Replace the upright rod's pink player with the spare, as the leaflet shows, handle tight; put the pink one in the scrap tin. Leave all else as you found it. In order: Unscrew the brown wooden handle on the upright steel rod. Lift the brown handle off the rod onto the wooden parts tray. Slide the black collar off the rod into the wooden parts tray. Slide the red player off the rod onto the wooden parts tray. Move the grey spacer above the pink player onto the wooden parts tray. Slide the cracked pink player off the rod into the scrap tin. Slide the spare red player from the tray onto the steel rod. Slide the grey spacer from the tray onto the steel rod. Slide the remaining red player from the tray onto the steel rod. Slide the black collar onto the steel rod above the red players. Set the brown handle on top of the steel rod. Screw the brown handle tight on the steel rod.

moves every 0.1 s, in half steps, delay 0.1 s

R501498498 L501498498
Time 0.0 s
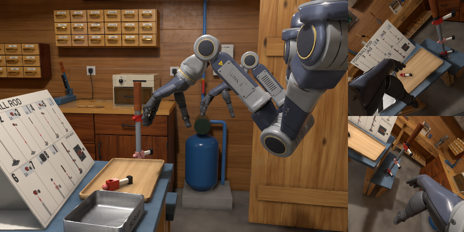C510 R544547532500600500404500529096t515488623i521606624m504606625r487607622l472604602e619554518 L496540456500600500596500471096t515512623i521394624m504394625r487393622l472396602e573544435

hold
Ri501500500r500489501l500498501
Ri502500500m501500500r500458494l502476507 L502500497
Rm502500500r502436467l506446496
Rm502500500r503447447l507438468
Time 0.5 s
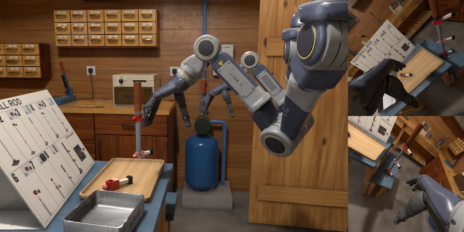C510 R544547532500600500404500529096t515488623i523605624m505606625r488565615l474579609e619554518 L497540456500600500596500471096t515512623i521394624m504394625r487393622l472396602e573544435

Ri501500500r502476454l504461454
Rr501496475l502487462
Rl500501484
Rr500500497l501500495
R502496497 L500496497
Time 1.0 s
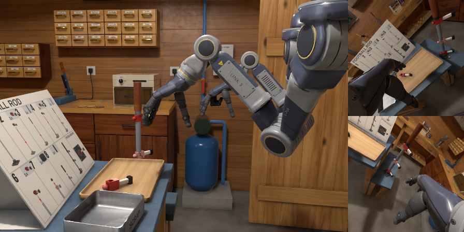C510 R544547532500600500404500529096t515488623i524605624m506606625r490540568l478539562e619554518 L497540456500600500596500471096t515512623i521394624m504394625r487393622l472396602e573544435

R502486497l500500498e500486500 L500486497e500486500
R501472498r500500499l500500499e500472497 L502472497e501472498
R501458498l500500499e500460500 L502458497e500460500
R501450496e498454509 L502450497e496454505
R501448496e497452513 L501448498e495452506
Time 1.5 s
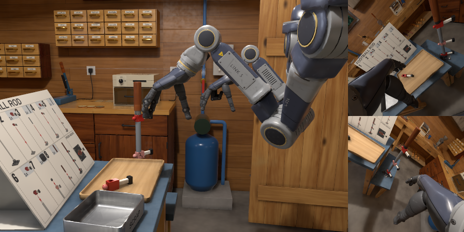C510 R544540532500600500404500529096t515488623i524605624m506606625r490540566l478539560e619548518 L497533456500600500596500471096t515512623i521394624m504394625r487393622l472396602e573538436

R501454498e498456506 L501454498e498456503
R501454498e499458504 L501456498e499458502
R502456497e500458503 L502458497e500458500
R502458497e500460500 L501458496e500460500
R501460498e498460499 L501460496e500460500
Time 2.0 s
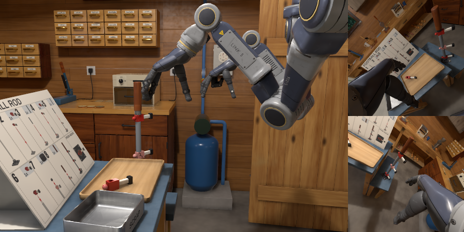C510 R544526532500600500404500529096t515488623i524605624m506606625r490540566l478539560e618534520 L497519456500600500596500471096t515512623i521394624m504394625r487393622l472396602e572524437

R500460497e500460497 L501460498e500460500
R500460497e500460497 L501460498e501460498
R501458498e500460500 L501460498e500460500
R502458497e500460500 L502460497e500460500
R502462497e501462496 L502462497e501462498
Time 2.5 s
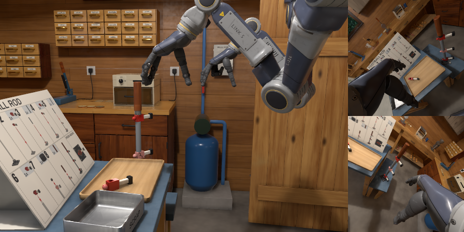C510 R544516532500600500404500529096t515488623i524605624m506606625r490540566l478539560e618525520 L496509456500600500596500471096t515512623i521394624m504394625r487393622l472396602e572515437

R502470497e503468482 L502470497e503468492
R502484497e502480484 L501484496e503480492
hold
L501500498
hold
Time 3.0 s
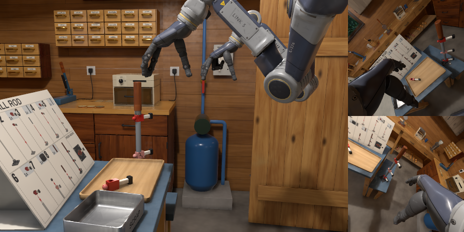C510 R544512532500600500404500529096t515488623i524605624m506606625r490540566l478539560e619518517 L496505456500600500596500471096t515512623i521394624m504394625r487393622l472396602e573508435

hold
hold
B502503504
B507511513
B514523525
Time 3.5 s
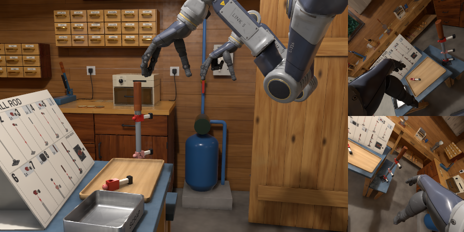C510 R542512530500600499404500527096t515488623i524605624m506606625r490540566l478539560e615518516 L495504454500600499596500473096t515512623i521394624m504394625r487393622l472396602e571508433

B520534536
B525542546
B529549553
R498498496 B531553557
B531554558
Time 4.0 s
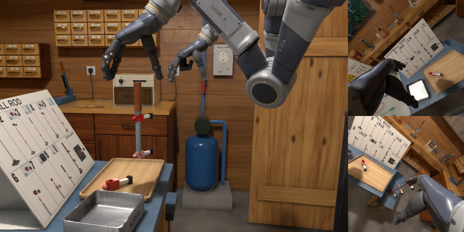C510 R509512501500600500401500512096t515488623i524605624m506606625r490540566l478539560e589518503 L475505418500600500599500488096t515512623i521394624m504394625r487393622l472396602e556508414

B529552557
B527548552
B524541545
B519532535
B513522524
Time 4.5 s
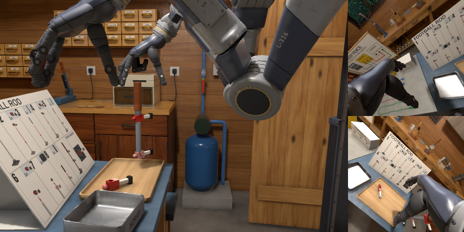C510 R475511455500600500400500491096t515488623i524605624m506606625r490540566l478539560e550518471 L459505367500600500600500509096t515512623i521394624m504394625r487393622l472396602e538508377

B507510512
hold
hold
hold
hold
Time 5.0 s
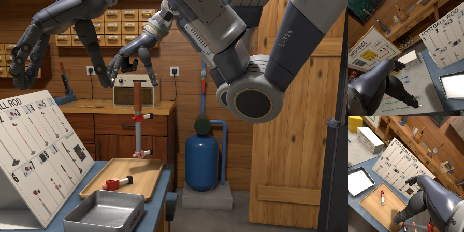C510 R473511453500600499401500489096t515488623i524605624m506606625r490540566l478539560e546518468 L458504364500600499599500511096t515512623i521394624m504394625r487393622l472396602e536508374

hold
hold
hold
hold
hold
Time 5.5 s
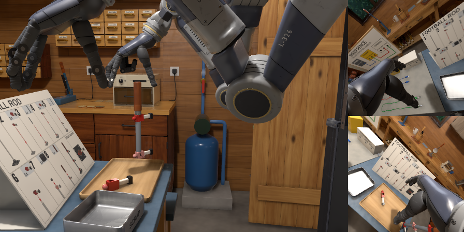C510 R472511452500600500401500489096t515488623i524605624m506606625r490540566l478539560e546518468 L458505363500600500599500511096t515512623i521394624m504394625r487393622l472396602e536508374

R503494512500506500500t500502501i500497501m500498500
R502488527500512500500t500510501i500487501m500490500
R502480547500520500500t500511501i500485501m500488500
R503474565500528500500t500514501i500488500m500488500
R503474578502532501500t500512500i500490500m500488500
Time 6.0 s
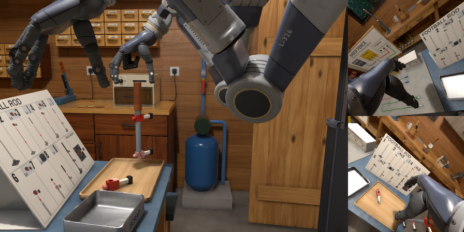C510 R472508462500600499400500504078t515499624i524591626m506595625r490540566l478539560e546516472 L458505363500600500599500511096t515512623i521394624m504394625r487393622l472396602e536508374

R502474582502534501500t500512500i500496500m500488500e502476534
R502476582500536500500t500505500i500496500m500495500e500474536
R502478582500536500500t500504500i500496500m500495500e498478532
R502480582503534500500t500513499i500493500m500494499r500500499l500500499e499480527
R502482582503534500500t500502500i500498500m500497500r500501500l501500500e499478524
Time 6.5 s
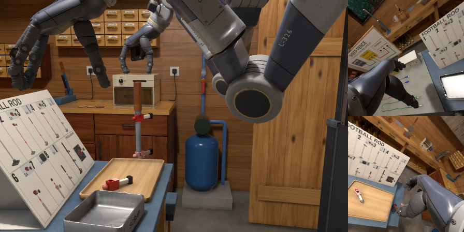C510 R472502483500600499406500533059t515510625i524584626m506584625r490540566l478539560e546511479 L458505363500600500599500511096t515512623i521394624m504394625r487393622l472396602e536508374

R502486582500536500500t501518498i499491499m500491498r500500499l501500499e499480522
R503488581502534501500t500495500i500502499m500502500r500500501l501500500e499482522
R503488581502534501500i500502500e497482520
R503490581502534501500e495480519
R501494577503532500500
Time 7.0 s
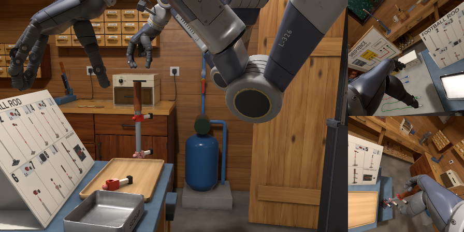C510 R472499509500600499424500565054t515513624i523582625m506582625r490540566l479539559e545504486 L458504363500600500599500511096t515512623i521394624m504394625r487393622l472396602e536508374

R502496570503530500500
R502498550500522500500
R504498528500514500500
R505498514
R504498505502502501500
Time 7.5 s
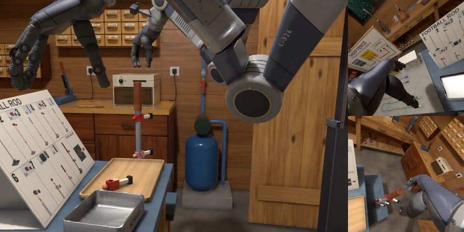C510 R473499521501600500436501577055t515512624i523582626m506582625r490540566l479539559e544502489 L458504363500600500599500511096t515512623i521394624m504394625r487393622l472396602e536508374

R503498500502502501500
hold
hold
R501498498
R501498498500502500500
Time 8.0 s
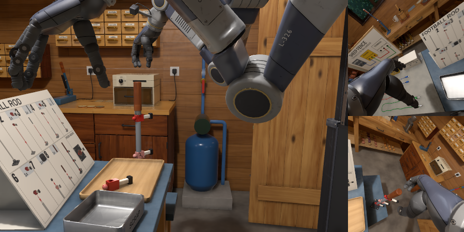C510 R473499521500600500437500578055t515512624i523582626m506582625r490540566l479539559e544502489 L458504363500600500599500511096t515512623i521394624m504394625r487393622l472396602e536508374

R502500501500514500500
R500502503500530500500
R496504505500550500500e474492505
R495506506500564500500
R495506506500564500500
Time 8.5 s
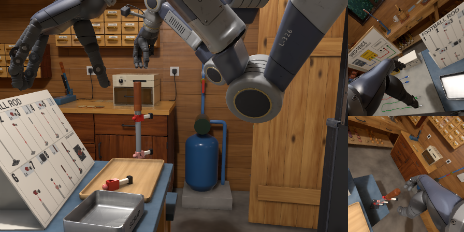C510 R472500523500600500462500592055t515512624i523582626m506582625r490540566l479539559e540501489 L458504363500600500599500511096t515512623i521394624m504394625r487393622l472396602e536508374

R496506505500556500500
R494504505500550500500e480464525
R494502505502548501500e517410566
R501504506501546498500e527378576
R505506506498546499500e510380559
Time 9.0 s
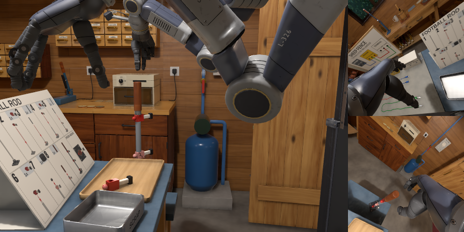C510 R469502525501600500516500599056t515512624i523582626m506582625r490540566l479539559e536484500 L458504363500600500599500511096t515512623i521394624m504394625r487393622l472396602e536508374

R501504506499548502500e491394538
R495506506499560502500e469392524
R494508508500574500500e449390511
R494506511500584500500e430402496
R494506511500586500500e427424484 Le500502500
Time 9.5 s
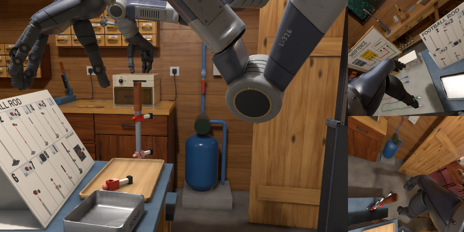C510 R468505528501600500571500571056t515512624i523582626m506582625r490540566l479539559e526455506 L458505363500600500599500511096t515512623i521394624m504394625r487393622l472396602e536508374

R493506510500580500500e428446475
R495506509500572503500e434460474
R498502506500554503500e453478479
R499500502500534500500e463488482
R501502498500518500500
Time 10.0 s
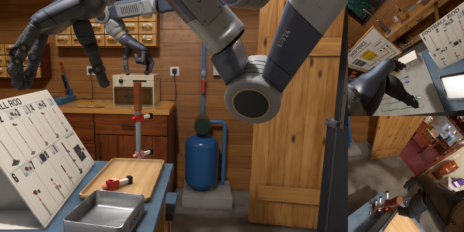C510 R466506530500600500598500522056t515512624i523582626m506582625r490540566l479539559e513446501 L458504363500600500599500511096t515512623i521394624m504394625r487393622l472396602e536508374

R501500498500508500500
R504498498500504500500
hold
hold
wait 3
R506498495
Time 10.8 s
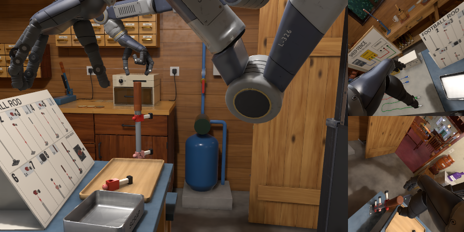C510 R466507531500600500599500515056t515512624i523582626m506582625r490540566l479539559e511445500 L458504363500600500599500511096t515512623i521394624m504394625r487393622l472396602e536508374

hold
hold
R502496497
hold
R502502497t500506500i500495500m500496500
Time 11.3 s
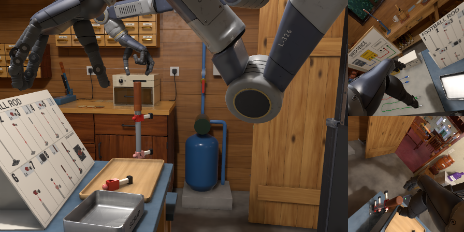C510 R467506530500600500599500515056t515512624i523582626m506582625r490540566l479539559e511445500 L458504363500600500599500511096t515512623i521394624m504394625r487393622l472396602e536508374

R502516497e492504497
R502530497i500495500m500495500
R502540494t500504500i500495500m500496500
R502544494t500503500i500495500m500496500
R501538496t500503500i500495500m500496500
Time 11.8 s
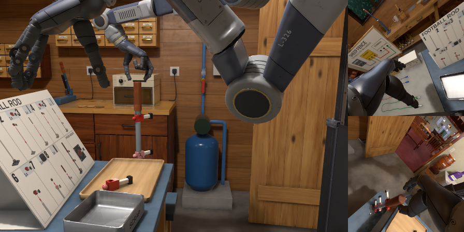C510 R466513530500600500599500515044t515518624i523576626m506577625r490540566l479539559e510448500 L458504363500600500599500511096t515512623i521394624m504394625r487393622l472396602e536508374

R504526495t500503500i500495500m500496500
R504512495t500503500i500495500m500496500
Rt500504500i500494500m500496500
Rt500504500i500494500m500496500
Rt500504500i500494500m500496501
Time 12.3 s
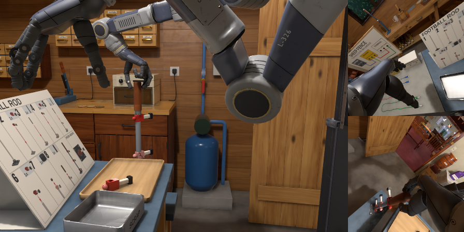C510 R466519529500600500599500515031t515523624i523567626m506571625r490540566l479539559e510452500 L458504363500600500599500511096t515512623i521394624m504394625r487393622l472396602e536508374

Rt500504500i500499499m500496500
R501498498t499504500i500500499m500496500
Rt500499500m500495500
Rm500495500
Rt501508498i499496499m500497498r500500499
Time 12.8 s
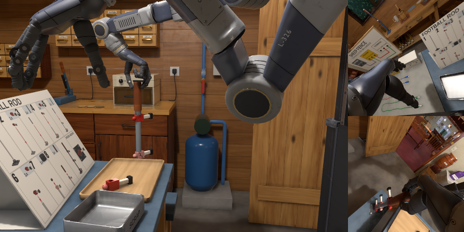C510 R466519529501600500599500515026t515525624i524567625m506565626r490540566l479539559e510452499 L458504363500600500599500511096t515512623i521394624m504394625r487393622l472396602e536508374

Rt501519495i499492498m500493496r500500497l500500498
Rt502526492i499488497m500490495
Rt502522493i499489497r500500497l501500497
R504498498499496502500t502522493i498488497m500489496r500500497
R504498498499486502500t502522493r500500497l501501497
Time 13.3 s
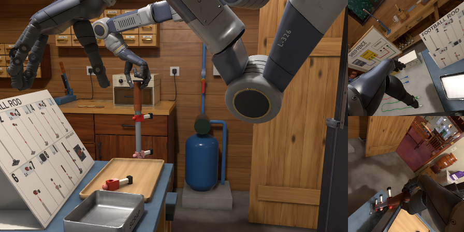C510 R466519529500600500599500516022t515528624i524565625m506565625r490540563l479539557e510452499 L458505363500600500599500511096t515512623i521394624m504394625r487393622l472396602e536508374

R504498498500474500500i498488496r500500497
R504498498500462500500t502524492r500500497l500500498e517482508
R503498500502446501500i498487496r500501497l500500498
R503498500502422501500t501525491m499489495l500500498
R503498500500404500500t501526491r500501498e561464519
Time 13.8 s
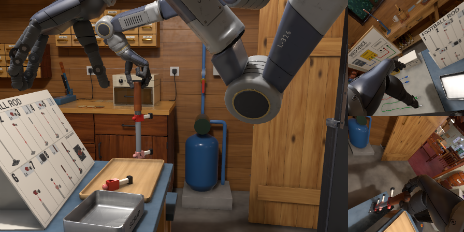C510 R466519529500600500586500551022t516528624i523565625m506564625r490540559l479540553e515448502 L458505363500600500599500511096t515512623i521394624m504394625r487393622l472396602e536509374

R503498500500398500500m500488495l500501499
R503498500500398500500i499486496r499501499l500501499e577464514
R501498498500398500500
R501498498500396500500t502527490r499501499l500501499e586476506
R501498498499396502500
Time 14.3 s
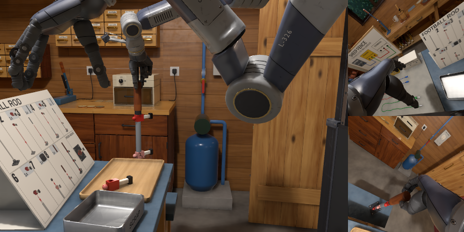C510 R467519529500600500496500600021t515528624i524564625m506564625r490541557l478541552e540437506 L458504363500600500599500511096t515512623i521394624m504394625r487393622l472396602e536508374

R502498497499400502500e586486496
R501498496500412500500r500502499
R501500496500422500500e545484491
R501500496497430500500
R501498496497438500500e524498496
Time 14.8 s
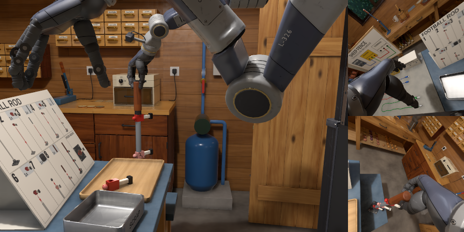C510 R467519529501600500429500570021t515528624i525565625m506565625r490543556l478542551e555434505 L458504364500600500599500511096t515512623i521394624m504394625r487393622l472396602e536508374

R501498496499444502500
R501498496499448502500e525540504
R502498497499446502500e519544505
R502498497500444500500e505544506
R501498496500442500500e502558507
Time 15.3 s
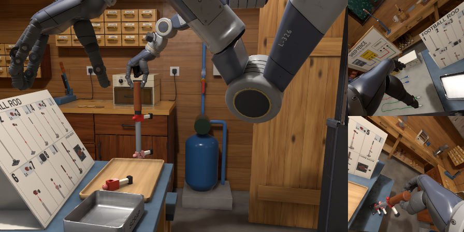C510 R467519530500600500403500525021t515528624i525565625m506565625r490543556l478542551e562439505 L458504363500600500599500511096t515512623i521394624m504394625r487393622l472396602e536508374

R501498496500438500500
R501498496500426500500
R501498496500410500500
R502498497500400500500
R502498497500398500500e388520507
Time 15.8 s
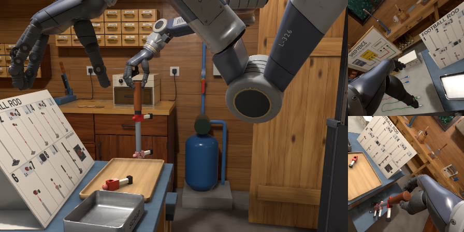C510 R466519530500600500415500448021t515528624i524565625m506565625r490543556l478542551e552459507 L458504363500600500599500511096t515512623i521394624m504394625r487393622l472396602e536508374

R502498494500414500500
R502498494501438498500t504526490i497486495m499489495
R504498495501464498500
R504498495501484498500
R502498497501494498500
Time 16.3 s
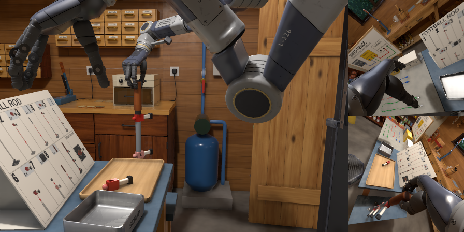C510 R466519529500600499450499413021t515527624i523564625m505564624r490543556l478542551e535459507 L458504363500600500599500511096t515512623i521394624m504394625r487393622l472396602e536508374

Rt503528490m500490496
hold
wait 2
Re497512498
R502498497503500500500e498530496
Re495538494
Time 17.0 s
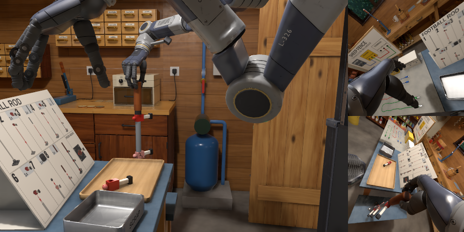C510 R466519529500600499451499413021t516528624i523564625m505564624r490543556l478542551e534462507 L458505363500600500599500511096t515512623i521394624m504394625r487393622l472396602e536508374

Rm500491497e492538491
Re487536490
Re486534489
Re483532489
Re481530488
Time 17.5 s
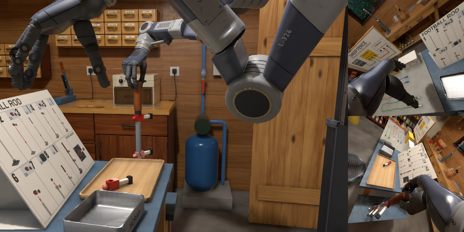C510 R466519529499600500452499412021t516528624i523564625m505564625r490543556l478542551e532472504 L458504363500600500599500511096t515512623i521394624m504394625r487393622l472396602e536508374

Re478530486
Re477528484
R502498497e475524486
Re474522485
Re474520485
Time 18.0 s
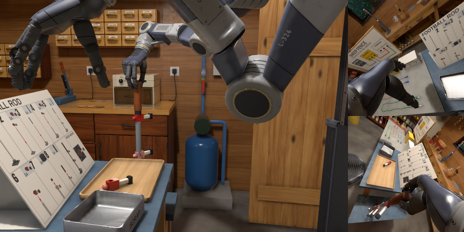C510 R466519529499600499452499412021t516528624i523564625m505564625r490543556l478542551e527480500 L458504363500600500599500511096t515512623i521394624m504394625r487393622l472396602e536508374

Re472516484
R502498497501502498500t501514496i499493498m500495498
R502498497501504498500t500499500i500499500m500499500e489506494
R502498497501516498500t500499500i500502500m500502500
R504498498501536498500t500498500i500503500m500503500
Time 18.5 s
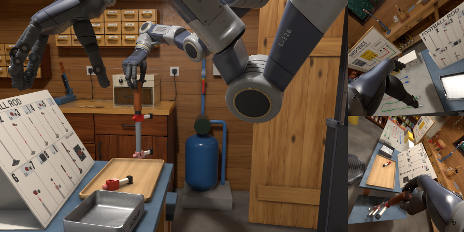C510 R466519529499600499451499413023t515526624i523564625m505564625r490543556l478542551e523483498 L458505363500600500599500511096t515512623i521394624m504394625r487393622l472396602e536508374

R503498500504562498500t501498500i500505500m500505500
R503498500503586500500t501494500i500508500m500508500r500499502l500499501
R503496500500602500500t500494500m501508500r500496503l501497503
R503496500500606500500t500496500r500499505l501498505
R501496498502606501500t499499500i500502500r500499503
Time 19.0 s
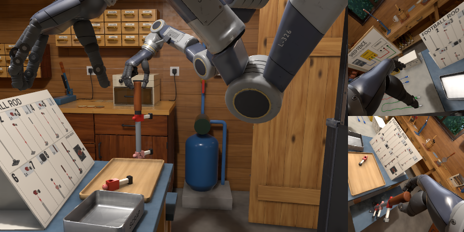C510 R466519529501600500405501469039t515519624i523573625m506573625r490541558l478540553e534503487 L458504363500600500599500511096t515512623i521394624m504394625r487393622l472396602e536508374

R500498497502606501500r500501505l500500502
R501498498500606500500t500501500r500499505l500501503
R501498498500606500500t500501500r500499505
R502498497500606500500r500500502l500500503
R500496497500606500500r500500501
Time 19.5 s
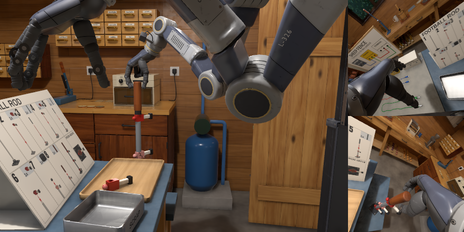C510 R467519529500600499423500564040t515519624i523574625m506574625r490540565l478540558e533515473 L458504363500600500599500511096t515512623i521394624m504394625r487393622l472396602e536508374

R500498497501606498500
R501498498500606497500
R501498498500606497500
R501498498501606498500e432462516
R500496497501594498500
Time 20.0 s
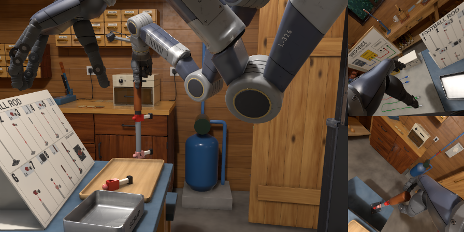C510 R467519529499600499503501600040t515519624i523574625m506574625r490540566l478539559e522513471 L458504363500600500599500511096t515512623i521394624m504394625r487393622l472396602e536508374

R500496497500572497500
R501496498498558499500e442472493
R503494500500552500500e430478466
R502496497500554500500e416470448
R502498497500562500500e409454448
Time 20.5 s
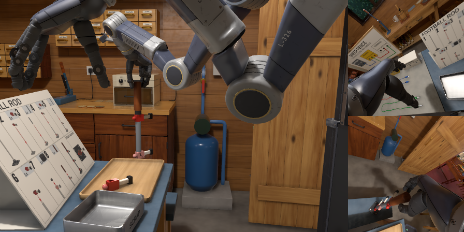C510 R466518530499600500566501575040t515519624i523574625m506574625r490540566l478539559e506504470 L458504363500600500599500511096t515512623i521394624m504394625r487393622l472396602e536508374

R502500497501568498500e412436460
R501500496500566497500e424422477
R501498496498556499500e443424492
R502498497500540500500e464440500
R502498497500522500500
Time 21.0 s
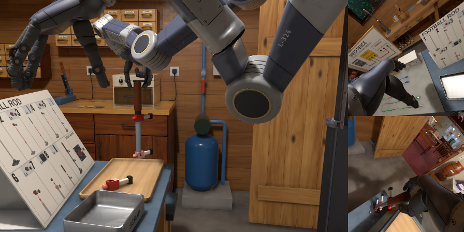C510 R466519529500600499597500525040t515519624i523574625m506574625r490540566l478539559e485488461 L458505363500600500599500511096t515512623i521394624m504394625r487393622l472396602e536508374

hold
Re494492498
hold
hold
hold
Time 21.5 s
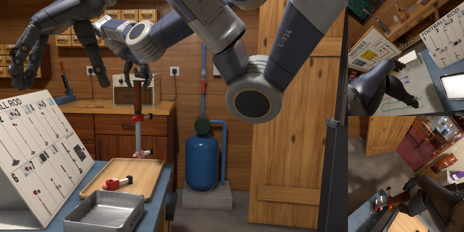C510 R466519529500600499599500516040t515519624i523574625m506574625r490540566l478539559e482483461 L458504363500600500599500511096t515512623i521394624m504394625r487393622l472396602e536508374

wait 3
R504498498
hold
hold
Rt500503500i500498500m500497500
Rt500505500i500496500m500496500
Rm500496500
Rt500504500i500496500m500496500
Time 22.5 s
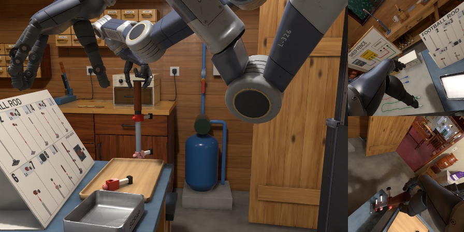C510 R466519529500600499599500516036t515522624i523572625m506572625r490540566l478539559e482483461 L458504363500600500599500511096t515512623i521394624m504394625r487393622l472396602e536508374

Rt500504500i500496500m500496500
Ri500496500m500496500
Rt500504500i500496500m500496500
Rt500499500i500496500m500496500
Rt500501500i500501500m500501500
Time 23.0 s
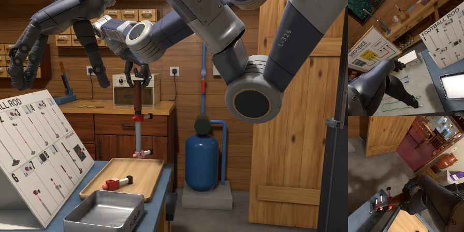C510 R466519529500600499599500516025t515526625i524566625m506566625r490540566l478539559e482483461 L458504363500600500599500511096t515512623i521394624m504394625r487393622l472396602e536508374

Rt500506498i500499499m500498499l501500500
Rt501513497i500497499m500496498r500500497l501500498
Rt501516496i499494499m500494498
Rt501514497i499494499m500494498r500500497l501500497
R506496499502482501500i499493499m500493498r500500497
R506496499502456501500i499493498r500500497l501500498
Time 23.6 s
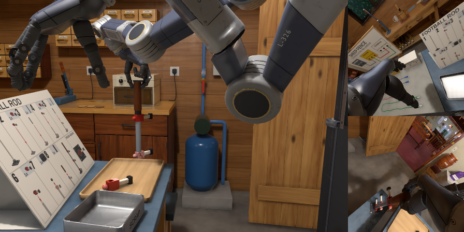C510 R466519529499600499598501521023t515527624i523565625m506565625r490540563l479539556e482485460 L458504363500600500599500511096t515512623i521394624m504394625r487393622l472396602e536508374

R503498500500428500500i499494498r500500497l500500498
R501498498500406500500m500495498r500500497l500500498
R502498497502396501500
R501498498503392500500t501514496r500501497l500501498
R503498500501392498500
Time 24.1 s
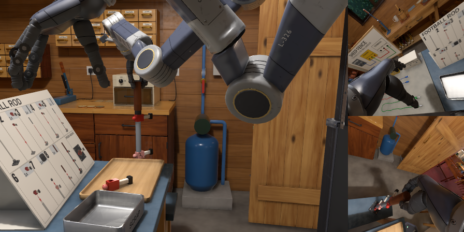C510 R466519529499600500548501588023t516527624i523565625m506565625r490540559l479540553e492504447 L458504363500600500599500511096t515512623i521394624m504394625r487393622l472396602e536508374

R503498500500394500500
R503498500500394500500r500501499l500501499
R504498498502394501500
R504498498502394501500
R501498498500394500500r499501499l500501499
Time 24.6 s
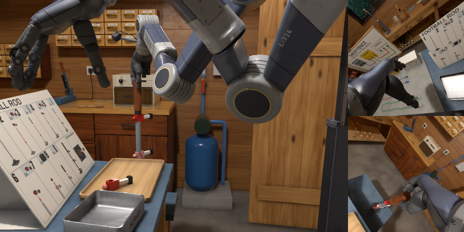C510 R467519529500600500460500592023t516528624i523566625m506565625r490541557l478541552e501512447 L458504363500600500599500511096t515512623i521394624m504394625r487393622l472396602e536508374

R501498498500394500500
R501498498499392502500
R501498498497392500500
R502498497497392500500
R502498497499392502500
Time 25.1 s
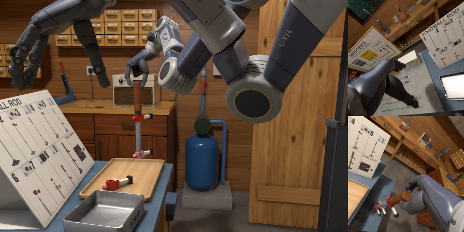C510 R466519530501600500401501516023t516527624i523566625m506565625r490542556l478542551e504507463 L458504363500600500599500511096t515512623i521394624m504394625r487393622l472396602e536508374

R502498497497396500500
R502498497497414500500
R501496498500436500500t499513496r500501500e524466554
R502496497502448501500e546476555
R502498497499452502500e551472555
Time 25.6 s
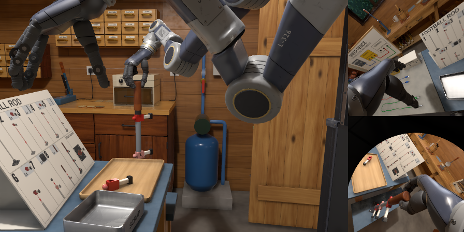C510 R466519530501600500423501436023t516527624i523566625m506565625r490543556l478542551e510494485 L458504363500600500599500511096t515512623i521394624m504394625r487393622l472396602e536508374

R502498497499452502500e540460553
R502498497500450500500e526448548
R504498498500462500500
R504498498499484502500
hold
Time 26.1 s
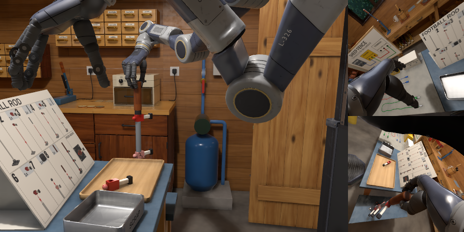C510 R466519530501600499451500413023t515528624i523566625m506565625r490543556l478542551e516485494 L458505363500600500599500511096t515512623i521394624m504394625r487393622l472396602e536508374

R502498497500500500500
Rt500512497i500494499
Rt500506499i500497499m500497499
R502498497500502500500t500499500i499500500m500501500
R504498498500518500500t500498500i499502500m500502500e514516498
R504498498500538500500t500497500i500503500m500503500
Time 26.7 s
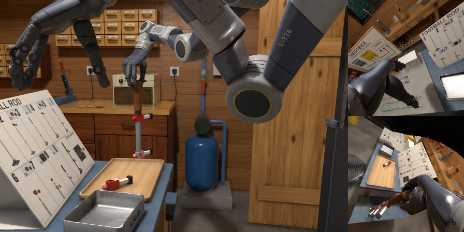C510 R466519529501600499450500413024t515527624i524566625m506566625r490543556l478542551e516485494 L458504363500600500599500511096t515512623i521394624m504394625r487393622l472396602e536508374

R504498498500562500500t500497500i500504500m500504500
R502498497502588501500t500495500i500506500m500506500r500499502l500499502
R502500497502602501500i500505500r500497504l500499503
R502498497500606500500m500504500r500498506l501498506
R502496497500606500500t500498500r500499503l501499503
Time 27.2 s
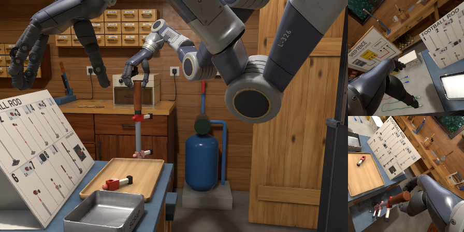C510 R467519530500600500404500472037t515521624i523573625m507573625r490541559l478541553e524506481 L458504363500600500599500511096t515512623i521394624m504394625r487393622l472396602e536508374

R502498497500606500500r500500502l501498503
R502498497500606500500r500500502l501499503
R501498498500606500500
R500498497500606500500r500500502l500500502
R500498497500606500500r500500502l500500501
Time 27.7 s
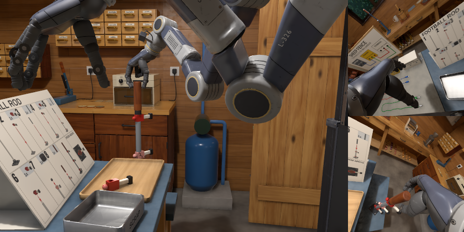C510 R467519530499600499425500566039t515520624i523574625m507574625r490540563l479539558e523516465 L458504363500600500599500511096t515512623i521394624m504394625r487393622l472396602e536508374

R500498497501606498500r500500502l500500501
R501498498501606498500r500500502
R501498498501606498500e452474506
R500498497500606497500
R501498498500606497500
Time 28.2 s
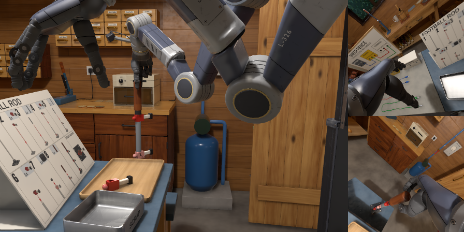C510 R467519530499600500516500599039t515520624i523574625m507574625r490540566l479539559e512512464 L458504363500600500599500511096t515512623i521394624m504394625r487393622l472396602e536508374

R501498498498606499500
R501494498500598500500e422438506
R502494497501586498500e413434481
R502498497500576500500e414424471
R501498496500566500500e426418481
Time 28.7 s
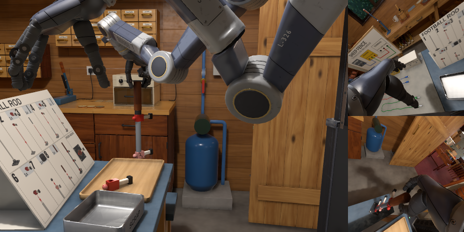C510 R467519530499600501584500554039t515520624i523574625m507574625r490540566l479539559e495499464 L458505363500600500599500511096t515512623i521394624m504394625r487393622l472396602e536508374

R501498496500556500500e445420496
R501498496500536500500
Re489478504
hold
R502498497500500500500
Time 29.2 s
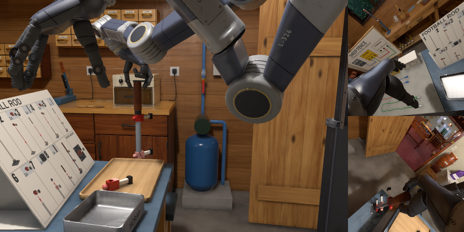C510 R466519530500600501599500515039t515520624i523574625m507574625r490540566l479539559e483484462 L458505363500600500599500511096t515512623i521394624m504394625r487393622l472396602e536508374

hold
Rt500501500m500499500
Rt500504500i500496500m500496500
hold
Rt500504500m500496500
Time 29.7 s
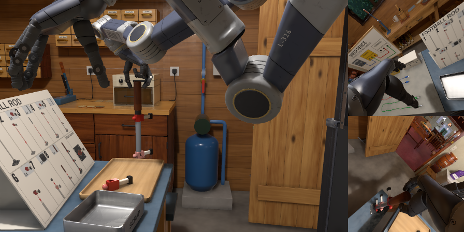C510 R466519529500600501599500515036t515522624i523572625m506572625r490540566l479539559e483484462 L458504363500600500599500511096t515512623i521394624m504394625r487393622l472396602e536508374

Rt500503500i500496500m500496500
Rt500503500m500496500
Rt500503500i500497500m500496500
Rt500503500i500497500m500496500
Rt500499500i500496500m500496500
Rm500501500
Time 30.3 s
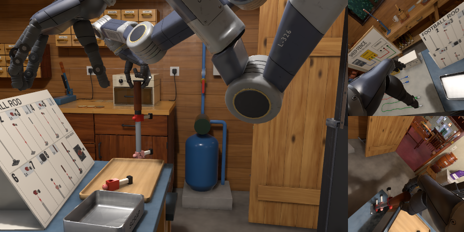C510 R467519529500600501599500515026t515525624i523566625m507566625r490540566l479539559e483484462 L458504363500600500599500511096t515512623i521394624m504394625r487393622l472396602e536508374

Rt500504499i500500499m500499499
Rt501511498i500498499m500496498r500500497l500500498
Rt501512498i500497499m500495498l501500497
R504496498500484500500t501509498r500500497
R504496498500462500500i499495499m499495498r500500497l501501497e498524463
R504498498500434500500r500500497
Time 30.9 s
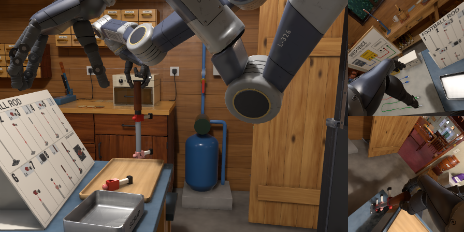C510 R466519529500600500596500528023t516527624i524565625m506566625r490540563l479539556e483487458 L458505363500600500599500511096t515512623i521394624m504394625r487393622l472396602e536508374

R504498498500410500500t500509498m500495499l500500498
R502498497502396501500t499510498r500500497l500500498e537574442
R502498497500392500500t499512498i499495499m500495499l500500498
R504498498501392498500t499513497i499494499m500494498r500501497l500501498
R504498498501394498500l500501498e553554490
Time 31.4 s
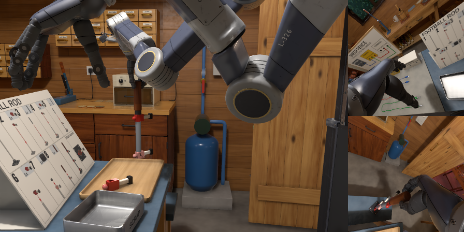C510 R466519529499600500533500594023t516527624i523565625m506565625r490540559l479540553e493505445 L458504363500600500599500511096t515512623i521394624m504394625r487393622l472396602e536508374

R504498498500394500500r500501498
R504498498500394500500r500501499l500501499
R504498498499394502500
R503498500499392502500
R503498500499392502500t498512497r499501499
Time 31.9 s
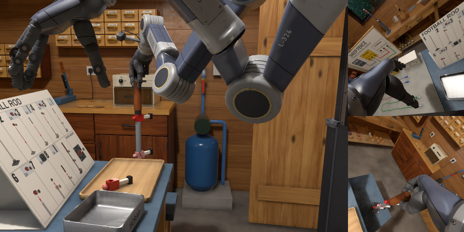C510 R466519529500600500438500579023t516527624i523565625m506565625r490541557l478541551e502511450 L458504363500600500599500511096t515512623i521394624m504394625r487393622l472396602e536508374

R503498500499394502500
R503498500499392502500
R503498500499392502500
R503498500497392500500
R503498500497394500500
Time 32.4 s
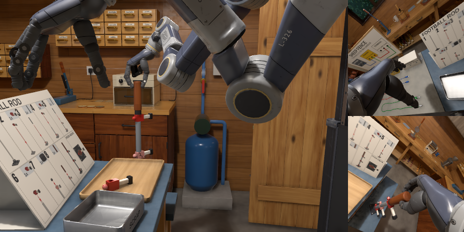C510 R466519529500600500400500499023t516527624i523565625m506565625r489542556l478542551e503505466 L458504363500600500599500511096t515512623i521394624m504394625r487393622l472396602e536508374

R503496500499408502500
R501496498499428502500e534464564
R501496498500440500500e557472567
R504496498498446499500t497513496r500501499e556464566
R504498498497446500500e540452559
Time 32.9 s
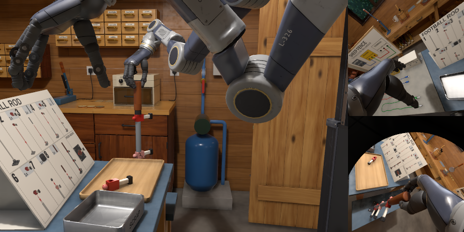C510 R466519529500600501430501428023t516527625i523565625m506564625r489542556l478542551e513493488 L458504363500600500599500511096t515512623i521394624m504394625r487393622l472396602e536508374

R504498498497448500500e525444550
R506498499498466499500
hold
hold
hold
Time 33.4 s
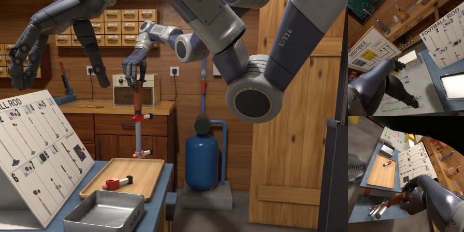C510 R466519529500600500451500413023t515527624i523565625m506565625r490543556l478542551e516485494 L458504363500600500599500511096t515512623i521394624m504394625r487393622l472396602e536508374

R503498500498502499500t497511497i500496498m500496498
R503498500498508499500t499505499i500498499m500498499
R503496500500526500500t500499500i500501500m500501500
R504496498500548500500t500498500i499502500m500502500e525544487
R506498499498576499500t500497500i499503500m500503500
R506498499498596499500t500496500i500504500m500504500
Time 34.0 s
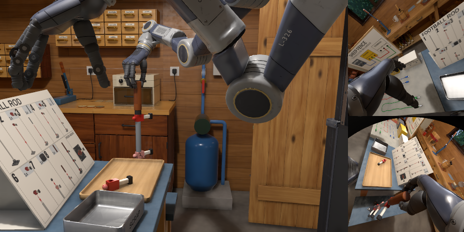C510 R466519530500600500430500429027t515524624i523567625m506566625r490543556l478542551e521495490 L458505363500600500599500511096t515512623i521394624m504394625r487393622l472396602e536508374

R507498498500604500500t500494500i500507500m500507500r500499504l500499502
R505498496500606500500t500496500l501497503
R502496497500606500500i500504500r500498507l501498505
R502496497500606500500l500499503
R502498497500606500500r500500504l500500502
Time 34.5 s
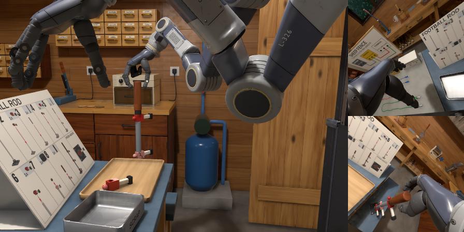C510 R467519529500600499402500520039t515519624i523574625m506573625r490541561l479539555e525512473 L458504363500600500599500511096t515512623i521394624m504394625r487393622l472396602e536508374

R501498498500606500500r500500502l500500502
R501498498500606500500m500501500r500500502
R501498498500606500500r500500502l501500502
R500498497501606498500r500500502l501500502
R500498497500606497500r500499501
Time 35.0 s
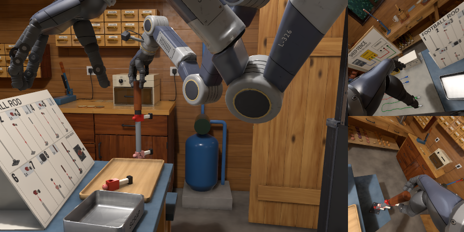C510 R467519530498600499464500593040t515519624i523574625m506574625r490541565l478539558e519516463 L458504363500600500599500511096t515512623i521394624m504394625r487393622l472396602e536508374

R501498498500606497500e447470510
R501498498501606498500
R501496498501608498500
R502496497498606499500
R503496500498594499500e416434494
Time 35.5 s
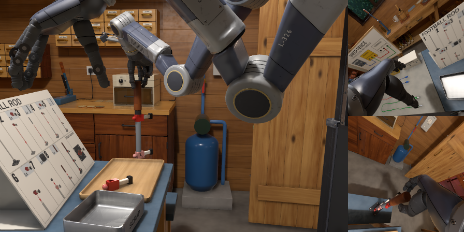C510 R467519530499600501560500580040t515519624i523574625m506575625r490540566l479539559e503505466 L458504363500600500599500511096t515512623i521394624m504394625r487393622l472396602e536508374

R503496500498580499500e408428472
R500498493498570499500e415422472
R500498493501562498500e434420487
R501498496501550498500e454426500
R502498497500528500500
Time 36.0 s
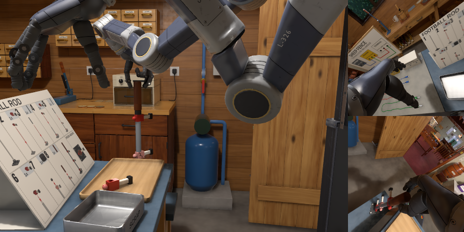C510 R467519530500600501596500527040t515519624i523574625m506575625r490540566l479539559e485489461 L458505363500600500599500511096t515512623i521394624m504394625r487393622l472396602e536508374

hold
R504496498
hold
hold
hold
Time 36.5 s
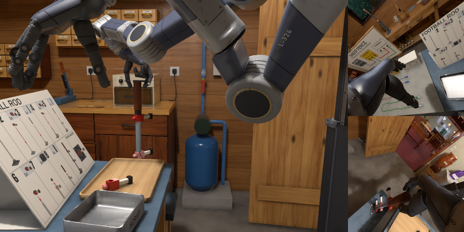C510 R466518529500600501599500515040t515519624i523574625m506575625r490540566l479539559e483484462 L458504363500600500599500511096t515512623i521394624m504394625r487393622l472396602e536508374

R501498498
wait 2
R502498497t500501500
Rt500505500i500496500m500496500
hold
Rt500505500m500496500
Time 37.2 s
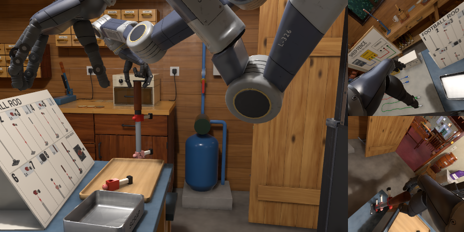C510 R466518529500600501599500515036t515522624i523572625m506573625r490540566l479539559e483484462 L458504363500600500599500511096t515512623i521394624m504394625r487393622l472396602e536508374

Rt500504500i500496500m500496500
Rt500504500m500496500
Rt500504500i500496500m500496500
Rt500504500i500496500m500496500
Rt500499500m500496500
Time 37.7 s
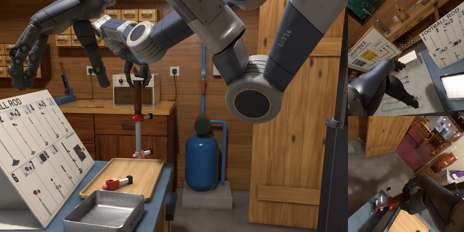C510 R466518529500600501599500515025t515527625i523567625m506567625r490540566l479539559e483484462 L458504363500600500599500511096t515512623i521394624m504394625r487393622l472396602e536508374

Rt500504499i500499500m500499500
Rt501510497i500497499m500497498r500501498l500500498
Rt501516496i499495499m500495498r500500497
Ri499495498l501500497
R504496498500486500500i499494498m500494498r500500497
R504496498500464500500i499493498r500500497l501501497e497522465
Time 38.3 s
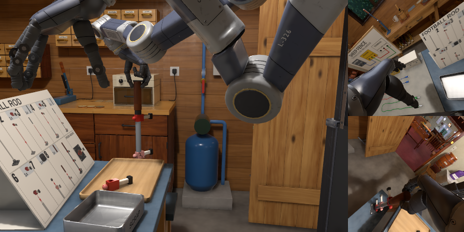C510 R466519529500600500599500516023t515528624i523567625m507567625r490540563l479539557e483484462 L458505363500600500599500511096t515512623i521394624m504394625r487393622l472396602e536508374

R504498498500436500500
R504498498502412501500r500500497l500500498e519566436
R504498498502398501500l500500498
R504498498500394500500
R503498500501394498500r500501498l500501498
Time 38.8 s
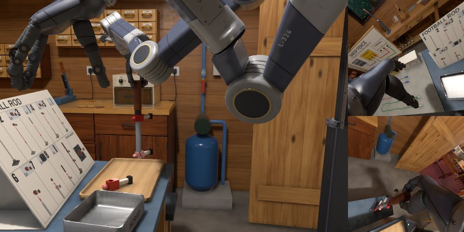C510 R466519529499600500554501584023t516528624i523566625m507566625r490540559l479540553e489501446 L458504363500600500599500511096t515512623i521394624m504394625r487393622l472396602e536508374

R503498500501394498500e553554490
R501498498500392500500
R501498498500392500500i500495499r500501498l500501499
R503498500500394500500
R501498498500394500500
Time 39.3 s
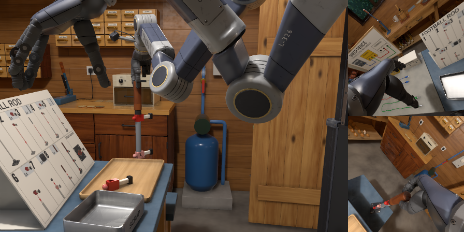C510 R466518529500600500466500594023t516528624i524566625m507566625r490541557l478541551e499511446 L458504363500600500599500511096t515512623i521394624m504394625r487393622l472396602e536508374

R501498498499392502500r499502499
R501498498499392502500
R501498498499392502500
R501498498499392502500
R501498498497392500500
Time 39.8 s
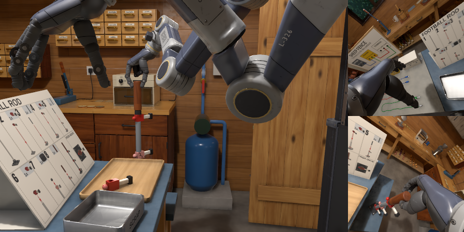C510 R467518529500600500402500522023t516528624i524566625m507566625r490543556l478541551e502507461 L458504363500600500599500511096t515512623i521394624m504394625r487393622l472396602e536508374

R500498497497392500500
R500496497499408502500
R500496497499432502500e528466559
R500496497498446499500e549476561
R501496496498450499500e553472559
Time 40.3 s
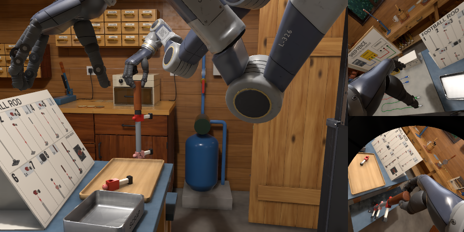C510 R466518530500600500421500439023t517527624i524565625m507565624r490543556l478541551e510495484 L458504363500600500599500511096t515512623i521394624m504394625r487393622l472396602e536508374

R502498497498450499500t498515496e544460554
R502498497498448499500e528448549
R502498497498454499500e516448538
R502498497497476500500
hold
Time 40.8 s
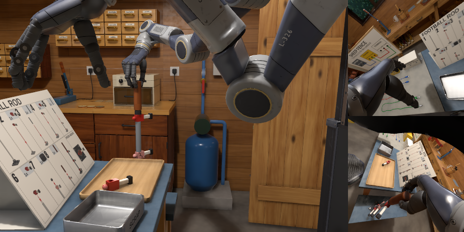C510 R466518530501600500450500413023t517527624i524565625m507565624r490543556l478541551e516486494 L458504363500600500599500511096t515512623i521394624m504394625r487393622l472396602e536508374

hold
Rt498510498i499497499m500497499
R502498497500506497500t499502500i500499500m500499500
R502498497500526497500t500499500i500501500m500501500
R504498498500548500500t500498500i500503500m500503500
R505500496500574500500t500497500i500504500m500504500
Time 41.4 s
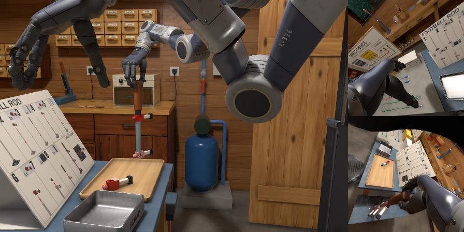C510 R466518530500600500440500420026t517525625i524566625m507565625r490543556l478541551e519490492 L458504363500600500599500511096t515512623i521394624m504394625r487393622l472396602e536508374

R505500496498596499500t500495499i500506500m500506500r500499501l500500501e534578453
R505498496498606499500t499494499i500506500m500506500r500498504l500500503
R504496498500606500500t499496499r500499503l500499503
R502496497500606500500t499498500r500499506l501498506
R502498497500606500500t499500500l501499503
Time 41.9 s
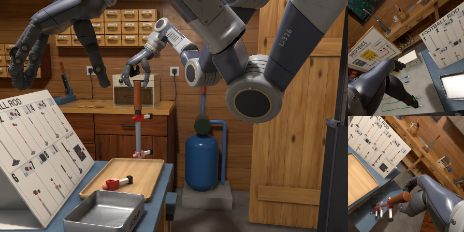C510 R466518529500600499400500500040t516519624i524574625m507573625r490541559l478541554e525510476 L458504363500600500599500511096t515512623i521394624m504394625r487393622l472396602e536508374

R501498498500606500500m500501500r500500502l500500503
R501498498500606500500r500500502l500500502
R502498497501606498500r500500502
R502498497501606498500
R501496498501606498500r500500502l501500501
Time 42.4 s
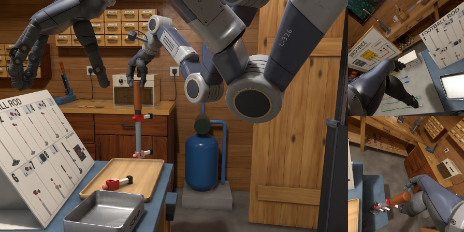C510 R467518529499600499447500585040t515519624i524574625m507574625r490541564l478540558e522516464 L458504363500600500599500511096t515512623i521394624m504394625r487393622l472396602e536508374

R500498497501606498500
R500498497501606498500r500499501e446472511
R501498498500606497500r500499501l500499501
R503496500498608499500
R501496498500604500500
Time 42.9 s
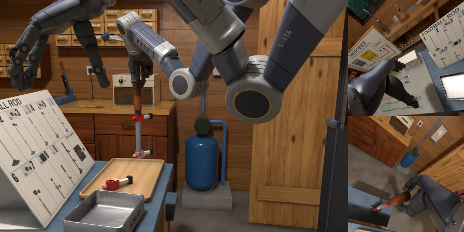C510 R466519529499600500533500594040t515519624i524574625m507574625r490540566l479539559e510511465 L458505363500600500599500511096t515512623i521394624m504394625r487393622l472396602e536508374

R501496498501590498500e417436489
R504496498498576499500e410432469
R502498494498568499500e416424471
R501498496500562500500e433420486
R501498496500552500500e453426499
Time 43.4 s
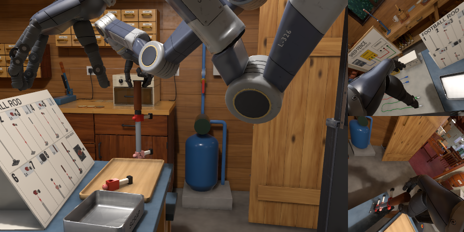C510 R467518530500600500592500539040t515519624i524574625m507574625r490540566l478539560e489494462 L458505363500600500599500511096t515512623i521394624m504394625r487393622l472396602e536508374

R501498496501532498500
hold
R503496500500502500500
R504496498
R504498498t500503500i500497500m500498500
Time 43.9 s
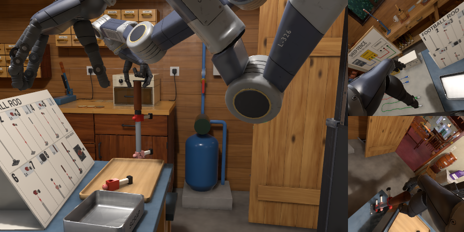C510 R466518529500600501599500514040t515519624i524574625m507574625r490540566l478539560e483483462 L458504363500600500599500511096t515512623i521394624m504394625r487393622l472396602e536508374

Rt500504500i500496500m500496500
Rt500504500i500496500
Rt500504500i500496500m500496500
Ri500496500m500496500
Rt500503500i500496500
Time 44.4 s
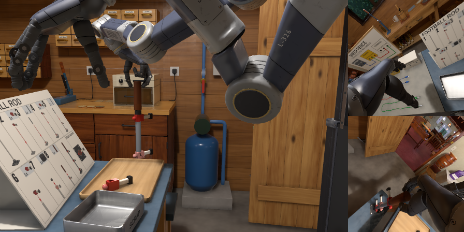C510 R466518529500600501599500515031t515523624i524569625m507570625r490540566l478539560e483484462 L458504363500600500599500511096t515512623i521394624m504394625r487393622l472396602e536508374

Rt500503500i500496500m500496500
Rt500503500i500496500m500496500
Rt499504500i500498500m500499500
Ri499499500l501500499
Rt500509498i499496499m499497499r500500497l501501498
Rt501513496i499494498m499494498l501501497
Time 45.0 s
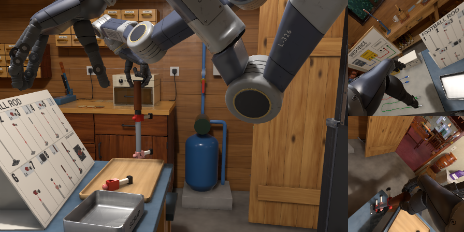C510 R466518529500600501599500515025t515527624i524566626m507567625r490540566l479539559e483484462 L458504363500600500599500511096t515512623i521394624m504394625r487393622l472396602e536508374

R502498497500498500500i499493498r500500497e495494494
R502498497500480500500t501513497i499491498m500492498r500500497l501500497e492506474
R502498497500456500500t501513497r500500497
R502498497502428501500l500500498e511556443
R502498497502406501500m500494498r500500497l500500498
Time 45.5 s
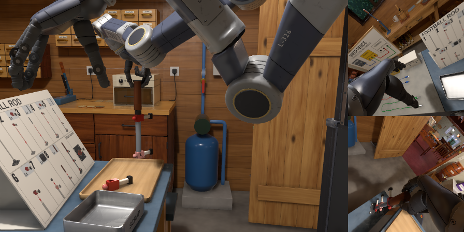C510 R466518529500600501589500545023t515527624i524565626m506565625r490540561l479540555e483490453 L458504363500600500599500511096t515512623i521394624m504394625r487393622l472396602e536508374

R502498497500396500500
R501498498500392500500r500501497l500501498
R501498498500392500500
R502498497500392500500e552552495
R502498497500392500500r500501498l500501498
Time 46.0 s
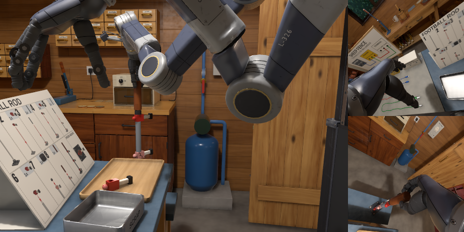C510 R466518529499600499510501599023t516527624i524565626m506565625r490541558l478541553e495508444 L458504363500600500599500511096t515512623i521394624m504394625r487393622l472396602e536508374

R501498498502394501500
R502498497502394501500
R502498497500392500500i498493498r500502499
R501500498500392500500
R501498498499394502500
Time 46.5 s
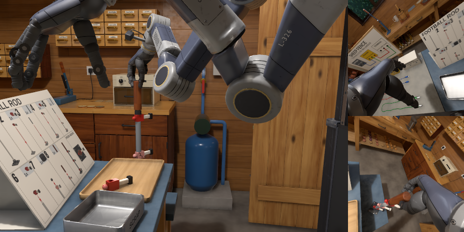C510 R466518529500600500428500569023t516527624i524564626m506565625r490542556l478541551e501511451 L458504363500600500599500511096t515512623i521394624m504394625r487393622l472396602e536508374

R502498497499394502500
R501498498499392502500
R501498498500392500500
R501498498500396500500
R501496498499420502500
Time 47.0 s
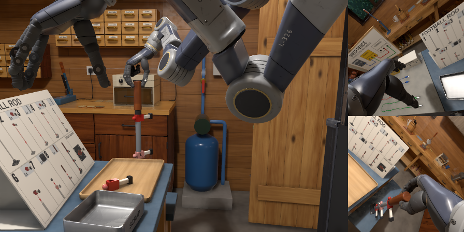C510 R466518529501600499406500466023t516527624i523564626m506565625r490543556l478541551e504498476 L458504363500600500599500511096t515512623i521394624m504394625r487393622l472396602e536508374

R501496498500448503500t499514496e531478549
R502496497502460501500e546488548
R505498496500462500500e546484545
R504496498500464500500e537474544
R504496498500462500500e531466542
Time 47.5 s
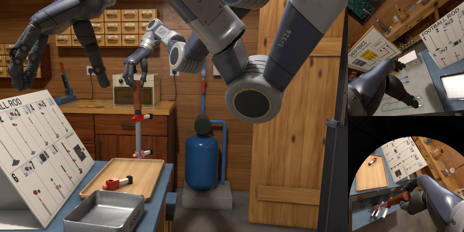C510 R466518529501600500429500430023t514527624i523564626m506565625r490543556l478541551e514493488 L458504363500600500599500511096t515512623i521394624m504394625r487393622l472396602e536508374

R501496498499456502500e526452545
R501496498499458502500e516450538
R504496498500476500500
hold
hold
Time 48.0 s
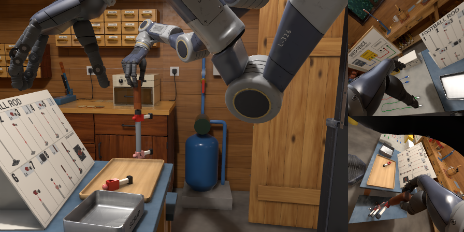C510 R466517529501600499451500413023t514527624i523564626m506565625r490543556l478541551e517484495 L458505363500600500599500511096t515512623i521394624m504394625r487393622l472396602e536508374

R502480497e511486511
R502464497e523476520
R499456484500502503500e527484518
R496464466499504502500e528502509
R491504443500508500500e534534496
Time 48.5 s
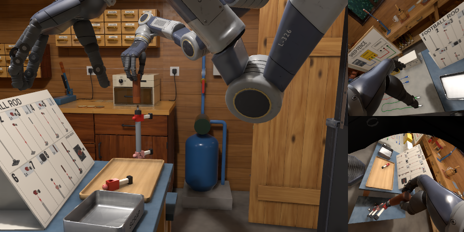C510 R466510527500600500450500413023t514527624i523564626m506565625r490543556l478541551e522482498 L458504363500600500599500511096t515512623i521394624m504394625r487393622l472396602e536508374

R485544425500510500500e541554483
R482562418499510502500e533564470
R482566418499510502500e521566463
R483566421500510500500
R483564421500510500500t502514497
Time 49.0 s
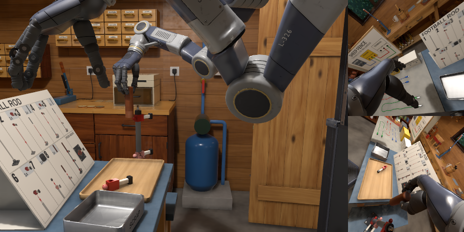C510 R461524507501600500442500418023t514527624i523564626m506565625r490543556l478541551e531496492 L458505363500600500599500511096t515512623i521394624m504394625r487393622l472396602e536508374

R483564421499510502500
R483566421499510502500
R484564422500510500500
R484564422500510500500
R485560425500508500500
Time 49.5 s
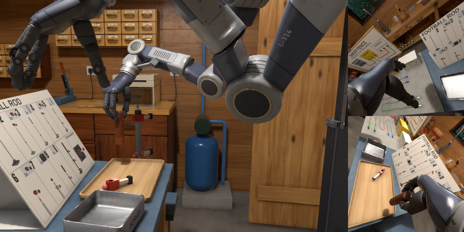C510 R455544484501600499434500425023t515527624i523564626m506565625r490543556l478541551e535513475 L458504363500600500599500511096t515512623i521394624m504394625r487393622l472396602e536508374

R487554432500508500500
R491540450500506503500
R496524469500504503500
R499510484
R500504493
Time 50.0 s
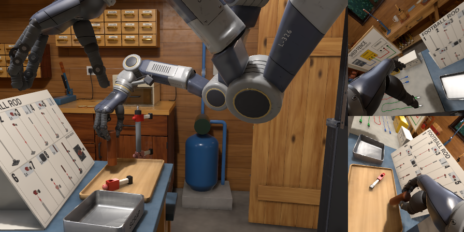C510 R452554472500600499430500428023t515527624i523564626m506565625r490543556l478541551e536519466 L458504363500600500599500511096t515512623i521394624m504394625r487393622l472396602e536508374

hold
hold
hold
R502512497
R504528495
R505532496
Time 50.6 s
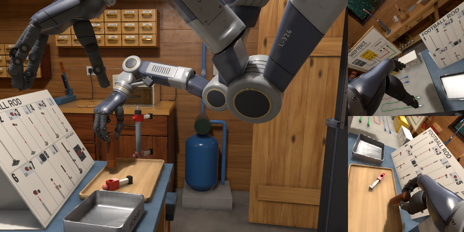C510 R452555472500600499430500428023t515527624i523564626m506565625r490543556l478541551e536519465 L458504363500600500599500511096t515512623i521394624m504394625r487393622l472396602e536508374

R503526500501500498500
R503514500
hold
hold
R501498498t501507499i500496499m500497499
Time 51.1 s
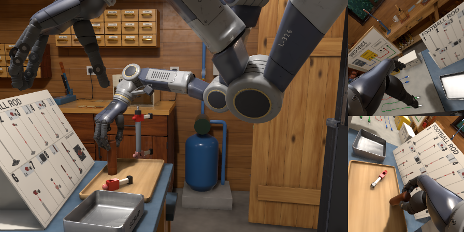C510 R452561472501600500431500428023t515526625i524564626m506565625r490543556l478541551e537520464 L458504363500600500599500511096t515512623i521394624m504394625r487393622l472396602e536508374

Rt501500500i500499500m500499500
R501496498t500499500i500502500m500502500
R501492498t500498500i499503500m500503500
R501478498t500497500i500504500m500504500
R503460500t500493500i500509500m500508500r500499502l500499501
R504444501500502500500t500490500i500511500m500510500r500497503l501497503
R507434508500508500500t500493500r500498506l501498505
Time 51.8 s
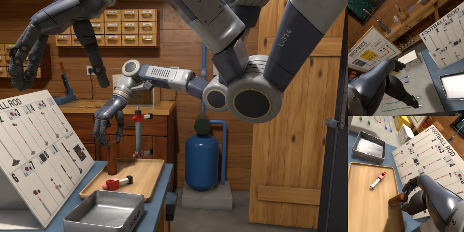C510 R452555472501600500430500428036t515521625i524572626m506572625r490542557l478541551e536519466 L458504363500600500599500511096t515512623i521394624m504394625r487393622l472396602e536508374

R512438534500528500500r500499504
R516448561500550500500r500500503
R522460573499560502500r500500502l500501503
R523468576500562500500l500500504
R521472577500564500500r500500502l500500503
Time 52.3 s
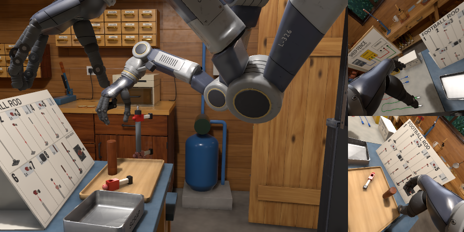C510 R456541486500600499408500460048t515515625i523578626m506578625r490540562l479539557e539520465 L458504363500600500599500511096t515512623i521394624m504394625r487393622l472396602e536508374

R520474576500564500500r500500502e513500500
R521474577503564500500r500500502
R521472577503564500500r500500502
R520472576500564500500
R521472577500562500500
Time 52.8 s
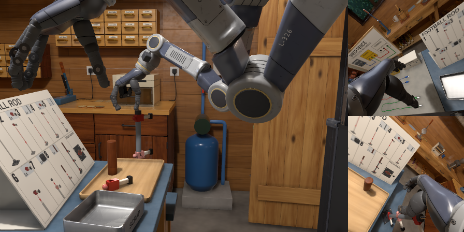C510 R461534508500600499402500520048t515515625i523578626m506578625r490540565l478539559e541519465 L458504363500600500599500511096t515512623i521394624m504394625r487393622l472396602e536508374

R523474576501562498500
R521478571503562500500
R518498562503552500500
R515518547501540498500
R507530523500522500500
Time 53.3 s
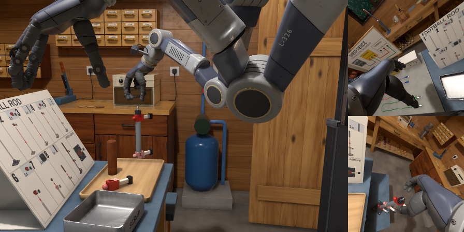C510 R466530526500600499424500565048t515515625i523578626m506578625r490540566l478539559e538518468 L458504363500600500599500511096t515512623i521394624m504394625r487393622l472396602e536508374

R504530505e509506492
R502520497
R502508497
hold
hold
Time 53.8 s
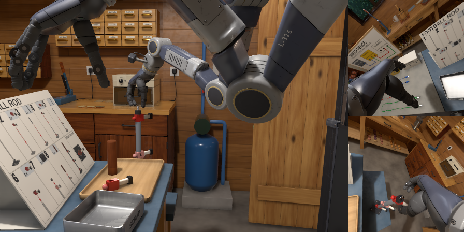C510 R466537529500600499431501572048t515515625i523578626m506578625r490540566l478539559e539519467 L458504363500600500599500511096t515512623i521394624m504394625r487393622l472396602e536508374

hold
R504512498t500506500i500494500m500495500
R504526498503500500500
R501530498m500495500
R501526498t500505500i500494500m500495500
R503514500t500505500i500494500m500495500
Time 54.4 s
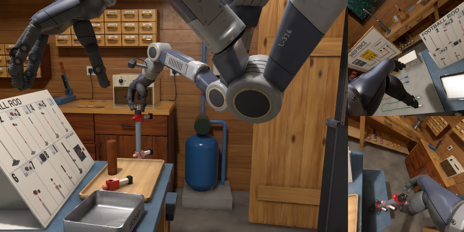C510 R466542529500600500431500572037t515521625i523572626m506573625r490540566l478539559e540520464 L458504363500600500599500511096t515512623i521394624m504394625r487393622l472396602e536508374

R503502500t500505500i500494500m500495500
Rt500506500i500494500m500495500
R502498497t500506500i500494500m500495500
Rt500506500i500494500m500495500
Rt500501500i500498500m500495500
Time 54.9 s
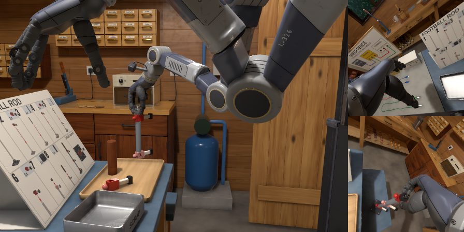C510 R466544529500600500431500572022t515528625i523564626m506566625r490540566l478539559e540520463 L458504363500600500599500511096t515512623i521394624m504394625r487393622l472396602e536508374

Rt500504499i500497499m500499500
Rt501509497i500495498m500498498
Rt501513496i499493498m500496498r500500497l501500497
hold
hold
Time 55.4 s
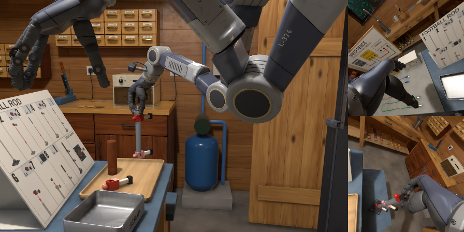C510 R466544529500600500431500572019t514530624i524563626m506564625r490540564l479539558e540520463 L458504363500600500599500511096t515512623i521394624m504394625r487393622l472396602e536508374

R501480498t502511497i499493498m500495498r500500497l501500498
R503460500l500500498
R503442500
R503436492500502500500r499500497l500500498
R506456469500506500500
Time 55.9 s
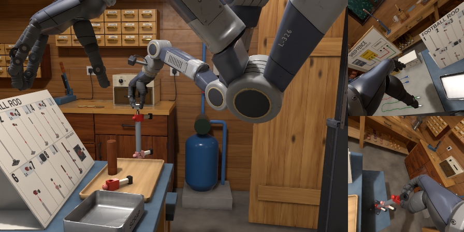C510 R467535529500600501431500572019t514530624i524563626m506564625r491540561l479539555e538518467 L458504363500600500599500511096t515512623i521394624m504394625r487393622l472396602e536508374

R510488445500508500500r500501497l500501498
R513524424500512500500t503512497i498492498m500494498r500501498l500501498
R513548414500514500500
R513560411500514500500r500501499l500501499
R514562413500514500500l500501499
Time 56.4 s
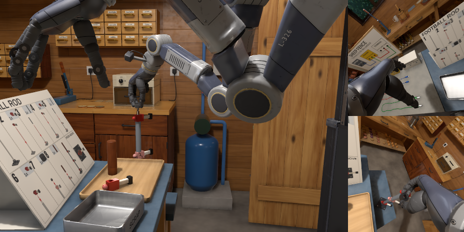C510 R469538512500600501439499579019t515530624i524563626m506563625r490541557l478540552e542525449 L458504363500600500599500511096t515512623i521394624m504394625r487393622l472396602e536508374

R514564413500512500500
R515564415500512500500i499492497m500495498r499501499l500501499
R515562415498514499500
R514562413498514499500
R514562413500514500500e532486419
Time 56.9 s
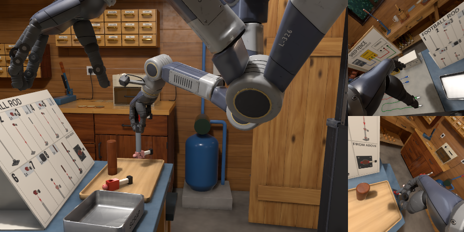C510 R472556488501600500449500586018t515529624i524562626m507563625r490542556l478542551e551526424 L458504363500600500599500511096t515512623i521394624m504394625r487393622l472396602e536508374

R513562414500514500500e529482424
R512560419500512500500e528482438
R512554426500510500500
R510540445500508500500
R507524465500506500500
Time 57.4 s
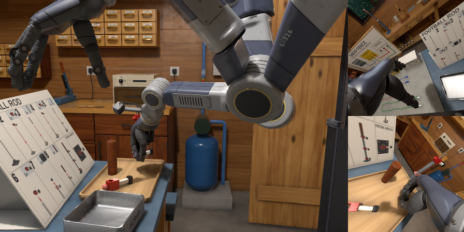C510 R475571468501600500459500591018t515529624i524562626m507563625r490542556l478542551e557522410 L458505363500600500599500511096t515512623i521394624m504394625r487393622l472396602e536508374

R506512482
R503504492
hold
hold
hold
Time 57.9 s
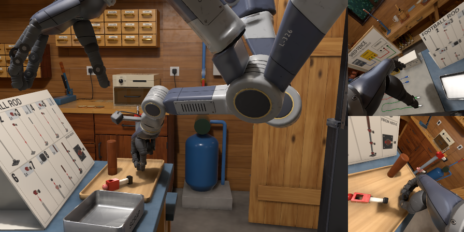C510 R476575463501600500461500592018t515529624i524562626m507563625r490542556l478542551e559521407 L458504363500600500599500511096t515512623i521394624m504394625r487393622l472396602e536508374

hold
hold
R502500501
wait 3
R501514498500502500500
R501530498
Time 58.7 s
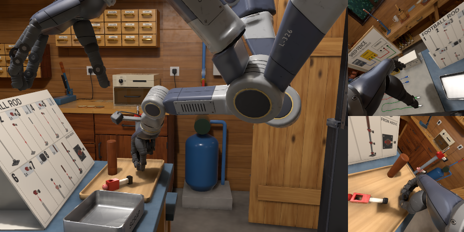C510 R475575463501600500461500592018t515529624i524562626m507563625r490542556l478542551e558521408 L458504363500600500599500511096t515512623i521394624m504394625r487393622l472396602e536508374

R503534500
R503528500499500502500
R503516500
hold
hold
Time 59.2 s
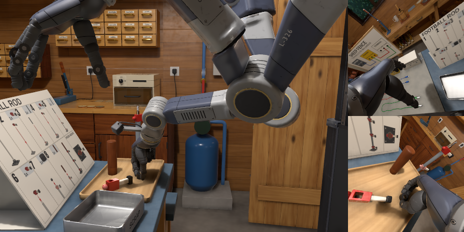C510 R476582463500600500462500593018t515529624i524562625m507563625r490542556l478542551e558521408 L458504363500600500599500511096t515512623i521394624m504394625r487393622l472396602e536508374

hold
R501500498t501506499i499496499m500498499
R501498498t500501500i500499500m500499500
R501496498t500498500i500502500m500502500
R501492498t500498500i500503500m500503500
R503478500t500497500i500504500m500504500
R503458500t500493500i500509500m500508500r500499502l500499501
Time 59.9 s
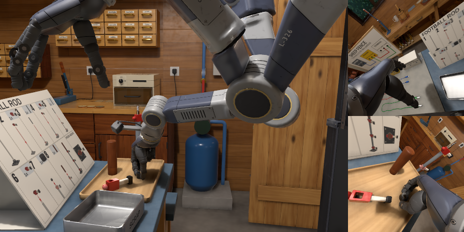C510 R475581463500600499462501593023t515527625i524565626m507566625r490542556l478542551e558521408 L458505363500600500599500511096t515512623i521394624m504394625r487393622l472396602e536508374

R502436501t500491500i500510500m500509500r501497503l501497503
R501418506t500493500r500498506l500499504e494504505
R500406523500496500500l501498504e487510517
R497404540500492500500r500500503l501499506e477516540
R494418564500490500500r500500502
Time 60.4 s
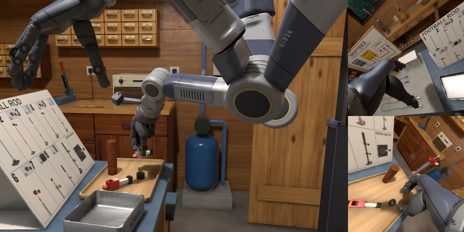C510 R475558468500600500459500591042t515518625i524575626m507575625r490540562l478539556e556523412 L458504363500600500599500511096t515512623i521394624m504394625r487393622l472396602e536508374

R494434584500488500500r500500502
R492442592500486500500r500500502
R492446595500484500500r500500502
R492448595500484500500r500500502
R492448595500486500500
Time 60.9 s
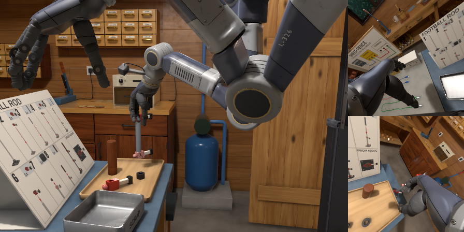C510 R472542493501600500447501585043t515518625i524575626m507575625r490540565l479539559e547527437 L458504363500600500599500511096t515512623i521394624m504394625r487393622l472396602e536508374

R492448595502486501500
R491448594502484501500e482476605
R491446594502484501500
R492450595502486501500
R492472589500486503500
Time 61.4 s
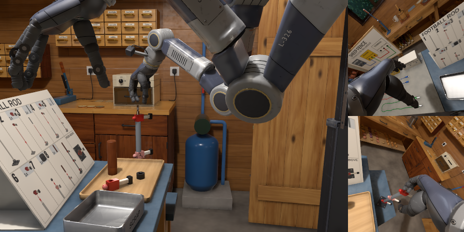C510 R470529517501600500437500577043t515518625i524575626m507575625r490540566l479539559e542522460 L458504363500600500599500511096t515512623i521394624m504394625r487393622l472396602e536508374

R493498581500488503500
R496532548502494501500
R500560513502498501500
R504560495
R504540495e511508483
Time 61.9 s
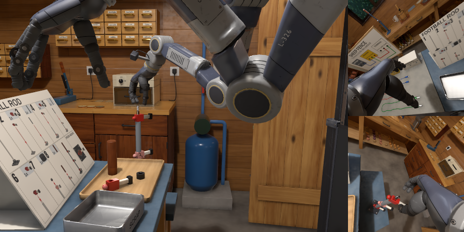C510 R468536532500600500431500572043t515518625i524575626m507575625r490540566l479539559e540518469 L458504363500600500599500511096t515512623i521394624m504394625r487393622l472396602e536508374

R502522497
R503510500
hold
hold
hold
hold
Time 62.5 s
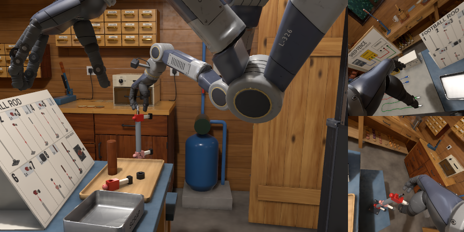C510 R468541532499600500431499573043t515518625i524575626m507575625r490540566l479539559e542519466 L458505363500600500599500511096t515512623i521394624m504394625r487393622l472396602e536508374

R502498497
R502498497
R502498497
R502498497
R502498497
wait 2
R502516497t500506500i499494500m500495501
R502532497m500495501
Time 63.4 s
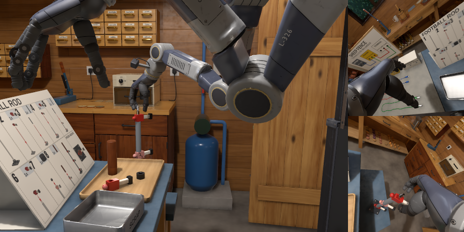C510 R468541531499600500431499573042t515518625i524575626m507575625r490540566l479539559e542519466 L458504363500600500599500511096t515512623i521394624m504394625r487393622l472396602e536508374

R502538497500498497500t500506500i500494500m500495500
R501534498t500506500i500494500m500494500
R501520498t500505500i500494500m500494500
Rt500505500i500494500m500494500
Rt500506500i500494500m500494500
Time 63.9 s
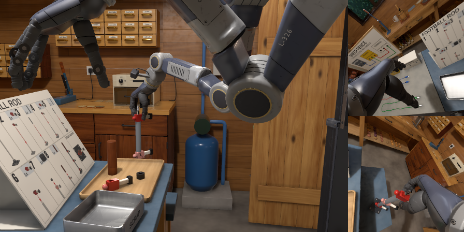C510 R468549531501600500431501572022t515528625i524564626m507565626r490540566l479539559e542520463 L458504363500600500599500511096t515512623i521394624m504394625r487393622l472396602e536508374

Rt500506500i500494500m500494500
Rt500506500m500494500
Rt500502499i500497499m500498499
Rt500508497i499494498m499496497
Rt501514495i499492497m499493496r500500497l500500498
Rt501519494i498489497m499491496l501500497
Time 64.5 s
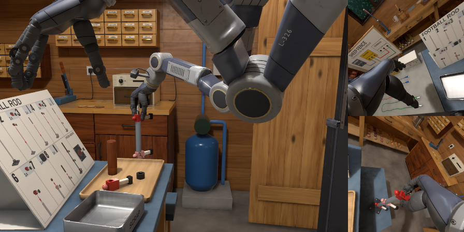C510 R468549531501600500431500572014t515532624i524561626m506561625r490540566l479539559e542520463 L458504363500600500599500511096t515512623i521394624m504394625r487393622l472396602e536508374

R504498498i498490496r500500497
Rt502517494r500500497l501501497
Ri498490496r500500497
R502496497l500500498
R502480497r500501497l500500498
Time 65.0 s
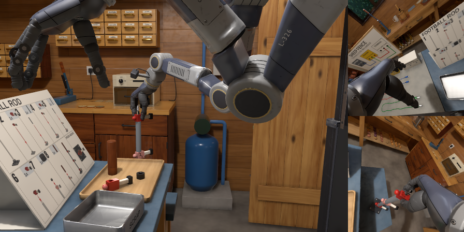C510 R468549531501600500431500572013t515533624i524561625m506561625r490540561l479540555e542520463 L458504363500600500599500511096t515512623i521394624m504394625r487393622l472396602e536508374

R502462497
R504446498r500501497l500501498
R504434498
R502430497
R502432494t501516495r500501499l500501499e496484532
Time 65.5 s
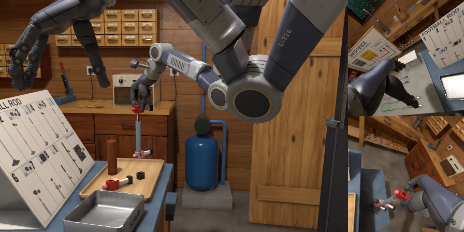C510 R468539531501600500431500572013t515533624i524561626m506561625r490541557l479540552e541519466 L458504363500600500599500511096t515512623i521394624m504394625r487393622l472396602e536508374

R505450474e502494514
R509472449
R510502425r499501499l500501499
R512528409
R513540404
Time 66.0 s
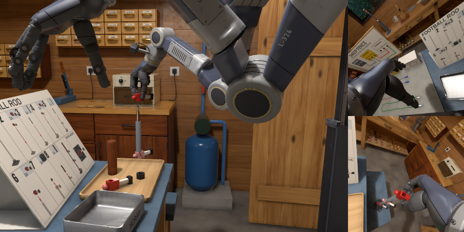C510 R470530518501600500431500572013t515533624i524561625m506561625r490542556l478542551e543522460 L458504363500600500599500511096t515512623i521394624m504394625r487393622l472396602e536508374

R512542406
R511544407
R512546409
R513552414
R511560423
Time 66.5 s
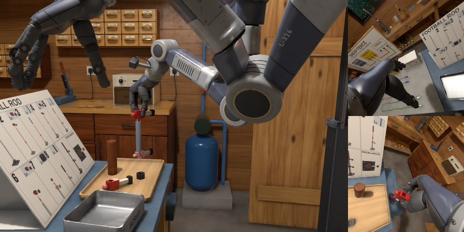C510 R473543493500600500431500572013t515533624i524561625m506561625r490542556l478542551e548527431 L458504363500600500599500511096t515512623i521394624m504394625r487393622l472396602e536508374

R508576441
R506590459e512484416
R506592476
R505584486
R503562492
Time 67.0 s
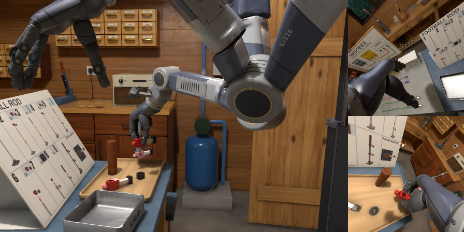C510 R474563481501600500431501572013t515533624i524561625m506561625r490542556l478542551e551524413 L458504363500600500599500511096t515512623i521394624m504394625r487393622l472396602e536508374

R502536497
R503518500
hold
R501500498
hold
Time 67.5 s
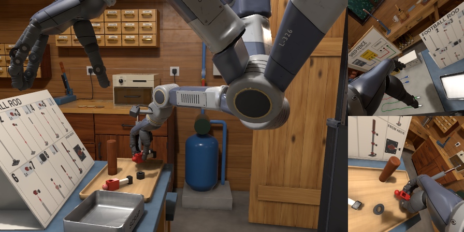C510 R474573481501600500431501572013t515533624i524561625m506561625r490542556l478542551e551523411 L458504363500600500599500511096t515512623i521394624m504394625r487393622l472396602e536508374

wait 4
R503498500
R502498501
hold
hold
hold
R502514497499498504500
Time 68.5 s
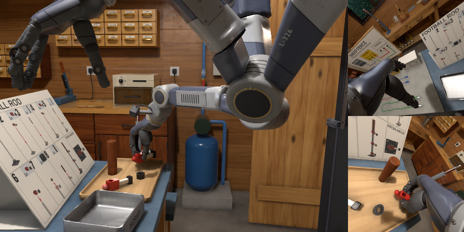C510 R474573481501600500431501572013t515533624i524561625m506561625r490542556l478542551e551523411 L458504363500600500599500511096t515512623i521394624m504394625r487393622l472396602e536508374

R502530497498496509500
R502534497498496506500
R501528498
R503516500499500502500
hold
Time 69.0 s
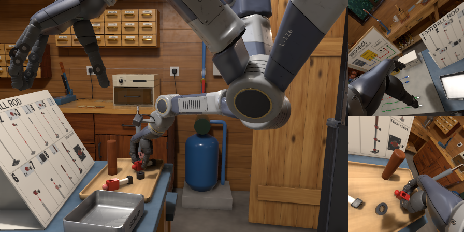C510 R474581480497600498429499570013t515533624i524561625m506560625r490542556l478542551e551523411 L458504363500600500599500511096t515512623i521394624m504394625r487393622l472396602e536508374

hold
hold
R501498498t501509498i499495499m500496499
Rt501500500i500499500m500499500
R501496498t500499500i500502500m500501500
R503492500t500497500i500503500m500503500
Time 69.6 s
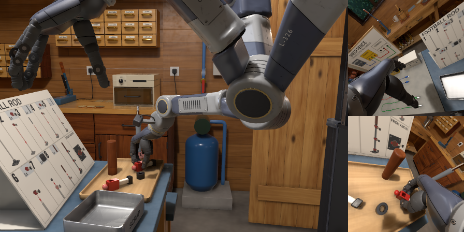C510 R474581480497600498429499571015t515531625i524561626m506561626r490542556l478542551e551523411 L458505363500600500599500511096t515512623i521394624m504394625r487393622l472396602e536508374

R503478500t500497500i500504500m500504500
R501460498t500493500i500508500m500508500r500499502l500499501
R501442498t500488500i500512500m500512500r500498506l501498505
R502428501t500490500r500499505l500499503e495502504
R499412512l501498505
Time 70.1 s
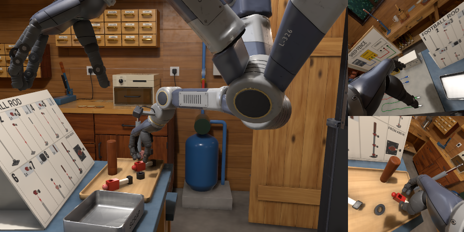C510 R474571480496600498429499571035t515522625i524572626m506572626r490540559l478540554e551523410 L458504363500600500599500511096t515512623i521394624m504394625r487393622l472396602e536508374

R499402524r500500502l501499504
R495408542501500498500r500500502l501499504
R491418561r500500502
R489428577r500500502l500500502
R488438584r500500502
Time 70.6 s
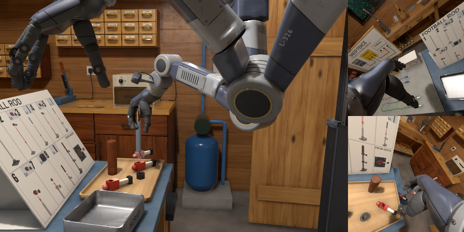C510 R472547492497600499429498571043t515518625i524576626m506575626r490541563l479539559e547527433 L458504363500600500599500511096t515512623i521394624m504394625r487393622l472396602e536508374

R488442587501502498500r500500502
R490440585r500500502e480478618
R488440584501502498500
R490444585
R488462581
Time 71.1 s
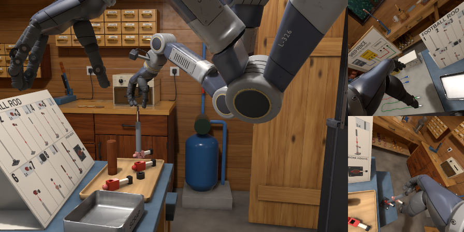C510 R468531516499600500430500572043t515518625i524576626m506575626r490540566l478539560e541520464 L458504363500600500599500511096t515512623i521394624m504394625r487393622l472396602e536508374

R490486575501502498500
R495526546
R500558513
R502572497e516518467
R504566495e515514471
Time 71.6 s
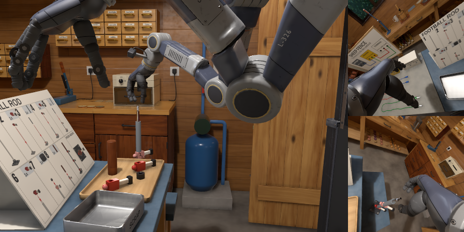C510 R466536529500600499431501572043t515518625i524576626m506575626r490540566l478539560e541519467 L458504363500600500599500511096t515512623i521394624m504394625r487393622l472396602e536508374

R504552498502500501500
R503538500
R501520498
R502508497
hold
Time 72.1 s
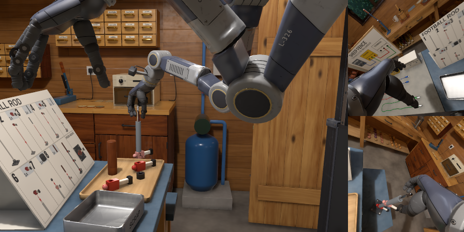C510 R466548530500600500431500572043t515518625i524576626m506575626r490540566l478539560e542520463 L458504363500600500599500511096t515512623i521394624m504394625r487393622l472396602e536508374

hold
hold
R501514498t500506500i500494500m500494500
R501528498
R502532497i500494500m500494500
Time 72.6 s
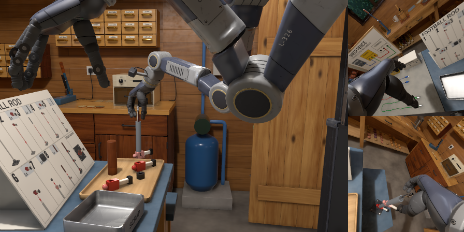C510 R466549529500600500431500572041t515518625i524575626m506574626r490540566l478539560e542521463 L458504363500600500599500511096t515512623i521394624m504394625r487393622l472396602e536508374

R504528498t500505500i500493500m500494500
R502516497t500505500i500494500m500494500
Rt500505500i500493500m500494500
R501498498t500505500i500493500m500494500
Rt500505500i500493500m500494500
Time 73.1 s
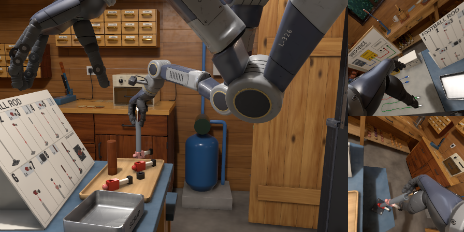C510 R466555529500600500431500572021t515527625i524563626m506564626r490540566l478539560e542522460 L458504363500600500599500511096t515512623i521394624m504394625r487393622l472396602e536508374

Rt500505500i500493500m500494500
Rt500502499i500497499m500498499
Rt500506498i499497498m500497498r500500499l501500499
Rt501511497i499495498m500495497r500500497l501500497
Rt501513496i499494498m500494497
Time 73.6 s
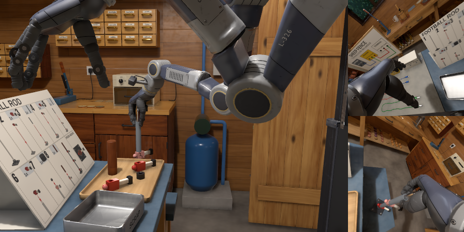C510 R466555529500600500431500572015t515530624i524559626m506561626r490540566l479539559e542522460 L458504363500600500599500511096t515512623i521394624m504394625r487393622l472396602e536508374

Rt501508498i499496499m500495498r500500497
Rr500500497l501500497
hold
R503496500r500500497
R504480498r500501497l500500498
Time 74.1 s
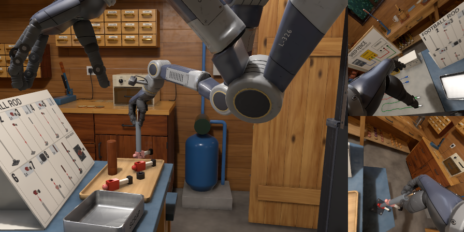C510 R466555529500600500431500572014t515531624i524559626m507561626r490540561l479539555e542522461 L458504363500600500599500511096t515512623i521394624m504394625r487393622l472396602e536508374

R504460498
R504442498
R501432498i499495498r500501498l500501499
R503428500e496484535
R504428498
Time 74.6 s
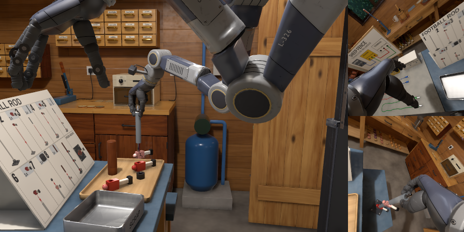C510 R466542529500600500431499572014t516531624i524559626m507561626r490541558l479540553e541519466 L458504363500600500599500511096t515512623i521394624m504394625r487393622l472396602e536508374

R504428498t500508498r500501499l500501499
R501426498
R501426498
R502428497
R502428497
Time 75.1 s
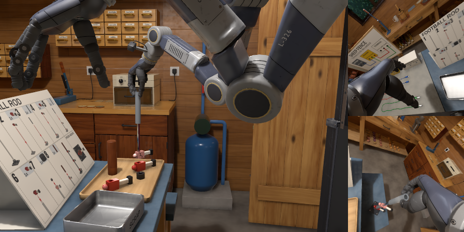C510 R466525529500600500431499572014t515531624i524559625m507561626r490542557l478541552e539515473 L458504363500600500599500511096t515512623i521394624m504394625r487393622l472396602e536508374

R501428498
R501428498e487464543
R500436493
R498476470500498500500
R490524444
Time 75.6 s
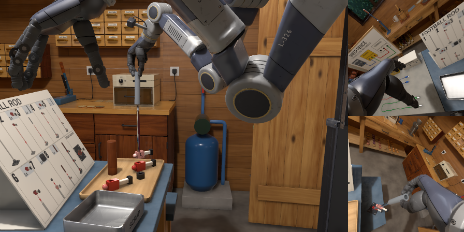C510 R466505528499600500431499572014t515531624i524559625m507561626r490542557l478541552e535508482 L458504363500600500599500511096t515512623i521394624m504394625r487393622l472396602e536508374

R487560435500498500500
R487576435500496500500
R487582435
R487584435500498500500
R487584435500496500500
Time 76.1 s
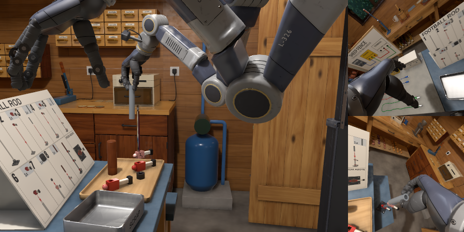C510 R462524511500600500429500570014t515531624i524559625m507561626r490542557l478541552e538520464 L458504363500600500599500511096t515512623i521394624m504394625r487393622l472396602e536508374

R489582436e524528433
R489578439500496500500e523522437
R490572444e518518441
R493552457e514510455
R496532472t500508498i500497499e508506473
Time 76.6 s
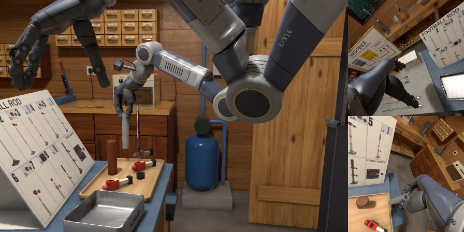C510 R458546495500600500427500568014t515531624i524559625m507561626r490542557l478541552e544525448 L458504363500600500599500511096t515512623i521394624m504394625r487393622l472396602e536508374

R499516484
hold
R502500497
hold
hold
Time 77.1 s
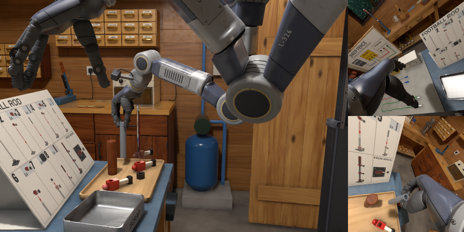C510 R458549492500600500427500568014t515531624i524559625m507561626r490542557l478541552e544526445 L458504363500600500599500511096t515512623i521394624m504394625r487393622l472396602e536508374

hold
R500514500503498500500
R500528500504498498500
R501532498504500498500
R501528498503500500500
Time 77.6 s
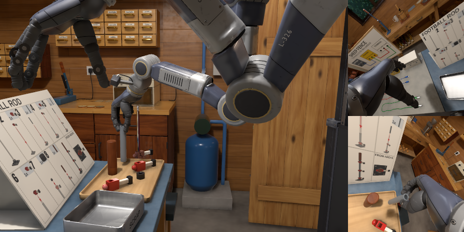C510 R457554493501600502426500568014t515531624i524559625m507561626r490542557l478541552e545526444 L458504363500600500599500511096t515512623i521394624m504394625r487393622l472396602e536508374

R501516498
hold
hold
Rt500506498m500496498
R501496498t500502500i500499500m500499500
Rt500499500i500501500m500501500
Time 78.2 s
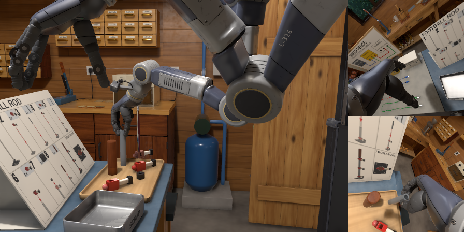C510 R457556493501600502426499567014t515530624i524558625m507561626r490542557l478541552e545526443 L458504363500600500599500511096t515512623i521394624m504394625r487393622l472396602e536508374

R502492497t500498500i500502500m500502500
R504476498t500497500i500504500m500504500
R503458500t500496500i500505500m500504500
R504436505499500502500t500489500i500514500m500512500r500499502l501498502
R508422516498500503500t500491500i500513500m500511500r500498506l501498505
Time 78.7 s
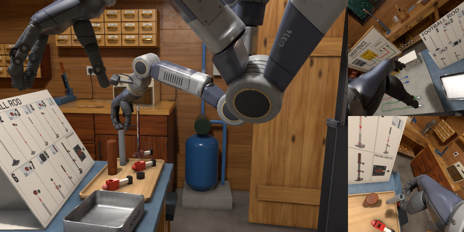C510 R457548493501600502426499568026t515525625i525565625m507567626r490542557l478541552e544526446 L458504363500600500599500511096t515512623i521394624m504394625r487393622l472396602e536508374

R516426545492502507500i499510500e489486557
R525438575486504512500
R532452596482504517500r500500502l500500502
R533464604481504518500r500500502l500500502
R535470605481504518500
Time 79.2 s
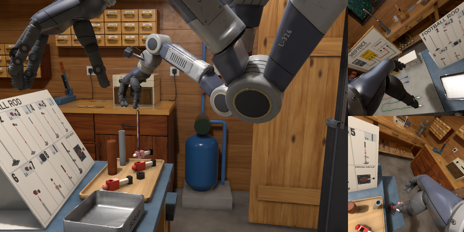C510 R463532514489599490428499570042t515518624i524575625m507575626r490540563l479539558e542521461 L458504363500600500599500511096t515512623i521394624m504394625r487393622l472396602e536508374

R533476598482504517500r500500502l500500502
R526502578486504515500r500500502
R520532553491504511500
R512554524e510504493
R505566504
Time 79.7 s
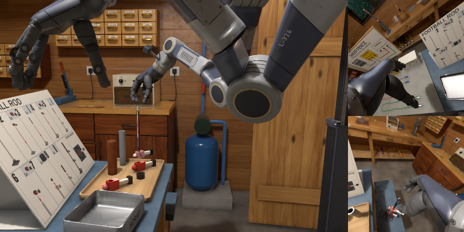C510 R469536532478595479430500572042t515518624i524575625m507575626r490540566l479539560e543518468 L458504363500600500599500511096t515512623i521394624m504394625r487393622l472396602e536508374

R502570497
R501570498
R501570498
R502572497
R502570497
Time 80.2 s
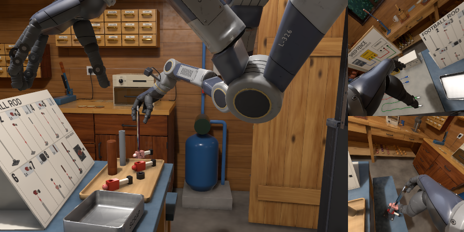C510 R469556532478595479430500572042t515518624i524575625m507575626r490540566l479539560e544521462 L458504363500600500599500511096t515512623i521394624m504394625r487393622l472396602e536508374

R502570497
R501570498
R503568500
R503554500
R502536497
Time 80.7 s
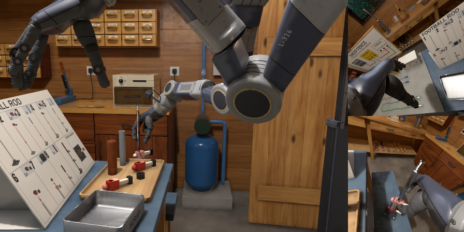C510 R469575532478595479430500572042t515518624i524575625m507575626r490540566l479539560e543522461 L458504363500600500599500511096t515512623i521394624m504394625r487393622l472396602e536508374

R502518497e504498505
R502508497
hold
R501498498
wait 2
R501516498t500505500i500495500m500494500
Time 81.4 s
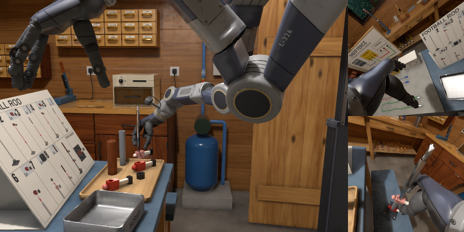C510 R469578532478595479431499572042t515518624i524575625m507575626r490540566l479539560e543521461 L458504363500600500599500511096t515512623i521394624m504394625r487393622l472396602e536508374

R502534497
R501538498498500499500t500505500i500495500m500494499
R503532500t500505500i500495500m500494499
R503518500t500504500i500495500m500494500
R502506497t500504500i500495500
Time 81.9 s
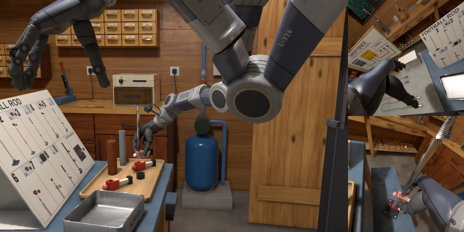C510 R469587532478595478431501572029t515524625i524569625m507567625r490540566l479539560e542521463 L458504363500600500599500511096t515512623i521394624m504394625r487393622l472396602e536508374

Rt500505500i500495500m500495500
Rt500505500i500495500m500494500
Rt500505500i500495500m500494500
Rt500505500i500495500m500495500
Rt500503499i500498499m499498499
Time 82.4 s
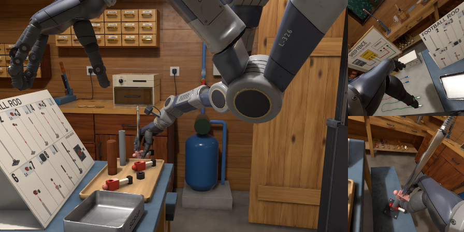C510 R469587532478595479431500572016t515530625i524562626m507560626r490540566l479539560e542521463 L458504363500600500599500511096t515512623i521394624m504394625r487393622l472396602e536508374

Rt501510497i499496498m499496497r500500498l500500499
Rt501516495i499493497m499493496r500500497l501500497
Rt501517494i499491497m500492496
Rm500491496r500500497l501501497
Rr500500497l501501497
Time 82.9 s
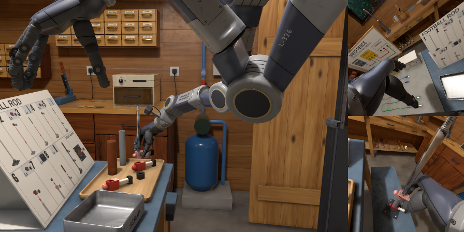C510 R469587532478595478431500572013t515532624i524561625m506560625r490540563l479539557e542521463 L458504363500600500599500511096t515512623i521394624m504394625r487393622l472396602e536508374

hold
Rr500500497l500500498
R501496498l500500498e486504492
Rr499501497l500500498e479504489
Re480502490
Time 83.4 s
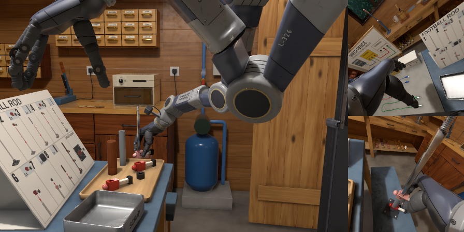C510 R469587532478595478431500572013t515532624i524561625m507559625r491540559l479540554e540521462 L458504363500600500599500511096t515512623i521394624m504394625r487393622l472396602e536508374

Re482502491
R501486498t502516495r500501498l500501499
R501468498
R504448498
R502434497
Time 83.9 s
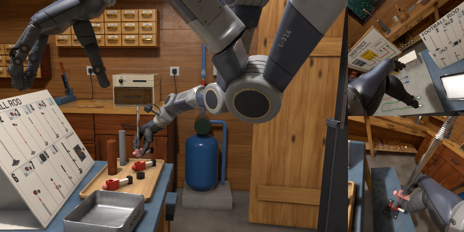C510 R469583532478595479431500572013t515532624i524561625m507559625r490542556l479541552e538522458 L458504363500600500599500511096t515512623i521394624m504394625r487393622l472396602e536508374

R501426498r500502499l500501499
R501426498499500502500
R501426498
R501426498
R501424498
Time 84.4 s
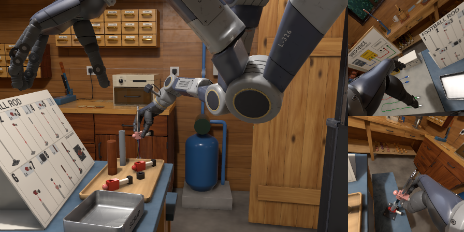C510 R469563532478595479431500572013t515532624i524561625m507559625r490543556l478542551e538522458 L458504363500600500599500511096t515512623i521394624m504394625r487393622l472396602e536508374

R501424498
R502426497
R502426497
R501426498
R501426498
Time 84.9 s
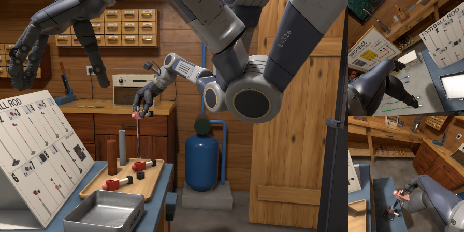C510 R469543532478595479431500572013t515532624i524561625m507559625r490543555l478542551e536520463 L458505363500600500599500511096t515512623i521394624m504394625r487393622l472396602e536508374

R502426494
R503428487
R501450460
R500486422
R498512398
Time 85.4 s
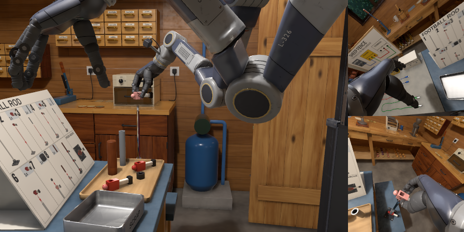C510 R468527526478595479431500572013t515532624i524561625m507559625r490543555l478542551e536521462 L458504363500600500599500511096t515512623i521394624m504394625r487393622l472396602e536508374

R497522392
R497528392
R497530392
R497530392
R499528393
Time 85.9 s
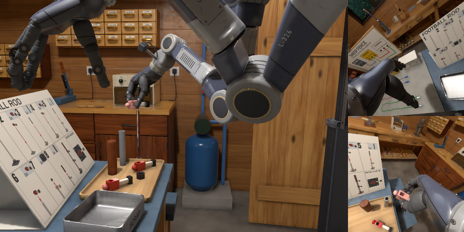C510 R467533499478595479431500572013t515532624i524561625m507559625r490543555l478542551e541526443 L458504363500600500599500511096t515512623i521394624m504394625r487393622l472396602e536508374

R499528393
R499528393
R497528392e549486427
R497528392e548480431
R498528395t503516495i498491497
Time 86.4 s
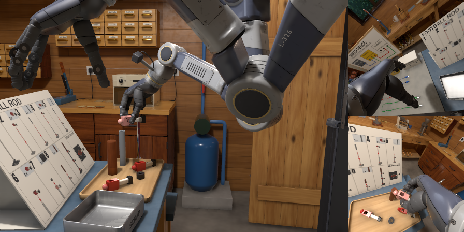C510 R466543467478595478431500572013t515532624i524561625m507559625r490543555l478542551e556524417 L458504363500600500599500511096t515512623i521394624m504394625r487393622l472396602e536508374

R499530393
R497530392
R497530392
R498530395e534476468
R498528395
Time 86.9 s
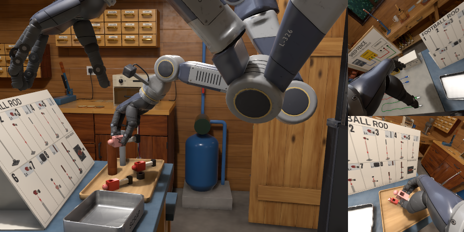C510 R465550440478595478431500572013t516532624i524561625m507559625r490543555l478542551e567519408 L458504363500600500599500511096t515512623i521394624m504394625r487393622l472396602e536508374

R498528395
R499530393
R498528398
R497526402e499496492
R498522420e493512515
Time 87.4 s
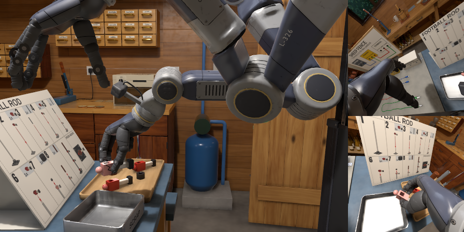C510 R463558412478595479431500572013t516532624i524561625m507559625r490543555l478542551e572514401 L458504363500600500599500511096t515512623i521394624m504394625r487393622l472396602e536508374

R500514447e490520530
R501508473e490516525
R501504488e494506511
Re498502503
hold
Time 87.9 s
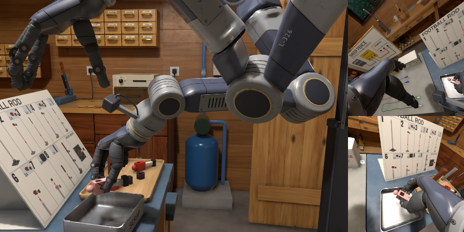C510 R462562398478595479431500572013t516532624i524561625m507559625r490543555l478542551e571516405 L458504363500600500599500511096t515512623i521394624m504394625r487393622l472396602e536508374

hold
R503498500
hold
R503506500500498500500
R502514501500492500500
R502530501501486498500
R502550504501484498500
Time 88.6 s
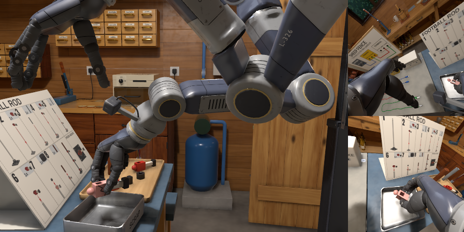C510 R463564398479595478428500569013t516532624i524561625m507559625r490543555l478542551e571517407 L458504363500600500599500511096t515512623i521394624m504394625r487393622l472396602e536508374

R500560503502488501500
R502560501500494500500
R503552500
R503538500
R503520500t501517495m499492497
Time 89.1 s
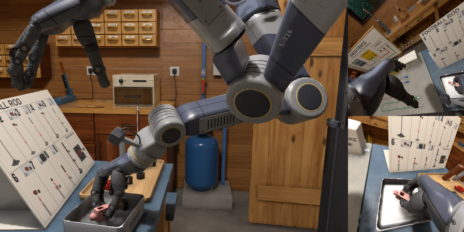C510 R463579399482595477423501564013t516532624i524561625m507559625r490543555l478542551e570519410 L458504363500600500599500511096t515512623i521394624m504394625r487393622l472396602e536508374

R502506501
hold
hold
Rt501516495i498492497m499493497
Rt500508498i499496499m500497499
R502498501t500499500i501500500m501500500
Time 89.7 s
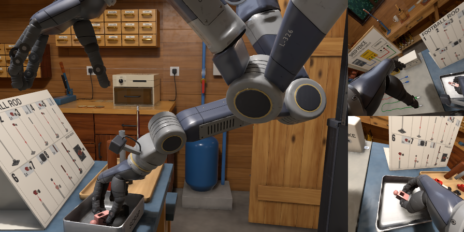C510 R463581399481595476423501564013t516531624i523560625m506559625r490543555l478542551e569519411 L458504363500600500599500511096t515512623i521394624m504394625r487393622l472396602e536508374

Rt500498500i501502500m500502500
R503494500t500497500i500503500m500503500
R503480500t500497500i500504500m500504500
R501462498t500492500i500509500m500510500r500498502l500499502
R502446501t500490500i500511500m500513500r500499504l500499503
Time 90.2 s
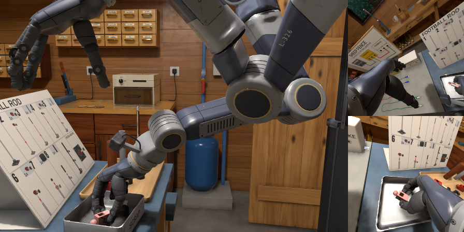C510 R463579399481595477423501564020t515528624i524564625m507562625r490543555l478542551e570519410 L458505363500600500599500511096t515512623i521394624m504394625r487393622l472396602e536508374

R501438508r500498507l501498506
R498450539499504502500l500499503
R493466571498506503500i500502500r500499503
R491484594498508503500r500500502l500500502
R489496603498510503500r500500502
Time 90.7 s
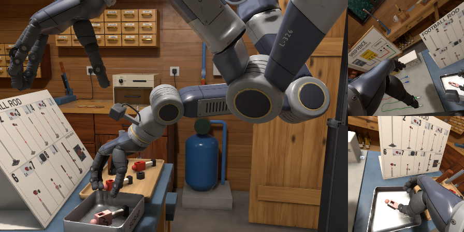C510 R462566407480595476425500566041t515518624i524575625m507575625r490541562l478540555e571518411 L458504363500600500599500511096t515512623i521394624m504394625r487393622l472396602e536508374

R489502603498510503500
R490504601496508505500r500500502l500500502
R491510594498508503500
R492516582498508503500
R497520556499506502500r500499501l501500501
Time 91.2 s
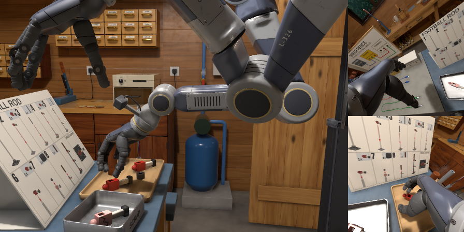C510 R458568437474593475431500572042t515518624i524575625m507575625r490541565l478540559e567521415 L458504363500600500599500511096t515512623i521394624m504394625r487393622l472396602e536508374

R499520527
R500514510l501499501
R502506504
hold
hold
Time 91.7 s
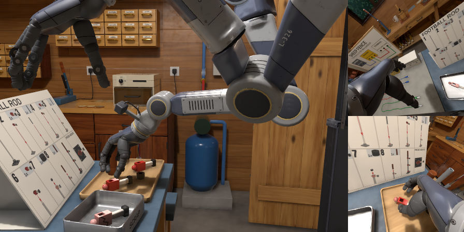C510 R458572443474593475432500573042t515518624i524575625m507575625r490540566l479539560e565522416 L458504363500600500599500511096t515512623i521394624m504394625r487393622l472396602e536508374

R501500498
hold
R501500498t500504500i500496500m500496500
R504508498t500505500i500495500m500495500
R507518500t500505500m500495500
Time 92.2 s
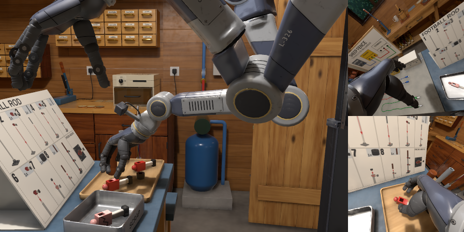C510 R458573443474593475432500573037t515521624i524572625m507572625r490540566l479539560e565522415 L458504363500600500599500511096t515512623i521394624m504394625r487393622l472396602e536508374

R509526502t500505500i500495500m500495500
R510532500t499504500i500496500m500495500
R508528499500500503500t499504500i500495500m500495500
R506520499t500504500i500495500m500495500
R504510501t500505500i500495500m500495500
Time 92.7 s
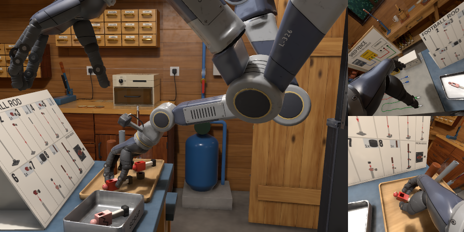C510 R459580443473593475432500573023t515527625i524565625m507565625r490540566l479539560e566521415 L458504363500600500599500511096t515512623i521394624m504394625r487393622l472396602e536508374

R503502500t500505500i500495500m500495500
Rt500505500i500495500m500495500
Rt500505500i500495500m500495500
Rt500500499i500497500m500500499
Rt500508498i499498499m499497498r500500499l500500499
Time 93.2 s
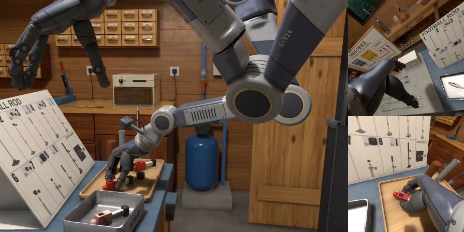C510 R459581443473593475432499573015t515530625i524560626m507560626r490540566l479539560e566521415 L458504363500600500599500511096t515512623i521394624m504394625r487393622l472396602e536508374

Rt501515496i498495498m499494497r500500497l500500497
Rt502520494i498493497m499491497
Rt502518494r500500497l501500497
Ri499491497m500490496r500500497l501501497
R502496501
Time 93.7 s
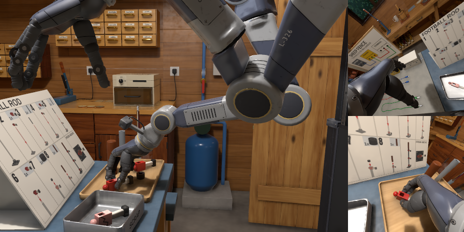C510 R459581443473593475432499573013t515532624i523560625m506560626r491540563l479539557e566521415 L458504363500600500599500511096t515512623i521394624m504394625r487393622l472396602e536508374

R502482501r500500497l500500498e498498493
R501462498r500500497l500500498
R502436501
R504416505
R505406516r499501498l500501498
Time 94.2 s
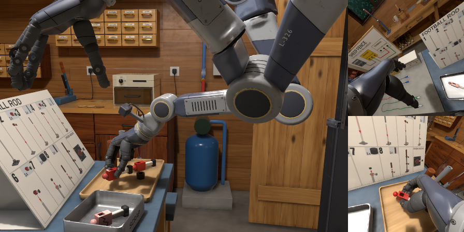C510 R459568444472593476432499573013t515532624i524560625m507560626r491540559l479540553e567521413 L458504363500600500599500511096t515512623i521394624m504394625r487393622l472396602e536508374

R505406529
R505416552
R508432572501498498500
R510452586r500502499l500501499
R511464594
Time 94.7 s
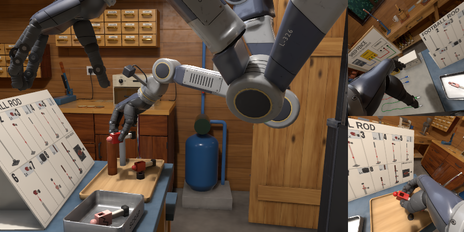C510 R461549457473593476432499573013t515532624i524560625m507560626r490541557l479541552e562523417 L458504363500600500599500511096t515512623i521394624m504394625r487393622l472396602e536508374

R511468600
R511468600501500498500
R511468597
R512468595501500498500
R511468597
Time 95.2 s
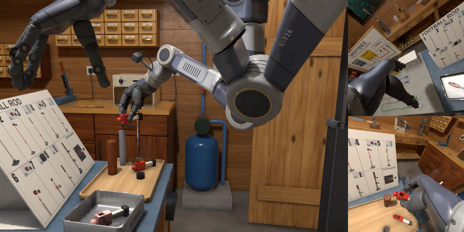C510 R464540485474594476431500573013t515532624i524560625m507560626r490542556l478542551e548527429 L458504363500600500599500511096t515512623i521394624m504394625r487393622l472396602e536508374

R513468598501500498500
R514468597e461490576
R512468595503500500500
R511468597
R512468595503500500500
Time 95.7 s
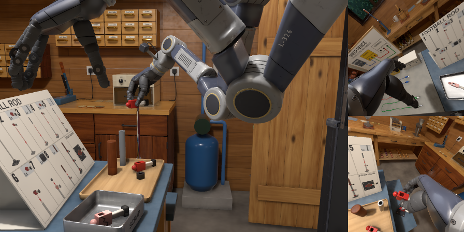C510 R467532512475594477431500572013t515532624i524560625m507560626r490542556l478542551e536525449 L458504363500600500599500511096t515512623i521394624m504394625r487393622l472396602e536508374

R513476591
R510486581
R506504548
R503518515
R503518500
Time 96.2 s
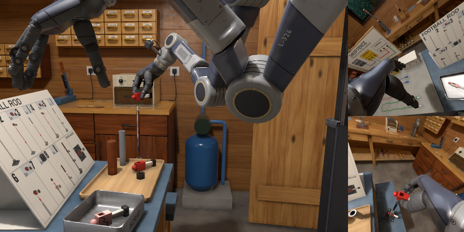C510 R469530532476594477431500572013t515532624i524560625m507560626r490542556l478542551e531518465 L458504364500600500599500511096t515512623i521394624m504394625r487393622l472396602e536508374

R502508497
hold
hold
hold
R502502497
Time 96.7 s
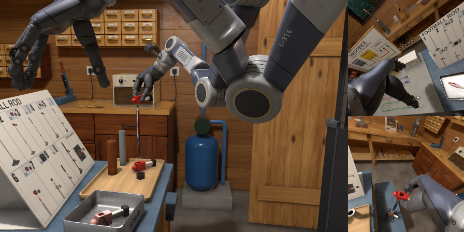C510 R469532532475594478431499572013t515532624i524560625m507560626r490542556l478542551e531519464 L458504363500600500599500511096t515512623i521394624m504394625r487393622l472396602e536508374

R504506498500502503500
R503510500499502504500
R503510500
R501510498
R501510498502500501500
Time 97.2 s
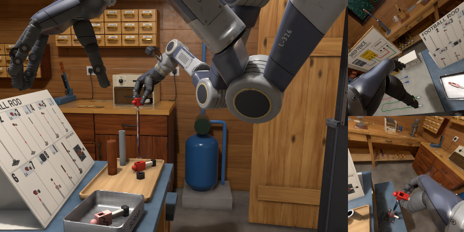C510 R469535532474594477432498573013t515532624i524560625m507560626r490542556l478542551e531520462 L458504363500600500599500511096t515512623i521394624m504394625r487393622l472396602e536508374

R502506497
hold
hold
hold
R501508498
R501518498
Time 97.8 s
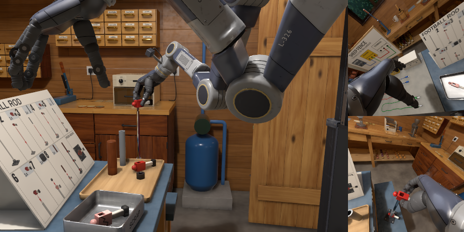C510 R469536532473594478432498573013t515532624i524560625m507560626r490542556l478542551e532520461 L458504363500600500599500511096t515512623i521394624m504394625r487393622l472396602e536508374

R501524498
R503524500
R504528498
R504534498
R502544497
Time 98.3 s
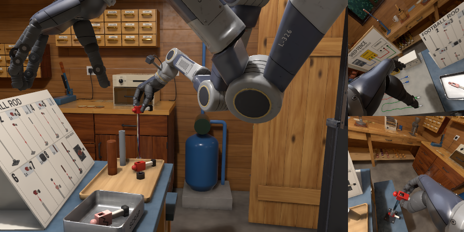C510 R469543532473594478432498573013t515532624i524560625m507560626r490542556l478542551e533521460 L458504363500600500599500511096t515512623i521394624m504394625r487393622l472396602e536508374

R501556498
R501562498
R502562497
R502560497
R503560500
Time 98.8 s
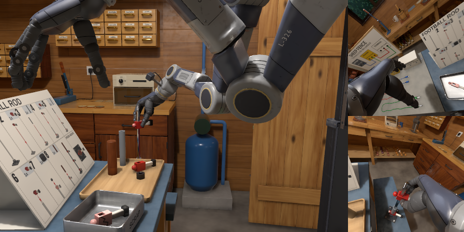C510 R469560532473594478432498573013t515532624i524560625m507560626r490542556l478542551e534523456 L458504363500600500599500511096t515512623i521394624m504394625r487393622l472396602e536508374

R503562500
R501560498
R502560497e505498506
R504560498e504498508
R503554500
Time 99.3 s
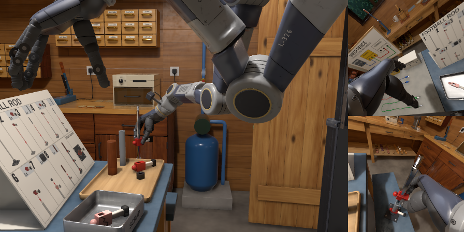C510 R468576532473594477432498573013t515532624i524560625m507560626r490542556l478542551e534522456 L458504363500600500599500511096t515512623i521394624m504394625r487393622l472396602e536508374

R501544498
R501532498
R503520500
R503508500
hold
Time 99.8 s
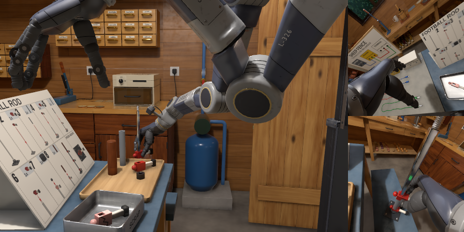C510 R468587532473594478432498573013t515532624i524560625m507559625r490542556l478542551e533522458 L458504363500600500599500511096t515512623i521394624m504394625r487393622l472396602e536508374

R502500497
hold
Rt501513496i499494498m499493497
Rt500504499i500498499m500497499
R502498497t500499500i500501500m500501500
R502496497t500498500i500502500m500502500
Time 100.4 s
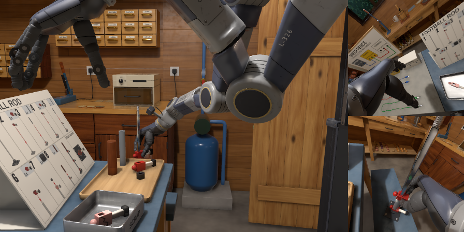C510 R469587532473594478432498573014t515531624i524560625m507560626r490542556l478542551e533522458 L458504363500600500599500511096t515512623i521394624m504394625r487393622l472396602e536508374

R501492498t500497500i500504500m500504500
R501478498t500496500i500504500m500504500
R501462498t500489500i500512500m500513500r500500503l500499504
R503446500i500512500m500513500r500499504l500499503
R503434500i499510500r500498507l501498506
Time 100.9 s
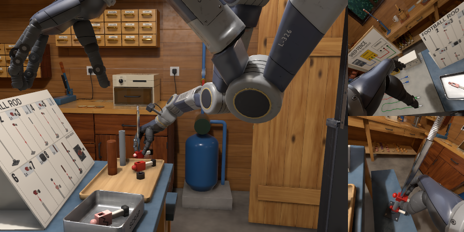C510 R469582532473594478432498573031t515523625i524569625m507569626r490542558l478541552e534522456 L458504363500600500599500511096t515512623i521394624m504394625r487393622l472396602e536508374

R501430498l500500503
R501430498m499501500r500500504l500500503
R501432498r500500502l500500502
R501430498r500500502
R501430498
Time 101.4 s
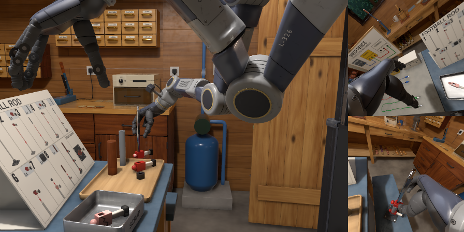C510 R469565532473594478432498573043t515518624i523576625m506576626r490541564l478540557e534523455 L458504363500600500599500511096t515512623i521394624m504394625r487393622l472396602e536508374

R502430497l500500501
R502432497r500500501
R501430498
R503430500
R501432498l501499501
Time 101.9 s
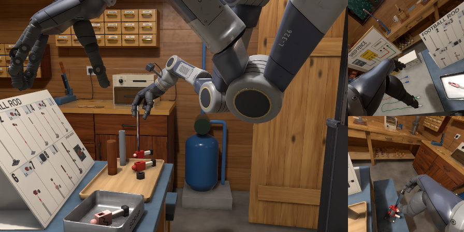C510 R469544532473594478432497573043t515518624i523576625m506576626r490540566l478540559e533521459 L458504363500600500599500511096t515512623i521394624m504394625r487393622l472396602e536508374

R499432494e496490525
R498436483501498498500
R489460451507496490500
R479490416513496483500
R473512398517496481500
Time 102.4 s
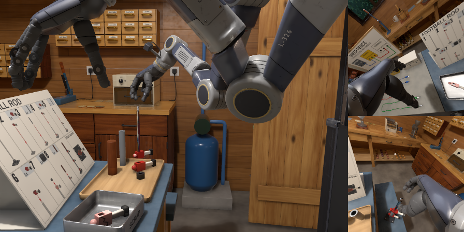C510 R467530525478596481431498572043t515518624i523576625m506576626r490540566l479539560e532522458 L458504364500600500599500511096t515512623i521394624m504394625r487393622l472396602e536508374

R473520398517494481500
R473526401516494482500
R475532405516494482500
R480544419514496485500
R485554438509498489500
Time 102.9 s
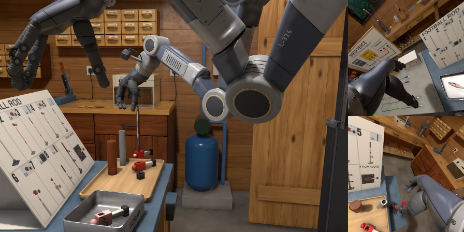C510 R459538499496600497427499568043t515518624i523576625m506576626r490540566l479539560e537526444 L458504363500600500599500511096t515512623i521394624m504394625r487393622l472396602e536508374

R492550464505498494500
R498536486
R501520496
R502506497500500500500
R501500498
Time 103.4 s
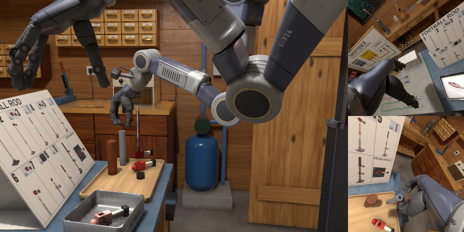C510 R458548492500600500427500568043t515518624i523576625m506576626r490540566l479539560e540527440 L458504363500600500599500511096t515512623i521394624m504394625r487393622l472396602e536508374

hold
hold
hold
R501514498t500505500i500495500m500494500
R501528498
R500534497t500505500i500495500m500494500
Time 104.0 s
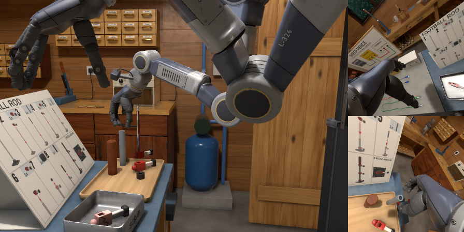C510 R457550492500600500427500568042t515519624i523575625m506575626r490540566l479539560e540527439 L458504363500600500599500511096t515512623i521394624m504394625r487393622l472396602e536508374

R500530497t500504500i500495500m500494500
R501518496t500504500i500495500m500494500
Rt500504500i500495500m500494500
Rt500505500i500495500m500494500
Rt500505500i500495500m500494500
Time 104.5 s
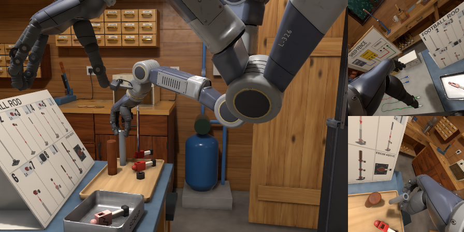C510 R457556492501600500427500568025t515526625i523567625m506565626r490540566l479539560e542527438 L458504363500600500599500511096t515512623i521394624m504394625r487393622l472396602e536508374

Rt500505500i500495500m500494500
Rt499505500i500495500m500494500
Rt499500500i500495500m500499499
R503498500i500495500
Rt500506498i500499499m500496498
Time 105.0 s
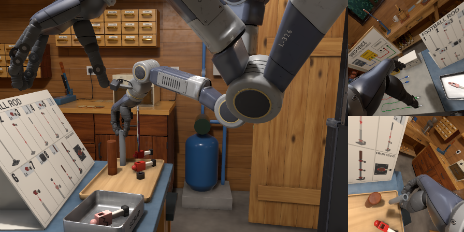C510 R457556492500600500427500568016t515528625i524559626m506560626r490540566l479539560e542527438 L458504363500600500599500511096t515512623i521394624m504394625r487393622l472396602e536508374

Rt501512497i500499499m500494498r500500498l500501498
Rt502513497i499499499m500494498r500500497l501500497
Rt502511498i499497499
R501496498i499496499m500494498r500500497l501500497
R501482498t500509498r500500497
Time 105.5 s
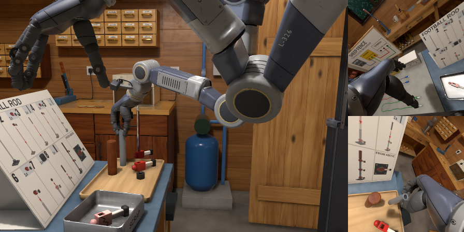C510 R457556492500600500427500568014t516531625i524560626m506559626r490540563l479539557e542527438 L458504363500600500599500511096t515512623i521394624m504394625r487393622l472396602e536508374

R502464501l500500498
R506442515r500500497l500500498
R511428529
R514420544500502500500m499493497r500500497l500501498
R516420555500504500500e467486556
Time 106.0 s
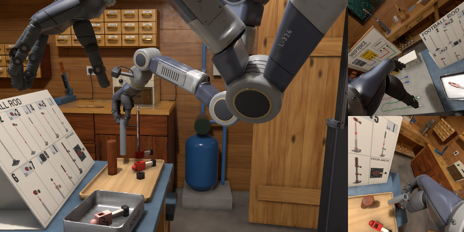C510 R458543497500600500427500568014t516531625i524560626m506559626r490540559l479539554e536526444 L458504363500600500599500511096t515512623i521394624m504394625r487393622l472396602e536508374

R518420559
R518422559500502500500r499501499l500501499
R518422559500502500500
R518420559500504500500
R518420559r500502499l500501499
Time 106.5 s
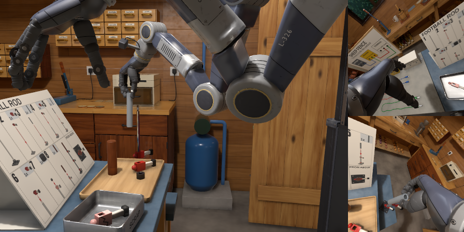C510 R462523512500600500428500570013t516531625i524560626m506559626r490541558l478541552e529521458 L458504363500600500599500511096t515512623i521394624m504394625r487393622l472396602e536508374

R518422559500502500500
R519430557500504500500
R517446551
R511480531
R505508509
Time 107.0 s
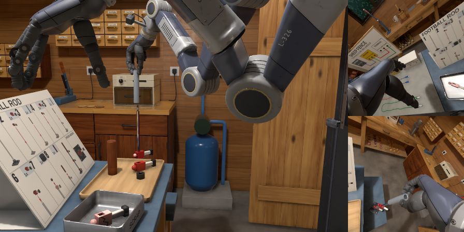C510 R466504529500600500430500572013t516531625i524560626m506559626r490542557l478542551e521510474 L458504363500600500599500511096t515512623i521394624m504394625r487393622l472396602e536508374

R503514500
R502508497
hold
hold
hold
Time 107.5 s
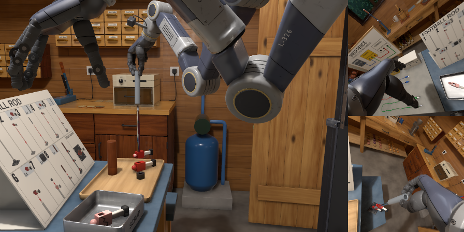C510 R467507529500600500430500572013t516531625i524560626m506559626r490542557l478542551e522511473 L458504363500600500599500511096t515512623i521394624m504394625r487393622l472396602e536508374

R500502497504502498500
R498506496507502498500
R501508496
R502510497501500498500
R503510500
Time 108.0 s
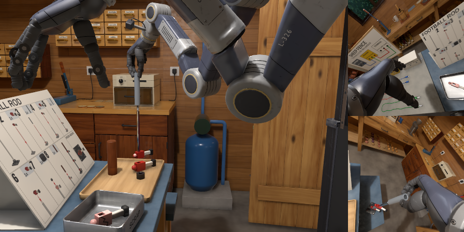C510 R466509529502600503431499572013t516531625i524560626m506559626r490542557l478542551e523512472 L458504363500600500599500511096t515512623i521394624m504394625r487393622l472396602e536508374

R501508498
hold
R502500497
hold
R504498498
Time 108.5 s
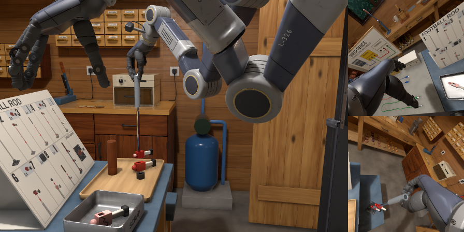C510 R466511529502600503431499572013t516531625i524560626m506559626r490542557l478542551e523513471 L458504363500600500599500511096t515512623i521394624m504394625r487393622l472396602e536508374

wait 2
R502508497
R502518497
R502522497
R503524500
R503528500
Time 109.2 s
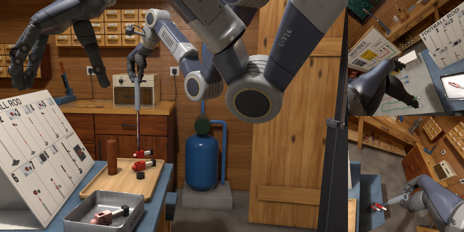C510 R466515529502600503431499572013t516531625i524560626m506559626r490542557l478542551e524515468 L458504363500600500599500511096t515512623i521394624m504394625r487393622l472396602e536508374

R503534500
R502546497
R502556497e523518477
R502560497
R504562498
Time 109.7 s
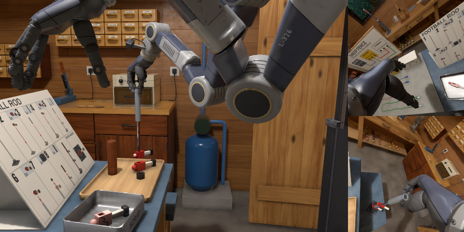C510 R466528529502600503431500572013t516531625i524560626m506559626r490542557l478542551e529519462 L458505363500600500599500511096t515512623i521394624m504394625r487393622l472396602e536508374

R501562498
R501562498
R502560497
R502560497
R502554497
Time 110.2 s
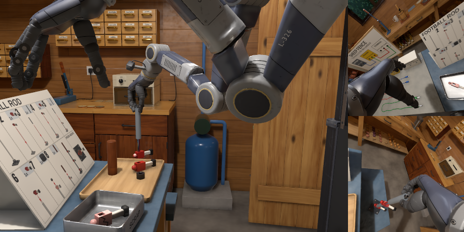C510 R466545529502600503431500572013t516531625i524560626m506559626r490542557l478542551e533522456 L458504363500600500599500511096t515512623i521394624m504394625r487393622l472396602e536508374

R501544498m500492496
R501532498t500510497i499495498r500501499
R502520497
R502510497
Ri499496499
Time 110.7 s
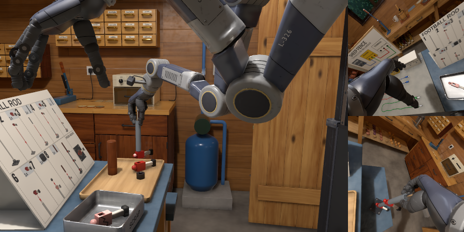C510 R466555529502600503431499572013t515530625i524559625m506558625r490543556l478542551e534523453 L458504363500600500599500511096t515512623i521394624m504394625r487393622l472396602e536508374

hold
hold
R502496497t500505499i500498500m500496499
Rt500499500i500500499m500499500
R501494498t500498500i500501500m500501500
R501490498t500497500i500503500m500502500
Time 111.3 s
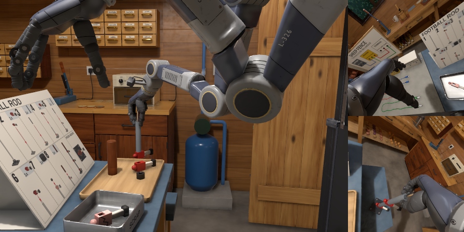C510 R466555529502600503431499572016t515529625i524560625m506559626r490543556l478542551e534523453 L458504363500600500599500511096t515512623i521394624m504394625r487393622l472396602e536508374

R502478497t500497500i500504500m500504499
R502462497t500493500i500508500m500510499r500499502l500499501
R503444500t500490500i500513500m500516499r500500504l500500503
R503434500m500512500r500499504l500499503
R501430498t500496500r500498506l501498506
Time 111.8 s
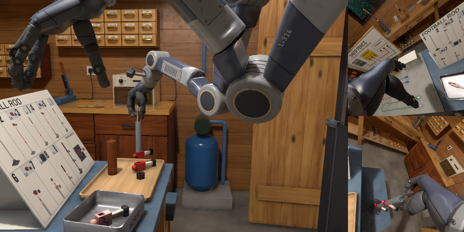C510 R466546529502600503431499572036t515521625i524571625m506572625r490543559l478541553e533523455 L458504363500600500599500511096t515512623i521394624m504394625r487393622l472396602e536508374

R501430498r500498505
R503428492r500500503l500500503
R506432479r500500502l500500502e494490521
R512468449r500500502
R517510419499500502500
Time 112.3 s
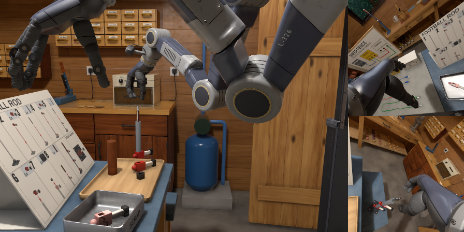C510 R467528524502600503431499573042t515518625i524575625m506576625r490541565l478540559e530521459 L458504363500600500599500511096t515512623i521394624m504394625r487393622l472396602e536508374

R516540407
R517550409
R516554414497498500500
R518556415
R516556414497500500500
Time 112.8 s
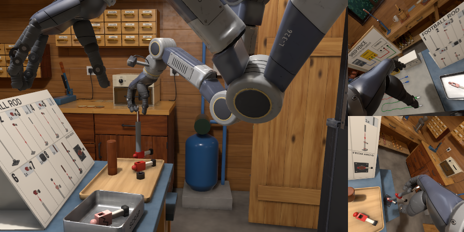C510 R471542500501600502431499572042t515518625i524575625m506576625r490541566l478539559e543527437 L458504363500600500599500511096t515512623i521394624m504394625r487393622l472396602e536508374

R518558415
R515566425499500502500
R510576437
R507584458
R507582475
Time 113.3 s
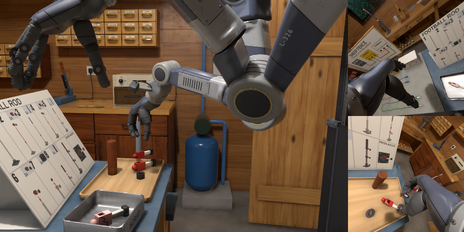C510 R474561482500600501431499572042t515518625i524575625m506576625r490541566l478539559e556525420 L458504363500600500599500511096t515512623i521394624m504394625r487393622l472396602e536508374

R504562488
R504538495
R503520500
R503508500
R501500498
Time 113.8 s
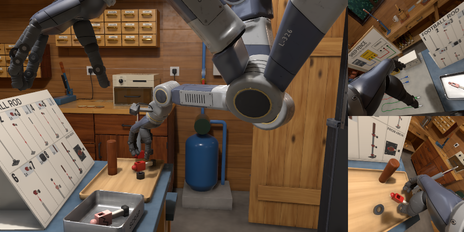C510 R474572480500600501431500572042t515518625i524575625m506576625r490541566l478539559e558524418 L458504363500600500599500511096t515512623i521394624m504394625r487393622l472396602e536508374

hold
hold
hold
R503516500t500507500i500495500m500495500
R503534500499500502500
R503538500i500495500m500495500
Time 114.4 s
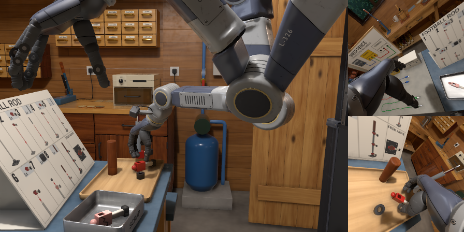C510 R474576480500600500431500572034t515523625i524572625m506572625r490541566l478539559e558524418 L458504363500600500599500511096t515512623i521394624m504394625r487393622l472396602e536508374

R502534501t500506500i500495500m500495500
R502520501500500500500t500505500i500495500m500495500
Rt500506500i500495500m500495500
Rt500505500i500495500m500495500
Rt500506500i500495500m500495500
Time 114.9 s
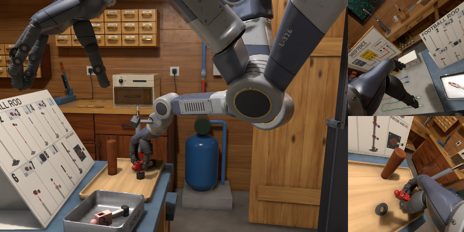C510 R474580481500600500431500572019t515531625i524565626m506565625r490541566l478539559e558524419 L458504363500600500599500511096t515512623i521394624m504394625r487393622l472396602e536508374

Rt500506500i500494500m500495500
Rt500501500i500496500m500495500
Rt500506498i500497499m500498499
Rt501513495i499495497m500496497r500500498l501500498
Rt502521493i499493497m500494496r500500497
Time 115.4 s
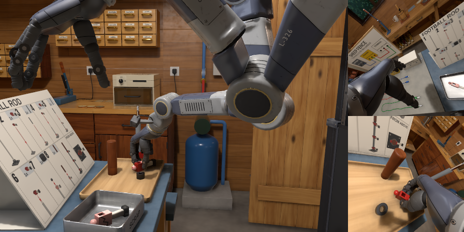C510 R474580481500600500431500572014t515533625i524562626m506562626r490541565l479539559e558524419 L458504363500600500599500511096t515512623i521394624m504394625r487393622l472396602e536508374

Ri498492497m500492496l501500497
Rt502517494r500500497
Ri498491497r500500497l500500498
R501496498l500500498
R501482498r500500497l500500498
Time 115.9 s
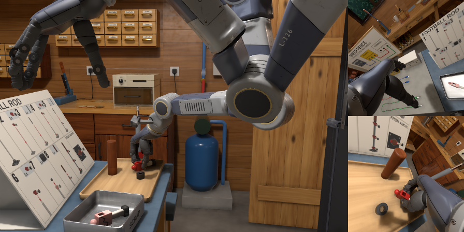C510 R474580481500600500431500572013t515534624i523562625m506562625r490541561l479540555e558524418 L458504363500600500599500511096t515512623i521394624m504394625r487393622l472396602e536508374

R501462498
R502436501r500501497l500501498
R501416506
R500404513
R499402524r499501498l500501498
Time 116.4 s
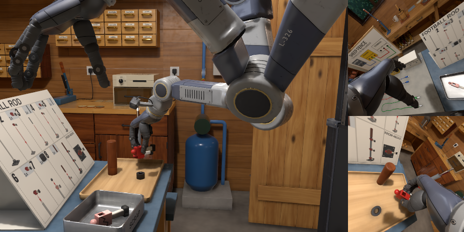C510 R474565482500600500431500572013t515534624i523562625m506562625r490541558l479540552e557524419 L458504363500600500599500511096t515512623i521394624m504394625r487393622l472396602e536508374

R496408545
R495420562501500498500
R493434575
R491446587501500498500
R492450589501500498500e447494585
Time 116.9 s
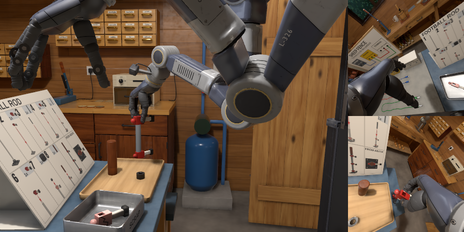C510 R472543497500600501431500572013t515534624i523562625m506562625r490542556l478541551e546527432 L458504363500600500599500511096t515512623i521394624m504394625r487393622l472396602e536508374

R492450589501500498500
R493450591502500497500
R491450587
R491458584503500500500
R494470576
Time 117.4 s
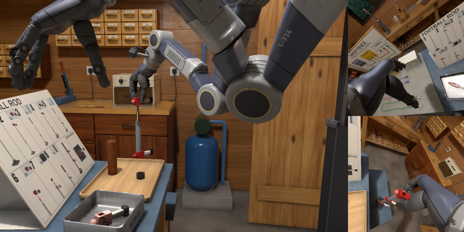C510 R469530525503600502431501572013t515534624i523562625m506562625r490542556l478541551e530521459 L458504363500600500599500511096t515512623i521394624m504394625r487393622l472396602e536508374

R497494546
R501514516
R503516500
R502508497
hold
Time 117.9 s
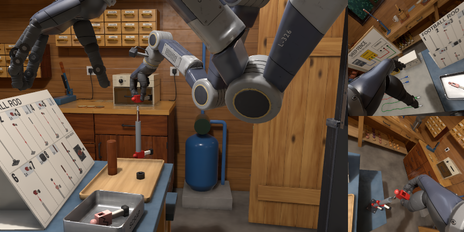C510 R468531531503600502431500572013t515534624i523562625m506562625r490542556l478541551e529519462 L458504363500600500599500511096t515512623i521394624m504394625r487393622l472396602e536508374

hold
hold
R502502497500498503500
R504506495498498506500
R505508496
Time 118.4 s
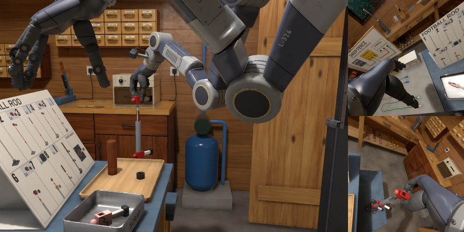C510 R468532531501600502430499571013t515534624i523562625m506562625r490542556l478541551e530520461 L458505363500600500599500511096t515512623i521394624m504394625r487393622l472396602e536508374

R505510496499498502500
R502512497499498502500
R501510498
R501504498
R502500497
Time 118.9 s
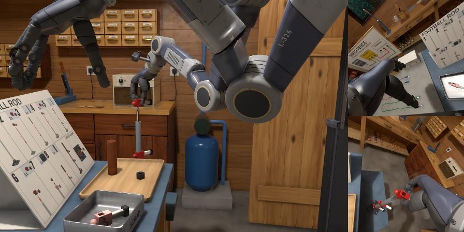C510 R469535531499600501429499571013t515534624i523562625m506562625r490542556l478541551e531521460 L458504363500600500599500511096t515512623i521394624m504394625r487393622l472396602e536508374

hold
hold
R501506498
R501516498
R502522497
R504522498
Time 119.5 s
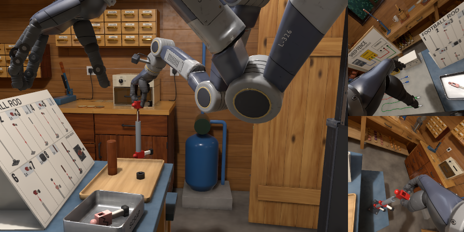C510 R468538531499600501429499571013t515534624i523562625m506562625r490542556l478541551e531521459 L458504363500600500599500511096t515512623i521394624m504394625r487393622l472396602e536508374

R503524500
R501526498
R502530497
R502532497
R502528497
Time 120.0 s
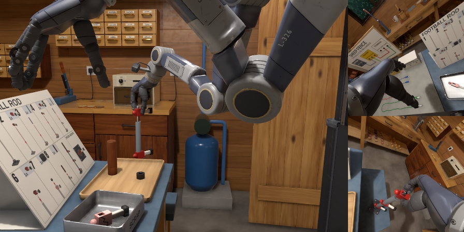C510 R469546531500600501429499571013t515534624i523562625m506562625r490542556l478541551e533523456 L458504363500600500599500511096t515512623i521394624m504394625r487393622l472396602e536508374

R502520497
hold
hold
hold
Rt502512496i500493498m499494498r500501500
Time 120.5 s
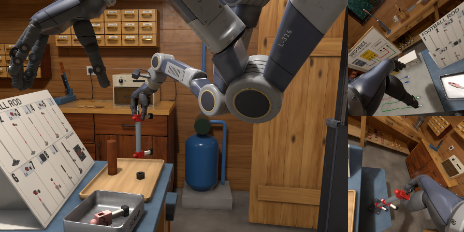C510 R469550531499600501429499571013t515534624i524562625m506562625r490542556l478541551e533523455 L458504363500600500599500511096t515512623i521394624m504394625r487393622l472396602e536508374

R501496498t501504499i500498499m500498499
R501494498t500499500i500501500m500501500r500499500
R502490497t500498500i499502500m500502500r500499500
R502476497t500497500i499503500m500503500
R501458498t500496500i500504500m500504500
R503442500t500487500i500512500m500512500r500500503l500499501
R504430498t500485500i501513500m500513500r500499503l501498505e492488529
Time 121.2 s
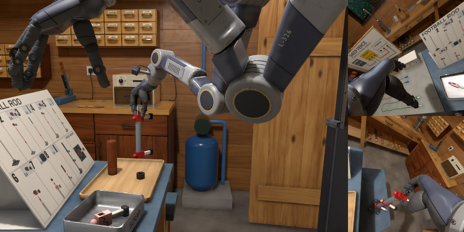C510 R468545531499600501429499571020t515531624i523566625m506566625r490542556l478541551e532522456 L458504363500600500599500511096t515512623i521394624m504394625r487393622l472396602e536508374

R503424492i500509500m500510500r500499507l500499504
R505426481500502500500i500504500l500499503
R508460448500510500500r500500503l500500505
R512500413498514499500t500499500r500500502
R511528397498516499500r500500502l501500504
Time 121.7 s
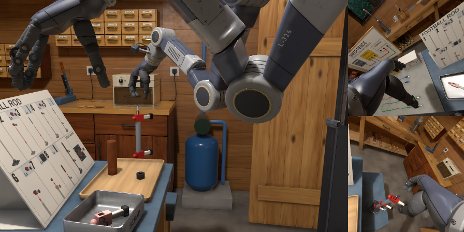C510 R469529523499600501433499574047t515516624i523578625m506578625r490540563l478539557e532523455 L458504364500600500599500511096t515512623i521394624m504394625r487393622l472396602e536508374

R511542397500516500500
R513550401500516500500r500500502
R513552401498516499500
R513550401498516499500
R513550401500516500500
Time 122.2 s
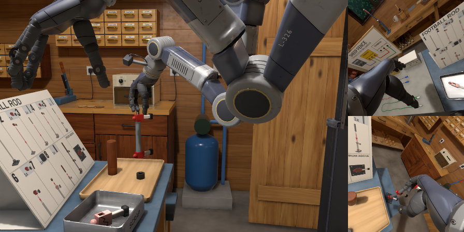C510 R472541496500600501445499584048t515515624i523578625m506578625r490540566l479539560e546527433 L458504363500600500599500511096t515512623i521394624m504394625r487393622l472396602e536508374

R511550400500516500500
R510550402498516499500
R511560410498514499500
R511572423498512499500
R507584445499510502500e530490475
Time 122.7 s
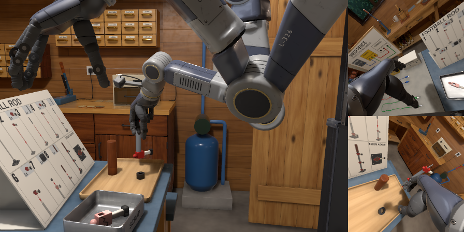C510 R474554472501600501457500590048t515515624i523578625m506578625r490540566l479539560e558525424 L458504363500600500599500511096t515512623i521394624m504394625r487393622l472396602e536508374

R504586465499506502500
R503568482
R502542494
R503522500
R503508500
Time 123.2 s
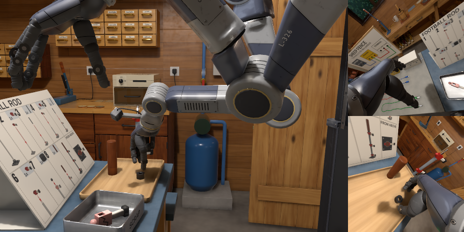C510 R475574463500600500461500592048t515515624i523578625m506578625r490540566l479539560e563524420 L458504363500600500599500511096t515512623i521394624m504394625r487393622l472396602e536508374

hold
hold
R501514498t500505500i500495500m500495500
R502528497
R502530497t500505500i500495500
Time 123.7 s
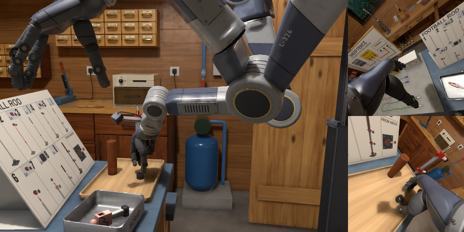C510 R475576463500600500461500592047t515516625i523578625m506578625r490540566l479539560e563524420 L458504363500600500599500511096t515512623i521394624m504394625r487393622l472396602e536508374

R502526497502502501500t500505500i500495500m500495500
R502514497t500504500i500495500m500495500
R502504497500500500500t500504500i500495500
Rt500505500i500495500m500495500
Rt500505500i500495500m500495500
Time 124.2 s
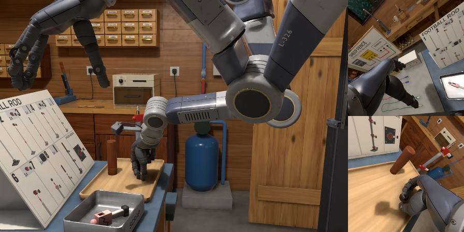C510 R475582463500600500462500592031t515523625i523569625m506570625r490540566l479539560e563524420 L458504363500600500599500511096t515512623i521394624m504394625r487393622l472396602e536508374

Rt500505500i500495500
Rt500505500i500495500m500495500
Rt500505500i500495500m500495500
Rt500500499i500499500m500498500
Rt500505498i500498499m500499499l500500499
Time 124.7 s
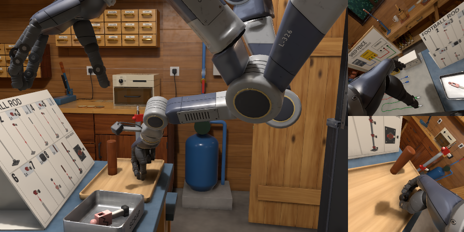C510 R475582463500600500462500592020t515528625i524563626m506564626r490540566l479539560e563524420 L458504363500600500599500511096t515512623i521394624m504394625r487393622l472396602e536508374

Rt501510497i499496498m500498498r500500498l500500497
Rt501514497i499494498m500496498r500500497
Rl501500497
R501496498t501511497m500495498r500500497l501501498
R500480500r500500497l501501498
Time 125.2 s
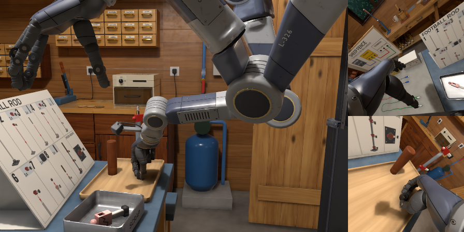C510 R475582463500600500462500592018t515530624i524563625m506564625r490540563l479539557e563524420 L458504363500600500599500511096t515512623i521394624m504394625r487393622l472396602e536508374

R501460506l500500498
R498442529500496500500r500500497l500500498
R494430554500490500500
R491428574500488500500r500501497l500501498
R491434584500486500500
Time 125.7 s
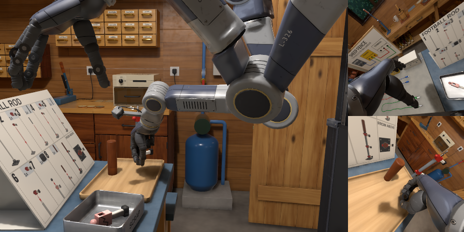C510 R474568471500600500457500590018t515530624i524563625m506564625r490540559l479540554e559525422 L458504363500600500599500511096t515512623i521394624m504394625r487393622l472396602e536508374

R490436588500486500500
R490436588500486500500r500501498l500501498
R488436587500486500500
R490434588502486501500
R490436588502486501500r499502499
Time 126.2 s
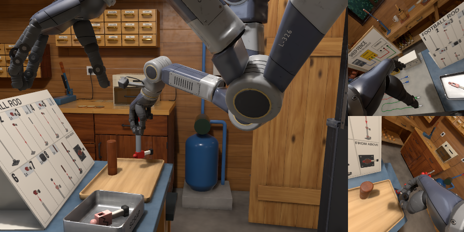C510 R471551496500600500446500584018t515530624i524563625m506564625r490542556l478542551e544527434 L458504363500600500599500511096t515512623i521394624m504394625r487393622l472396602e536508374

R491436587500486500500
R491434587500486500500e448482584
R490436588502486501500
R490442585502486501500
R491452577502488501500
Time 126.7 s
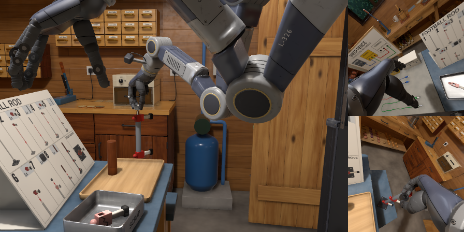C510 R468535518500600500436500577018t515530624i524563625m506564625r490543556l478542551e533524452 L458504363500600500599500511096t515512623i521394624m504394625r487393622l472396602e536508374

R496482548500492500500
R499512517
R502516501502500501500
R502508497
hold
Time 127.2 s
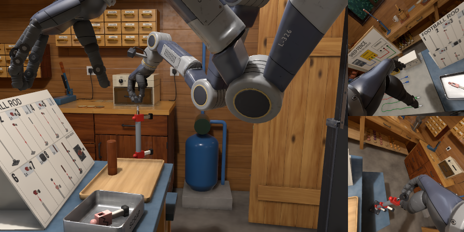C510 R466532530500600500431500572018t515530624i524563625m506564625r490543556l478542551e529520461 L458504363500600500599500511096t515512623i521394624m504394625r487393622l472396602e536508374

hold
R503500500
hold
hold
R504502495
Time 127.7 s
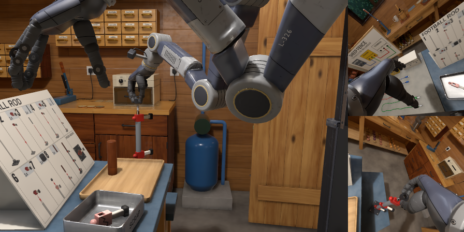C510 R466533530500600500431500573018t515530624i524563625m506564625r490543556l478542551e529520460 L458504363500600500599500511096t515512623i521394624m504394625r487393622l472396602e536508374

R504506495
R502508497499498502500
R502510497
R504510498
R503508500
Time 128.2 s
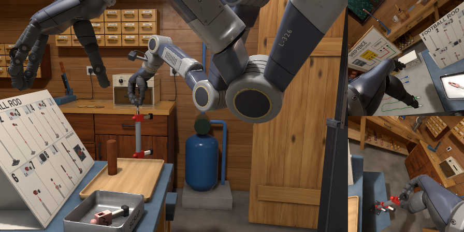C510 R466535529499600500430500572018t515530624i524563625m506564625r490543556l478542551e529520459 L458504363500600500599500511096t515512623i521394624m504394625r487393622l472396602e536508374

R501504498
Rt502510497i499493498
hold
hold
R504506498
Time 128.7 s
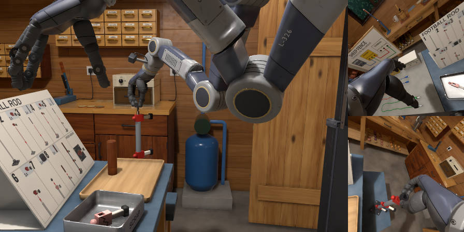C510 R466537529499600500431500572018t516530624i524563625m506564625r490543556l478542551e530521459 L458504363500600500599500511096t515512623i521394624m504394625r487393622l472396602e536508374

R504512498
R503514500
R501516498
R501516498
R502514497
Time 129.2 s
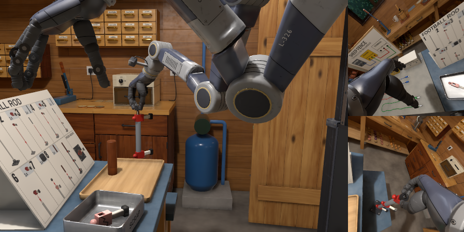C510 R466541529499600500431500572018t516530624i524563625m506563625r490543556l478542551e531522457 L458504363500600500599500511096t515512623i521394624m504394625r487393622l472396602e536508374

R502514497
R502514497
hold
hold
hold
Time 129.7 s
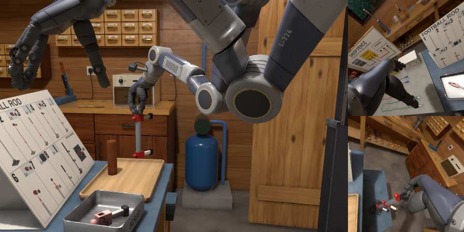C510 R466544529499600500431500572018t516530624i524563625m506564625r490543556l478542551e531522456 L458504363500600500599500511096t515512623i521394624m504394625r487393622l472396602e536508374

Rt501505499i499497499m500498499
R501496498t501500500i500499500m500499500
R501494498t500498500i500502500m500501500
R502492497t500497500i500503500m500503500
R502476497t500497500i500504500m500504500
R502458497t500493500i500509500m500509500r500499502l500499501
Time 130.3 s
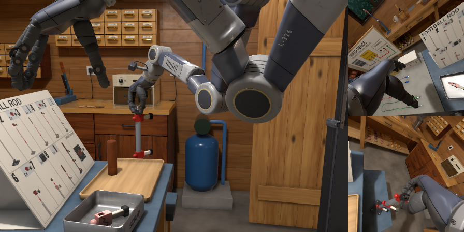C510 R466542529499600500431500572025t516526624i524566625m506567625r490543556l478542551e531522457 L458504363500600500599500511096t515512623i521394624m504394625r487393622l472396602e536508374

R501440496500498500500t500487500i500514500m500513500r501496503l501497503
R499436489500490500500i500512500r500499505l500499504
R492462461500468500500m500507500r500499504l501499503
R487496432500446500500r500501505l501500506
R484520419500436500500r500499505
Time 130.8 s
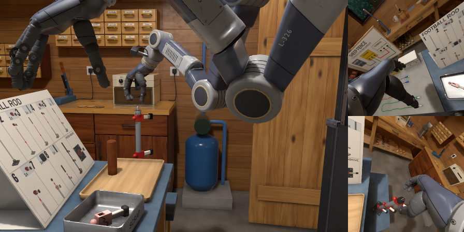C510 R464532521499600500416500554051t515514624i524580626m506580625r490541561l479540555e530521459 L458504363500600500599500511096t515512623i521394624m504394625r487393622l472396602e536508374

R482528418500434500500e518508486
R482532418500434500500r500500502e516506489
R482534418500434500500r500500501e509506492
R481534417500434500500r500500501
R481532417500434500500
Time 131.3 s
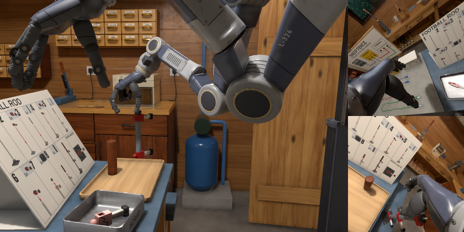C510 R459539501500600500400500500052t515513624i524580626m506580625r490540565l479539559e533523456 L458505363500600500599500511096t515512623i521394624m504394625r487393622l472396602e536508374

R482532415498434499500
R482532418500434500500
R484530422499436502500
R485528428499442502500
R489520446500458500500
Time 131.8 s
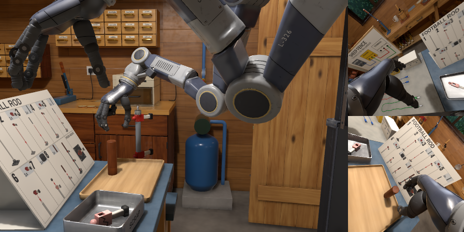C510 R453549477500600500422500438052t515513624i524580626m506580625r490540566l479539559e531522456 L458504363500600500599500511096t515512623i521394624m504394625r487393622l472396602e536508374

R494510465500474500500
R498504483500486500500
R502502491500494500500
hold
hold
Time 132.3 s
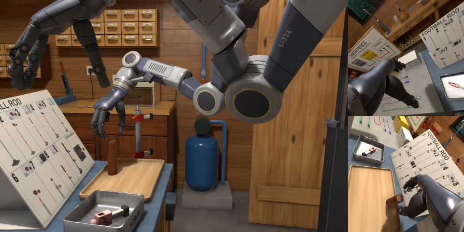C510 R452551472500600501431500428052t515513624i524580626m506580625r490540566l479539559e530522456 L458504363500600500599500511096t515512623i521394624m504394625r487393622l472396602e536508374

hold
R501510498t500505500i500495500m500495500
R502522497
R504530495i500495500
R502534497499500502500t499504500i500494500m500496500
R504532498t499504500i500494500m500496500
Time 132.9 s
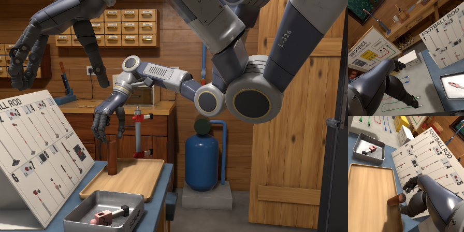C510 R452557472500600500431500428042t516518624i524575626m506575625r490540566l479539559e531523455 L458504363500600500599500511096t515512623i521394624m504394625r487393622l472396602e536508374

R504524498i500494500m500496500
R502512497t500504500i500494500m500496500
Rt500504500i500494500m500496500
Rt500504500i500494500m500496500
Rt500504500i500494500m500496500
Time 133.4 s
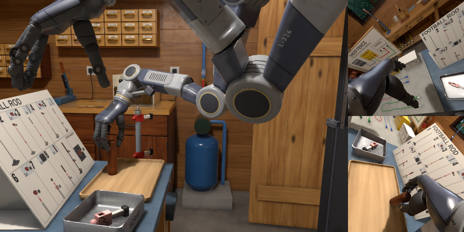C510 R452561472500600500431500428029t515523624i524565626m506569625r490540566l479539559e531523454 L458504363500600500599500511096t515512623i521394624m504394625r487393622l472396602e536508374

Rt500504500m500496500
Rt500499500i500499499m500496500
Rm500496500
Rt501505499i499495499m500499500
Rt501512498i499493499m500499499r500500498l500500499
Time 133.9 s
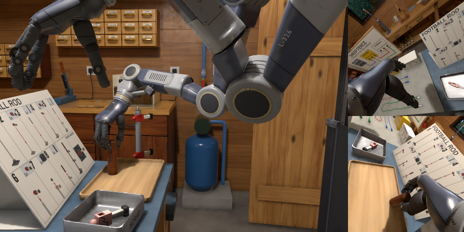C510 R452561472500600500431500428026t515523625i524563625m506564625r490540566l479539559e531523454 L458504363500600500599500511096t515512623i521394624m504394625r487393622l472396602e536508374

Rt501514498i499493499m500498499r500500497l500500497
R503496500t501513497i499493498m500497498
R503482500i498492497m500496498r500500497
R503462502500498500500m500495498r500500497l501501498
R507442520500496500500i498491497l501501498
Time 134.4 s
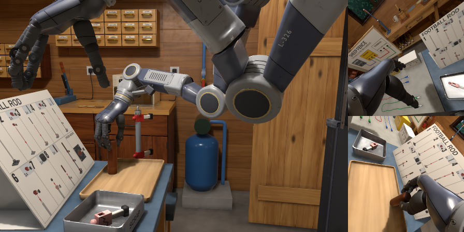C510 R452559472500600500431500428023t514526624i524562626m506565625r490540562l479540556e531523455 L458504363500600500599500511096t515512623i521394624m504394625r487393622l472396602e536508374

R513430543500494500500r500500497l501501498
R516428561500492500500t503513497l500500498
R519432573500490500500t503514497r500501497l500500498
R521434577500490500500t503515497l500500498e480462565
R521434577500490500500i498491497r500501498l500501498e483456568
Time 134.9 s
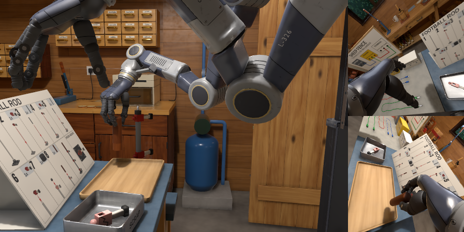C510 R455543485500600500436500424023t514525624i524562626m506564625r490540559l479540553e526518464 L458504363500600500599500511096t515512623i521394624m504394625r487393622l472396602e536508374

R521434577500490500500i498490497m500495498
R520432576500490500500r499501499e487444569
R520432576500490500500t503515496l500501499e501434577
R523434576501490498500e513422581
R523436576501490498500r500501499e516412578
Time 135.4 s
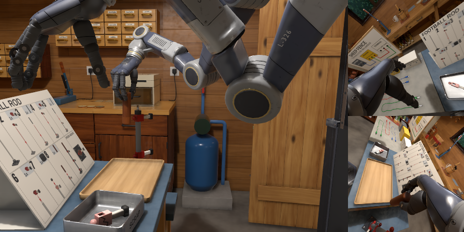C510 R461523509499600500444499417022t515526624i524562626m507564625r490542557l478542551e524499488 L458505363500600500599500511096t515512623i521394624m504394625r487393622l472396602e536508374

R521436577500490500500e513402571
R521442574500492500500e503404555
R519454567502492501500e488418536
R512484540e489454517
R506512512e495490504
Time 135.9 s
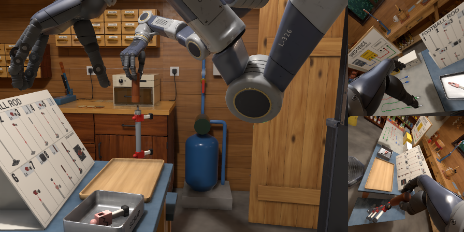C510 R466509529500600500451499413022t515526624i524562626m507564625r490542556l478542551e525477501 L458504363500600500599500511096t515512623i521394624m504394625r487393622l472396602e536508374

R503516500
R502508497
hold
hold
R502498497
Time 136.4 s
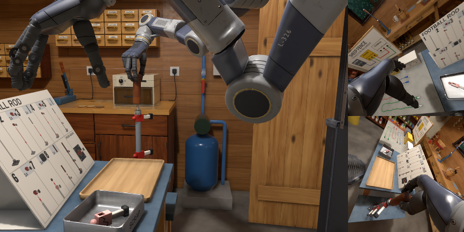C510 R466512530500600500451500413022t515526624i524562626m507564625r490542556l478542551e525478500 L458504363500600500599500511096t515512623i521394624m504394625r487393622l472396602e536508374

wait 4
R504498495
hold
hold
hold
R504500495500500497500
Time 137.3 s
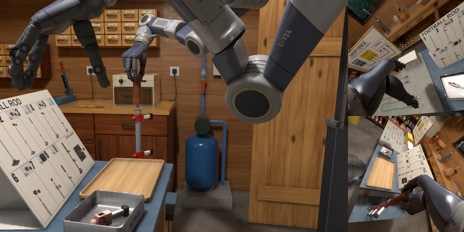C510 R466512529500600500451500413022t515526624i524562626m507564625r490542556l478542551e525479500 L458504363500600500599500511096t515512623i521394624m504394625r487393622l472396602e536508374

R505504494498498496500
R504508495498498496500
R502510497
R502510497
R504510495
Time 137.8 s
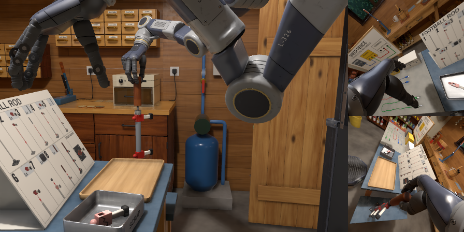C510 R466515529502600499452500412022t515526624i524562626m507564625r490542556l478542551e524479500 L458504363500600500599500511096t515512623i521394624m504394625r487393622l472396602e536508374

hold
hold
hold
R503502500
R503508500
R502510497
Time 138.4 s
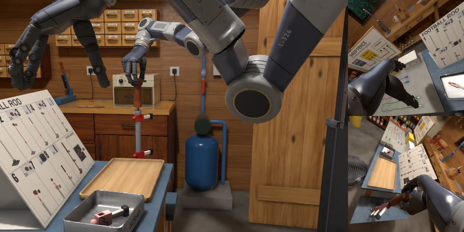C510 R467517529502600499452500412022t515526624i524562626m507565625r490542556l478542551e524480500 L458504363500600500599500511096t515512623i521394624m504394625r487393622l472396602e536508374

R502508497500504500500
R502502497500524500500
R502498497500546500500
R504500498502574501500m499496499r500501500
R504500498502596501500
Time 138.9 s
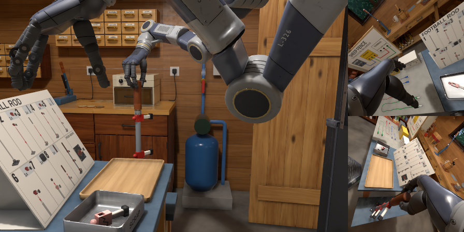C510 R466518529503600499437500422022t514526624i524562626m507564625r490542556l478542551e528485498 L458504363500600500599500511096t515512623i521394624m504394625r487393622l472396602e536508374

R504500498500604500500e555578454
R504500498500606500500
R504500498502608501500
R504500498502608501500
R506500499501608498500i498489496m500494498
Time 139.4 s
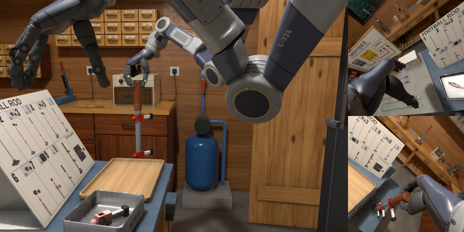C510 R466518529500600498401500517022t514527624i524562626m506566625r490543556l478542551e541508482 L458505363500600500599500511096t515512623i521394624m504394625r487393622l472396602e536508374

R506500499501606498500
R504500498501606498500e477516477
R506500499500608497500
R507500498500608497500
R505500496500608497500
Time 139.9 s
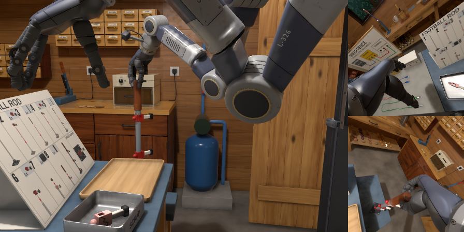C510 R466518529498600499453500588022t515527624i524563626m506566625r490543556l478542551e536512477 L458505363500600500599500511096t515512623i521394624m504394625r487393622l472396602e536508374

R505500496501608496500e429470513
R505498496501604496500t502512497i498487496
R505498496500578497500
R504498495500552497500
R505496496500540497500e442492470
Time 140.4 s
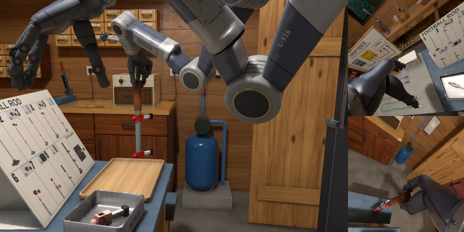C510 R466519530498600501546500589022t515527624i525562626m506565625r490543556l478542551e517505479 L457505363500600500599500511096t515512623i521394624m504394625r487393622l472396602e536508374

R505496496498536499500e427500444
R502498494498536499500e429492445
R504498495500542497500e428478452
R504498495500554497500e417460454
R502498497498566499500t502515497m500496499e412438460
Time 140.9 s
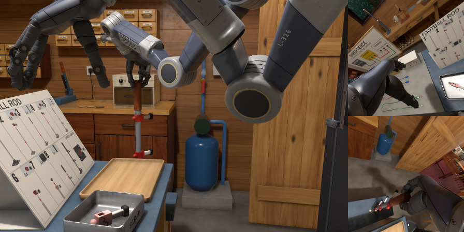C510 R467518530499600501573501569022t515526624i525561626m506564625r490543556l478542551e502503467 L458504363500600500599500511096t515512623i521394624m504394625r487393622l472396602e536508374

R504498495498568499500e420422473
R502498494500560497500e436420488
R499498494500548497500e456428499
R499498494500526500500
hold
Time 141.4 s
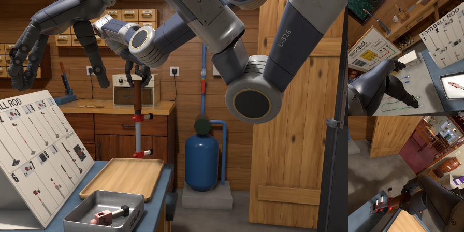C510 R467519530500600500598500519022t515526625i525561626m506564625r490543556l478542551e483485462 L458505363500600500599500511096t515512623i521394624m504394625r487393622l472396602e536508374

hold
R501498496500496500500t502513497i497490497
R501500496500492500500t501506499i499495499m500498500
R499498494500474500500t500499500i500501500m500501500e495512474
R501500496498452499500t500498500i500501500m500502500
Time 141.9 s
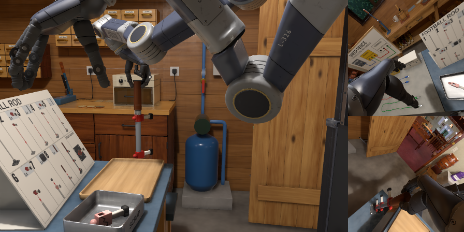C510 R467518530500600501598500520023t515526625i525562626m506565626r490543556l478542551e482485459 L458504363500600500599500511096t515512623i521394624m504394625r487393622l472396602e536508374

R501500496498424499500t499497500i500502500m500503500
R501498496500402500500t499496500i500503500m500504500e529574439
R502496497502394501500t500492500i500512499m500508500r500499502l500499501
R502496497502394501500t500496500i499512499r500498506l501498505
R503496500500394500500i498509499r500499504l500498504
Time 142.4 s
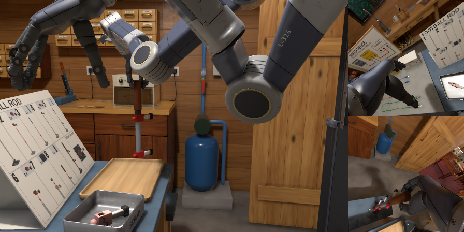C510 R466519529499600500553501585037t515519625i525571626m506572626r490543557l478542551e491503445 L458505363500600500599500511096t515512623i521394624m504394625r487393622l472396602e536508374

R503498500501394498500i499502500r500497504l501498506e550548498
R503498500500394500500i499498500r500498504
R501498498500392500500l501499504
R504498498502392501500
R504498498499394502500r500500502
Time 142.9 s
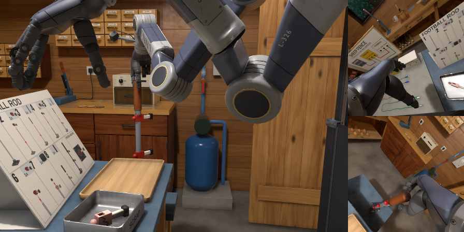C510 R466519529501600500457500590041t515519625i524575626m506574626r490539564l479539559e501511449 L458504363500600500599500511096t515512623i521394624m504394625r487393622l472396602e536508374

R502498497499394502500
R501498498499394502500r500501501
R503498500499394502500r500501501
R503498500497392500500
R504498498497392500500
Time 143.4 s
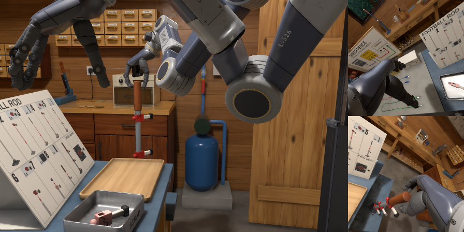C510 R466519530500600501401500512041t515519625i524575626m506574626r490540566l479539559e503504468 L458504363500600500599500511096t515512623i521394624m504394625r487393622l472396602e536508374

R504496498499398502500
R504496498499418502500
R502496497500442500500e537472557
R502496497500452500500e556480556
R505500496500454500500e550474553
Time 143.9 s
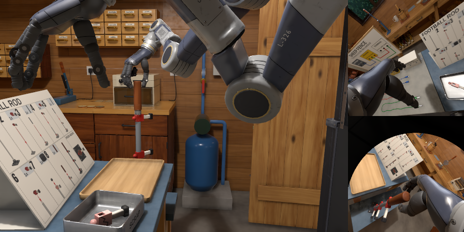C510 R466518529500600501421501439041t515519625i524575626m506575626r490540566l479539559e511494485 L458504363500600500599500511096t515512623i521394624m504394625r487393622l472396602e536508374

R504498498499454502500e538462549
R503498500499452502500e527450546
R503498500500460500500e514454534
R504498498500480500500
hold
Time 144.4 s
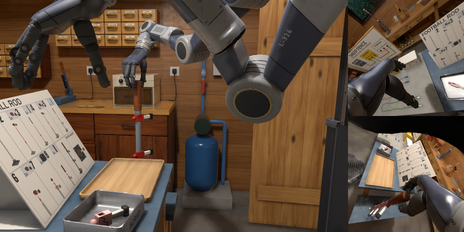C510 R466518530500600500452500413041t515519625i524574626m506575626r490540566l479539559e517485495 L458505363500600500599500511096t515512623i521394624m504394625r487393622l472396602e536508374

hold
hold
Rt500506500i500495500m500494500
hold
Rt500506500i500495500
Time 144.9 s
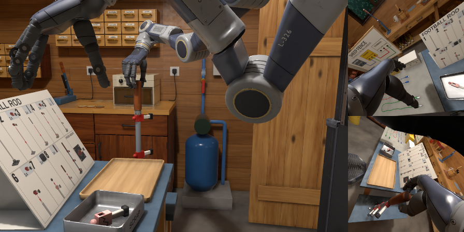C510 R466518530500600500452500412039t515520625i524574626m506574626r490540566l479539559e517485495 L458504363500600500599500511096t515512623i521394624m504394625r487393622l472396602e536508374

Rt500505500i500495500m501494500
Rt500505500i500495500m501494500
Rt500505500i500494500m500494500
Rt500500499i500497500m500499500
Rt501507498i500497499m500496498r500500499
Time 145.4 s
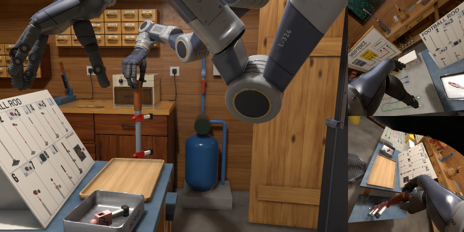C510 R466518529500600500452500412025t515526625i524566626m507565626r490540566l479539559e517485494 L458504363500600500599500511096t515512623i521394624m504394625r487393622l472396602e536508374

Rt501513496i499496498m500494497r500500497l500500498
Rt502517496i499494498m499492497
R504498498500510500500t501516496r500500497l501500497
R504498498500532500500i499493498r500500497l501501497
R502498497500558500500r500500497
R502498497500584500500r500500497l500500498
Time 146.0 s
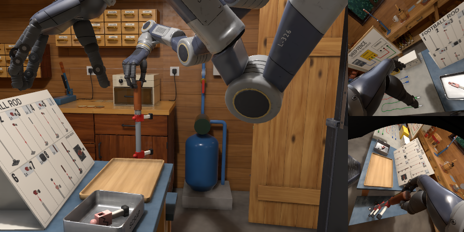C510 R466518530500600500438500422022t514528624i524566625m506565626r490540562l479539556e518488493 L458504363500600500599500511096t515512623i521394624m504394625r487393622l472396602e536508374

R502498497500600500500r500500497l500500498
R502498497500606500500
R502498497500606500500r500501497l500501498
R502498497502606501500
R501498496500606500500e510546442
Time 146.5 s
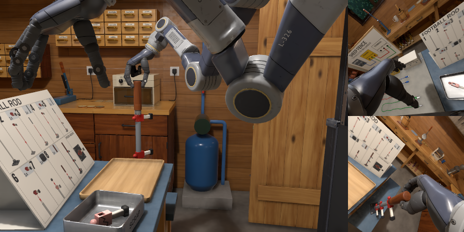C510 R467519530500600500401500515022t514528624i524565625m506565626r491541557l479540552e524511475 L458504363500600500599500511096t515512623i521394624m504394625r487393622l472396602e536508374

R500498497500606500500t503514496r499501499l500501499
R501498498500606500500
R501498498500606500500
R500498497501606498500r500501499l500501499
R500498497501608498500
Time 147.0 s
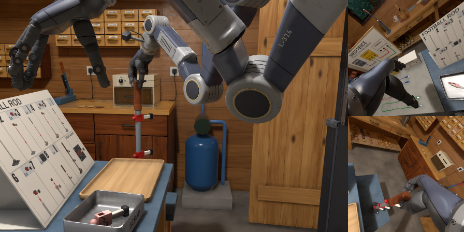C510 R467519529500600500460500592022t515528624i524565625m506564626r490542556l478541551e521516464 L458504363500600500599500511096t515512623i521394624m504394625r487393622l472396602e536508374

R500498497500608500500
R501498498500606500500e443466512
R501498498500606497500
R500498500500608497500
R502496501498602499500e421438507
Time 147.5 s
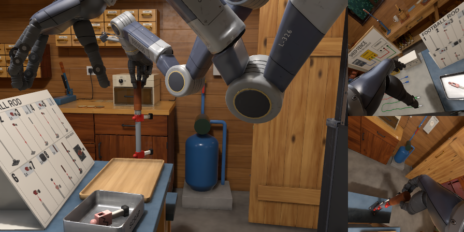C510 R467519529499600500557500582022t514527624i524565625m506564626r490542556l478542551e505507466 L458504363500600500599500511096t515512623i521394624m504394625r487393622l472396602e536508374

R503496500500586500500e414436484
R503496500498574499500e414430471
R501498498498566499500e422420477
R501498498498560499500e437416490
R501498498498546499500e458428503
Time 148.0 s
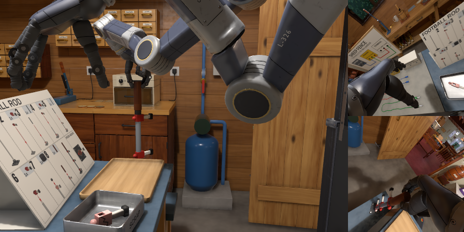C510 R467519530500600500595500531022t513526624i524564625m506564625r490542556l478542551e488493462 L458504363500600500599500511096t515512623i521394624m504394625r487393622l472396602e536508374

R500498497500522500500
R500496497500506500500
Rt505516496m501494497r500501500
hold
Rt503510498i499497499m500496498
R501498498500496500500t500502500i500499500m499499500r500499500
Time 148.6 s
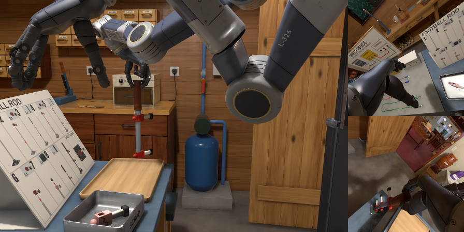C510 R467519529500600501599500515022t513527624i524564625m506564625r490543556l478542551e483484462 L458504363500600500599500511096t515512623i521394624m504394625r487393622l472396602e536508374

R501496498499486502500t500498500i500501500m499501500
R501496498497468500500t500497500i500502500m500502500e495514471
R501498498498444499500t500496500i500504500m500503500
R501498496500418500500t500495500i500507500m500508500r500500501l500499501
R501498496500400500500t501495500i500507500m500508500r500499502
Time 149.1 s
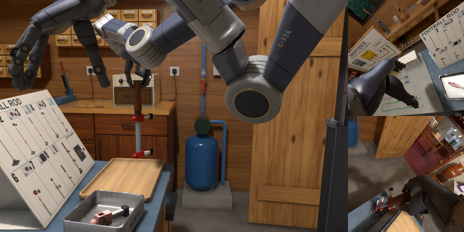C510 R467519530500600500589500546030t513523624i524568625m506567625r490542556l478542551e485493452 L458505364500600500599500511096t515512623i521394624m504394625r487393622l472396602e536508374

R502498494500394500500t501497500r500499506l501498505
R502498497500394500500t502499500m501503500r500499504l501499503
R503498500500394500500t501500500m501501500r500499503l501499506
R503498500500394500500i500501500r500500502l500499504
R504498498500394500500l500499504
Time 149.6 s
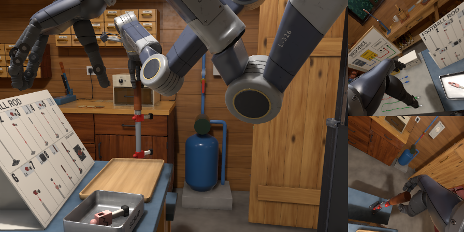C510 R466519529500600499509501600040t515519624i524574625m506575625r490540561l479540556e497509445 L458504363500600500599500511096t515512623i521394624m504394625r487393622l472396602e536508374

R502498497502394501500r500500502l500500502
R502498497502394501500r500500502
R504498498499394502500
R503498500497394500500r500500502
R503498500497394500500r500500502
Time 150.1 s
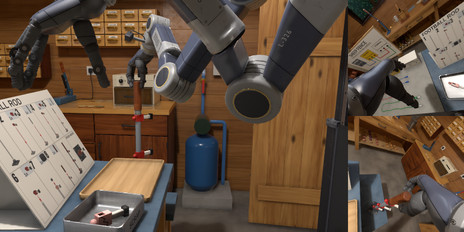C510 R466519529501600500428500569040t515519624i524574625m506575625r490540564l478539559e502511452 L458504363500600500599500511096t515512623i521394624m504394625r487393622l472396602e536508374

R503498500499394502500
R504498498499392502500
R504498498497392500500
R504496498497402500500
R502494497499422502500e526458565
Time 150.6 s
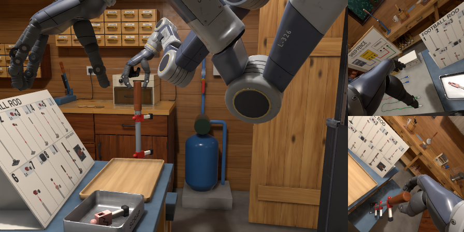C510 R466519530500600500403501475040t515519624i524574625m506575625r490540566l479539559e504501473 L458504363500600500599500511096t515512623i521394624m504394625r487393622l472396602e536508374

R502494497500440500500e549474561
R505498496500448500500e556472561
R505500496499448502500e547462557
R504500498499448502500e531450552
R506500499500458500500e516454538
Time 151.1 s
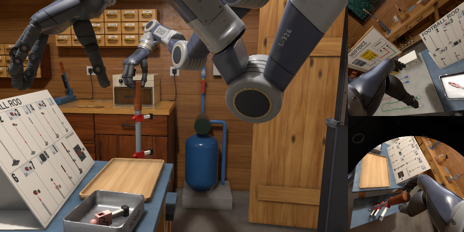C510 R466519529500600500440500420040t515519624i524574625m506575625r490540566l479539559e516488492 L458504363500600500599500511096t515512623i521394624m504394625r487393622l472396602e536508374

R503498500500478500500
hold
R502496497
hold
Rt500505500i500496500m500495500
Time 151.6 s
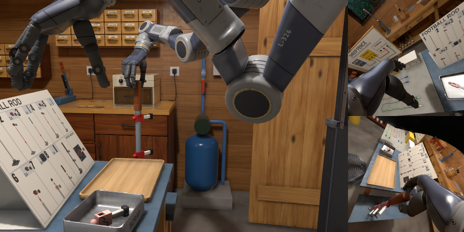C510 R466519529500600500452500412040t515519624i524574625m506575625r490540566l479539559e517485494 L458504363500600500599500511096t515512623i521394624m504394625r487393622l472396602e536508374

hold
Rt500505500i500496500m500495500
Rt500504500i500496500m500495500
Rt500504500i500496500m500495500
Rt500504500i500496500m500495500
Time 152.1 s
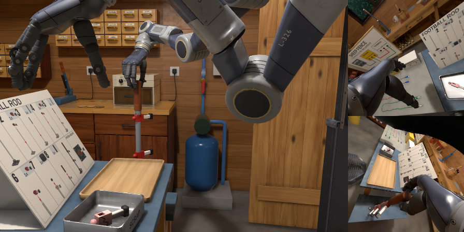C510 R466519530500600500452500412028t515525624i524569625m506568625r490540566l479539559e517485494 L458504363500600500599500511096t515512623i521394624m504394625r487393622l472396602e536508374

Rt500501500i500496500m500494500
Rt500499500i500496501m500500499
Rt500503499i499500500m500498499
Rt501510498i499499499m500496498r500500499l500500499
Rt501513497i499498498m500494498r500500497l501500497
Ri500496499
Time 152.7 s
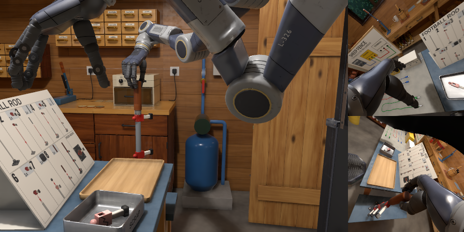C510 R466519530500600500452500412024t515527624i523567625m507565625r490540565l479539558e517485494 L458504363500600500599500511096t515512623i521394624m504394625r487393622l472396602e536508374

R502498497500508500500t501510498r500500497
R502498497500528500500r500500497l500500498
R502498497500554500500t501510498m499494498l500500498
R502498497500582500500r500500497l500500498
R502498497500600500500r499500497l500501498
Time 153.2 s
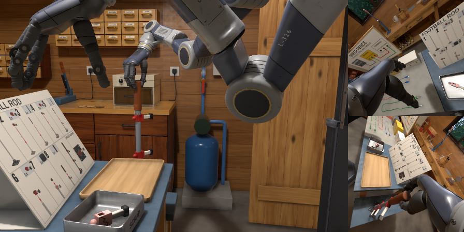C510 R466519530501600500422500438023t515527624i524566625m506565625r491540560l479540555e521495489 L458504363500600500599500511096t515512623i521394624m504394625r487393622l472396602e536508374

R502498497500606500500t502512497i499495499m500494498l500501498
R502498497500606500500t502514496r500501497l500501498
R502498497502606501500i499494498m500493497r500501498l500501498
R501498496502608501500e511548440
R501498496500608500500r500501499l500501499
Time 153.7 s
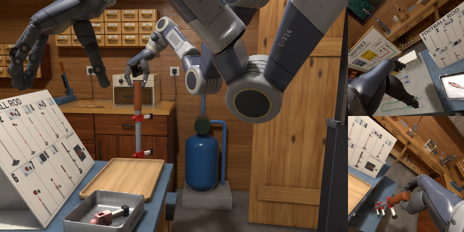C510 R467519530500600500406500533023t515528624i524566625m506565625r490541557l478541552e525513472 L458505363500600500599500511096t515512623i521394624m504394625r487393622l472396602e536508374

R500498497500606500500m500493498
R500498497500606500500
R500498497500606500500r499502499
R500498497501606498500
R500498497500606497500
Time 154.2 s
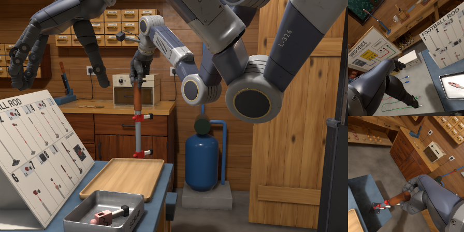C510 R467519529499600500478500598023t514528624i524566625m506565625r490543556l478542551e519516463 L458504363500600500599500511096t515512623i521394624m504394625r487393622l472396602e536508374

R500498500500606497500
R500498500500608497500e437456517
R501498498501608498500
R502496501500602500500e426438511
R502496501498590499500e413432488
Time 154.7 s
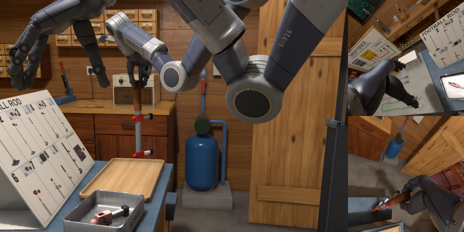C510 R467519529499600501563500578023t514527624i524565625m506564625r490543556l478542551e506507465 L458504363500600500599500511096t515512623i521394624m504394625r487393622l472396602e536508374

R503496500498580499500e408426472
R501496498498570499500e417416476
R501498498500560497500t505516496i499497499e436416491
R500498497500544497500e459430501
R500496497500522500500
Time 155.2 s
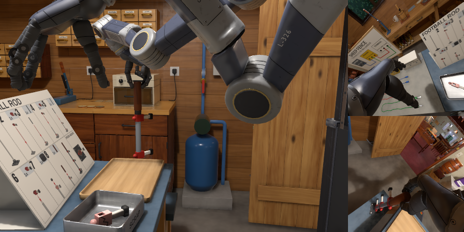C510 R467519530500600500598500521023t513526624i523564624m506564625r490543556l478542551e485488461 L458505363500600500599500511096t515512623i521394624m504394625r487393622l472396602e536508374

hold
hold
R501496498498496499500t503512497m500495498
R501496498498492499500t501505499i500499500m500498499
R501496498500474500500t500499500i500501500m500501500e497514475
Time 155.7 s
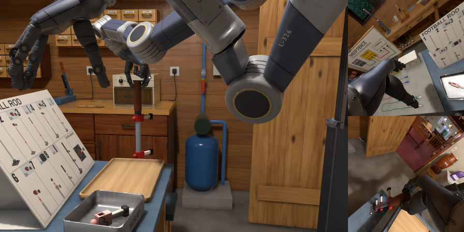C510 R467519529500600500598500517023t514526624i523565625m506564625r490543556l478542551e483484461 L458505363500600500599500511096t515512623i521394624m504394625r487393622l472396602e536508374

R501496498500452500500t500498500i500502500m500502500
R500498497499424502500t500497500i500503500m500503500e514556445
R501498496500404500500t499496500i500505500m500504500
R504498495500394500500t500494500i500506501m500509500r500499502l500500502
R502496497500394500500t500496500m500507500r500498506l501498505
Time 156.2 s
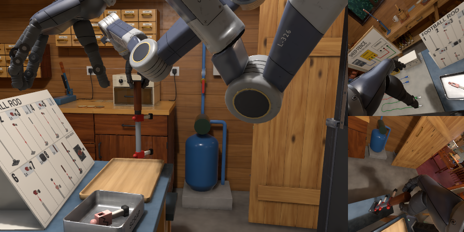C510 R466519530500600500569500572032t514522624i523569625m506569625r490543556l478542551e486496450 L458504363500600500599500511096t515512623i521394624m504394625r487393622l472396602e536508374

R501496498501394498500t501498500i500503501r500498504l500499503
R501498498501394498500i500502500m500501500r500498507l501498505
R504498498500394500500l501499504e545536510
R504498498499394502500r500499505l501499503
R504498498499394502500l500500502
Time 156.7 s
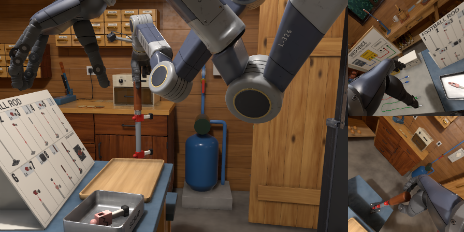C510 R466519529501600500476500597040t515519624i523574625m506575625r490540564l479539558e499510446 L458504363500600500599500511096t515512623i521394624m504394625r487393622l472396602e536508374

R504498498499394502500l500500501
R501498498499394502500
R501498498499392502500
R501500498499392502500
R504498498499394502500
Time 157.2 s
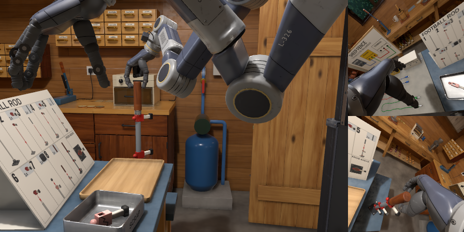C510 R466519529500600501402500521040t515519624i523574625m506575625r490540566l478539559e503507463 L458504363500600500599500511096t515512623i521394624m504394625r487393622l472396602e536508374

R504496498497394500500
R504496498498396499500
R504496498500416500500
R502496497499436502500e536468558
R502496497499446502500e557474564
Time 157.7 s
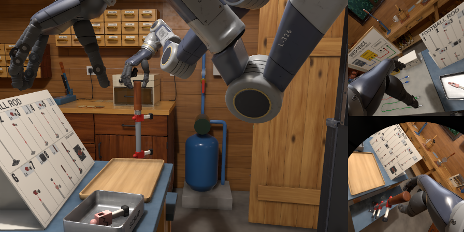C510 R466519530500600501416500445040t515519624i523574625m506575625r490540566l478539559e505496479 L458504363500600500599500511096t515512623i521394624m504394625r487393622l472396602e536508374

R507500498500448500500e552468560
R506500499500448500500e537454554
R504498498499452502500e521448544
R504498498499472502500
hold
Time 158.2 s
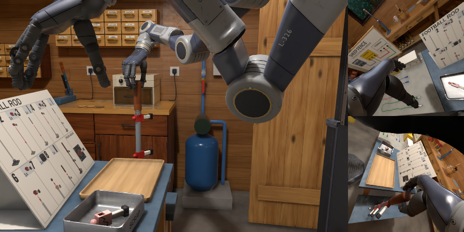C510 R466519530500600500451500413040t515519624i523574625m506575625r490540566l478539559e517485494 L458504363500600500599500511096t515512623i521394624m504394625r487393622l472396602e536508374

hold
R502496497500500500500
hold
hold
Rt500504500i500496500m500495500
Rt500505500i500495500
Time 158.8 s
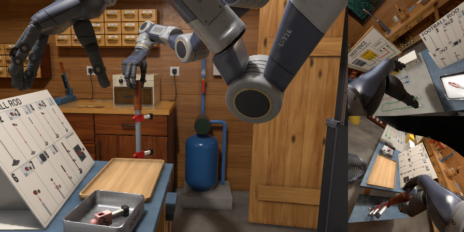C510 R466519529500600500452500412039t515520624i523574625m506574626r490540566l478539559e517485494 L458504363500600500599500511096t515512623i521394624m504394625r487393622l472396602e536508374

Ri500495500m500495500
Rt500504500i500495500m500494500
Rt500504500i500495500m500495500
Rt500504500i500495500m500494500
Rt500501500i500495500m500494500
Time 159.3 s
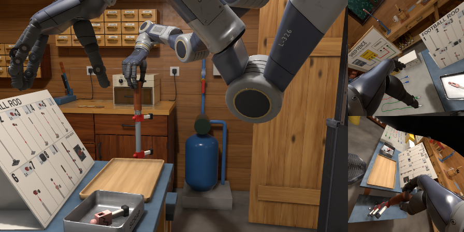C510 R466519529500600500452500412026t515525625i523566626m506566626r490540566l478539559e516485494 L458504363500600500599500511096t515512623i521394624m504394625r487393622l472396602e536508374

Rt500503499i500498499m500498499
Rt501509498i500496499m500496498r500501498l501500498
Rt501515496i499495498m500494497r500500497
R503498500500504500500i499494498l501500497
R504498498500522500500t501515496i499493498m499492497r500500497
R502498497500546500500i499492498r500500497l501500498
R502498497500574500500t501514497l500500498
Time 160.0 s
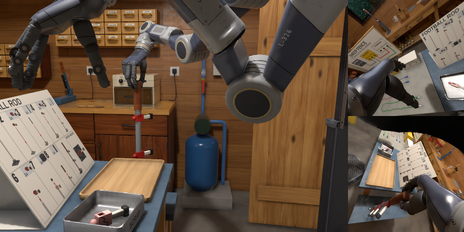C510 R466519529500600500446500416023t515527624i524565625m506565626r490540563l479539556e517487493 L458504363500600500599500511096t515512623i521394624m504394625r487393622l472396602e536508374

R501498498502596501500r500500497l500500498e533580454
R502498497502606501500
R504498498500606500500r500501497l500501498
R501498498500606500500
R501498498500606500500
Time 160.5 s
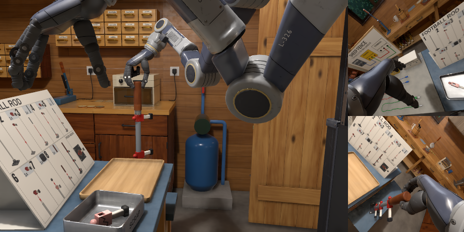C510 R466519529500600500401500487022t514527624i524565625m506565625r490540559l479540554e524507480 L458504363500600500599500511096t515512623i521394624m504394625r487393622l472396602e536508374

R502498497500606500500t502514496r500501498l500501498
R502500497500606500500
R502500497500606500500
R502498497500606500500
R501498498500608500500r500502499l500501500
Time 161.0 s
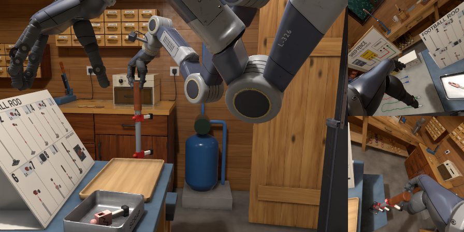C510 R466519529500600500436500577022t515527624i524565625m506565625r490541557l478541551e523516465 L458504363500600500599500511096t515512623i521394624m504394625r487393622l472396602e536508374

R501500498500608500500
R502498497500606497500e447472510
R501498498500606497500
R501498498498608499500
R502498497500606500500
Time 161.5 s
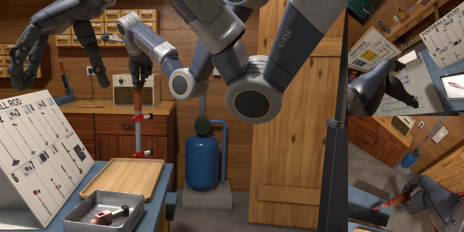C510 R466519530500600500541500591022t514527624i524564625m506564625r490543556l478542551e507508465 L458504363500600500599500511096t515512623i521394624m504394625r487393622l472396602e536508374

R503498500500594500500e421436497
R503496500500582500500e413430476
R504498498500572500500t504515496i499494498m501494497e415422472
R502498497498562499500e433418486
R502498497498550499500e452426501
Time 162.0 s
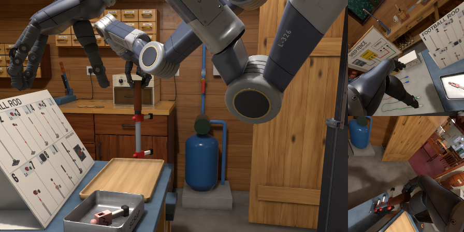C510 R467519530500600500594500533023t514526624i524564625m506564625r490543556l478542551e486489461 L458505363500600500599500511096t515512623i521394624m504394625r487393622l472396602e536508374

R501498498500528500500
hold
hold
hold
Rt503510498i499495499m499495499
R501498498500494500500t501503500i500499500m500498500
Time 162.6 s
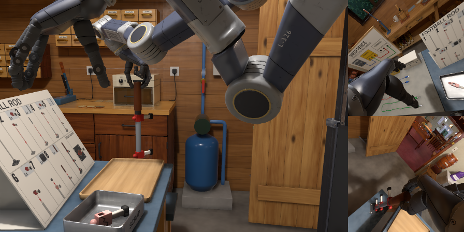C510 R466519529500600500599500516023t515527624i524564625m507565625r490543556l478542551e483484462 L458504363500600500599500511096t515512623i521394624m504394625r487393622l472396602e536508374

R501496498500474500500t500499500i500501500m500501500e500516477
R501498498500452500500t500498500i500502500m501502500e500530454
R502500497500426500500t500496499i500503499m500503499
R504500495500406500500t500495500i500505500m500505500
R502498497502396501500t500495500i500507500m500508499r500499502l500500503
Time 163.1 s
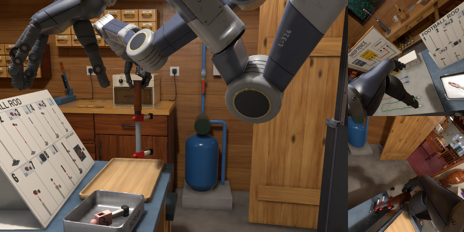C510 R466519530500600499587501549028t515525624i524567625m507568626r490543556l478542551e484492454 L458504363500600500599500511096t515512623i521394624m504394625r487393622l472396602e536508374

R504496498502394501500m500506500r500498506l501498505
R506498499501394498500r500498504l501497506
R504498498501394498500r500498507l501498503
R502498497500394500500l500500502
R502498497500394500500r500500504l500500502
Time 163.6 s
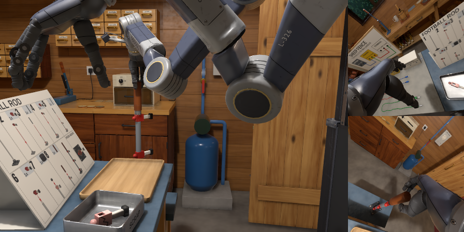C510 R466519529500600500496500600039t515520624i524574625m507575625r490540563l479539557e499510445 L458504363500600500599500511096t515512623i521394624m504394625r487393622l472396602e536508374

R503498500500394500500r500500502
R503500500499394502500l501499502
R504500498499394502500
R504498498499394502500
R504498498497392500500
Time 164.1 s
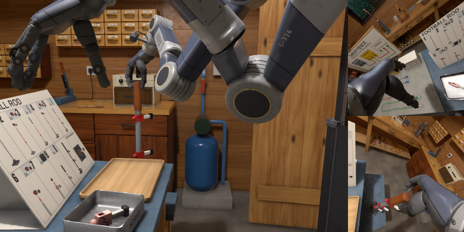C510 R466519529501600501413500550040t515520624i524574625m507575625r490540566l479539559e503509458 L458504363500600500599500511096t515512623i521394624m504394625r487393622l472396602e536508374

R503498500497392500500
R504498498497394500500
R504498498497398500500
R504496498499418502500
R504494498500440500500e531470554
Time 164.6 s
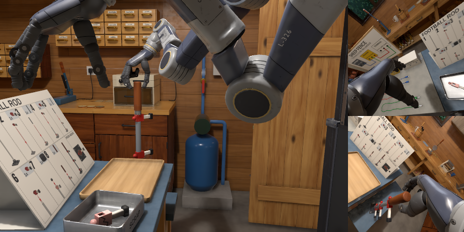C510 R466519530500600500410500456040t515520624i524574625m507575625r490540566l479539559e505496479 L458504363500600500599500511096t515512623i521394624m504394625r487393622l472396602e536508374

R502496497500450500500e552478558
R505500496500452500500e551474555
R504500498499452502500e539462551
R504498498499450502500e526448548
R504498498500464500500
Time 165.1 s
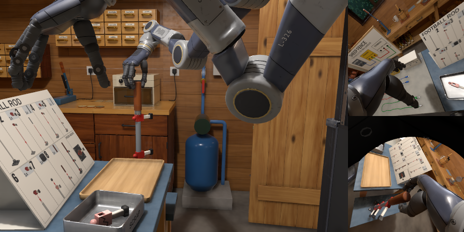C510 R466519529500600500442500419040t515520624i524574625m507575625r490540566l479539559e516487493 L458504363500600500599500511096t515512623i521394624m504394625r487393622l472396602e536508374

R504498498500484500500
hold
hold
Rm500499500
Rt500504500i500495500m500495500
hold
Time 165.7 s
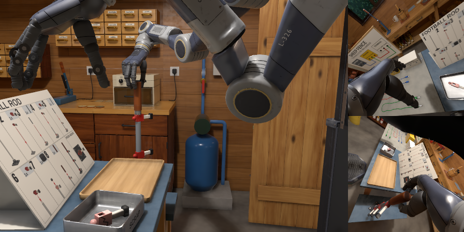C510 R466519529500600500452500412039t515520624i524574625m507574625r490540566l479539559e516485494 L458504363500600500599500511096t515512623i521394624m504394625r487393622l472396602e536508374

Rt500504500m500495500
Rt500503500i500495500m500495500
Rt500503500i500495500m500495500
Rt500503500m500495500
Rt500503500m500495500
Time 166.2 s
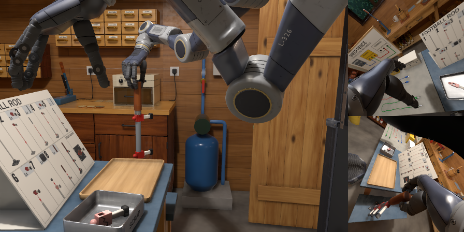C510 R466519529500600500452500412027t515525624i524566625m507567625r490540566l479539559e516485494 L458504363500600500599500511096t515512623i521394624m504394625r487393622l472396602e536508374

Rt500501500i499499500m500499500
Rt501511497i499494498m499495497r500500499l500500499
Rt502522493i498489496m499490495r500500497l500500497
Rt503527490i498486495m499487494
Rt502525491r500500497
R502498497500514500500t502525492i498486496m500487495r500500497l501501498e512510501
R502498497500536500500l501501498
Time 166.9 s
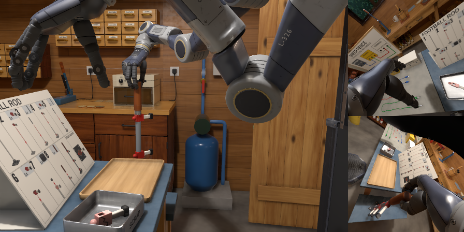C510 R466519529501600500451500413022t515528623i524564625m506565625r491540562l479539556e517486494 L458504363500600500599500511096t515512623i521394624m504394625r487393622l472396602e536508374

R501498498502564501500t503525491r500500497l501501498
R503498500502590501500r500500497l500500498
R504498498500602500500
R502498497500606500500r499501498l500500498
R501498498500606500500
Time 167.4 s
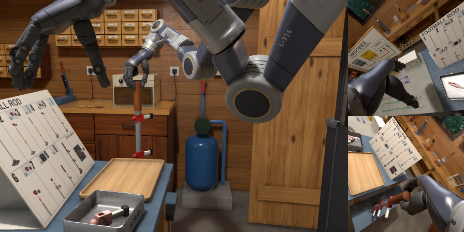C510 R466519529500600500408500460022t514528624i525564625m507565625r491540559l479540553e523501485 L458504363500600500599500511096t515512623i521394624m504394625r487393622l472396602e536508374

R502498497500606500500
R502498497500606500500r500501499l500501499
R502498497500606500500
R502498497500606500500
R502498497500606500500t504525491r500501499l500501499
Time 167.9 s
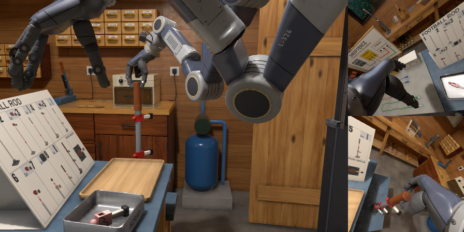C510 R466519529500600499423500564021t514528624i525564625m507565625r490541557l478541552e523516465 L458504363500600500599500511096t515512623i521394624m504394625r487393622l472396602e536508374

R501498498500608500500
R501498498501608498500
R501498498500606497500r499501499
R501498498498606499500e442464513
R501498498500608500500
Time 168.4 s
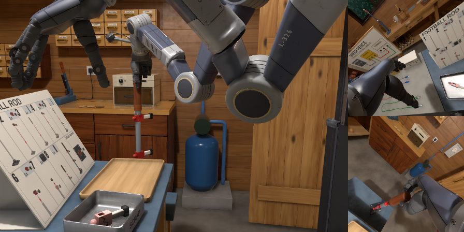C510 R466519529499600500513500599022t514528624i525564625m507565625r490542556l478542551e512512463 L458504363500600500599500511096t515512623i521394624m504394625r487393622l472396602e536508374

R501498498500608497500
R503498500498598499500t506526491r500501500e426438511
R503496500500584500500e420436489
R504496498500576500500e416428475
R504498498498568499500t509527491e425420480
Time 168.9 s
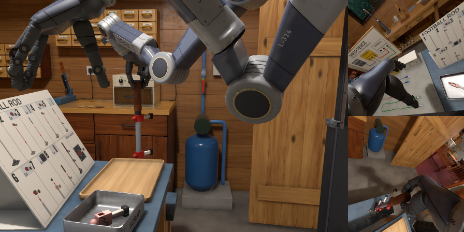C510 R466519530500600501586500551021t511527624i524562625m507564625r490543556l478542551e491496462 L458505363500600500599500511096t515512623i521394624m504394625r487393622l472396602e536508374

R502498497498558499500e441418495
R502498497500538500500
R502498497500516500500t511527491e488472503
hold
R502498497500502500500
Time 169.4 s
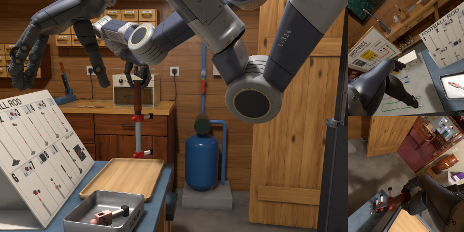C510 R466519530500600500599500517021t510528623i525562625m507565625r490543556l478542551e483484462 L458504363500600500599500511096t515512623i521394624m504394625r487393622l472396602e536508374

Rt513526491m498486494
Rt513525491
R502496497t506512497i498494498m499493498
Rt499500500i500499500m501500500
R502494497t499498500i500501500m501502500
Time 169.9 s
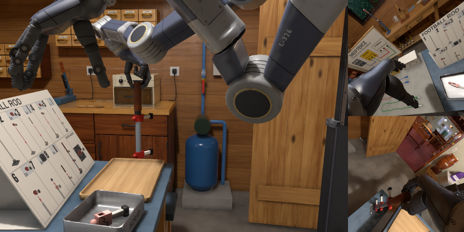C510 R466519530500600500599500517021t511527624i525563625m505565625r490543556l478542551e483484462 L458504363500600500599500511096t515512623i521394624m504394625r487393622l472396602e536508374

R502492497t500497500i500503500m501503500
R502482497t500497500i500504500m501504500e490486497
R502468497t502492500i500510500m501509500r500498502l500499502e483474492
R504452495500496500500t503486500i499517500m500516500r500497504l500499503e483472487
R506438495500486500500t503486501i499516500r500498507l501498506e482476481
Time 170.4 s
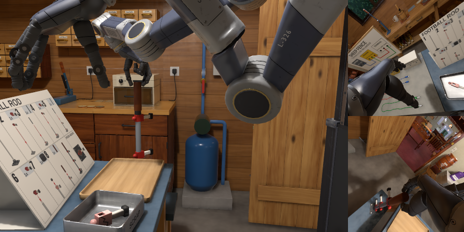C510 R466514529500600500599500517036t511521624i525571625m507572625r490542557l478541552e480480460 L458504363500600500599500511096t515512623i521394624m504394625r487393622l472396602e536508374

R510446490500470500500t503491501m499509500l500499504e482492461
R513464483500452500500r500500503e484510432
R518482476501440498500r500500502l500500502e491528423
R520488477501438498500r500500502e505542431
R519492479501438498500e514546445
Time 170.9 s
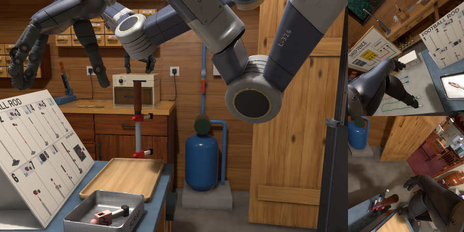C510 R469504526500600500584500554060t515509625i524584625m506584625r490541563l478540557e477484444 L458504363500600500599500511096t515512623i521394624m504394625r487393622l472396602e536508374

R517492481500436500500r500500502l501500501
R520492480500436500500l501500501
R519492479500438500500
R517490478500438500500
R517490478501436498500l500499501
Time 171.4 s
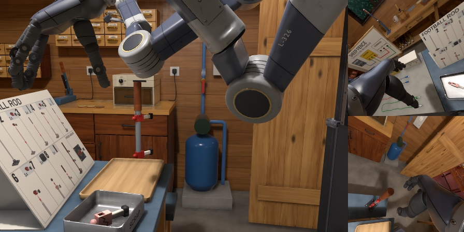C510 R473502521499600500539501592060t515509625i524584625m506584625r490541566l479540559e483495433 L458504363500600500599500511096t515512623i521394624m504394625r487393622l472396602e536508374

R519492479501438498500
R517492481500444500500
R514494485500456500500
R510496490500470500500
R506498495500484500500e496496499
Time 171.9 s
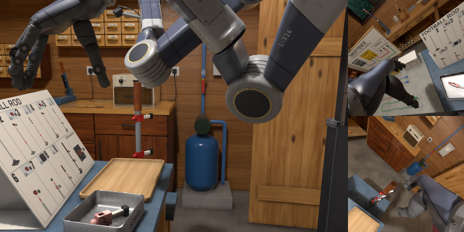C510 R477501516500600500493500600060t515509625i524584625m506584625r490540566l478539560e486499432 L458504363500600500599500511096t515512623i521394624m504394625r487393622l472396602e536508374

R504498495500492500500e495494496
R504496495500496500500e499496502
hold
hold
hold
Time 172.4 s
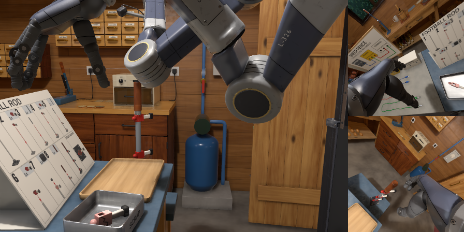C510 R478500516500600500484500599060t515509625i524584625m506584625r490540566l478539560e485498432 L458504363500600500599500511096t515512623i521394624m504394625r487393622l472396602e536508374

R501500498
hold
hold
hold
hold
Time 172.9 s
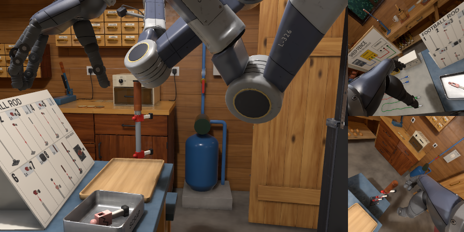C510 R477501516500600500484500599060t515509625i524584625m506584625r490540566l478539560e485498432 L458504363500600500599500511096t515512623i521394624m504394625r487393622l472396602e536508374

hold
hold
hold
hold
hold
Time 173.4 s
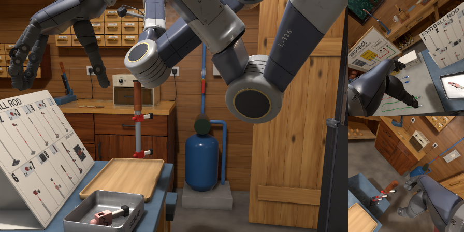C510 R477501516500600500484500599060t515509625i524584625m506584625r490540566l478539560e485498432 L458504363500600500599500511096t515512623i521394624m504394625r487393622l472396602e536508374

done
